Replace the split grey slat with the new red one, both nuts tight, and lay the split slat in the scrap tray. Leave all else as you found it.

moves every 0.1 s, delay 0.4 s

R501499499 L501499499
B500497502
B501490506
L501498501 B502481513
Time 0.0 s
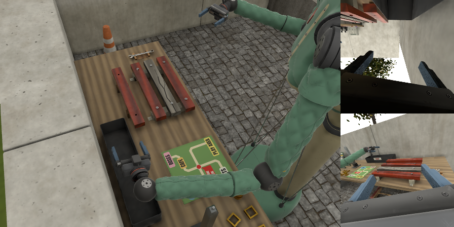C552 R554733608429507430429496571110e710743601 L456752405460507591410478462110e602761376

B503472520
B503463525
B504455529
B505448534
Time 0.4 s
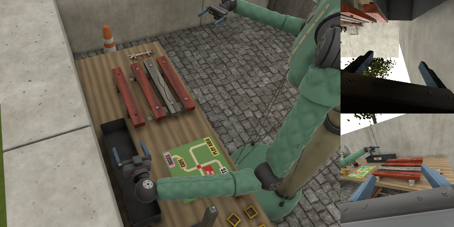C552 R552733608431507428428496569110e709743605 L458752404458507591411479460110e604761378

L501498500 B506445537
B507441540
B507440540
B507441539
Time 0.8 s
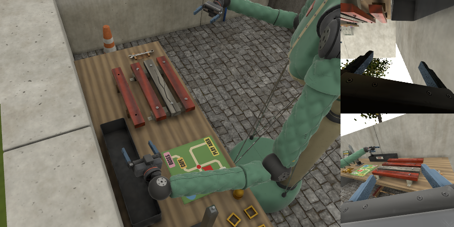C552 R546734617437507423423496563110e701743626 L469752405451507587414478453110e617761391

B506443538
B506448535
B505453532
B504460527
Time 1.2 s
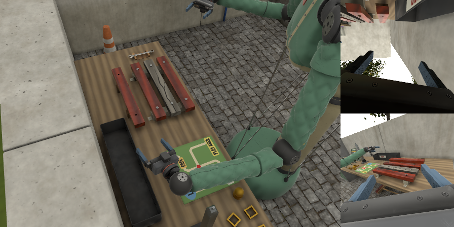C552 R535734626446507416416496554110e688743653 L483752407441507580421479443110e632761410

B503467522
B502477515
B501488509
hold
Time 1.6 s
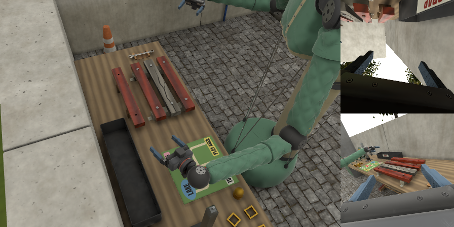C552 R525734632455507411411496545110e676743674 L495752410433507574426478436110e642761426

hold
hold
hold
hold
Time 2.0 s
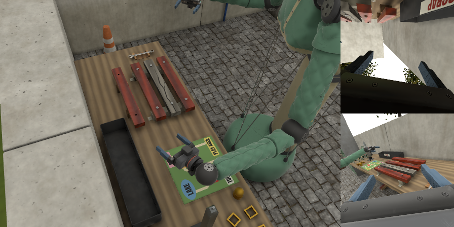C552 R522734634457507410410496542110e671743680 L498752410431507572428478434110e645761432

hold
hold
hold
hold
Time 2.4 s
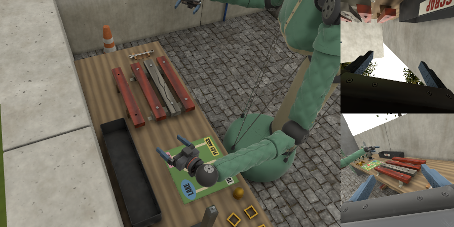C552 R522734633457507410410496543110e671743680 L498752410431507572428479434110e645761432

R497502492504500499460 L502500506490501506460
R492505485509500498460 L502501513479503512460
R487507481512499497460 L503501520469505518460
R486509479513499497460 L503502523464507521460
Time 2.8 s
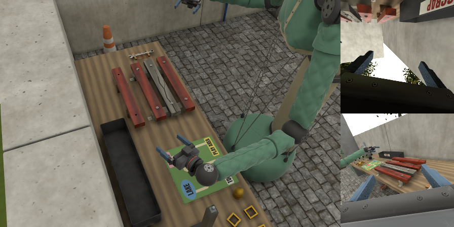C552 R522734634457507410410496543110e671743680 L498752410431507572428478434110e645761432

R486510478514500497460 L504503524462510522466
R486509477514500497500 L503503524461512522500
R486509477514499497500 L504503524461514522500
R486510477514499496500 L504503525461516521500
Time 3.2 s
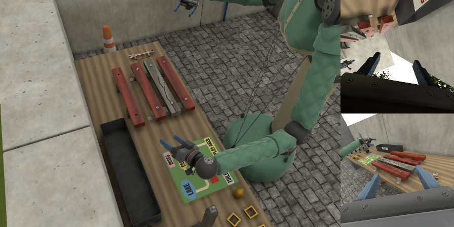C552 R517737626459522412409494541067e665739686 L499753418433520571434439455067e649761431

R486509478514499496500 L503502524463518520500
R486508477514499496500 L504502524464520520500
R486509476514499496500 L504503525464523520500e499489477
R486509477514498497500 L504503524465524518500e495487475
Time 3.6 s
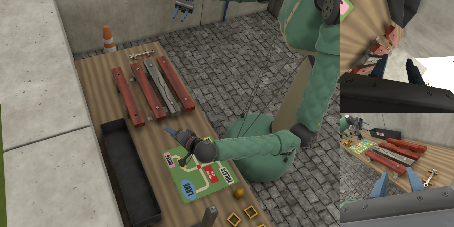C552 R511741618461539417408490539045e657735690 L500755427436538567453412505045e652760427

R486509477514498497500 L503502525465526517500
R486509477514498496500 L504502525466528517500
R486509477514498496500 L504502525467530516500
R485509477514498496500 L504502524469531514500
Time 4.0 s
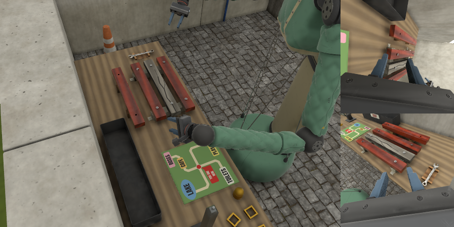C552 R504747607465559427407488534045e640731692 L501756439444557560494425565045e654754415

R486509478513498496500 L504502524470532513500
R486509478513498495500 L504502525471533512500e471478474
R486509477514498495500 L504502526472536511500e466478478
R486509478513498496500 L503502525473537509500e463477481
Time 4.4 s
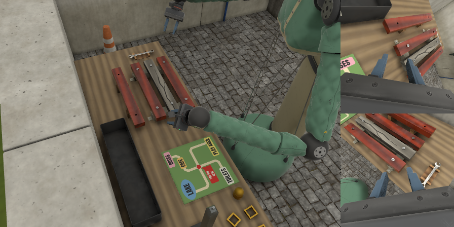C552 R497751597472575440405487529045e624731687 L502758450453572550541468585045e650745400

R487509478513497496500 L503502524475537508500e460477484
R487510477513497495500 L504502526476539507500e458479489
R486510478514497495500 L504503526477541505500e456482495
R486510479513497495500 L504504526478542504500e455484500
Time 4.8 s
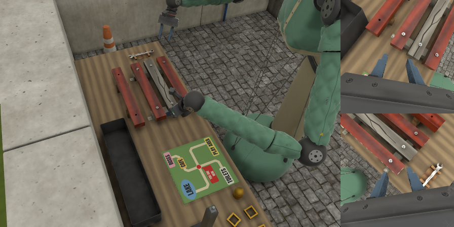C552 R491756587479587455403488523045e608730679 L503760460463584539582509557045e638735390

R486510479513498495500 L504505525480541503500e456487504
R487510479513498495500 L504505525481542501500e456488508
R488509480512497496500 L503505525483543499500e456489512
R489509483510497496500 L503506524484543498500e457491516
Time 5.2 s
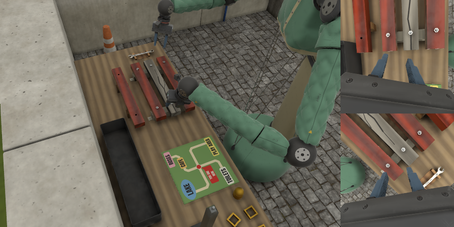C552 R484761577487595472402492517045e592729668 L504762471475593526596527495045e621727385

R491509485509498496500 L504507525486544497500
R493507487508498496500 L504508524488543495500
R494506490507499497500 L503507519490536495500
R495504492505499498500 L502506515492529495500
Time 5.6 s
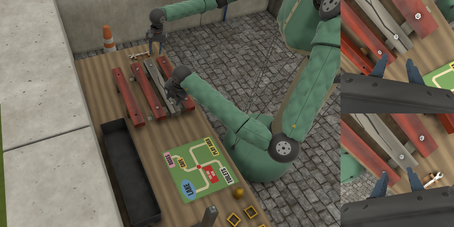C552 R478766569495599489401496512045e579726655 L505766481488598513573517434045e604721389

R498501496503499499500 L502503509496517497500
hold
R502499501
hold
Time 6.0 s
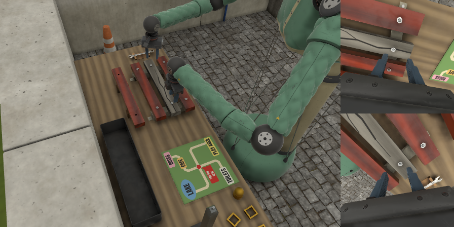C552 R475770564500600499400500510045e571724647 L506770489499600501529501404045e591718394

hold
hold
L501498502
R501498502
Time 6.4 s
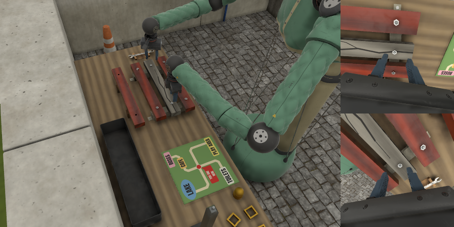C552 R475770563500600500400500509045e571724646 L506770490500600500524500403045e590717395

hold
L501498501
hold
hold
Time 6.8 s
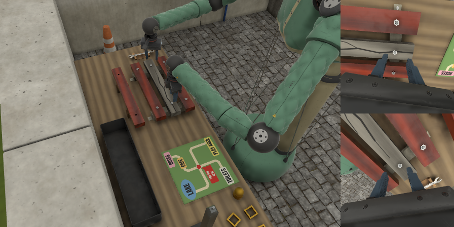C552 R475770564500600500400500509045e571724646 L506770490500600500524500403045e590717395

R499511502500501500478 L499511502500497500478
R497523503500502500500 L497523503500493500500
R497528504500503500500 L497527504500492500500
R498524503 L498524503500492500500
R500518501499502501500 L500518502500495500500
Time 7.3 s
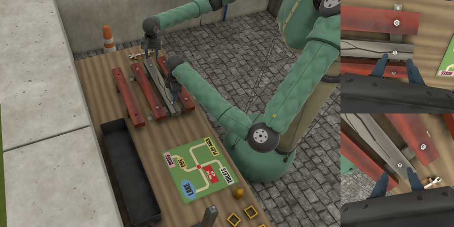C552 R475771564500600500400500510045e571724646 L505771490500600500525500403045e590718396

R501513501 L501513501500497501500
R501506501 L501506501
hold
hold
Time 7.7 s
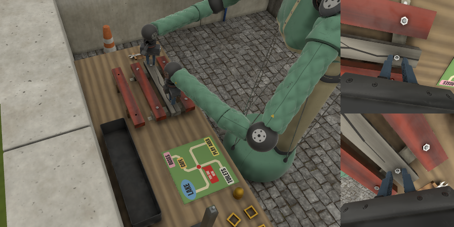C552 R473782565500600500401500513023e573728643 L504782491500600500535500406023e591722399

R501499501500500500477 L501499501500500500477
hold
hold
R502498501
hold
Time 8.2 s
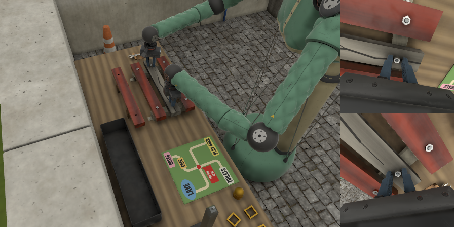C552 R473784565500600500401500514023e574728643 L504784491500600500537500407023e592723399

hold
R502498501500497500500 L501498500499497500500
R502498501500478500500e489489502 L501498500499481500500e502512512
R502498501500458500500 L501498500500463500500
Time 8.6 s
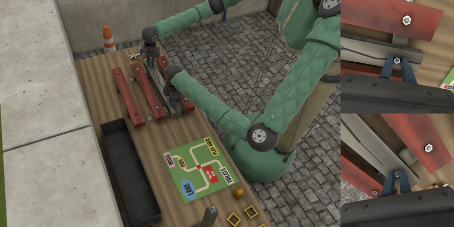C552 R473784565500600500401500513013e574728643 L504784491500600500537501407013e592723399

R502498501500448500500 L501498501500454500500
R502498501501446500500e483479506 L501498500500453500500
R502498501501445500500 L501498500500453500500
R502498501500445500500 L501498500500453500500
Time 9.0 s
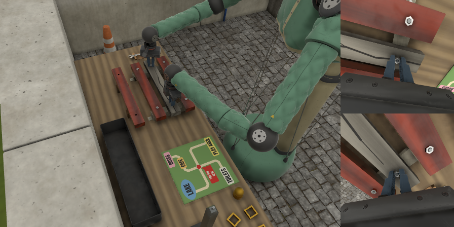C552 R473784565500600500400500493012e572725646 L504784491500600500553500415012e594727402

R502498501500445500500e485480503 L501497500500453500500
R502498501500446500500 L501497500500453500500e512524528
R502498501501446500500 L502497500500453500500
R502498501501446500500 L502498500500454500500
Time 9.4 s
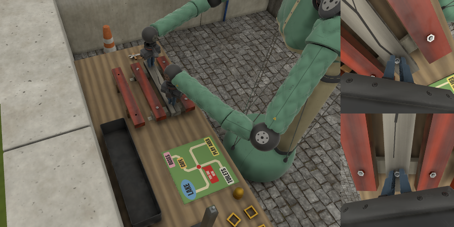C552 R473784565500600500435500424012e567717651 L504784491500600500595500469012e600736409

R502498501501445500500 L502498501500453500500
R502498501500445500500e487482499 L502498501500452500500
R502498501500446500500 L502498501501454500500
R502498501501447500500 L502498501501454500500
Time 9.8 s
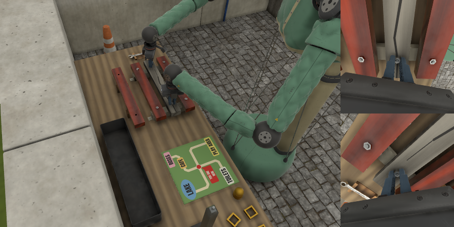C552 R473784565500600500507500400013e562709654 L504784491500600500593500536012e607746419

R502498501501445500500 L502498500501453499500
R502498501501446500500e488485496 L502498500500454499500e508518546
R502498501500445500500 L502498501500453500500
R502498501500447500500 L501498501500453500500
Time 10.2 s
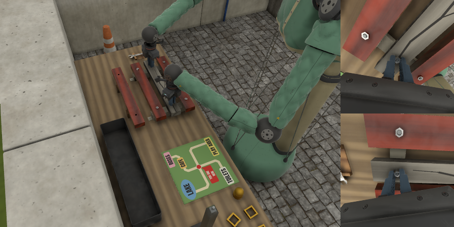C552 R473784565500600499577500436012e558702656 L504784491499600500549500587012e614754433

R502498501501446500500 L501498501500453500500
R502498501501446500500e489487494 L501498501501454500500
R502498501501446500500 L501498500501454500500
R502498501501447500500 L501498500501454500500
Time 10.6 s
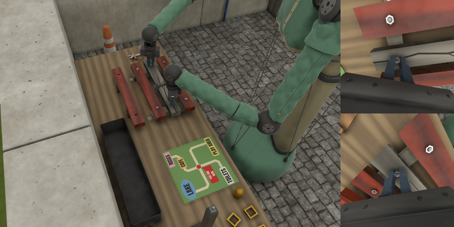C552 R473784565500600499600500510013e555696657 L504784491500600500481500598012e620762451

R502498501501445500500 L501498500500453500500
R502498501501446500500e491488493 L501498500500453500500
R502498501501447500500 L501498501500454500500
R502498501501449500510 L502498500501456500510e496495547
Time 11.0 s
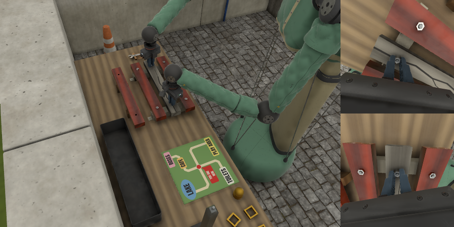C552 R473784565500600500564500577012e552690657 L504784491500600500423500564012e624766472

R502498501501468500509 L502498501501473500509
R501497500500487500500 L502498500500490500500
hold
R501499499500504500500 L500498499501504500500
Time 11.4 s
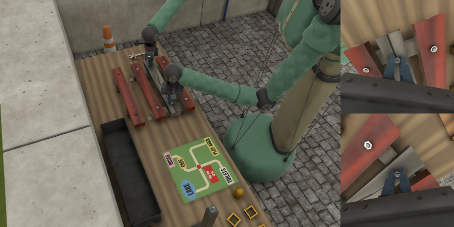C552 R473784565500600500491500600012e550685657 L504784491500600499400500501012e626765493

R501499499501523500500 L499498500501522500500
R501499499501543500500e501510493 L499498500500543500500
R501499499500552500500 L500499499500553500500
R501498499500555500500 L501499498500555500500e488497438
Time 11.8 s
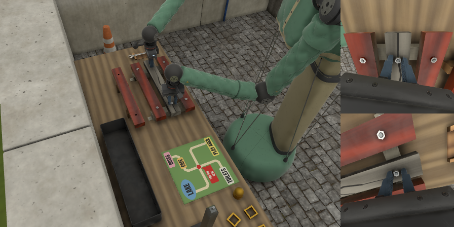C552 R473784565500600500472500596021e550685657 L505784491500600500401500485021e626765495

R501498499500555500500 L501499499501555500500
R501498499500555500500 L501498499501556500500
R501499500500555500500e504515493 L501498500501556500500
R501499500500554500500 L501499500501554500500
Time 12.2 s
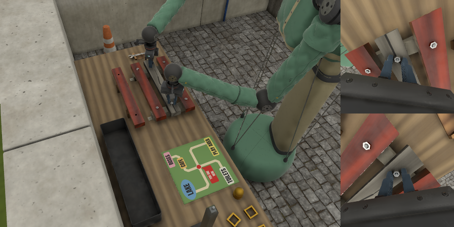C552 R473784565500600500532500595021e551689657 L504784491500600500410500544021e624766474

R501499500500554500500 L501499500501554500500
R502499500501554500500e504515491 L500498500500555500500
R501498500501555500500 L501498499500556500500
R501498499500555500500 L500498499501556500500
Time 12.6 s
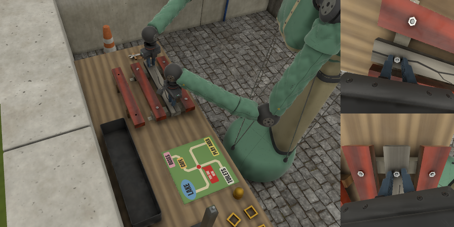C552 R473784565500600500591500542021e554695657 L504784491500600500470500595021e619762450

R501499500500555500500e506516491 L501499500501556499500
R501499500500555500500 L501498500500555500500
R501498500500555500500 L501498501500555500500
R502499500500555501500e506518490 L501498501501555500500
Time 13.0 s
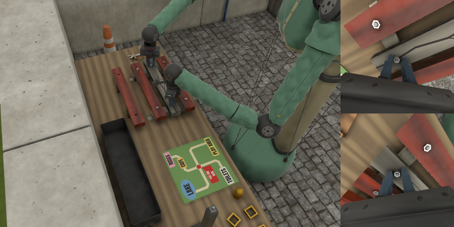C552 R473784565500600500593500464021e558701656 L504784491500600499548501588021e612752429

R501499501500555501500 L501498500501554500500
R501499501500555500500 L501498500500554500500
R501499501500554500500e506516487 L500497501500554500500e479476485
R501498500500555500500 L500498501500555499500
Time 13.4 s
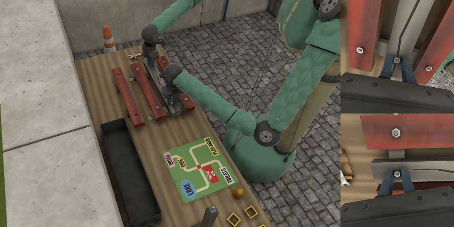C552 R473784565501600500539499408021e561708654 L504784491500600499597500525021e604741414

R501498501500554500500 L501498501500554500500
R501499500500554500500 L501498501501554500500
R501499501500556500500e508518484 L501498501501556500500
R502499501500555500500 L501498500500555500500
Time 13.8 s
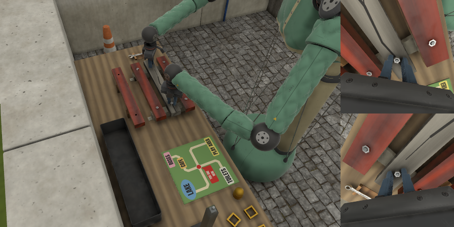C552 R473784565500600500460500408021e566715651 L504784491500600499585500448021e596730404

R501498501501555501500 L501498501500555500500
R501499500501551501500e508517481 L501498501500551500500e485484496
R501499501500532500500 L501498501500532500500
hold
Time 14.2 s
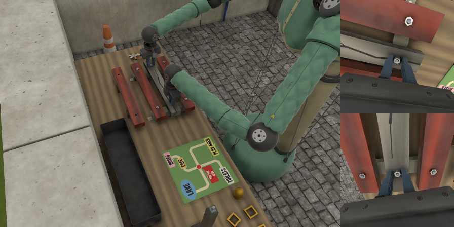C552 R473784565500600500406500465021e570723647 L504784491500600500522500402021e589720398

R501499501500502500500
hold
hold
R501498501 L501499501500500500500
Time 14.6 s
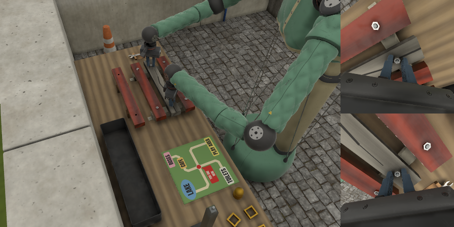C552 R473784565500600500402500522021e574728643 L504784491500600500465500406021e586715395

hold
hold
R502497501
hold
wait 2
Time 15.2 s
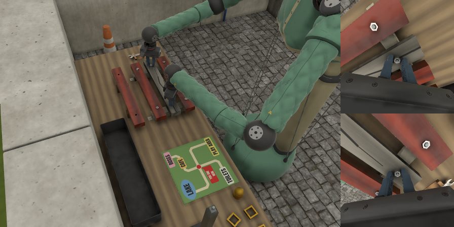C552 R473784565500600500403500524021e574728643 L504784491500600500464500407021e586715395

R501499500500500500479 L501498500500500500479
hold
R501498501
hold
hold
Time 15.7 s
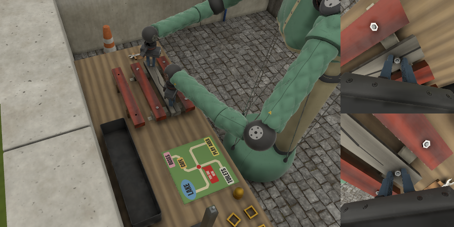C552 R474784565500600500403500524021e574728643 L504784491500600500464500407021e586715395

hold
R502498501500488500500 L501498501500488500500
R502498501500466500500 L501498501500467500500
R502498501500451500500e485481508 L501498501500451500500
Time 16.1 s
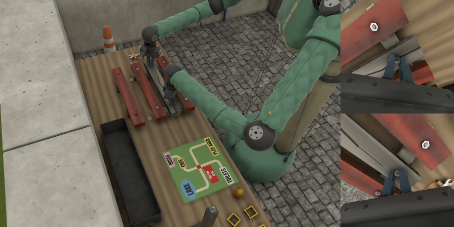C552 R473784565500600500403500524012e574728643 L504784491500600500464500407012e586715395

R502498501500446500500 L501498501500447500500
R502498501500444500500 L501498501500445500500e512525518
R502498501500445500500 L501498500500445500500
R502498501500445500500e484480504 L501498500500446500500
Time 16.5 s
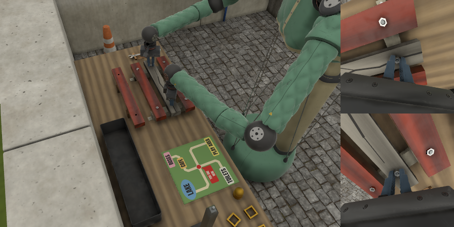C552 R473784565500600500401500483012e571724646 L504784491500600500504500400012e589719397

R502498501500444500500 L501498500499445500500
R502498501501445500500 L501498500499446500500
R502498501501444500500e486481501 L501498500500445500500e514527528
R502498501500445500500 L501498500500446500500
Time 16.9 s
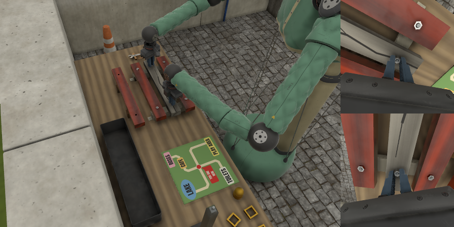C552 R473784565500600499445499417012e566716651 L504784491500600500576500434012e596729403

R502498501500446500500 L502498500500446500500
R502498501500445500500e487483499 L502498501500446500500
R502498501501444500500 L502498500500445500500
R502498501501444500500 L502499501500445500500
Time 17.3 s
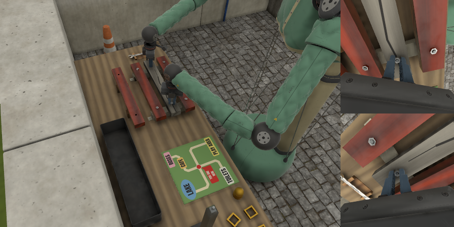C552 R473784565500600500522500402012e562708654 L504784491500600500600500509012e603740412

R502498501500444500500 L502499501500444500500e514525547
R502498501500445500500 L502499501500445500500
R502498501501445500500 L501499501501446500500
R502498501501445500500e489486495 L501499501501446500500
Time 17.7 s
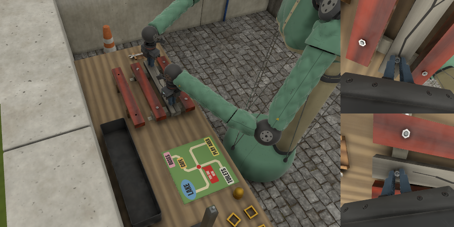C552 R473783565500600500585500448012e558701656 L504784491500600500563500577012e611751425

R502498500501445500500 L501499501501445500500
R502498501501445500500 L501499501501445500500
R503498501500445500500e490488494 L501498501501446500500
R503498501500445500500 L501498501500446500500
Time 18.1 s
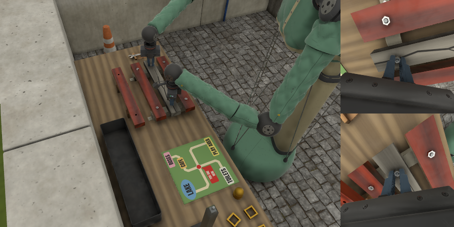C552 R473783565500600500597500525012e555695657 L504784491500600500488500599012e618760445

R503498501501445500500 L501498500500445500500
R502498501501444500500 L501498500501445500500
R502498501501445500500e490488492 L501498500501446500500
R502498501501458500510 L502499501500458500510
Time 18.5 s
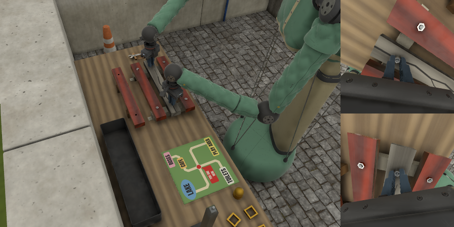C552 R473783565500600499549501587012e552689657 L504784491500600500420500560012e624765469

R502498501501478500509 L502499501500478500509
hold
hold
R501498498500512500500 L499498500501513500500
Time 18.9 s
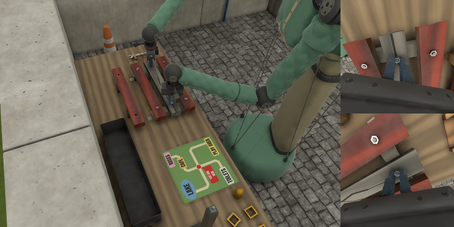C552 R473783565500600499477501597012e549684657 L504784491500600500401500490012e626765493

R501499499500533500500 L499498500501534500500e491501461
R501499499500549499500 L500498499500549500500
R501499499500554499500 L500499498500554500500
R501498499501554500500 L500499499501555500500
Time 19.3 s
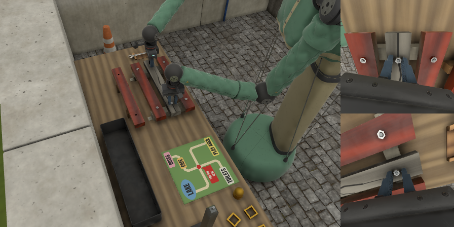C552 R474783565500600500473500596022e549683657 L505784491500600500401500486021e626765495

R502499500501555500500e503514494 L501498500501555500500e484492441
R501498499500556501500 L501498500501556500500
R501499500500555500500 L501498499501555500500
R501499500500555500500e504515492 L501498500501555500500
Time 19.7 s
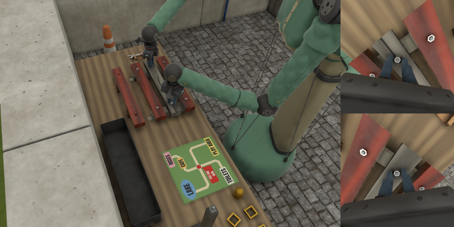C552 R473783565501600500541500591021e551688657 L504784491500600499415500553021e624766476

R501498500500555500500 L500498500500556500500
R501498500500555500500 L501499500500556500500
R501499500500555500500 L501498500501555500500
R501499500501554500500e505515491 L501498500501555499500
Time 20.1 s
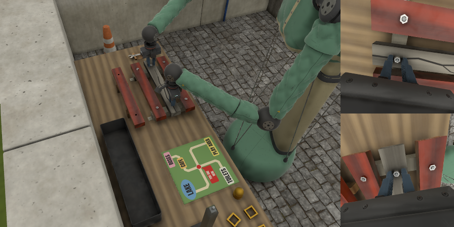C552 R474783565500600500597500524021e555695657 L504783491500600500489500599021e618760446

R501499500500554500500 L500498500500555500500
R501498500500554500500 L500498501501555500500
R502499500500555500500e506516490 L501498501501555500500
R501498500500556500500 L501498500500555500500
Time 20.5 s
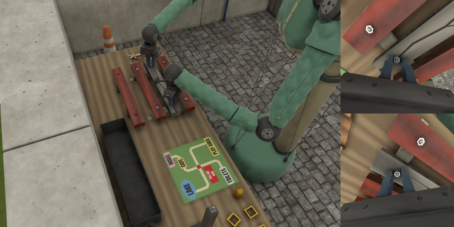C552 R474783565500600500584500446021e558701656 L504784491500600499565500576021e610750426

R501499500500555500500 L501498500500555500500
R501499500500554500500 L501498500500554500500e479477483
R501499501501555500500 L501498501501555500500
R501498501500555501500e506516487 L501498501500555500500
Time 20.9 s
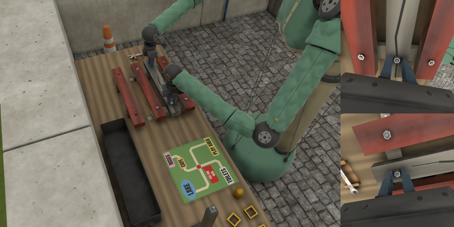C552 R474783565500600500529500404021e561706655 L504784491500600500599500516021e604742414

R502499500500555501500 L500498501500555500500
R501499501500554500500 L501498501500554500500
R501499501500554500500e507518483 L501498501500554500500
R501498501500555500500 L501498500500555500500
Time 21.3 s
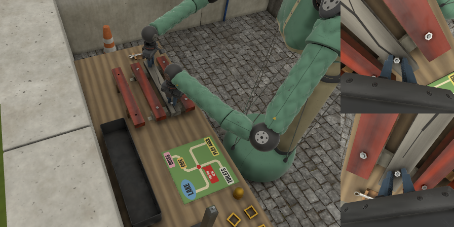C552 R473783565500600500442500418021e566715651 L504784491500600500573500432021e595728402

R501498500500554500500 L501498501500554499500e484483496
R501499501501542500500 L501498501500542499500
R501499501501521501500 L501498501500521500500
hold
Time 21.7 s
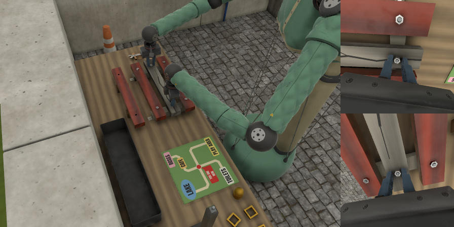C552 R473783565500600500401500485021e571723647 L504784491499600500501500400021e588718397

hold
R501499501500500500500
hold
R501498501500500500479 L501499501500500500479
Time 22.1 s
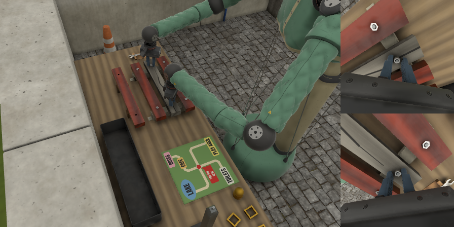C552 R473783565500600500403500523021e573728643 L504784491500600500464500407021e586714395

R501498501
hold
hold
hold
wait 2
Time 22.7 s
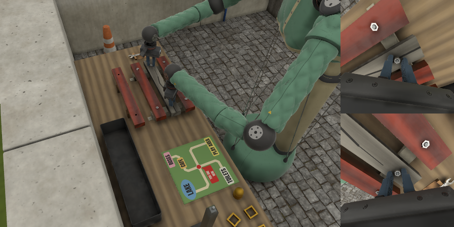C552 R473783565500600501403500524013e573728643 L504784491500600500464500407021e586714395

L501498501
R502499500499496500500 L501498501500497500500
R502499500499478500500 L501498501500478500500
R502499500500457500500e486482507 L501498501500457500500
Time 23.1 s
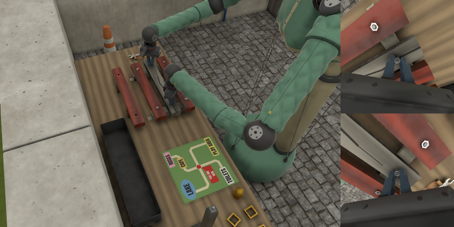C552 R473783565500600501403500524012e573728643 L504784491500600500464500407012e586714395

R502499500500446500500 L501498501500446500500
R502499500500444499500 L501498501500445500500
R503499500500445499500e484480505 L501498501500446500500e512526518
R503499500500445500500 L501498501500445500500
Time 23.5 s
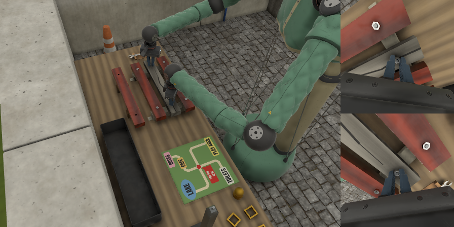C552 R473783565500600500401500511012e573727644 L504784491500600500475500403012e587715396

R503499501500445500500 L501498501500445500500
R503499501500446500500 L501498500500446500500
R503499501501445500500e485481500 L501498500500445500500
R503499501501445499500 L501498500500445500500e514528529
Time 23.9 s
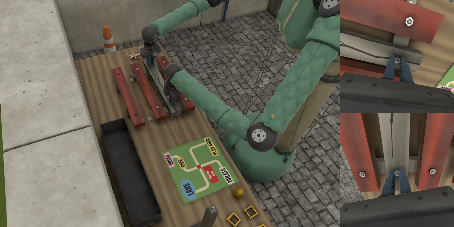C552 R473783565500600500429500429012e566716651 L504784491500600500560500420012e594727402

R503499501501445499500 L501498500500446500500
R503499501500444499500 L501498500500445500500
R503499501500446500500e487484497 L502498500500446500500
R503499501501446500500 L502498500500446500500
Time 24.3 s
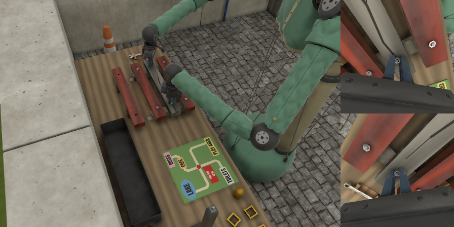C552 R473783565499600500492499400012e563710654 L504784491500600500598500479012e599735408

R503499501501445500500 L502498500500446500500
R503499501501444499500 L502498500500444499500e514525547
R503499501501445499500 L502498500500445499500
R503499501501446500500 L502499501500446500500
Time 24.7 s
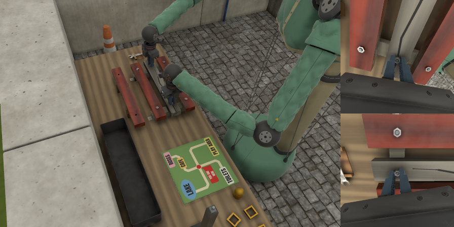C552 R473783565500600499566500425012e559703656 L504784491500600500583500556012e607746419

R502499501500444500500e490487495 L502499501500445500500
R502499501500445500500 L502499501501445500500
R502499501501445500500 L502499501501445500500
R502499501501446500500 L502499501501446500500
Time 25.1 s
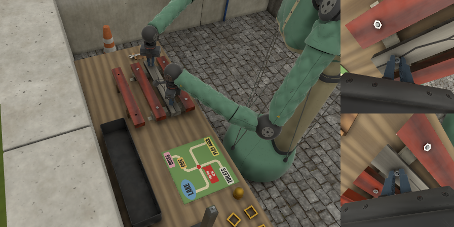C552 R473783565500600500600500505012e555695657 L504784491500600500508500600012e617758441

R502499501501445500500e490489493 L502499501501446499500
R502499501501444500500 L502499501501445499500
R502499501501444500500 L502499501501445500500
R502499501501449500510 L502499501500449500510
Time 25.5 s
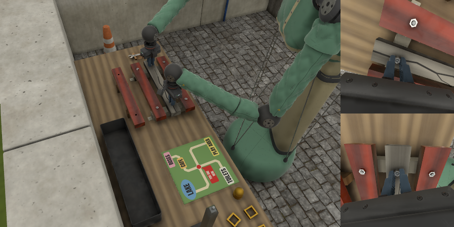C552 R473783565500600500565501576012e552690657 L504783491499600500433500575012e623765464

R502499501501468500509 L502499501500469500509
Re495498492 L502499501501489500500
hold
R501498498500503500500 L500498499501504500500
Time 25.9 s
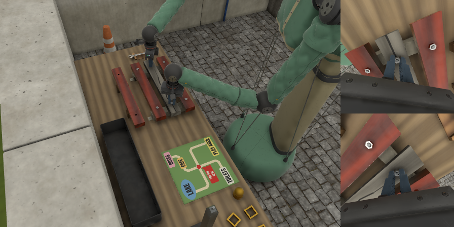C552 R473783565499600500490500600012e550685657 L504783491499600500400499503012e626766490

R501499499500522500500 L499499499500523500500e491500472
R500499499500543500500 L500499500500543500500
R501499499500552500500 L501499499500552500500
R502498499500554500500e503514494 L501498499500555500500e486496440
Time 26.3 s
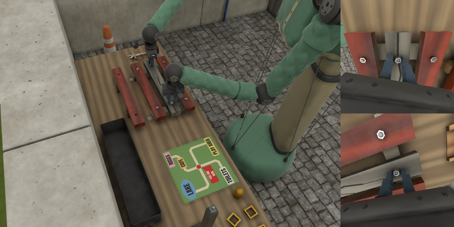C552 R474783565500600500472500596021e549683657 L505784491500600500401500485021e626765493

R501498500500555500500 L500498499500556500500
R501499500500555500500 L500498499501556500500
R501499499500555500500 L501499499501556499500
R501498499500554500500e503513492 L501499499501555499500
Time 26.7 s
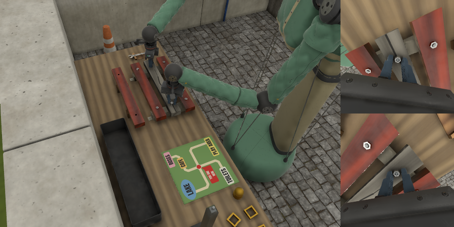C552 R474783565500600500522500597021e551687657 L504784492500600500406500535021e625766478

R501498500500554500500 L501498500501555500500
R501499500500556500500 L501498500501556500500
R502499500500555500500 L501499500500555500500
R501498500500555500500e504515491 L500498500500556500500
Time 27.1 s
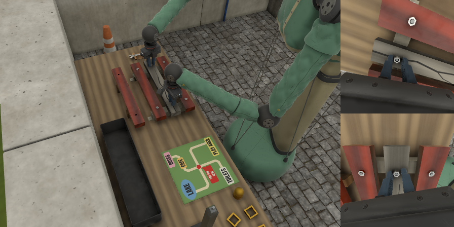C552 R474783565500600500586500551021e554693657 L504784491500600500461500592021e620762453

R501498500500554500500 L500498500501555500500
R501499500500555500500 L501498500501555500500
R501499500500554500500e505517490 L501498500500554500500
R501499500500554500500 L501498500500555500500
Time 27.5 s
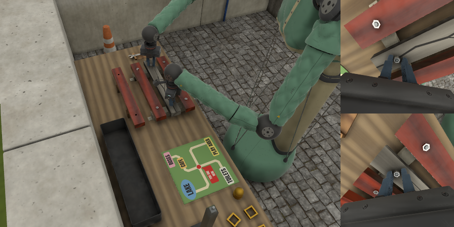C552 R474783565500600500596500473021e557699657 L504784491500600499539501592021e613754432

R501498500500555500500 L501498500500555500500
R502499500500555500500e507517488 L501498500500554500500
R501498501500555500500 L501498501500555499500
R500498501500554500500 L501498501501555499500e480478487
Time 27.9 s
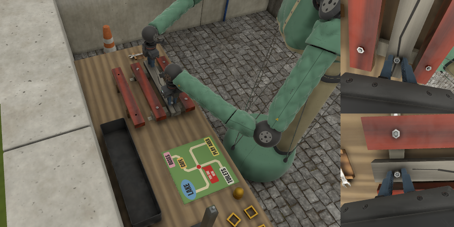C552 R473783565500600500539500408021e561706655 L504784491500600499597500526021e603740412

R501499501500554500500 L501498501501554500500
R501499500501555500500e507517485 L501499500500554500500
R502499501501556500500 L500498501500555500500
R501498501500556501500 L501498501500555500500
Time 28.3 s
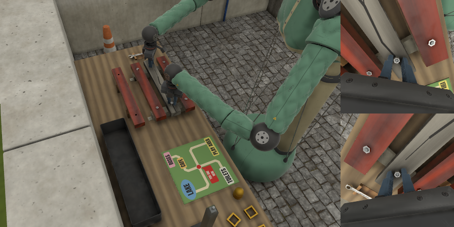C552 R473783565500600499460500408021e565714652 L504784491500600499585499448021e595728403

R501500501500554501500e509519482 L501498501500554500500
R501499500500551500500 L501498500500552500500
R501498501500533500500 L501498501501533500500
L501498501501512500500
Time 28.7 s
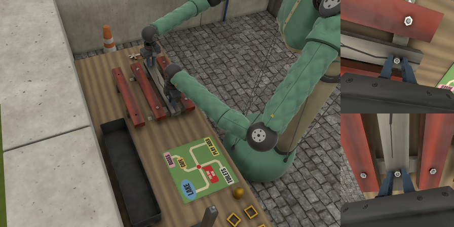C552 R474783565501600500406501465021e570722648 L504784491500600500522500402021e589719397

L501498501500502500500
R501499501500500500500
R501499501500500500479 L501498501500499500479
hold
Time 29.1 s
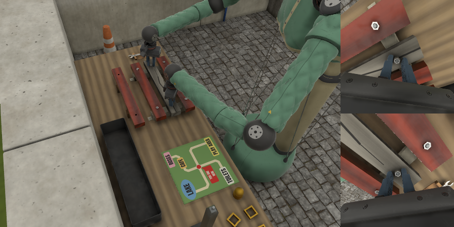C552 R473783565500600500403500523021e573727644 L504784491500600500464500407021e585713394

L501499501500500500500
hold
hold
hold
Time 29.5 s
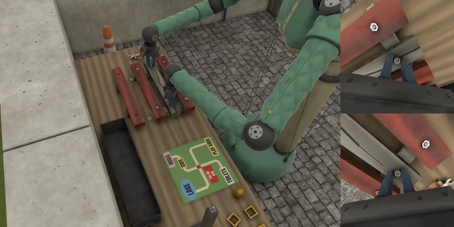C552 R473783565500600500403500523021e573727644 L504784491500600500464500407013e585713395

hold
hold
R502499500500497500500 L501499501500496500500
R502499500500478500500 L501499501500478500500
R502499500500457500500e486482507 L501499501500457500500e508520513
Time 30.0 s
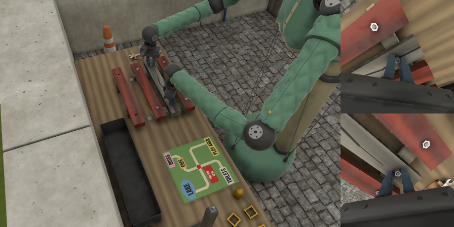C552 R473783565500600500403500523014e573727644 L504784491500600500464500407012e585713395

R502499500500446500500 L501499501500447500500
R502499501500445500500 L501499501500446500500
R502499501500444500500e484480506 L501499501500444500500
R503499501500446499500 L501498500500446500500
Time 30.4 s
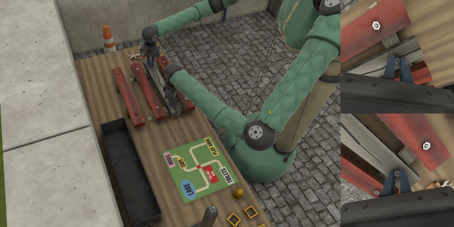C552 R473783565500600500400500502012e571723647 L504783491500600500485500401012e588717396

R503499501500444499500 L501498500500444500500e513527522
R503499501501444500500 L501498500500445500500
R503499501501444500500 L501498500500445500500
R503499501500445500500e485482499 L501498500500445500500
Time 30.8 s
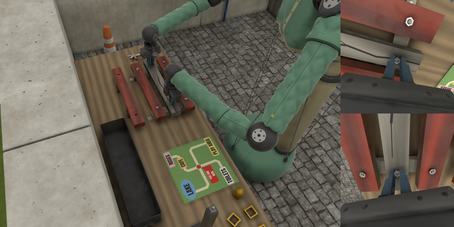C552 R473783565499600500428499430012e566715652 L504783491500600500560500420012e593726401

R503499501500445499500 L501498500500445500500
R503499501501446499500 L501498500500445500500e514528533
R503499501501446500500 L502498500500446500500
R502499501500445500500 L502499500500446500500
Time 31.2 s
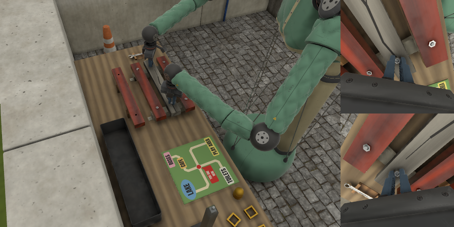C552 R473783565499600500502500400012e562708655 L504783491500600500599500488012e601737409

R503499501500445499500e489485496 L502499500500446499500
R502499501501445500500 L502499500500446499500
R502499501501444500500 L502499500500445500500
R502499501501445500500 L502499501500444500500
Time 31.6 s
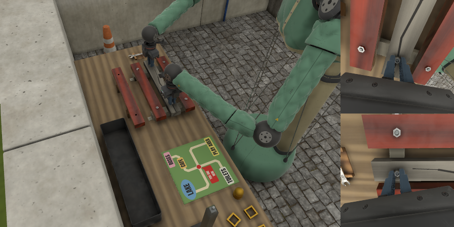C552 R473783565500600500566500425012e559702656 L504783491500600500583500556012e607746419

R502499501501445500500e490487494 L502499501500445500500
R503499501501444500500 L502498501501445500500
R502499501501445500500 L502498501501446500500
R502499501501446499500 L502498501501446499500
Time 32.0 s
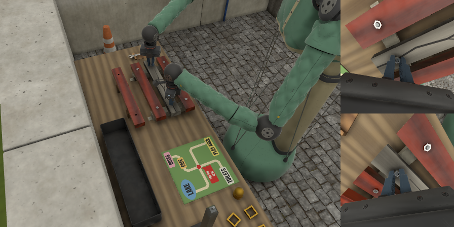C552 R473783565500600499600500505012e555695657 L504783491500600500508500600012e616758440

R502499501500445499500e491489493 L502498501501445499500
R502499501500446500500 L502498501500446500500
R502499501501445500500 L502498501500445500500
R502499501501448500510 L502499501501449500510
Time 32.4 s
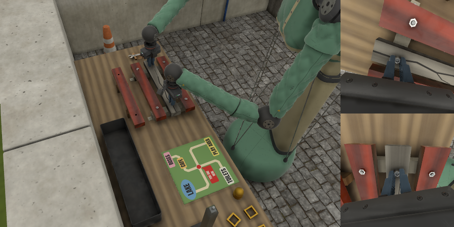C552 R473783565500600500565500576012e552689657 L504783491500600500433500574012e622764463

R502499501501468500509e494495493 L502499501501468500509
R502499500500487500500
hold
R501498498500504500500 L499498500500504500500
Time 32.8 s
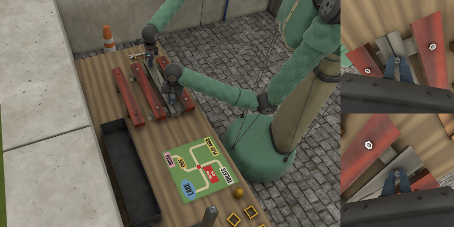C552 R473783565500600500491500600012e549684657 L504783491500600499400500504012e626766488

R501499499501523500500 L499498500500523500500
R501499500501543500500 L500498499500543500500
R501499499500552500500e503513494 L501499498500553500500e489498441
R501498499500553500500 L501499499501554500500
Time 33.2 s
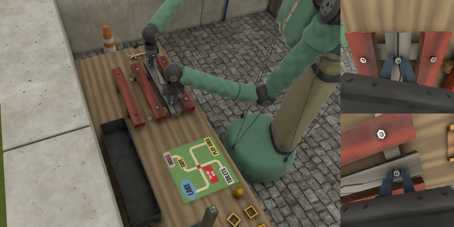C552 R474783565500600500471500596021e549683657 L505783491500600500401500485021e626766491

R501498499500554500500 L501498499501555500500
R501499500500556500500e504515494 L501498500501556500500
R501498500500555500500 L501499500501556500500
R501498500500555500500 L501499500500555500500
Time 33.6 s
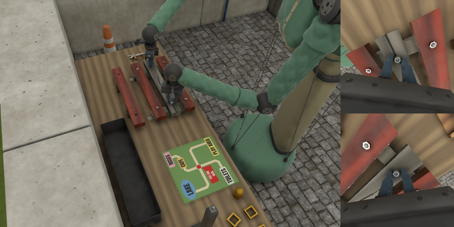C552 R474783565500600500523500597021e550687657 L504783491500600499407500535021e624766476

R501499500501555500500 L500498499500556500500
R501499499501555500500e504514491 L501498500501556499500
R501499499500555500500 L501498500501556499500
R501498500500555501500 L501499500501556500500
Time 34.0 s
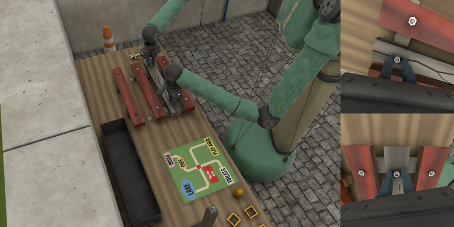C552 R474783565500600500591500543021e554693657 L504783491500600500470500595021e618760446

R502499501500554500500e505516492 L501499500501554500500
R501498500500555500500 L501498500500555500500
R501499500500555500500 L501498500500555500500
R501499500500555500500 L500498500500555500500
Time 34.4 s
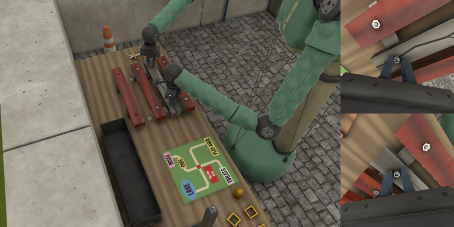C552 R473783565500600500593500464021e557699656 L504783491500600500548500588021e611751426

R501499500500556500500e506516489 L501498500501556500500
R501498500500555500500 L501498500501555500500
R501498501500554501500 L501498500500554500500
R502500501500555500500e507518488 L501498501500554500500
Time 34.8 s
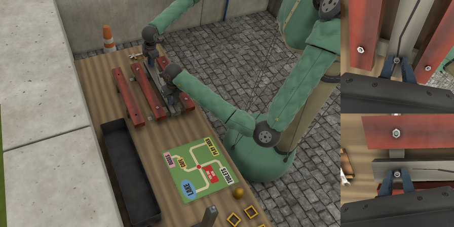C552 R474783565500600500539500408021e561706655 L504783491500600499597500526021e602739412

R501499501500555500500 L501498501500555500500
R501498501500554500500 L501498501500554500500e482481492
R501499500500554500500 L501498500500554500500
R501499501501555500500 L501498501500555500500
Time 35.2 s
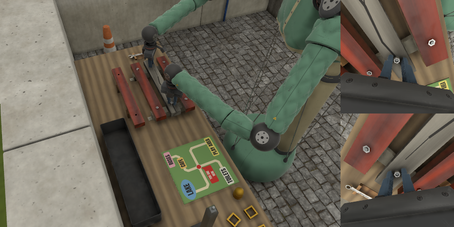C552 R474783565500600500460500409021e565713652 L504783491500600499585500448021e595727402

R501499501501555500500e508518482 L500498501500555500500
R501498500500550501500 L501498501500550499500
R501498501500532501500 L501498501500532499500
hold
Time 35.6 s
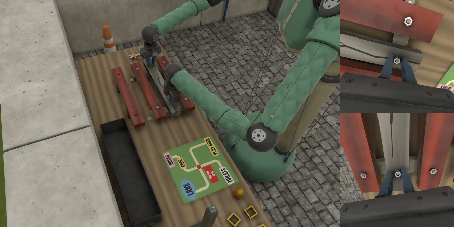C552 R473783565501600500406500466021e569722648 L504783491500600500521500402021e588718397

hold
hold
hold
hold
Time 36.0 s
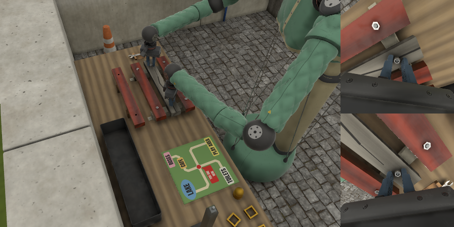C552 R474783565500600500403500524021e573727645 L504783491500600500464500407021e585713395

hold
L502498500
hold
L501498501
hold
R501499501
R501499501500500500479 L501499501500500501479
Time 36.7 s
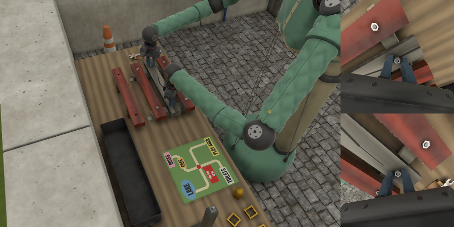C552 R473783565500600500403500523021e573727645 L504783491500600500464500407021e585713395

hold
hold
hold
R502498500500489500500 L501498501500488500500
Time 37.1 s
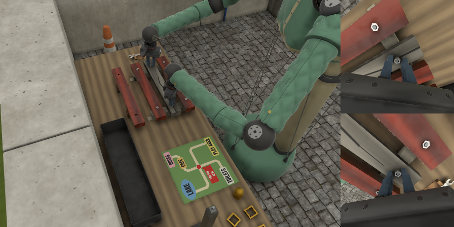C552 R473783565500600500403500523021e573727645 L504783491500600500464500407021e585713394

R502498500500470500500e489487503 L501498501500466500500
R502498500500456500500 L501498501500450500500
R502498501500452500500 L501498501500446500500e512524516
R502498501500452499500 L501498501500445500500
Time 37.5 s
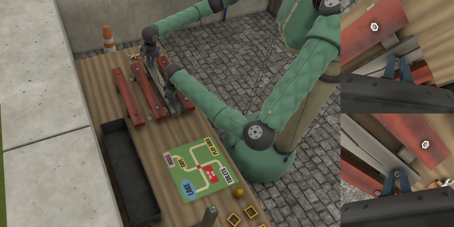C552 R473783565500600500402500522013e572726645 L504783491500600500465500406012e585713395

R503498501500452499500 L501498500500445500500
R503498501500451500500e486483503 L501498500500445500500
R503498501500451500500 L501498500500445500500
R503498501500451499500 L502498500500444500500
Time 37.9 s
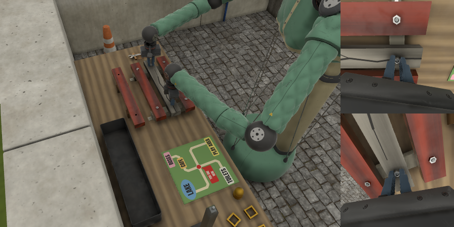C552 R473783565499600500408499461012e568719650 L504783491500600500535500406012e591722399

R503498501501451499500e486483499 L502498500500444500500e514528526
R503498501501450500500 L502498500500444500500
R503498501500451500500 L502498500500444500500
R503498501500452499500 L502498500500445500500
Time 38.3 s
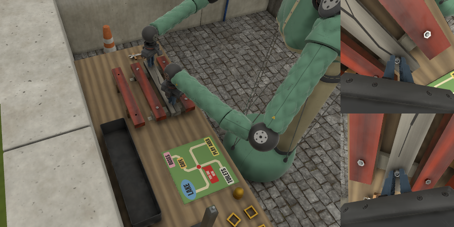C552 R473783565499600499456499410012e564712653 L504783491500600500592500461012e598732405

R503498501501450499500e487484496 L502498500500444499500
R503498501501451500500 L503498500500445499500e514527541
R503498501500451500500 L503498500500444500500
R503498501500451500500 L503498500500445500500
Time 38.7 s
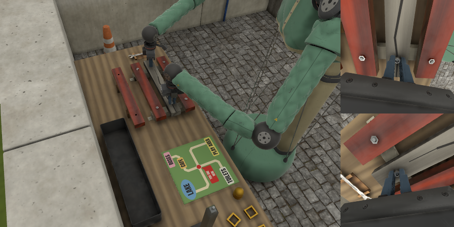C552 R473783565499600499517500402012e561707655 L504783491500600500595500531012e604741413

R503498501501451500500 L503498500500445499500
R503498501501450500500e489486494 L503498500501444499500
R502498501501451499500 L502498501501445499500
R502498501501450499500 L502498501500444499500
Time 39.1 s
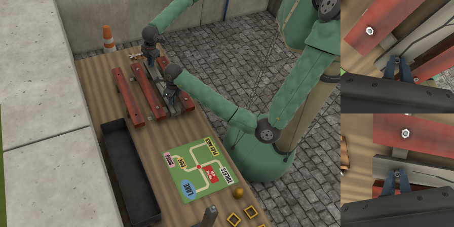C552 R473783565500600499583500444012e557699657 L504783491499600500532500595012e614755432

R502498501501451500500 L502498500500444500500
R502498501500451500500 L502498501500444500500
R502498501500452500500e491489494 L502498501501445500500
R502498501501451500500 L502498501501445500500
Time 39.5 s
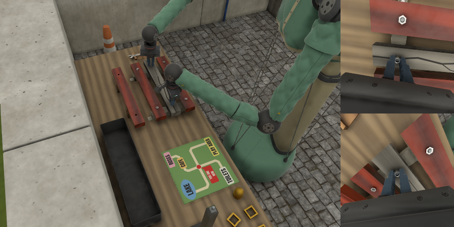C552 R473783565500600500599500513013e554693657 L504783491500600500453500588012e621762454

R502498501501450500500 L502498500501444500500
R502495501501462500500 L502495501501457499500
R502490500500481500500 L502490501500479499500
R502489500 L502488500
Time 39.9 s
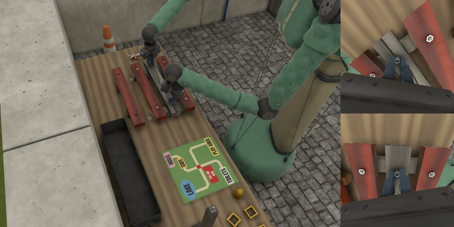C552 R473783565500600499573500569013e552690657 L504783491499600500407500536012e624766473

R501492499 L501491499500500500500
hold
hold
hold
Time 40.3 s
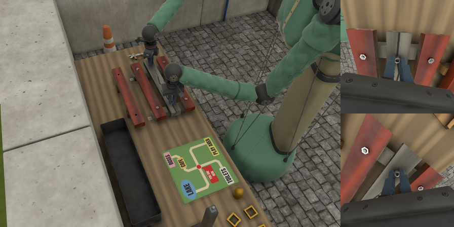C552 R474781565500600500527500596012e551685658 L505781491500600500403500476012e625765493

R501498500 L500499500
hold
L501499499
hold
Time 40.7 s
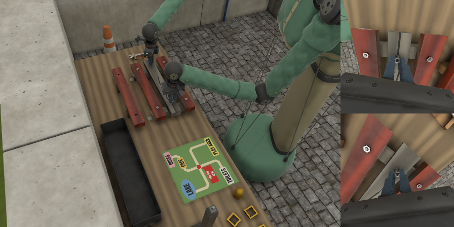C552 R474780565500600500527500596012e551685658 L505780491500600500403500476012e625765493

hold
L500499499
hold
R501496500 L501498500500502501500e494500494
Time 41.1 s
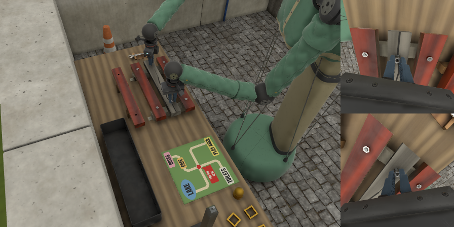C552 R474780565500600500527500596012e551685658 L504780491500600500403500476012e625765493

R501485507e497493502 L503497503500511501500
R500474516 L504497506500522500500
R499476531 L505495510500532500500
R499486545 L506495513500539500500
R498491551 L506495515501543500500e490498461
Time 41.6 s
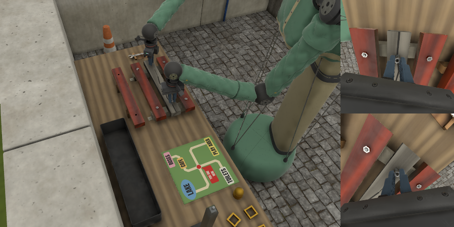C552 R474779566500600500527500596012e551684660 L504780492500600500402500479012e625766491

R498494549 L506496515501544499500e488496460
R498495544 L506497514501545499500e487494460
R499496535 L507497514501544500500
R499496527501500500500 L507498514501544500500
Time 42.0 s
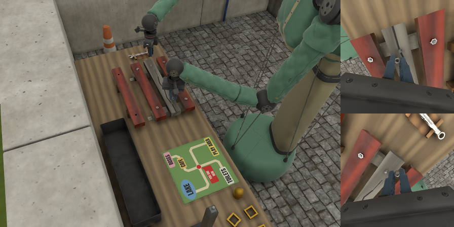C552 R473771581500600500527500596012e556679672 L506778497500600499404500528012e624766477

R500496519 L507499515501545500500
R500497509 L506499515501544500500
L506498515500544500500
L507498515500544500500
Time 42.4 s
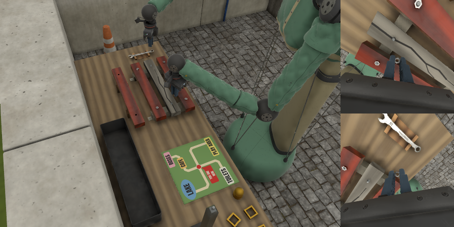C552 R472770598500600500527500596012e561676681 L509777503500600500442500581012e621764460

L506498515501544500500
L507499514501543499500
L506499515500544499500
L506502514500544500500
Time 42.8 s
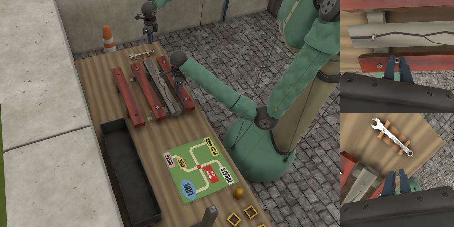C552 R471770602500600500527500596012e562676682 L511778510500600499503501600012e614759446

L505505512501542500500
L504507507501535500500
L502508504501527500500
L502510501501516500500
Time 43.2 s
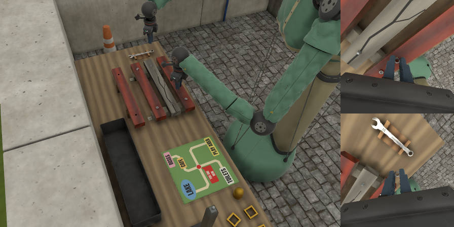C552 R471770602500600500527500596012e562676682 L513778517500600499563500578012e605752435

L501510500500506500518
L501506500
L501501500
hold
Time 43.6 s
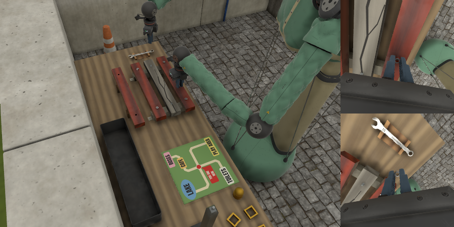C552 R471770602500600500527500596012e562676682 L515782520500600500592500540012e601747429

hold
hold
hold
hold
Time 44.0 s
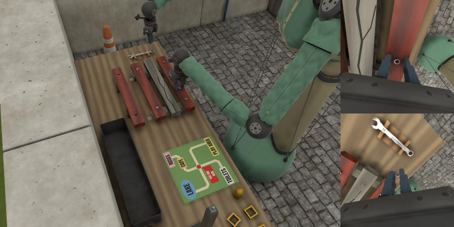C552 R471770602500600500527500596012e562676682 L515784520501600500592500538030e601748429

R501498498 L501499498
hold
R501498498
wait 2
L496485501500500500538
L488473504
L472475509
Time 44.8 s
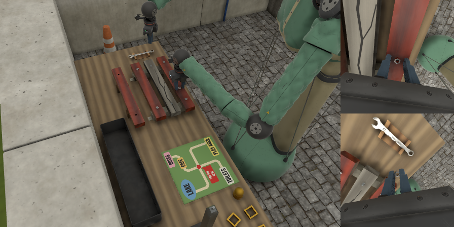C552 R471770602500600500527500596012e562676682 L515784520500600500592500538030e601748429

L460488513
L452497515
L456505513
L468516509
L483525505
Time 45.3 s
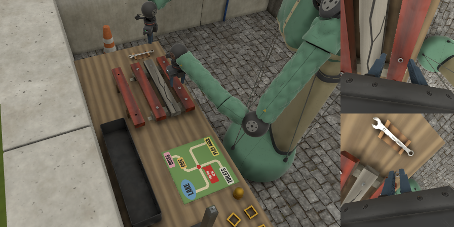C552 R471769602500600500527500596012e562676682 L509777522500600500592500538064e595746432

L495526501
L499521499
L501512499501500501500
R501499499
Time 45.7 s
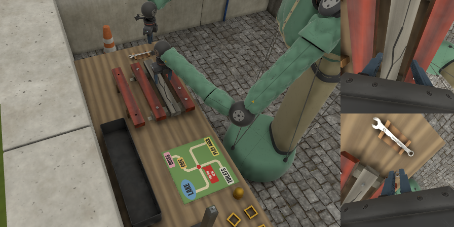C552 R471770602500600500527500596012e562676682 L490781528501600499592499538068e583742443

hold
L501498499500500500460
L501498499500500500460
L501499499500500500460
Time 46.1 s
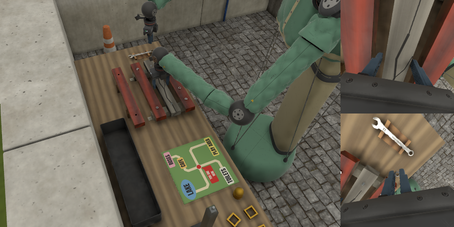C552 R471769602500600500527500596012e562676682 L489789528500600500592500538068e584743444

L501499499500500500490
L501499499500500500490
L501499499500500500490
hold
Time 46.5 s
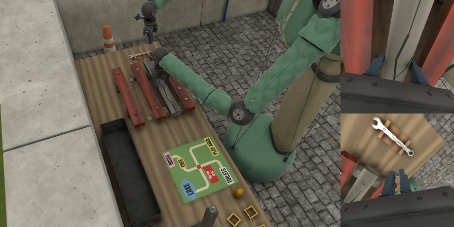C552 R471770602500600500527500596012e562676682 L489789528500600500592500538055e584743444

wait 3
L501490499
L501481499
L501473500
L501470498
L499463492
L496458481
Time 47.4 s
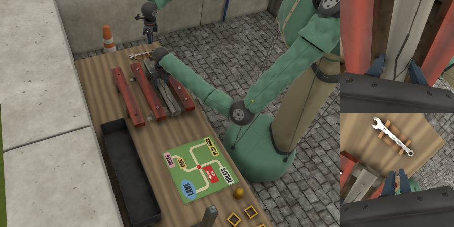C552 R471770602500600500527500596012e562676682 L489787528501600500592500538055e584743444

L491466463
L487478446
L484489436
L484495436
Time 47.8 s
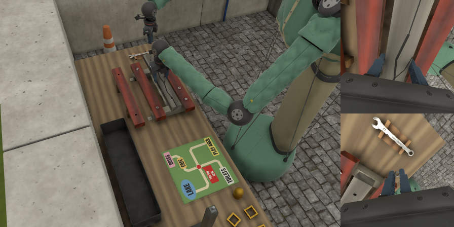C552 R471770602500600500527500596012e562676682 L488772525500600500592500538055e581739440

L485497437
L485497437
L485497437
L485498437499499501500e502488478
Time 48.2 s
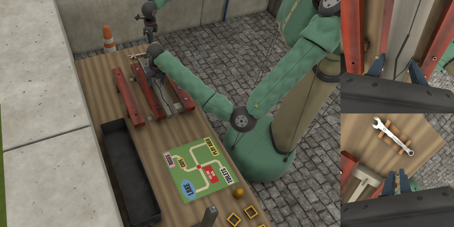C552 R471770602500600500527500596012e562676682 L482767500501600500592499538055e582734425

L485497437
L486498438
L485497436
L485498438
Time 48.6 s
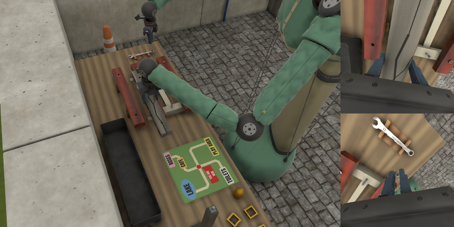C552 R471770602500600500527500596012e562676682 L475766473500600500592500538055e585728412

L485497438
L485497437
L485497438
L485497437
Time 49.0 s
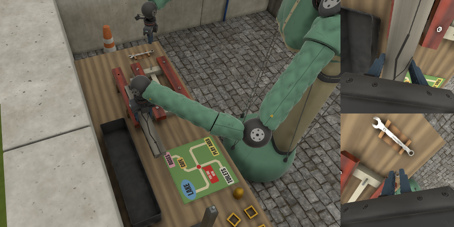C552 R471770601500600500527500596012e562676682 L468767447500600500592500539055e587722402

L485500438
L486506441
L489522454
L493538469
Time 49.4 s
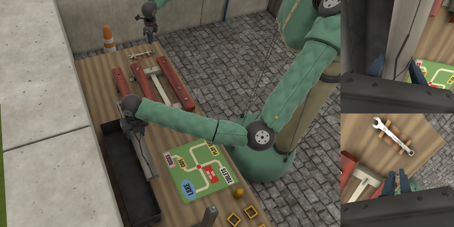C552 R471770601500600500527500596012e562676682 L461767419500600500592500539055e586714395

L498547487
L500545498
L502539502
L502530503
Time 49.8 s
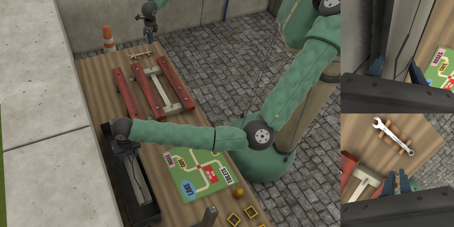C552 R471769601500600500527500596012e562676682 L456774400500600500592500539055e584711394

L502520502
L502512502500500500510
L502506502
hold
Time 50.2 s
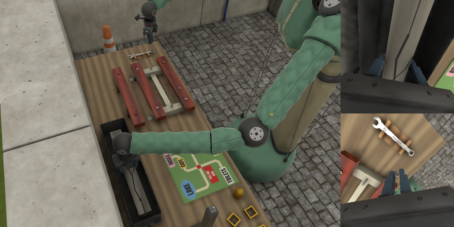C552 R471770601500600500527500596012e563676682 L455793397500600500592500539055e582715399

hold
hold
hold
hold
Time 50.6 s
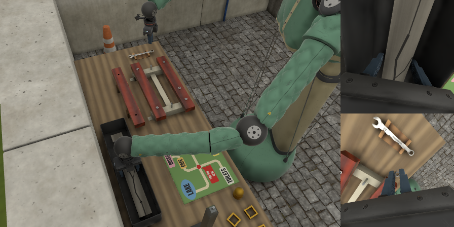C552 R472769601500600500527500596012e562676682 L455798398500600500592500539065e581717402

hold
L502497502
hold
L502497502
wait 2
L501481501
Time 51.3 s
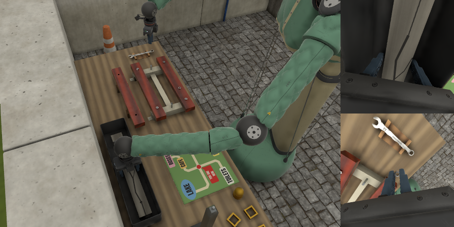C552 R471770601500600500527500596012e562676682 L456798398500600500592500539065e581717402

L501462501
L501447500
L501442503502500501500
L499444517505500502500
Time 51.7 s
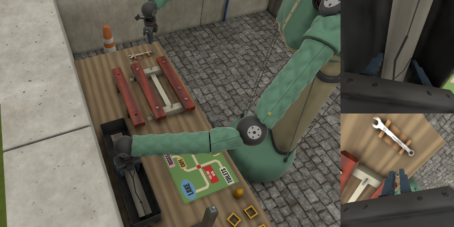C552 R471770601500600500527500596012e562676682 L456798398500600500592500539065e581717402

L498457535507500502500
L495472551508500503500
L494488558508500503500
L494496562508500503500
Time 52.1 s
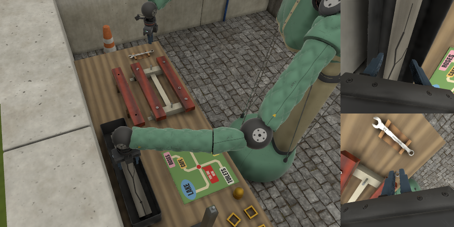C552 R472769601500600500527500596012e563676682 L455776399499600501592501539065e584712395

L493497564508500503500
L494497562508500503500
L494497562508501504500
L494497563508500504500
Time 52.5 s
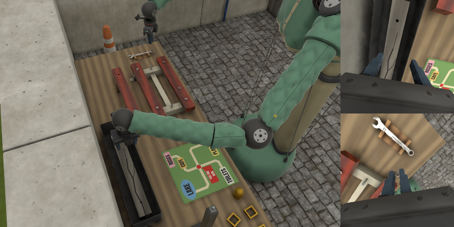C552 R471770601500600500527500596012e562676682 L453767421495599513592500539065e583716400

L494497562508500503500
L494498562508500503500
L494498561508500503500
L494500564509500504500
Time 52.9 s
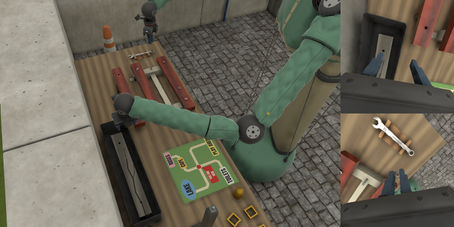C552 R471770601500600500527500596012e562676682 L450766447490597524592500538065e580723410

L494501562508500504500
L495506560508500504500
L495509556508500503500
L496513547507500503500
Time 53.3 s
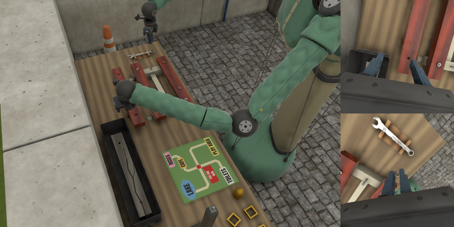C552 R471770602500600500527500596012e562676682 L447766473486593535592500539065e577728423

L496512540506500503500
L497510529504500502500
L498507522503500502500
L500503511502500501500
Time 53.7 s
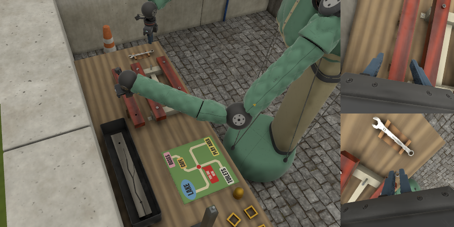C552 R471770602500600500527500596012e562676682 L444770498482587545592500538065e575734436

hold
hold
hold
hold
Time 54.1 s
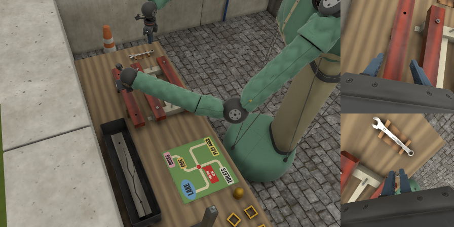C552 R471770602500600500527500596012e562676682 L442774510479584550592500538065e575736442

hold
hold
L500499498
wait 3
L501509499500500500505
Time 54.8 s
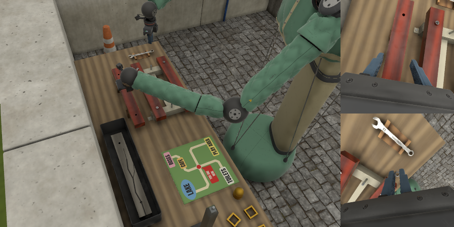C552 R471770602500600500527500596012e562676682 L442774511479584550592500538065e575736442

L501521499
L502526499
L501523499
L501519499
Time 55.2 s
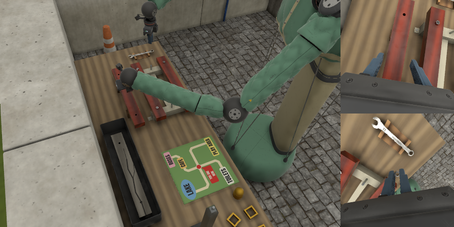C552 R471770602500600500527500596012e562676682 L442776510479584550592500538065e575736443

L501513499
L502506498
L502501499
L501498499
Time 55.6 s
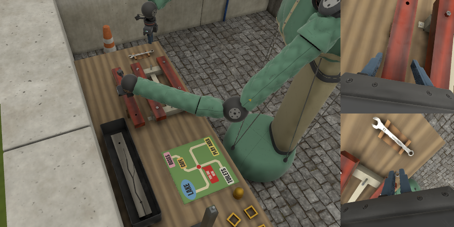C552 R471770602500600500527500596012e562676682 L442786510479584551592500538070e576737445

L501498499500500500460
L501498499500500500460
L501499499500500500460
L501498499500500500460
L501498499500500500490
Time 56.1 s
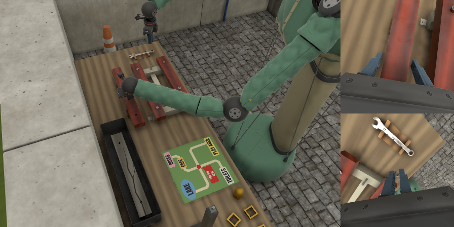C552 R471770602500600500527500596012e562676682 L442788510479584550592500538070e576738445

L501498499500500500490
L501498499500500500490
hold
hold
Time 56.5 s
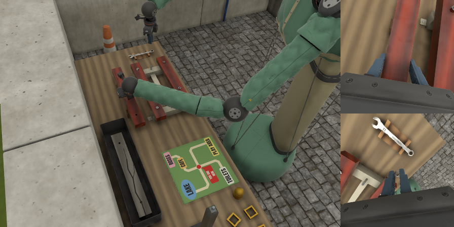C552 R471770602500600500527500596012e562676682 L442788510479584550592500538055e576738445

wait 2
L501482499
L503466500
L513459505
L528464510
L540478515
L548489518
L551497520
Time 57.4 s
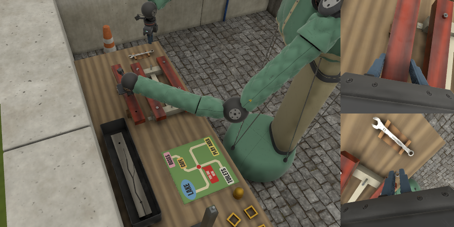C552 R471770602500600500527500596012e563676682 L444778511479584550592500539055e577737442

L550498520
L548499520
L546500519
L541501516e522512504
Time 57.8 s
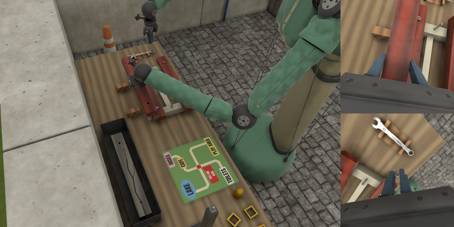C552 R472770602500600500527500596012e563676682 L461773517479584550592500539055e585742438

L534503513
L523506508
L513509504
L506506501
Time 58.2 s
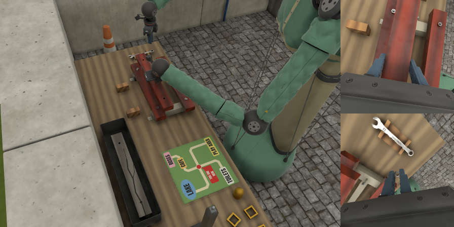C552 R471770602500600500527500596012e562676682 L482773526479584550592500539055e601750435

L502501499
hold
hold
L501499499
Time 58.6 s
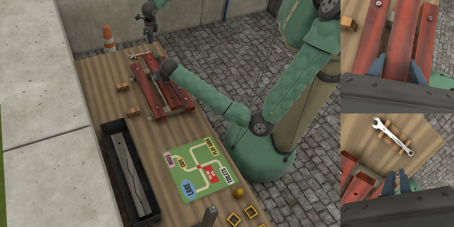C552 R471770602500600500527500596012e562676682 L489777529479584550592500538055e606753436

L501502500
L501503500
L501503499
L501504499
L501506499
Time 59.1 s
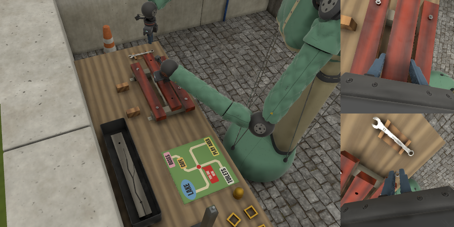C552 R471770602500600500527500596012e562676682 L488777529479584550592500538055e606753436

L501511499
L501515499
L501516499
L501513499
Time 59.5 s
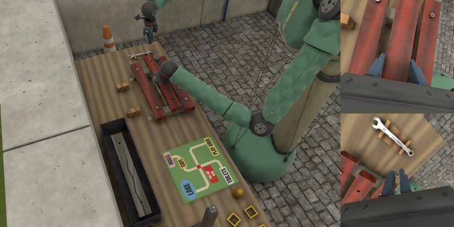C552 R471770602500600500527500596012e562676682 L488780529480584550592500538055e607753436

L502507499
hold
hold
hold
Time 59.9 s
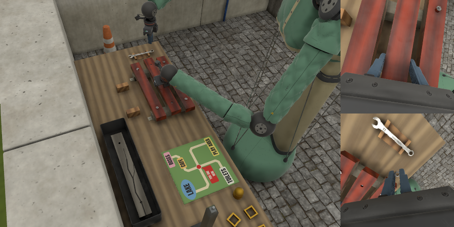C552 R471770602500600500527500596012e562676682 L488787529479584550592500538055e608754437

L501499499500500500512
hold
hold
hold
L501490499
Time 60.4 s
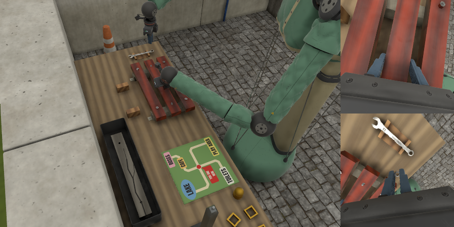C552 R471770602500600500527500596012e562676682 L488788529479584550592500538055e609754437

L501474499
L502466498498495497465
L505469498496487490500
L513480496493479485500e490502519
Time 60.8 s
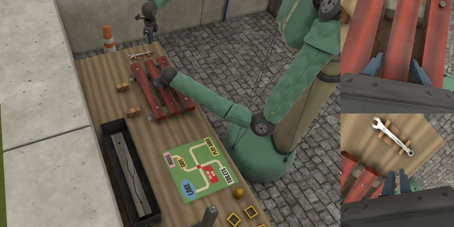C552 R471770602500600500527500596012e562676682 L489788529479584550592500538067e608754437

L523489492490473482500e497506521
L532496489487468481500e504509521
L536501487486466482500
L536503487486467485500
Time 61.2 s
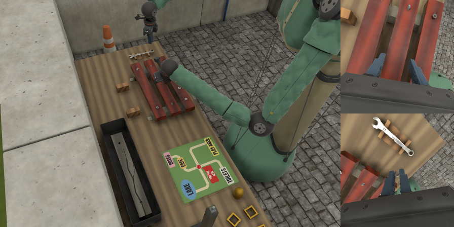C552 R471770602500600500527500596012e562676682 L489778529481587546588495547046e606753437

L535504487486467487500
L530502489487472490500
L524502491489478493500
L515501494492486496500
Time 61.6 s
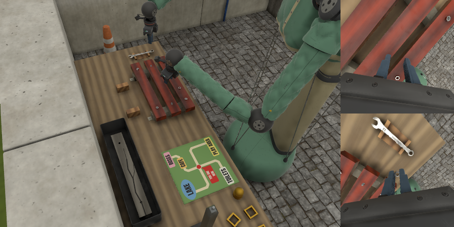C552 R471770602500600500527500596012e562676682 L503776524491597521552487585032e610758446

L507500497
hold
hold
hold
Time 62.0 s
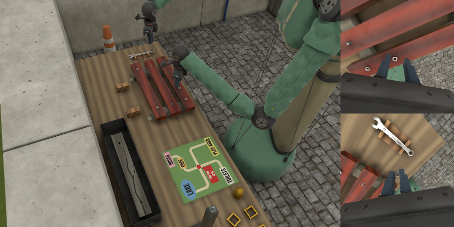C552 R471770602500600500527500596012e562676682 L514777520499600502515499599032e615761452

L503508498500501500492
L504517498500503500500
L503518498
L501512498
L500506499501501500500
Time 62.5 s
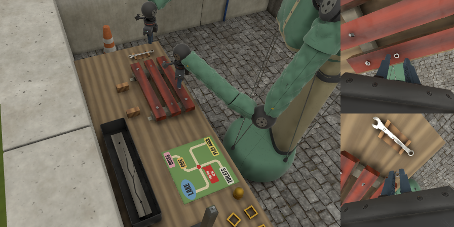C552 R471770602500600500527500596012e562676682 L515777520500600500513500599032e615761452

hold
hold
L501498499500500501476
hold
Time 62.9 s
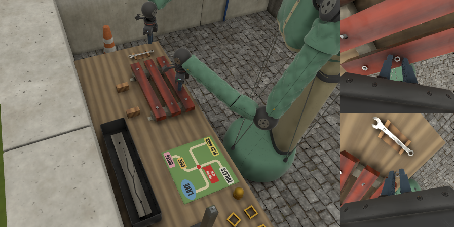C552 R471770602500600500527500596012e562676682 L515784519500600500516500599024e617761451

hold
hold
hold
hold
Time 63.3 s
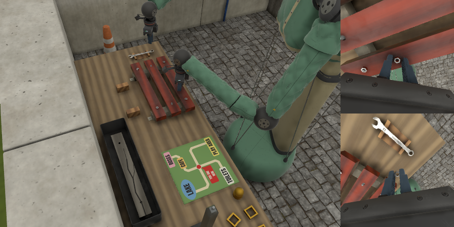C552 R471770602500600500527500596012e562676682 L515784519500600500517500599022e617761451

R501499493 L501492499500493500500
R502501486e491503487 L500485497500485500500
R502502480e489503484 L499484494500476500500
R502503478 L497487490500468500500
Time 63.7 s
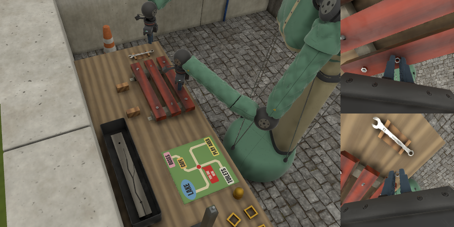C552 R471770602500600500527500596012e562676682 L515784519500600500517500599012e617761451

R503504476 L496492487500464500500
R503504475500499500500 L495495484500462500500
R502504474 L494497482500461500500
R502504473 L494499482499461500500
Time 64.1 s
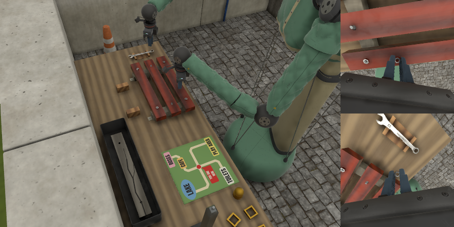C552 R472771595500600500527500596012e559677678 L514779517500600500483500599012e620763459

R502504473 L495499482499461500500
R502503474 L494499482499461500500
R503503476 L494499482500462500500
R503503478 L494499482500462501500
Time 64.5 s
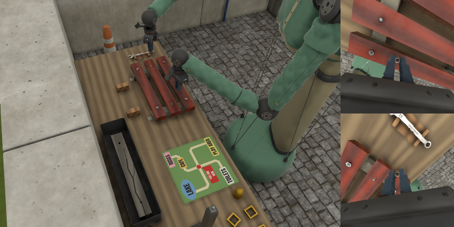C552 R472774584500600500527500596012e556680671 L512778510500600500433500574012e625766472

R502503479500499500500e490505480 L495499482499461501500e496497532
R502503481 L495499483499461500500e493495530
R502503482 L494499482499461500500e490495521
R502503485 L494499482500462500500e489496508
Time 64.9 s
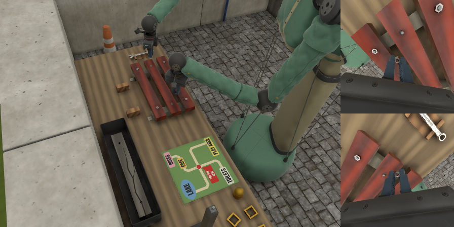C552 R473776574500600500527500596012e553682665 L509778503500600501403500526012e627766487

R501504488 L494500483500463500500e489497500
R501505491 L495501485500467500500e490497502
R501505495 L497505490500477501500e493498504
R501504498 L498507494500486501500e495499497
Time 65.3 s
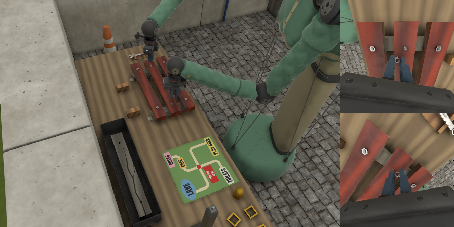C552 R473778568500600500526500597012e551683661 L507778497500600500403500477012e626765495

R501502499 L500504497499494500500e495500493
hold
hold
hold
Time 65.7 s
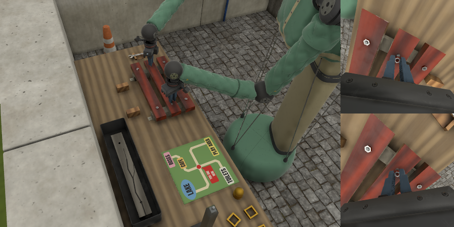C552 R473780565500600500526500597012e550684658 L504780492500600500421500439012e625765497

R501499500 L500500499
R501501500 L500502499
R501502500 L500502500
R502502499 L501502500
R501502499 L501503499
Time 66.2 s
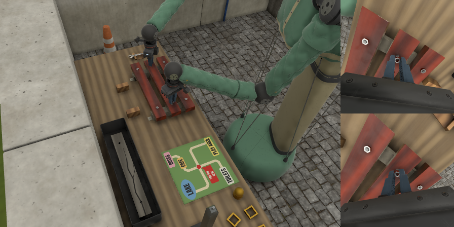C552 R473781565500600500526500597012e550685657 L504781491500600499423500437012e625765495

R501502499 L501504499
R501501499
hold
hold
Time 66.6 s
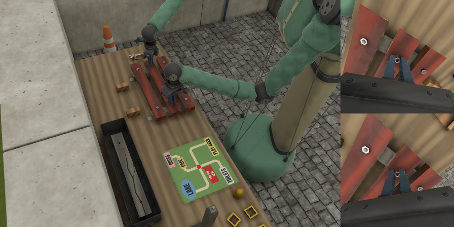C552 R473783565500600500526500597012e550686657 L504783491500600499423500437012e625765495

R501499499500521500500 L501500499500522500500
R501499499500542500500 L501500499500545500500e493502450
R501499499500551500500 L501500499500555500500
R501499499500551500500 L501500499500555500500e488497439
R501499499500552500500e503513493 L501500499500556500500
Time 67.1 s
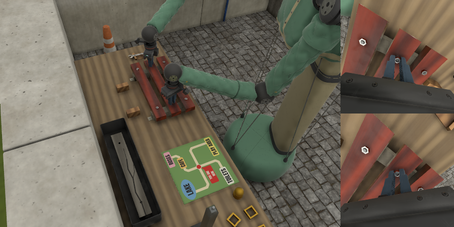C552 R473783565500600500529500596012e550687657 L504783491500600500421500439012e625765492

R502499499500552500500 L501500499500556500500
R502499499500552500500 L500500499500556500500
R502499499500552500500 L500500499499556501500
R502499499500552500500e504514492 L500500499500556501500
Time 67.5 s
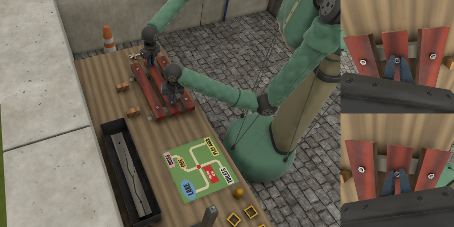C552 R473783565500600500586500552012e553692657 L504783491500600500401500513012e623765467

R502499499500551500500 L500500499500556501500
R502499499500551500500 L500500499500556501500
R502499499499552500500 L500499499499556501500
R502498499499551500500e505515491 L500499500499555501500
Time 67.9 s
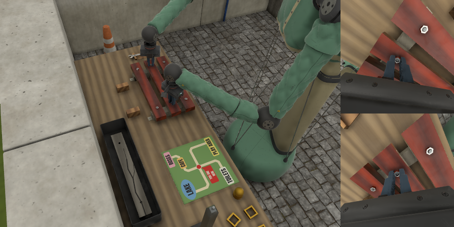C552 R473783565500600500597500478012e556698656 L504783491500600500441500581012e617759444

R502498499499552500500 L500499500500556501500
R502498499499551500500 L500499500500555500500
R502498499499552500500e506517489 L500499500500556500500
R502498499499552499500 L501499500500557501500
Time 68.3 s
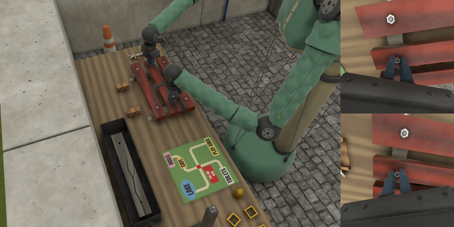C552 R473783565500600500564500423013e558702655 L504783491500600500508500600012e612752429

R502498499499552500500 L501499500500557501500
R502498499499552500500e507518487 L501499500499556501500
R502498499499552500500 L501499500499556501500
R502498499499551500500 L501499501500555500500
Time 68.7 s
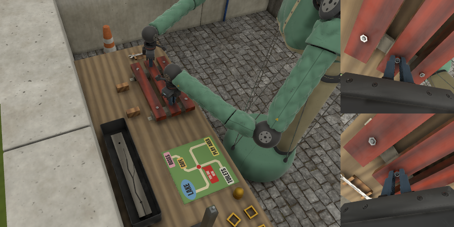C552 R473783565500600500484500401012e563710653 L504783491501600501583499555012e602738411

R502498499499552500500e507517484 L502499500500556500500
R502498499499551500500 L502499500500555500500
R502498499500548500510 L502499500499552500510
R502498499500530500509 L502499500499532500509
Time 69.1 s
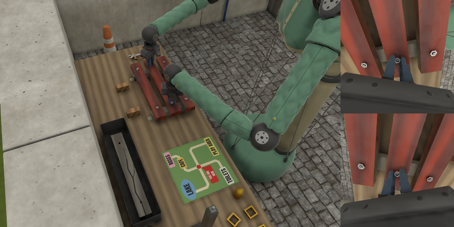C552 R473783565500600500420500440012e567718650 L504783491500600500597500477012e594727402

R502498499499511500500
R501498500 L501498501500502500500
R500498501499496500500 L501498501500497500500
R500498501500477500500e489489501 L501498501500478500500
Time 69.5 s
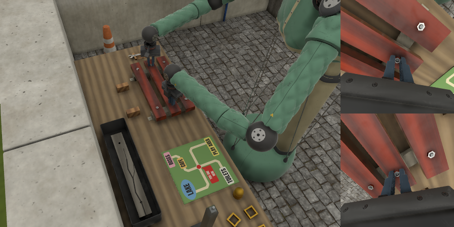C552 R473783565500600501400500506020e571724646 L504784491500600500555500417022e589718397

R501499501500457500500 L501499501500457500500
R501498501500448500500 L501499501500447500500
R501498501500446500500e485480505 L501498501499446500500e513526520
R501498501500444500500 L502499501499445500500
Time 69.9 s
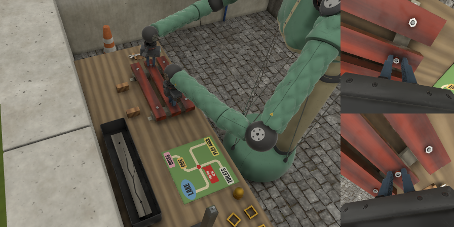C552 R473783564500600500400500509021e571725645 L504783491500600500553500415021e589718397

R501498501500445500500 L501499501500445500500
R501499500499445499500e486482501 L501499501500445501500
R501498500499445499500 L501499500499444500500
R501498501500445500500 L501499500499445500500
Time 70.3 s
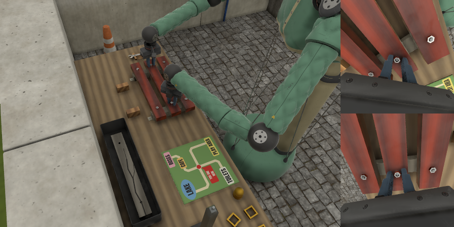C552 R473783564500600500424500435021e565715651 L504783491501600500598499478021e596730404

R501498501500446500500 L500498501500446500500
R501498501500446500500e488483499 L501498502500446500500
R501498501500445500500 L501499501499445500500
R501499501500445500500 L501499501499445500500e515526543
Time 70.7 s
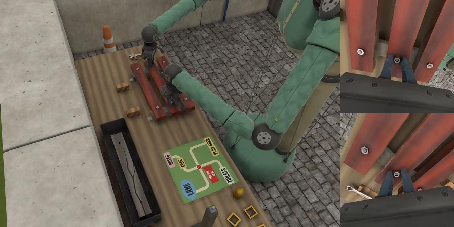C552 R473783564500600500495500400021e561708654 L504783491500600500583499556021e603740413

R501499500500445500500 L501499501499446500500
R501498500500445500500 L501499501499445500500
R501498500500445500500e489486496 L501499500499445501500
R501498500500446500500 L501498501500446501500
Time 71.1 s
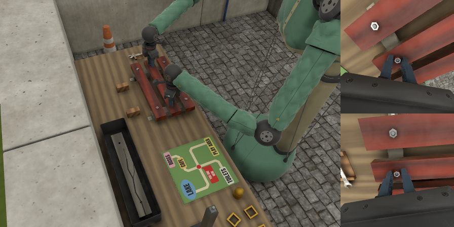C552 R473783565500600500568500427021e557700656 L504783491500600500517500599021e611751427

R501498500500445500500 L500498501500446501500
R501498500500446500500 L501498501499447500500
R501499500500446500500e491488494 L500498501499446500500
R501498500500446500500 L500498501499445500500
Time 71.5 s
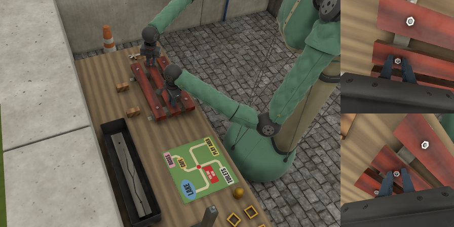C552 R473783565500600500600500500021e554694657 L504784491500600500440500580021e619761447

R501498500500446500500 L500499500499446500500e502502557
R501498500500445500500 L500498500499446501500
R501498500500446500500 L500498500499447501500
R501498499500448500500e492492493 L500498501500448500500e495495545
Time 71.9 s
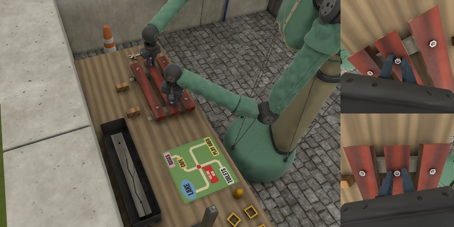C552 R473783565500600500577500564021e552690657 L504783491500600500403500523021e623765465

R501498499500450500500 L500498500499451500500e493496520
R501499499500466500500 L499498499499467501500e493498505
R501498498500486500500 L500498499500486501500
hold
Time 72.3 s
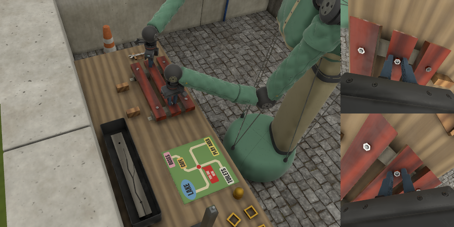C552 R473783565500600500498500600021e549684657 L505784491501600501422501438021e626765495

hold
R501499500
hold
hold
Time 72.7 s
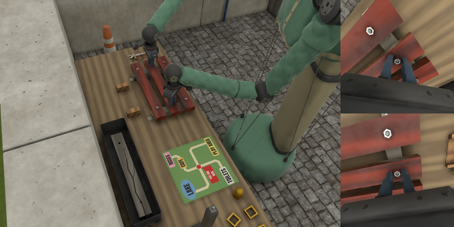C552 R473783565500600500459500591021e548682657 L504784491500600500452500412021e626765497

R501499499
hold
hold
hold
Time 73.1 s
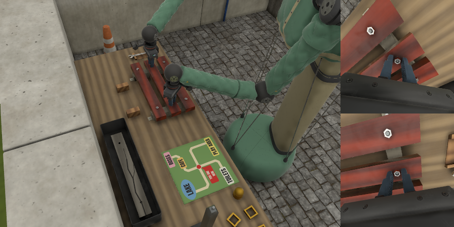C552 R473783565500600500459500591021e548682657 L504783491500600500451500413021e626765497

R501498499500500500479 L501499499500500500479
hold
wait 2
R501499499500508500500 L501499500500508500500
R501499499500529500500 L501498500500529500500e493502467
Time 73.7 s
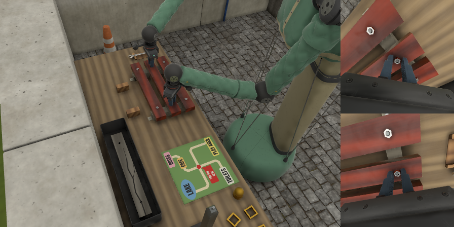C552 R473783565500600500459500591013e548682657 L504784491500600500451500413013e626765497

R501499499501547500500 L501498500500547500500
R501499499500554500500 L501498500500555500500e490500440
R501499499500555500500 L501499500500556500500
R501499499500555500500e503513493 L501499500500554500500
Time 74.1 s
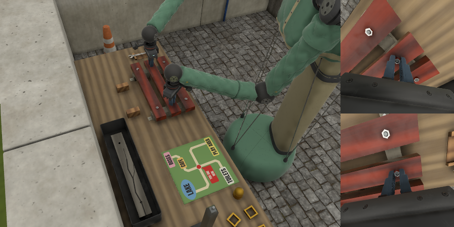C552 R473783565500600500476500597012e549683657 L504784491500600500437500422012e626766491

R501499500500555500500 L501499500500554500500
R501499500500555500500 L501499500500554500500e482487443
R501499500500555500500 L502499500500555500500
R501499500500555500500e504515493 L502499500499555500500
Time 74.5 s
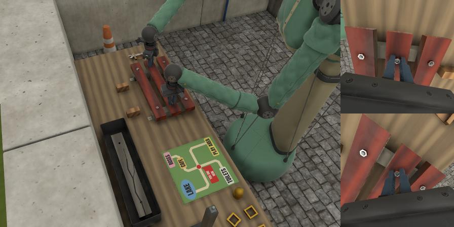C552 R473783565500600500553500585012e551688657 L504784491500600500400500492012e623765466

R501499500500554500500 L502498500499554500500
R501499500500554500500 L501498500500554500500
R501499500500554500500 L501498500500554500500
R502499500500556500500e505515491 L501498500499555500500
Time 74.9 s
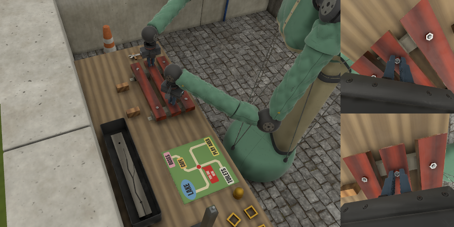C552 R473783565500600500598500520012e554693657 L504784491500600500425500567012e617759443

R502499500500556500500 L501499500499555500500
R502499500500555500500 L502499500499555500500
R502499500500554500500 L502499500500555500500
R502499500499554500500e506516490 L502499500500554500500
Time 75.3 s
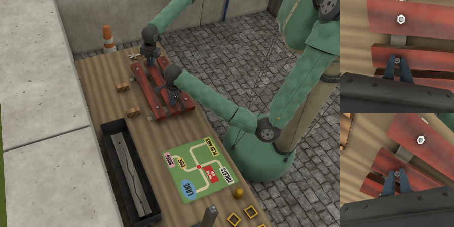C552 R473783565500600500583500444012e557700656 L504784491500600500495500600012e610749424

R502499500499554500500 L502499500499554500500
R502499500500555500500 L501499500499555500500
R502499500500554500500e506519487 L502499500500554500500
R502499499499555500500 L502499500500555500500
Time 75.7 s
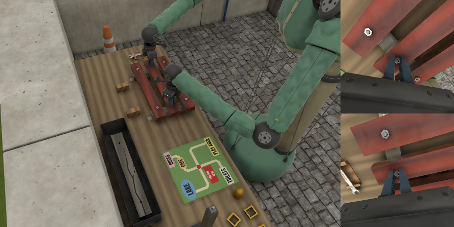C552 R473783565500600500516500401012e561706655 L504784491500600501569500572012e602738410

R502499499499555500500 L502499500499555500500
R502499499499555500500e508518484 L502499500499555500500
R502499499499554500500 L502499500499554500500
R502499499500555500500 L502499500499555500500
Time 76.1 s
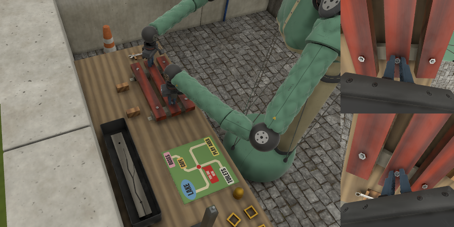C552 R473783565500600500440500420012e565714652 L504784491500600501600500500012e595727402

R502499499500547500510e506517483 L502499500499547500510
R501499499499526500509 L502499499499526500509
R501499499499508500500 L501498500500508500500
L500497501500501500500
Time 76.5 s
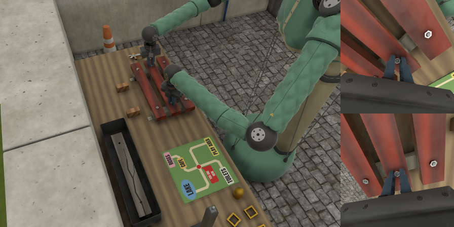C552 R473783565500600501401500487012e570722647 L504784491500600500570500428012e588717396

R501499501500491500500 L500498501500492500500
R501499501500471500500 L500498502500471500500
R501498501500454500500e486482505 L500498502500453500500
R501498501499447500500 L501499501499446500500
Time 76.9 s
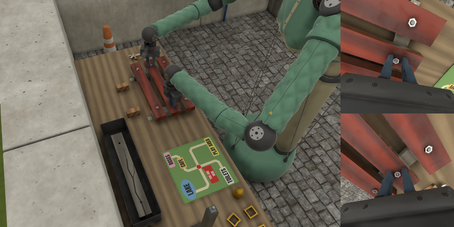C552 R473783564500600500401500511021e571724646 L504784490500600500551500414021e587715395

R501498501499445500500 L501499501499445500500
R501498501500445500500e486481503 L501499501500446500500
R501498501500445500500 L501498501500445500500e514527521
R501498500500445500500 L501499500499444500500
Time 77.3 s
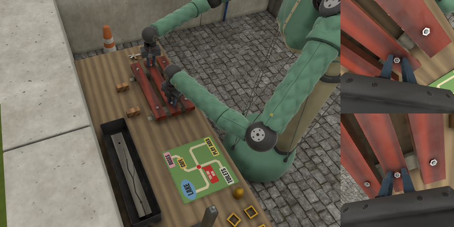C552 R473784565500600500411500455021e567718650 L504784491500600500590500456021e590721398

R501499500500446500500 L501499501499446500500
R501498501500445500500e487482499 L501498501499446501500
R501498502500445499500 L501498501500446501500
R500498501500446499500 L501499501500446500500
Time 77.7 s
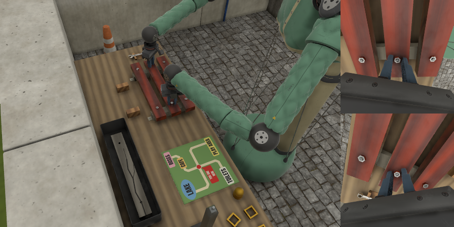C552 R473784564500600500471500404021e563710653 L504784491501600501594499535021e597732405

R501499500500446500500 L501499501500446500500
R501498501499446500500e489485498 L501499501499446500500
R502498501500445500500 L501499501499445500500
R501498500500446500500 L501499501500446500500
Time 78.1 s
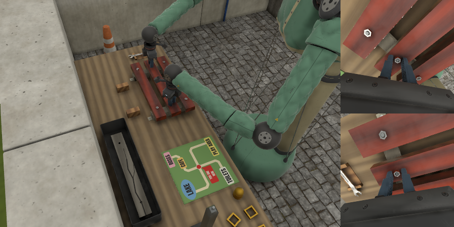C552 R473784565500600500550500413021e559703655 L504784491500600501540499592021e605742415

R501499500500445500500 L501499500500445500500
R500498500500444500500e490487495 L501498500499445500500
R501498500500445500500 L501498501499445500500
R501498500500445500500 L501499501499445501500
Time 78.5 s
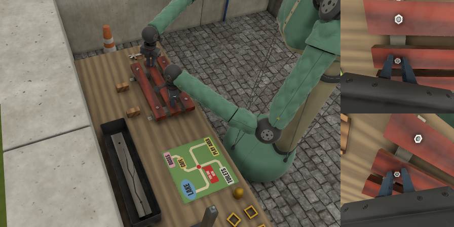C552 R473784565500600500597500474021e555697656 L504784491500600501462500593021e613753430

R501499501500446500500e491489494 L501499501499446501500
R501498501500445500500 L501498501499446500500
R501498500500446500500 L500498501499446500500
R501498499500444500500 L500498501499445500500e502504560
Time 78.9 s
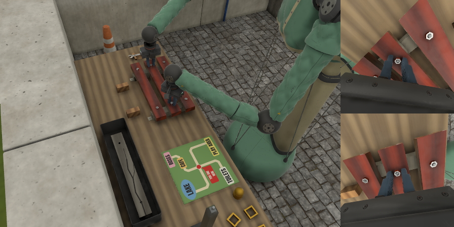C552 R473784565500600500585500552021e552691657 L504784491500600500407500536021e620762451

R501498499500445500500 L500498500499446501500
R501498500500446500500e492490493 L500498500499446501500e498497558
R501499499500454500500 L500498501500453501500
R501498499500474500500 L500498500500474501500
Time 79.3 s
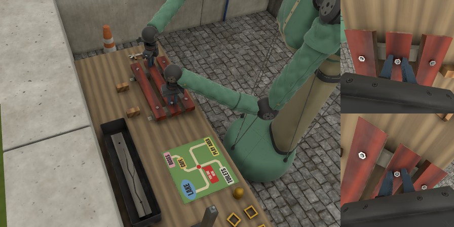C552 R473784565500600500521500598021e550686657 L505784491501600500409501458021e624766476

L499498499499493500500
hold
hold
L501498500
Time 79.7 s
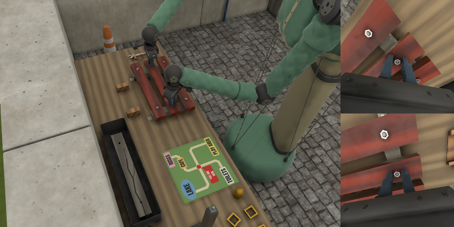C552 R473784565500600500460500592021e548682656 L505784491500600501451501413021e626765496

R501499500500500500479 L501498500500501501479
hold
L501499499500500500500
L501499500
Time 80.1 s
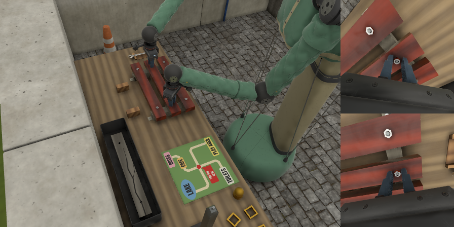C552 R473783565500600500460500591021e548682656 L504784491501600500452500412021e626765496

R501498499500501500500 L501499500500501500500
R501498499500518500500 L501498500500518500500e493501478
R501498499500539500500 L500498500501539500500
R501498499500551500500 L501498500501552500500e490500443
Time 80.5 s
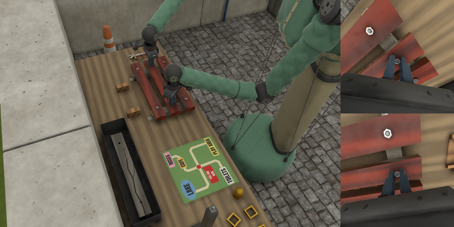C552 R473784565500600500459500591013e548682656 L504784491500600500451500413012e626765496

R501498499500554500500 L501498500500554500500
R501498499500554500500e502512493 L501498500500554500500e486494441
R501498500500554500500 L501498500500555500500
R501498500500554500500 L501498500500555500500
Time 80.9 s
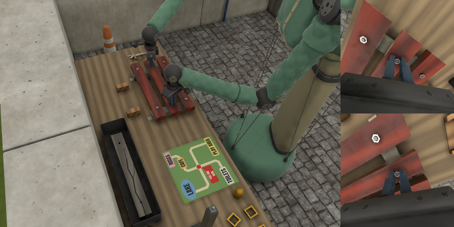C552 R473784565500600500506500600012e549685657 L504784491500600500417500445012e625766480

R501498500500554500500 L501498500500554500500e481484446
R501498500500555500500 L502498500500555500500
R501498500500556500500e503514492 L502498500499556500500
R501498500500555500500 L502498500499555501500
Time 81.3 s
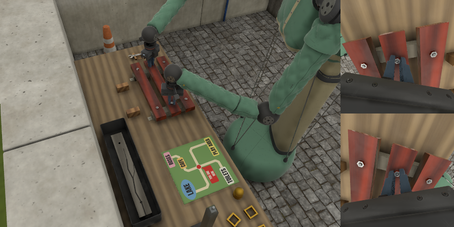C552 R473784565500600500569500572012e551688657 L504784491500600500401500512012e622764461

R501498500500555500500 L502498500500555500500
R502498500500556500500 L502498500500556500500
R502498500500555500500e505515491 L502498500499555500500
R502498500500555500500 L502498500499555500500
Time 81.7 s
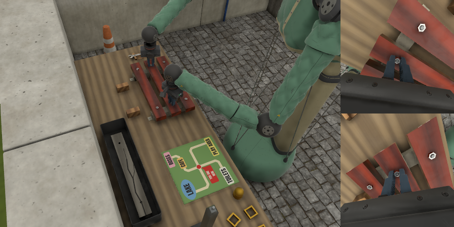C552 R473784565500600500600500501012e554694657 L504784491500600500439500579012e616758439

R502498500499554500500 L502498500499554500500
R502498500499555500500e506517490 L502498500499555500500
R502498500500554500500 L502498500499554500500
R502498500500554500500 L502498500499554500500
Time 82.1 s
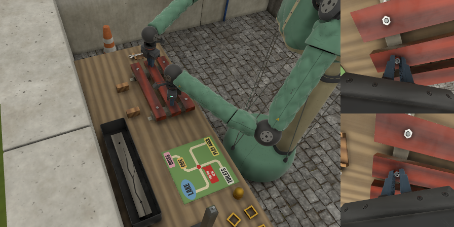C552 R473784565500600500570500428012e557700656 L504784491500600500516500599012e609747421

R502498500499554500500e506518488 L502498499499555500500
R502498499499554500500 L502498500499554500500
R502498499499555500500 L502498500499555500500
R502498499499555500500e507518485 L502498500499555500500
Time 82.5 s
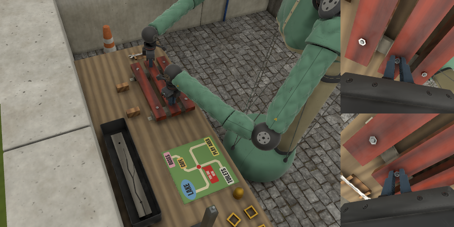C552 R473784565500600501486501401013e562709654 L504784491500600500588500548012e599733406

R502498499499555500500 L502498499499555500500
R502498499499554500500 L502498500499555500500
R502498499500553500510e508519482 L502498499499554500510
R502498499500536500509 L502498499499536500509
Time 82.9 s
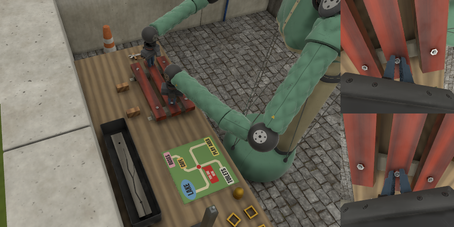C552 R473784565500600500419500442012e566716651 L504784491500600501596501470012e592723399

R501498499499515500500 L502497499499515500500
R501499500 L501497500
R501500501500498500500 L500498502500499500500
R501500501500482500500 L500499502500482500500
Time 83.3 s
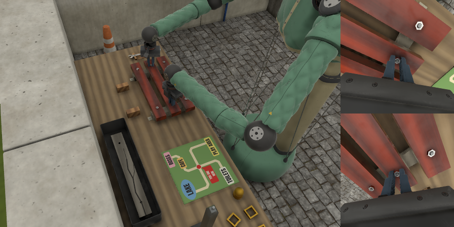C552 R473784565500600501400500508022e570723647 L504784491500600501554501416020e586715395

R501499501500461500500e487484504 L500499501500460500500
R500498501500449500500 L501499501500448500500
R501497501499445500500 L501498501500446500500
R501498500499445500500e486481503 L501498501500446500500
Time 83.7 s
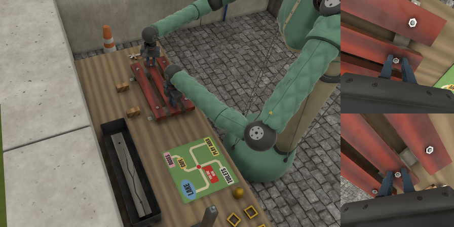C552 R473784564500600500400500500022e570723647 L504784491500600500560500420021e587715395

R501498501500445500500 L501498500499445500500e512526521
R501498501500445500500 L501499501499444500500
R501499501500445500500 L501499501500445500500
R501498501500446500500 L501498501500446500500
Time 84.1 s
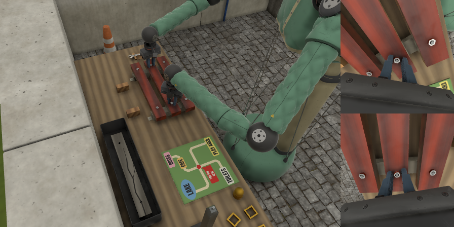C552 R473784565500600500428500431022e565715651 L504784491500600501599500484021e592724399

R501498501500445500500e487483499 L501499501500445500500
R501498501500445500500 L501499501499446500500
R501498501500445500500 L501499501499445500500
R501498500500446499500e489486496 L501498501500445500500
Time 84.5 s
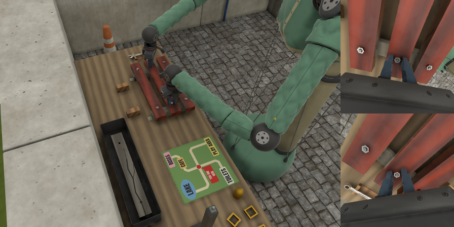C552 R473784565500600500501500400022e561707654 L504784491500600501579499561021e600735407

R501499500500445499500 L501499501500445500500
R500498500500446500500 L501499501499446500500
R502499500500444500500e490486495 L501499501499445501500
R501498501500446500500 L501498501499446501500
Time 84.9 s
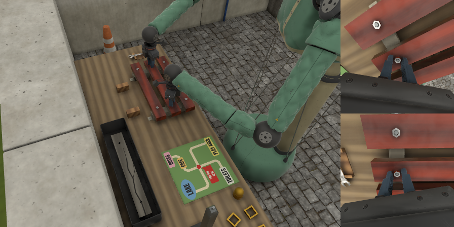C552 R473784565500600500573500431022e557700656 L504784491500600501510499599021e607746419

R501498501500445500500 L501498500500446500500
R501498500500445500500 L501499501500445500500
R501498500500445500500e491489494 L500499501499445500500
R501498500500446500500 L501499501499446500500
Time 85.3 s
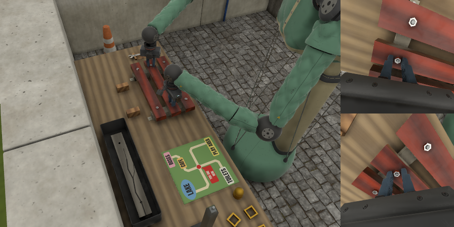C552 R473784565500600500600500495022e555696656 L504784491500600500444500583021e613754431

R501498500500445500500 L500498500499446501500
R501498500500445500500e492490493 L501498501499445500500e503507558
R501498500500445500500 L500498501499446500500
R500498499500445500500 L499498500499446501500
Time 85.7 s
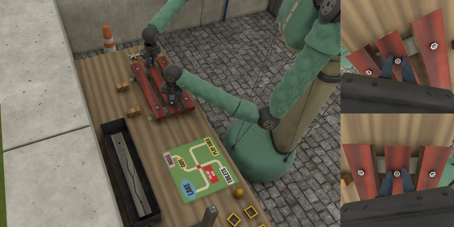C552 R473784565500600500566500575022e551689657 L504784491500600501400500507021e622764458

R501499499500448500500 L500498500499448501500e497497557
R501499500500463500500 L500498501499463500500
R501498499500484500500 L500498500
hold
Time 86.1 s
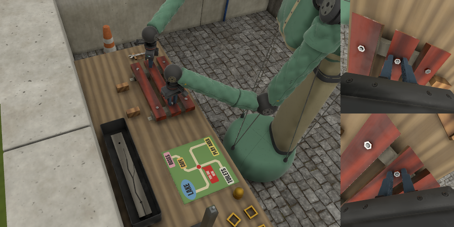C552 R473784565500600500491500600022e549684656 L504784491500600500426501433021e625766484

L500498498500500501500
R501498499
hold
hold
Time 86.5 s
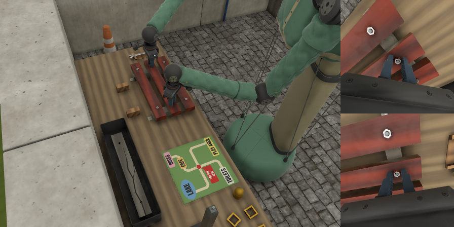C552 R473784565500600500459500591022e548682656 L504784491501600500451500413021e626765494

hold
L500499500
hold
hold
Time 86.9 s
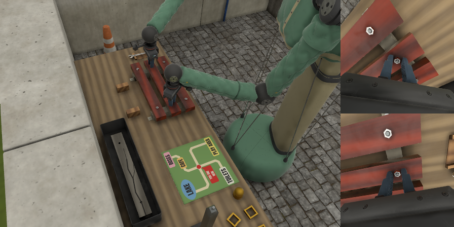C552 R473784565500600500459500591022e548682656 L504784491500600500452500412021e626765494

hold
R501498499500500500479 L501498499500500500479
hold
hold
hold
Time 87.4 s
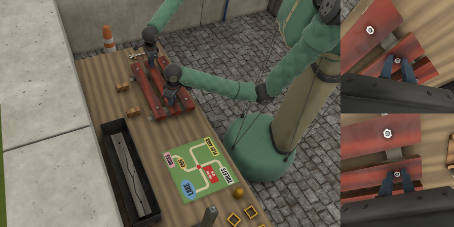C552 R473784565500600500459500591022e548682656 L504784491500600500452500413021e626765494

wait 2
R501499499500508500500 L501499500500509500500
R501499499500529500500e499506493 L501499500500529500500e493501467
R501499499500546500500 L501499500501546500500
R501499499500554500500 L501499500501554500500e489498441
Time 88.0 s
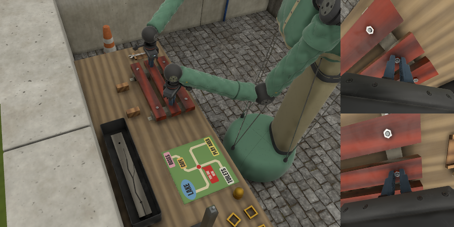C552 R473784565500600500459500591013e548682656 L504784491500600500452500413012e625765494

R501499499500554500500 L501499500500555500500
R501499499500555500500 L501499500500555500500
R501499500500555500500e503514493 L501499500499554500500e483488443
R501499500500554500500 L501499500499554500500
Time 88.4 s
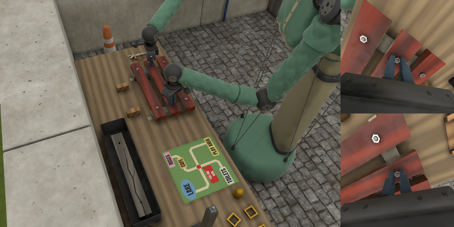C552 R473784565500600500505500600013e549685657 L504784491500600500417500444012e624766476

R501499500500554500500 L501499499500555500500
R501499500500554500500e504515493 L501499499500555500500
R501499500500554500500 L501499499500554500500
R502499500500554500500 L500499500500554501500
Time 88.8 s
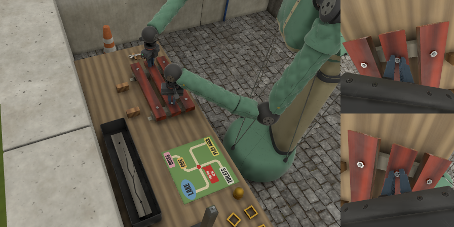C552 R473784565500600500570500572013e551689657 L504784491500600500401500512012e621763457

R502499500500555500500e505516492 L500499500499556501500
R502499500500554500500 L500499500499554501500
R502499500499556500500 L500499500500555500500
R502499500499554500500e505516491 L500499500500554500500
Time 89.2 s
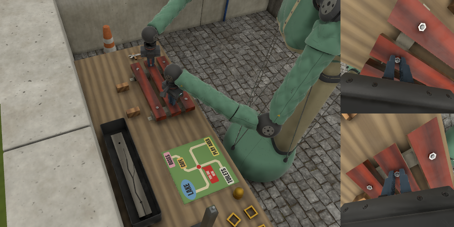C552 R473784565500600500600500501013e554694656 L504784491500600501439500579012e615756436

R502499500499554500500 L500499500500555501500
R502499499500555500500 L500499501500556501500
R502499499500555500500 L500499501500555501500
R502499499499554500500e506517489 L500499501500555501500
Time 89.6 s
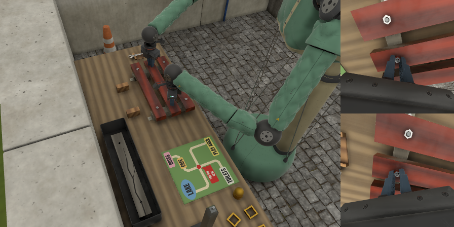C552 R473784565500600500569500428013e558701656 L504784491500600500516500599012e607746419

R502499499499554500500 L501499501500555501500
R502499500499555500500 L501499501499555501500
R502499499499554500500e508518487 L501499501499554500500
R502499500499555500500 L501499501500554500500
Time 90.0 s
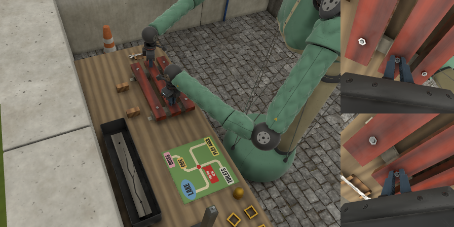C552 R473784565500600501487501401012e562709653 L504784491500600501587499549012e597731405

R501499499499554500500 L501499501500554500500
R501499499499555501500e509519483 L502499501500555500500
R501499499499547501510 L502499501500547500510
R501499500499525500509 L502499501500525500509
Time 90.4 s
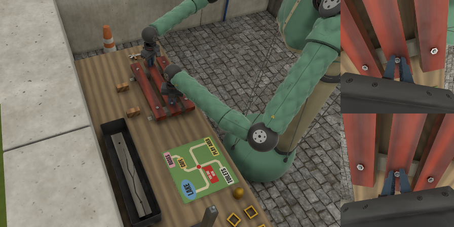C552 R473784565500600501419501441012e566716650 L504784491500600500595500470012e590721398

hold
hold
R501498500500492501500 L500498500500491500500
R501498501500471501500 L500498501500471500500
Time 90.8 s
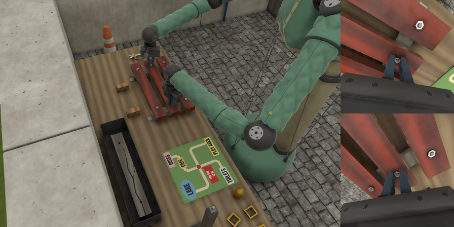C552 R473784565500600500400500508014e570723647 L504784491500600500553500415012e586714395

R501498501500453500500e485482505 L501498501499453500500
R501499501500447500500 L501498501499447500500
R501499500500446500500 L501499501500446500500
R502498501500446500500e486481502 L501499501500446500500
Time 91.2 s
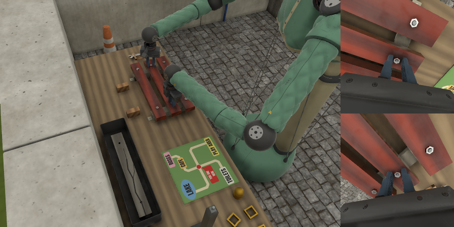C552 R473784564500600500400500501022e570721648 L504784491500600500560500420021e587716396

R501497501500445500500 L501498501500445500500
R501498501500446499500 L501498501499446500500
R501499500500446499500 L501499501499446500500
R500498501500445500500e487483499 L501499501499445501500e514528526
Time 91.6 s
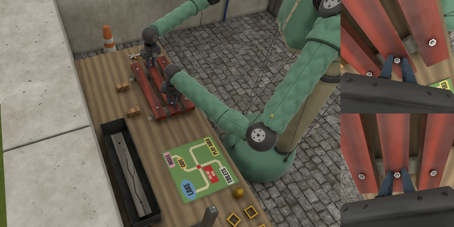C552 R473784564500600500422500438022e566716651 L504784491501600500597500475021e591723399

R501499501499445500500 L501499500499445501500
R501498501500446500500 L501499501500446500500
R501498501500445500500e488485496 L501498501500445500500
R501498501500445500500 L501498501500446500500
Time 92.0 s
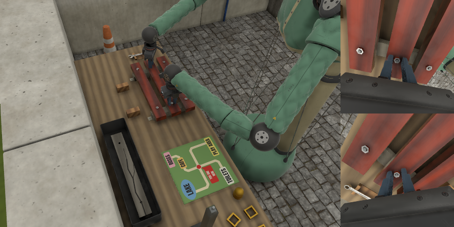C552 R473784564500600500490500400022e561708654 L504784491501600500585499552021e598732406

R501498500500446500500 L501499501499446500500
R502499500500445499500 L501499501499445500500
R501498500500445500500e489486495 L501499501499445500500
R501499501500445500500 L501499500499445501500
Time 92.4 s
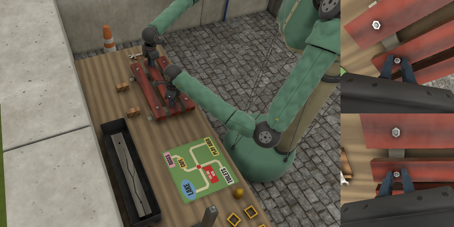C552 R473784565500600500573500431022e557699656 L504784491500600501511499599021e608747420

R501498501500445500500 L501499501499445501500
R501498500500446500500 L501498501500447500500
R501498500500446500500e491489493 L500498501500447500500
R501499500500445500500 L501499500499445500500
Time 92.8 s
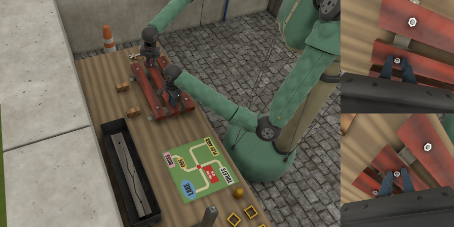C552 R473784565500600500600500505022e553693657 L504784491501600500435500576021e616757438

R501498500500446500500 L500498500499446501500e505509556
R501498500500445500500 L501499501499446501500
R500498499500444500500e492490493 L500498501499445500500e501502559
R501498499500445500500 L500498501499445500500
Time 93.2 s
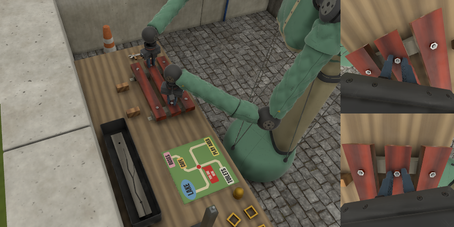C552 R473784565500600500565500576022e551688657 L504784491501600501400501507021e622764461

R501498499500453500500 L499498500499453501500e496496550
R501499499500474500500 L500498500499475501500
hold
L500498499500500500500
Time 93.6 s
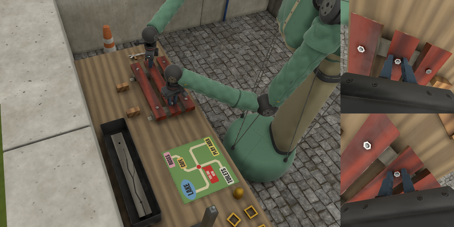C552 R473784565500600500501500600022e549684656 L504784491501600500419501441021e625766479

R501498499
hold
hold
R502498500
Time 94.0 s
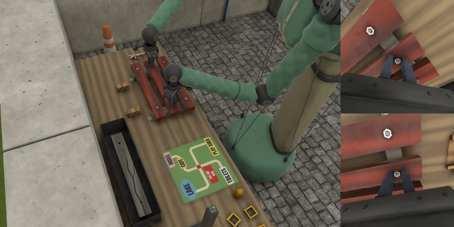C552 R473784565500600500459500591022e548682656 L504784491500600500452500413021e626766492

hold
hold
hold
R501498499500500500479 L501499499500500500479
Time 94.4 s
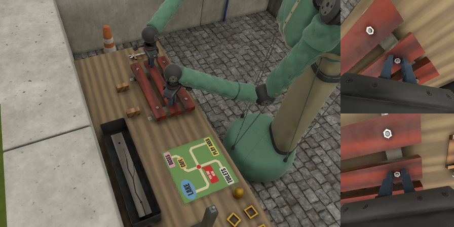C552 R473784565500600500459500591022e548682656 L504784491500600500451500413021e626765492

hold
hold
hold
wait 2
R501498500500508500500 L501499500500508500500
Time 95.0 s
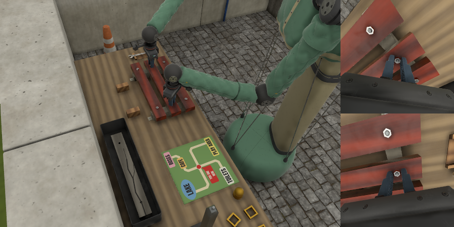C552 R473784565500600500459500591013e548682656 L504784491500600500451500413012e625765492

R501498500500529500500 L501499500500527500500
R501498500500547500500e501510494 L501499500500543500500e491500452
R501499499500554500500 L501499500500551500500
R501499499500554500500 L501499500500552500500e487495443
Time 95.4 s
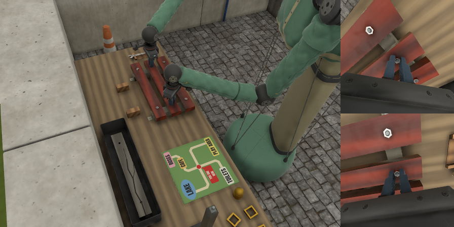C552 R473784565500600500459500591012e548682656 L504784491500600500451500413012e625765492

R501499500500554500500 L501499500500552500500
R501499500500555500500 L501499500500552500500
R501499501500555500500e503514493 L501499500500551500500e483487449
R501499501500555500500 L501499500500551500500
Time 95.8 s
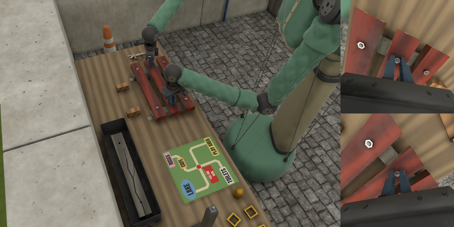C552 R473784565500600500526500597012e550686657 L504784491500600500409500459012e624765469

R501499501500555500500 L501499500500551500500
R501499501500556500500e504515493 L501499500500552500500
R502499501500554500500 L501499500500551500500
R502499501500555500500 L500499500500552501500
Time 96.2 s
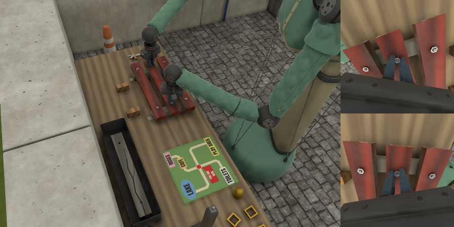C552 R473784565500600500587500549012e552691657 L504784491500600500406500533012e619761447

R502499501500556500500 L500499500500552501500
R502499501500556499500e505515491 L500499500499552501500
R502499501499554499500 L500499500499551501500
R502499501500554500500 L500499500500552500500
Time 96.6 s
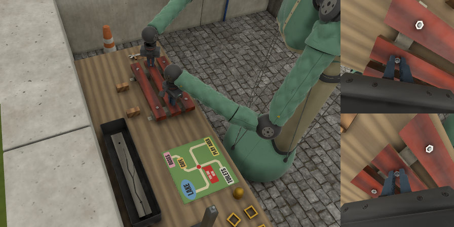C552 R473784565500600500596500471012e556697656 L504784491501600501454500589012e612753429

R502499501500555500500e506517490 L500499501500552500500
R502499500500555500500 L500499501499552501500
R502499500499555500500 L500499501500551501500
R502499500499555500500e507518488 L501499501500551500500
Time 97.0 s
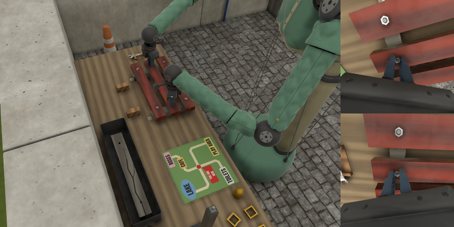C552 R473784565500600500553500415012e558702656 L504784491500600500519500598012e606745418

R502499500499555500500 L501499501500551500500
R502499500499554500500 L501499501500551501500
R502499500499554500500e507518485 L501499501500551501500
R502499500499555500500 L501499501500552500500
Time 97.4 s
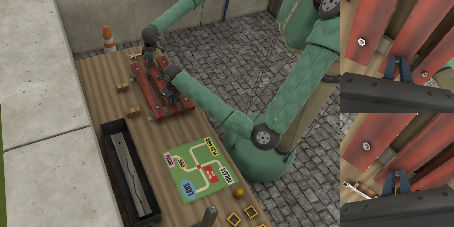C552 R473784565499600500475500403012e562709654 L504784491500600500582500557012e599734407

R502499500499555500500 L501499501499552500500
R502499500499546500520e506516484 L501499501499543500520
R502499499500526500500 L502498501500525500500
hold
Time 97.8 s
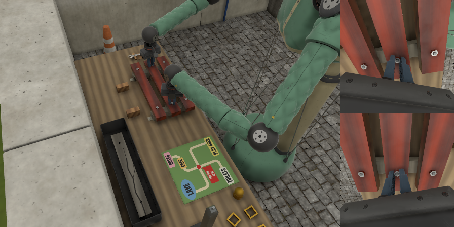C552 R473784565500600500413500451012e566716651 L504784491500600501599500485012e592724400

R501498500500501500500
L500498500
hold
hold
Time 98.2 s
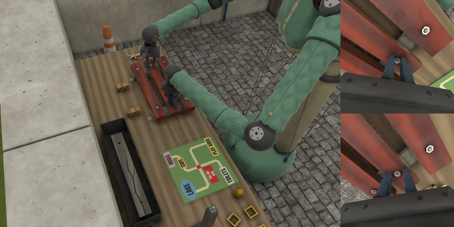C552 R473784565500600500401500511033e570722647 L504785491500600500574500433025e588717396

hold
hold
hold
L501498502
hold
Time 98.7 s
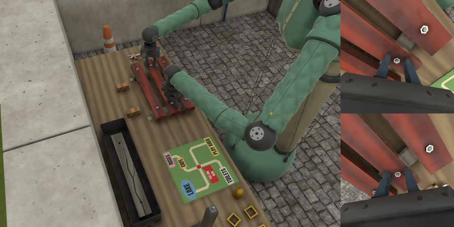C552 R473784565500600500401500512032e570722647 L504784491500600500574500432032e588717396

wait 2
R500487502499495501508 L501487501500496501500
R499476504499489503500 L501474500499490503528
R496473513498480506500 L501466499499480505500
R493478522498471508500 L501465497500472507500
R489485532499465510500e500480531 L499464492501467508500
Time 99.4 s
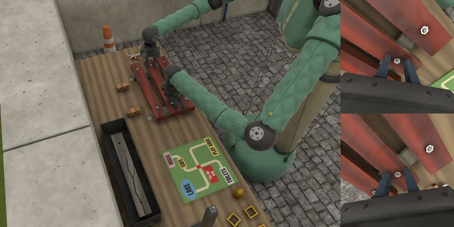C552 R473783565500600500400500509032e570722648 L504783491500600500575500434032e588717396

R488492536501462511500e502479533 L498465488502466509500
R487496539502462511500e505481531 L497467484503466509500
R487497538503462512500e508483528 L497469481504466509500
R487497538504462513500e508483527 L496470478505466509500
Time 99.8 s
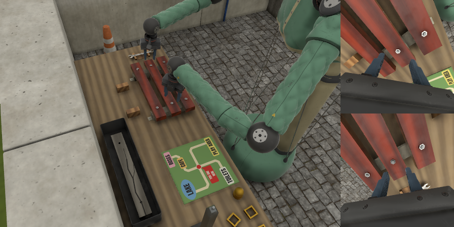C552 R471774571491600496403490478040e571718656 L504770490492600499591507460060e589716394

R488498538506462514500e509483526 L495471476506465510500
R489498536507463514500e508484523 L495472476507466510500
R489499537509463515500 L495471475508466510500
R491505534510464515500 L495472476509467510500
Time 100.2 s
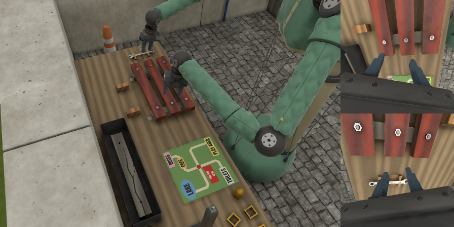C552 R465773587477597491433478429040e574709671 L502757482480598497597520510060e595716390

R492513530511465515500 L495471476510467511500
R495522520511468515500 L496472476511468511500
R498527510511471514500 L495471475512468511500
R501526503508480510500e498504496 L495471475513469511500
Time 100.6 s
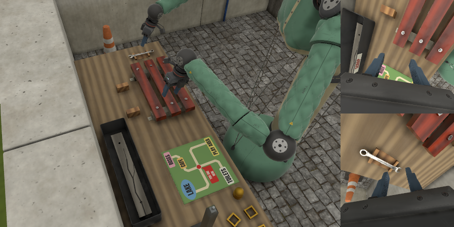C552 R459774604462591485492481402040e581700686 L499743471467594494572529563060e605718385

R501518501505490506500 L495472476514470511500
R501510500502496503500 L496474477515471511500
L496474478514473511500
R501498500500500500500 L497479483512479509500
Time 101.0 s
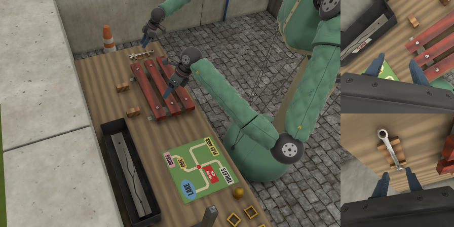C552 R457785610452586480534497406040e584700689 L497732460455589492530523592060e612721384

L498484488509485506500
L500491494504492503500
L500496498501497501500
hold
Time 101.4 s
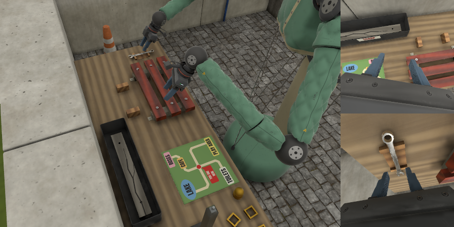C552 R457787610451585480538500407040e584700689 L495722451446583491491504599060e618727387

hold
R500508500500500500490
R499517499
R500521499
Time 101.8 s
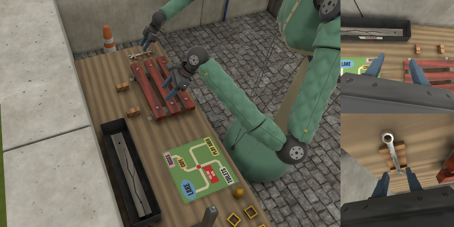C552 R457787610451585480537500407040e584700689 L495720449444582490483500599060e618729389

R501518499
R501514501
R501509500
R501504500
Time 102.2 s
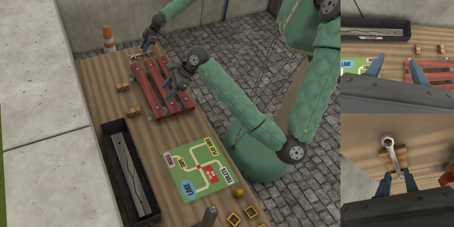C552 R457793609451585480538500407030e583703686 L495720449444582490483500599060e618729388

hold
hold
R501498500500500500470
hold
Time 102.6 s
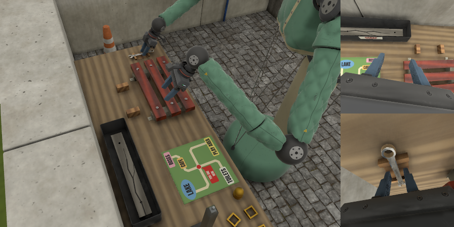C552 R457799610451585480538500407030e583705685 L495720449444582490483500599060e618729388

hold
hold
hold
hold
R501482500
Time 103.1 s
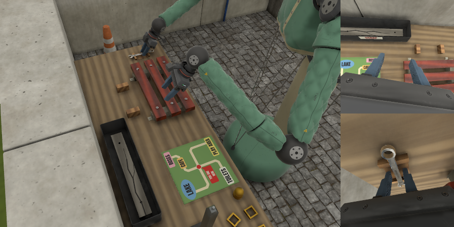C552 R457798610451585480537500407013e583705685 L495720449444582490483500599060e618729388

R501466500
R501454502500499500500e495480510
R502455503500495500500 Le497504506
R500461504501485499500
R501473505501475498500
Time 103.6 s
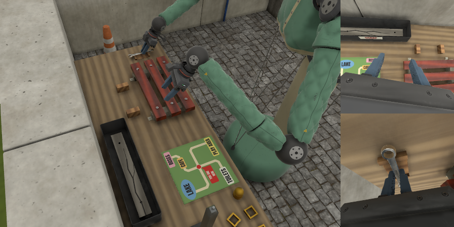C552 R457792609451585480537500407013e584703687 L494720449444582490483500599060e618729388

R501483501501469499500e485478501
R503492497502466499500e483485494
R502495492503464499500
R501497489503463499500
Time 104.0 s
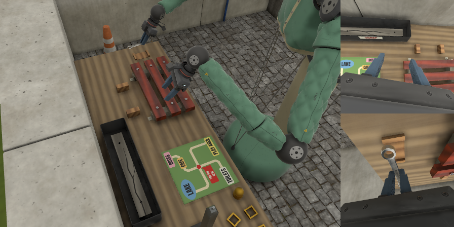C552 R457777611457586472556500417013e582692693 L495720449444582490483500599060e619729389

R499496485503462499500
R498496481503461500500
R497497477503461501500e466504461
R497498474503462501500e464502456
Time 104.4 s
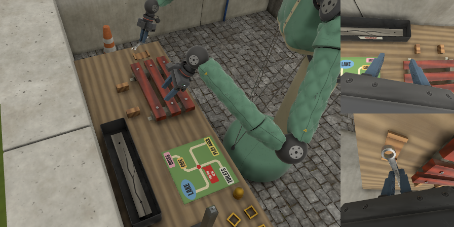C552 R457775608477588458589501455013e576688690 L495720449444582490483500599060e619729389

R498499470503463501500e464501452
R498500467503462502500e464501448
R499504469502465502500e468503447
R499508473502470502500e472505448
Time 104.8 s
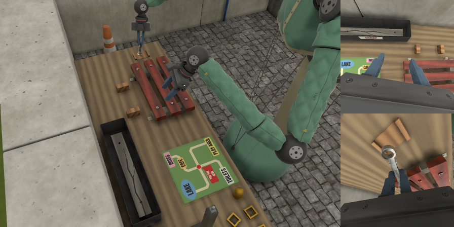C552 R456774599502589455600502510013e565689677 L494720449444582490483500599060e619729389

R500512481501480501500e481506458
R503514491501491501500
R503509499500497501500
hold
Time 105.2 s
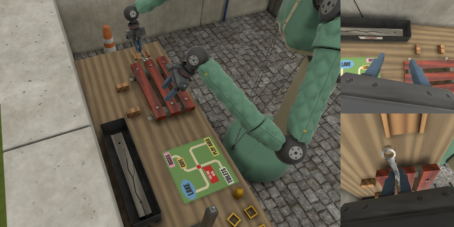C552 R454777586521591464582503558013e553689659 L494720449444582490483500599060e619729389

hold
hold
R503498499
R505498498
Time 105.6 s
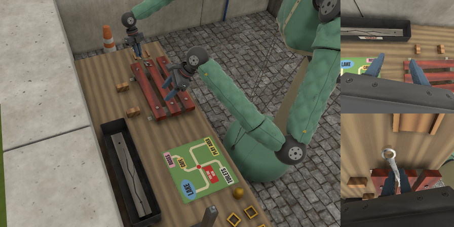C552 R455781583524591467576504565013e551690655 L495720449444582490483500599060e618729389

R506498498
R505498497500498500500
R503498493500493500500
R502498490500490500500
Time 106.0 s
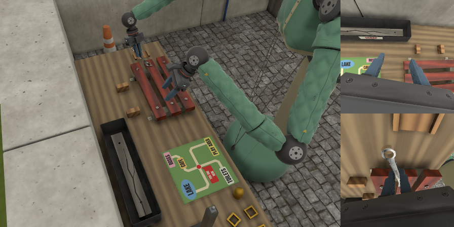C552 R456781583524591467576504565013e551690655 L495720449444582490483500599060e619729389

R503498493500493500500
R505499497
R505499500499501500500
R503498501
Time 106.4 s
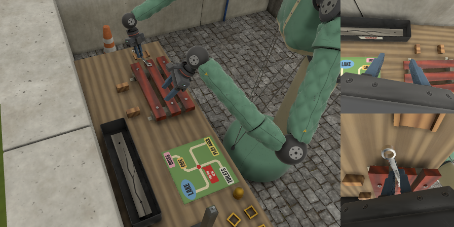C552 R457781580526592469570503571013e550690653 L495720449444582490483500599060e619729389

hold
hold
R505498504500508500500
R510498508500516500500
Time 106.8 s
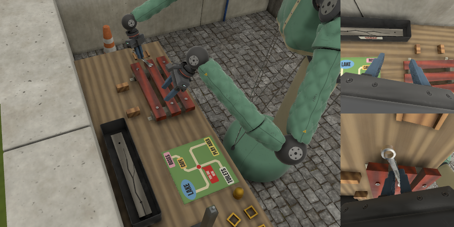C552 R458781579527591469570504572013e550691653 L495720449444582490483500599060e619729389

R513499511499520500500e514504521
R514498510500520500500
R515498509500520499500
R515499507500520499500
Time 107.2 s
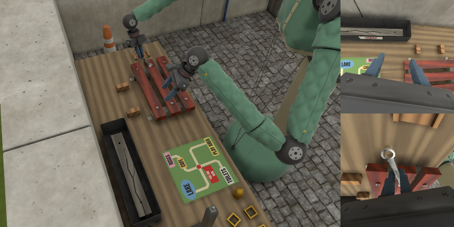C552 R459781580523591467577504563013e553691658 L494720449444582491483500599060e618729389

R515499506500520499500
R516499506500520499500
R517499505500520499500e513501516
R517499504500520499500e512500515
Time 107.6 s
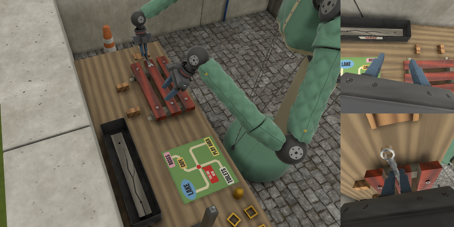C552 R464781584512591461592504538013e561692670 L495720449444582490483500599060e619729389

R518499502500520499500e512501513
R518499501499520499500e512502512
R518499500499520499500e511503510
R518499499500520499500
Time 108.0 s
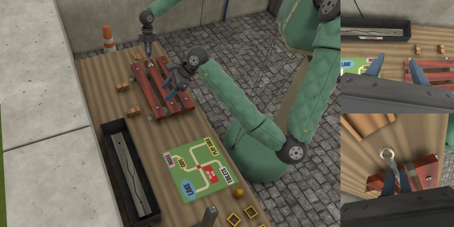C552 R470781585500592460599504510013e568691679 L495720449444582490483500599060e619729389

R518499498500521499500
R518499496500521499500
R518499495500521499500
R518499494499521499500
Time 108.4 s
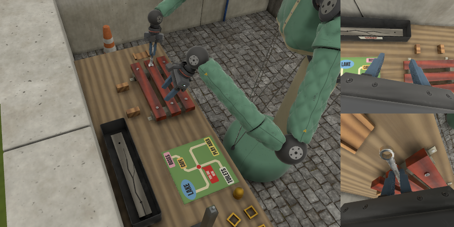C552 R476781585488591461598504481013e574691686 L495720449444582490483500599060e619729389

R518500493499521499500
R518500491499520499500
R518500490499521499500
R517500489499521499500
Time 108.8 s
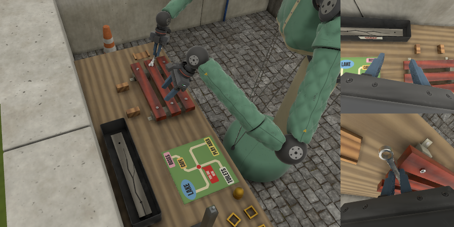C552 R481781584477591466588505453013e579693690 L494720449444582490483500599060e619729389

R516500487500521498500e500515489
R516500486499521498500e499515487
R515500484499521499500
R514500483499521499500
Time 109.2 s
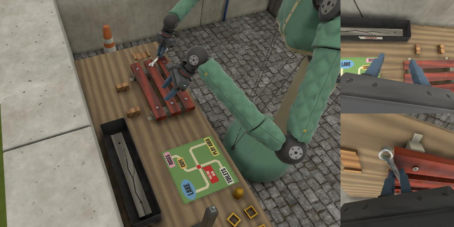C552 R486781581468591474571505430014e582697690 L494720449444582490483500599060e619729389

R514500481499521499500
R512500480499521499500
R511500479498521499500
R510500478498521499500
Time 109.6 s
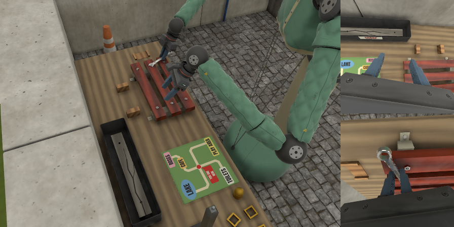C552 R490781577462591485547505412014e583703686 L495720450444582490483500599060e619729389

R508500477498520499500e491520473
R506500476498520500500e490519471
R505499475498520500500e491520468
R503499475498521500500e492520466
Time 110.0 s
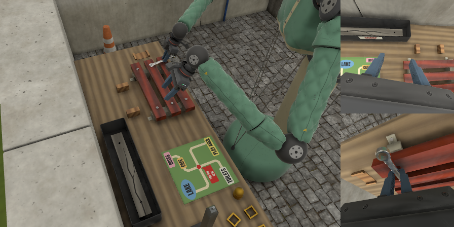C552 R493781572459591497519505402015e583711679 L495720450444582490483500599060e619729389

R501499474498521500500e491520465
R499499474497520500500e491519465
R497499474497520501500e491518464
R495499474497520501500e491516463
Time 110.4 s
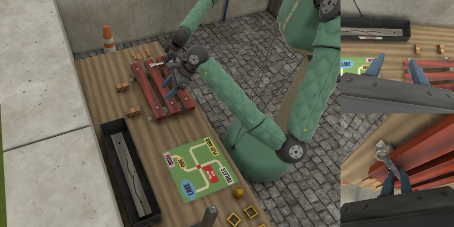C552 R494781567460591510490506401015e580717669 L495719450444582490483500599060e618729389

R493498475498520501500
R492498476498519502500
R493498480497512502500
hold
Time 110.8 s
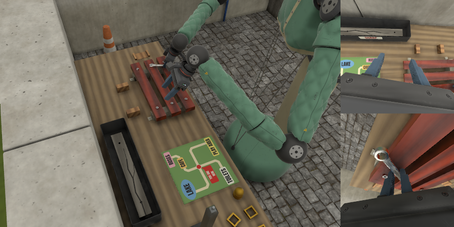C552 R494781561465591521462506408015e577724657 L495719450444582490483500599060e618729390

hold
hold
R495497489497501502500
R495497488497502502500
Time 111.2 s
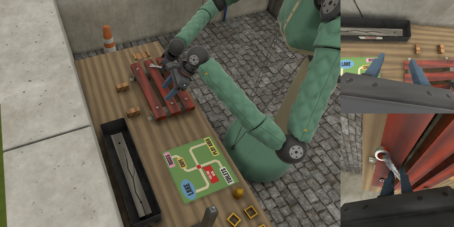C552 R492781557470591527446507416015e576727649 L495720450444582490483500599060e618729390

hold
hold
R497497492496495503500
R499497495496489503500
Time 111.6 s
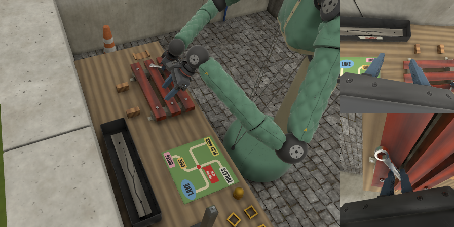C552 R492781557470591528445507417015e575727648 L495719450444582490483500599060e618729390

R500497500497486502500
R503496502498487501500
R511492501499492501500e502494512
R520488500499496501500e503496510
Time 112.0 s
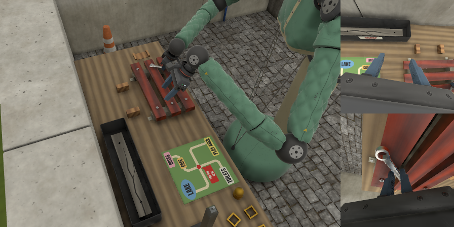C552 R493781557467591524451505413014e576727651 L495720449444582490483500599060e618729390

R520483499499490501500e502493513
R516481501500480500500e500486520
R511485501500471500500e498481524
R510492499500464500500e498478527
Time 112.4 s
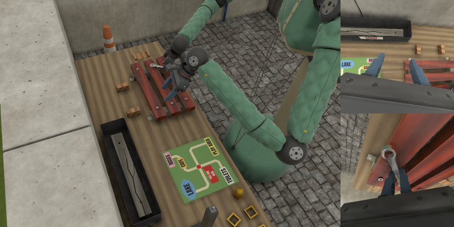C552 R496779557464591518463504407013e578724657 L494720449444582490483500599060e619729389

R507497496500462500500e498478524
R502497494500461500500e495476520
R499498493500460499500e492475516
R495498492500459500500e488475511
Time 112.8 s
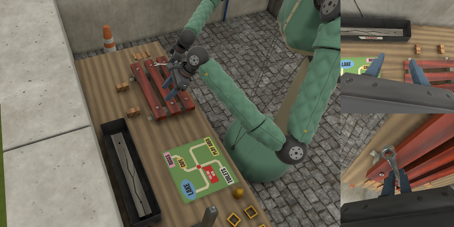C552 R502774557460591506494504400013e579719665 L495720449444582490483500599060e618729389

R491498489499460500500e483475504
R488499488499461500500e479476497
R485499484500461500500
R484498480500460500500
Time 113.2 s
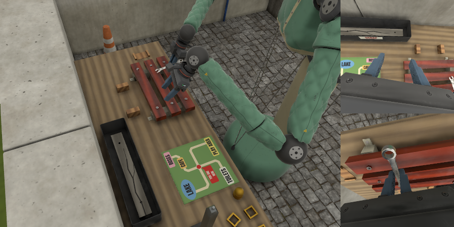C552 R502773553465591480557504418013e576706676 L495720449444582490483500599060e618729389

R482497476500460500500
R481498472500460500500
R481498467500461500500
R481498463499460500500
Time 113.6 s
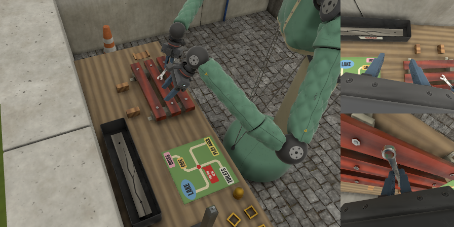C552 R496774547479592466590504456013e570699675 L495720449444582490483500599060e619729389

R482497459499459501500
R484498456500460501500
R486499451500460501500
R489501451500461501500e474497414
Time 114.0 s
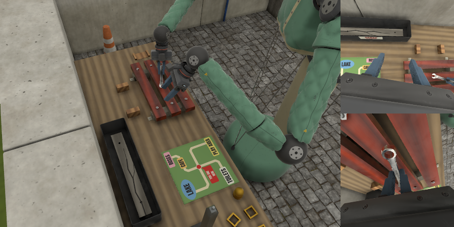C552 R487774532506591460598503520013e553693656 L494720449444582490483500599060e619729389

R493506453500463501500e481497414
R496510461500468501500e488499419
R501514478500480501500
R503513492500492501500
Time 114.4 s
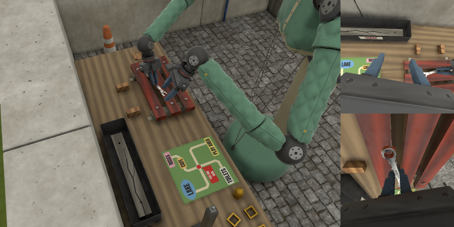C552 R480775512527591469571503571013e542692626 L494720449444582490483500599060e619729389

R503508500500498500500
hold
hold
R501498501
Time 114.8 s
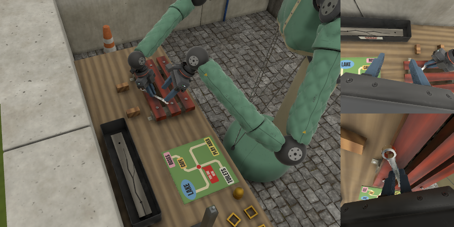C552 R479780500535591479545503589013e539693606 L494720449444582491483500599060e618729390

hold
R503498501
R506497501499499501500
R507498500
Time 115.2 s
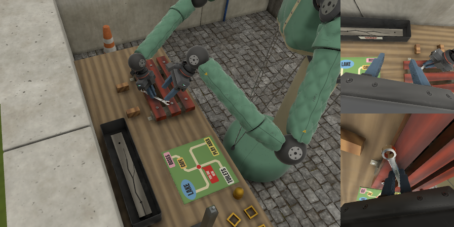C552 R480781500535591479544503590013e539693604 L495720449444582490483500599060e618729389

R507498499500498500500
R506498495500493500500
R506498491500490500500
R506498494500493500500
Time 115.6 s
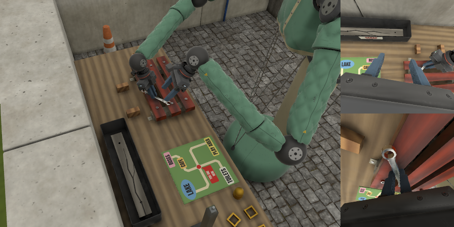C552 R481781500535591479543504590013e540693606 L495720449444582490483500599060e618729389

R506498499500499500500
R505498501
hold
R502497501
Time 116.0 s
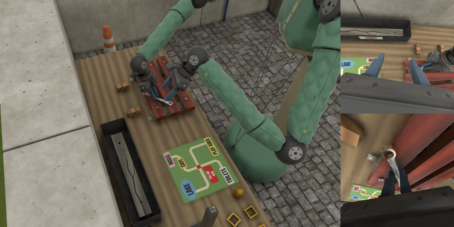C552 R483781498537591484533503594013e539693602 L495720449444582491483500599060e618729389

hold
R502498501500501500500
R504498506500508500500
R506498511500516500500e503505517
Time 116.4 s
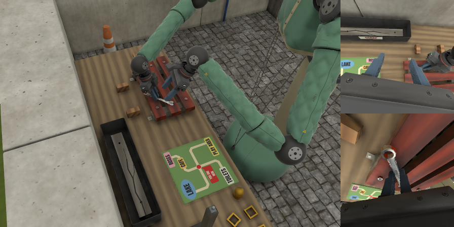C552 R484781498537591483534504594013e540694603 L495720449444582490483500599060e618729390

R508499515499520499500e505506525
R509498514500519499500
R511498513500519499500
R511498512500519500500
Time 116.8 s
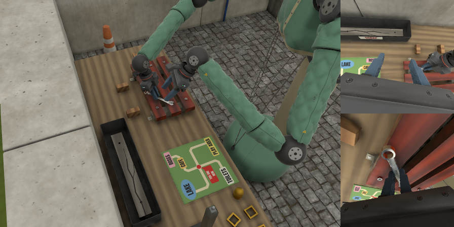C552 R485781500534592479545504589013e540694609 L494720449444582491483500599060e618729390

R513499512500520499500
R514499511500520499500
R514499510500520499500e507504520
R515499509500520499500
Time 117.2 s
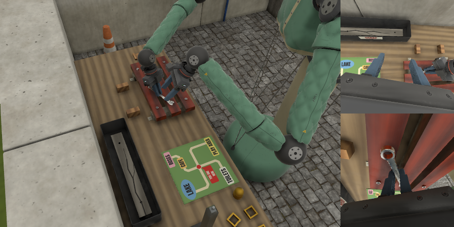C552 R488781505526592469569504573013e543696623 L495720449444582490483500599060e618729389

R516499509500520499500
R517499508500520499500
R517499506500520499500
R518499505500520499500
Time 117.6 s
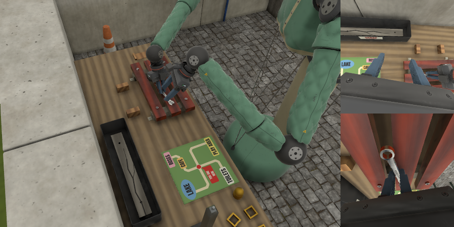C552 R492781509516591463587505550013e546697634 L495720449444582490483500599060e618729389

R519499504500520499500
R519499503500520498500
R519499502500521498500
R519499501499520499500e509510505
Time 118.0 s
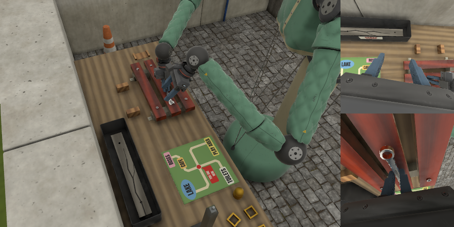C552 R498781511505592460597505522013e551699643 L494720449444582490483500599060e618729389

R520499499499520499500
R520499498500521499500
R520499497500521499500
R520500495499520498500
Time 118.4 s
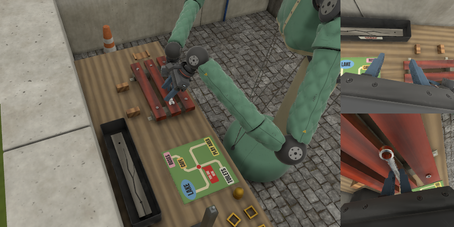C552 R504781512493591460600505494013e555702648 L494720449444582490483500599060e619729389

R520500494499521498500
R520500492499521499500
R520500491499521499500
R520500489499521498500
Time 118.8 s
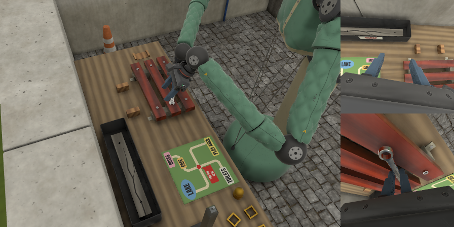C552 R509781511483591463595505469013e558706649 L494720449444582490483500599060e619729389

R519500488499520498500e508520481
R519500486498520499500e508520479
R518500484498521499500
R517500483498521499500
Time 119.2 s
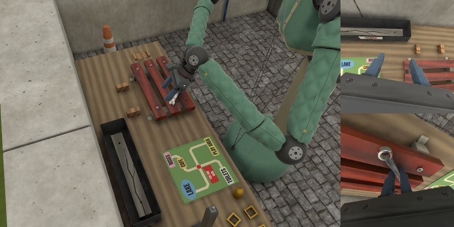C552 R515780509472591471579505439014e564717646 L494720449444582490483500599060e619729389

R515500482498520499500
R515500481498520499500
R513500479498520499500
R513500478498520499500e507518466
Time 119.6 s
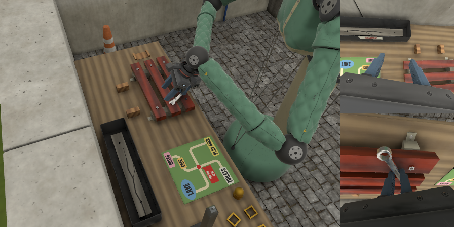C552 R519780506464591481558506419014e568724638 L495720449444582490483500599060e619729389

R510500477497520499500e507517466
R509500477497520499500e509517465
R507500476497520500500e510516463
R505500476497520500500e510514462
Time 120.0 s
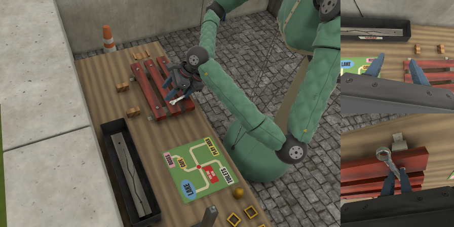C552 R523780501460591492533506406014e571732628 L495720450444582490483500599060e619729389

R503500475497520500500e509513462
R502500476497519500500e509512463
R501500480496512501500e506507475
R501500486496505501500e504503487
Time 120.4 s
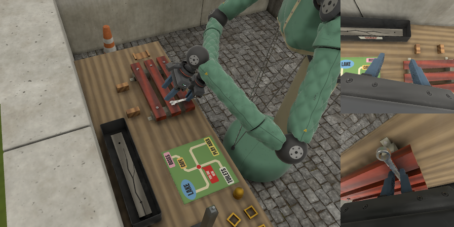C552 R525781495460591504504507400014e574737615 L495720450444582490483500599060e618729389

Re502502494
hold
hold
R500499488496502500500
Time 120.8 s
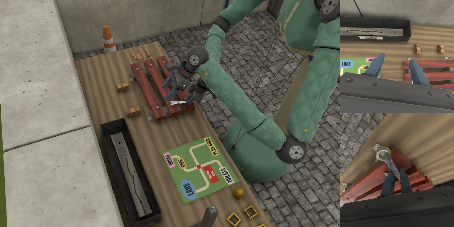C552 R525781491461591512485507401015e576740606 L495720449444582490483500599060e618729390

R500499487496503501500
R500499486496502501500
hold
hold
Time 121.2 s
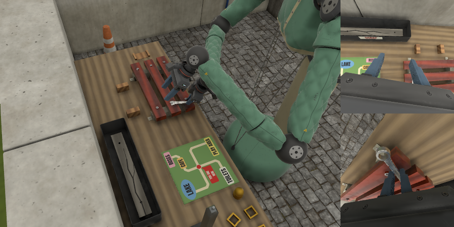C552 R525781491461591513484507402015e576740605 L495720450444582490483500599060e618729390

R500499491496494501500
R501499495496488501500
R501499500496486501500
R502498503497487500500
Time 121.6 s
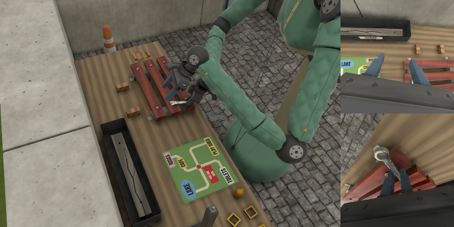C552 R525781491462591514482508402015e577740604 L495720450444582490483500599060e618729390

R510494506498492500500
R517488511
R506482524499497501500e497493524
R487479539499496502500e491485537
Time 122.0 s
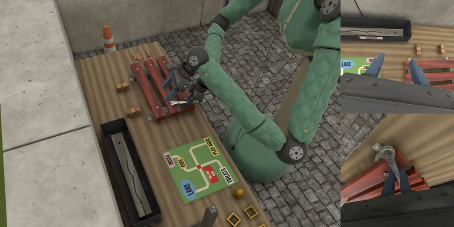C552 R525781491460591506498505400013e576739610 L495720449444582490483500599060e618729389

R471485552499495502500e492481548
R465494559499495501500e497481553
R462498563499495502500e500479555
R461499564500495502500e502478554
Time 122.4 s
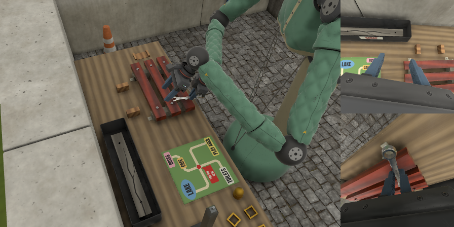C552 R527776498459591502505504400013e576738618 L495720449444582491483500599060e618729390

R462499562500495502500e504478549
R462498561499495503500e506476547
R462498563499494503500e507475546
R462499563499494502500e508476542
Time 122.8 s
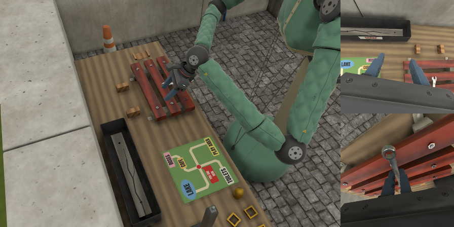C552 R510774527457590497513503401013e575727648 L494720449444582490483500599060e618729390

R461499563499495502500e508477537
R461498563499495502500e507476534
R461499563499495502500e506476531
R462499563499495502500
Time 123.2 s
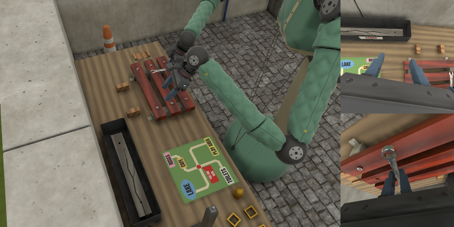C552 R494774553454589492521502402013e579717668 L495720449444582490483500599060e618729389

R461498563499494502500
R461500563499494502500
R462505561498495502500e501484513
R465513557498495502500e498489506
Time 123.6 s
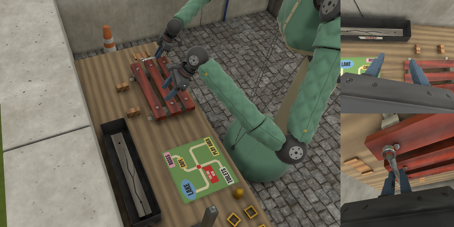C552 R476774579453587487528501404013e583707683 L495720449444582490483500599060e618729389

R477528538499497502500e496502495
R489540518e495514486
R498541505e495518482
R501534501
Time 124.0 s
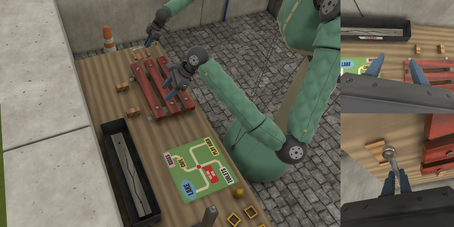C552 R460777605452586481537500407013e585700690 L495720449444582490483500599060e619729389

R502525499
R502517499500500500523
R502508499
hold
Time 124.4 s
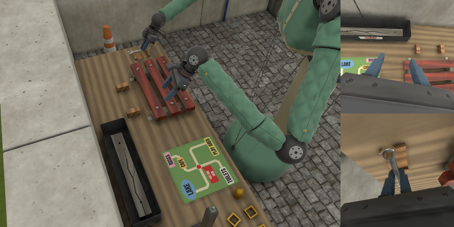C552 R457792610452585480537500407013e584703687 L494720449444582490483500599060e618729389

hold
hold
R501498500
hold
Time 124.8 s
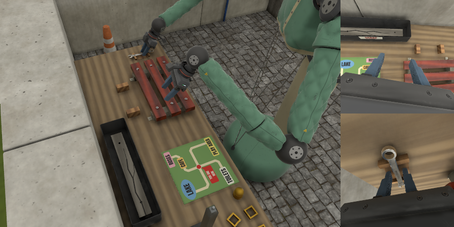C552 R457799610452585480537500407036e584707684 L495720449444582490483500599060e619729389

hold
R503482501500500500540
R505465502500500500540
R510454505500500500540
R516452506500500500528e505480520
R519453507e507479521
R519458507e507481518
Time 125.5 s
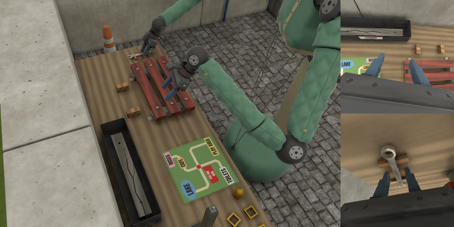C552 R457794610451585480537500407041e585704687 L494720449444582490483500599060e619729389

R516467506
R512473505
R508485503
hold
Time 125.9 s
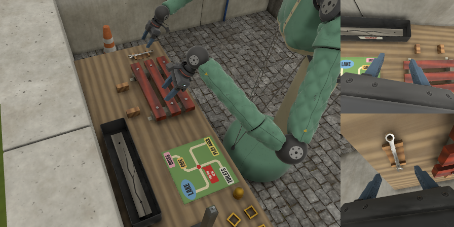C552 R463777612451585481537500407080e589697695 L495720449444582490483500599060e619729389

hold
hold
hold
R501498500
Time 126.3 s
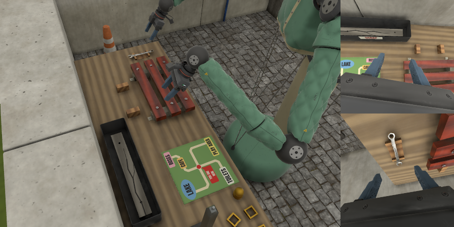C552 R468766614451585481537500407080e593692701 L495720449444582490483500599060e618729389

hold
hold
hold
hold
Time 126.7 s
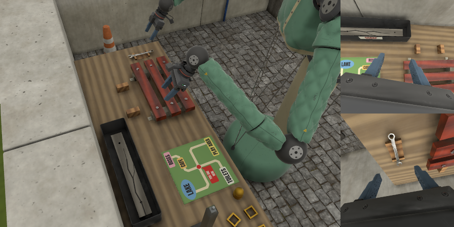C552 R468766614452585481537500407080e593692701 L495720449444582490483500599060e618729389

hold
hold
hold
hold
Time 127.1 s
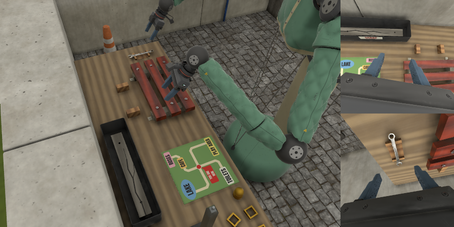C552 R468766614452585481537500407080e593692701 L495720449444582490483500599060e618729389

hold
hold
hold
hold
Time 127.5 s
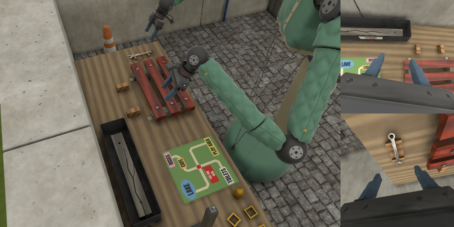C552 R468766614452585481537500407080e593692701 L495720449444582490483500599060e618729389

done
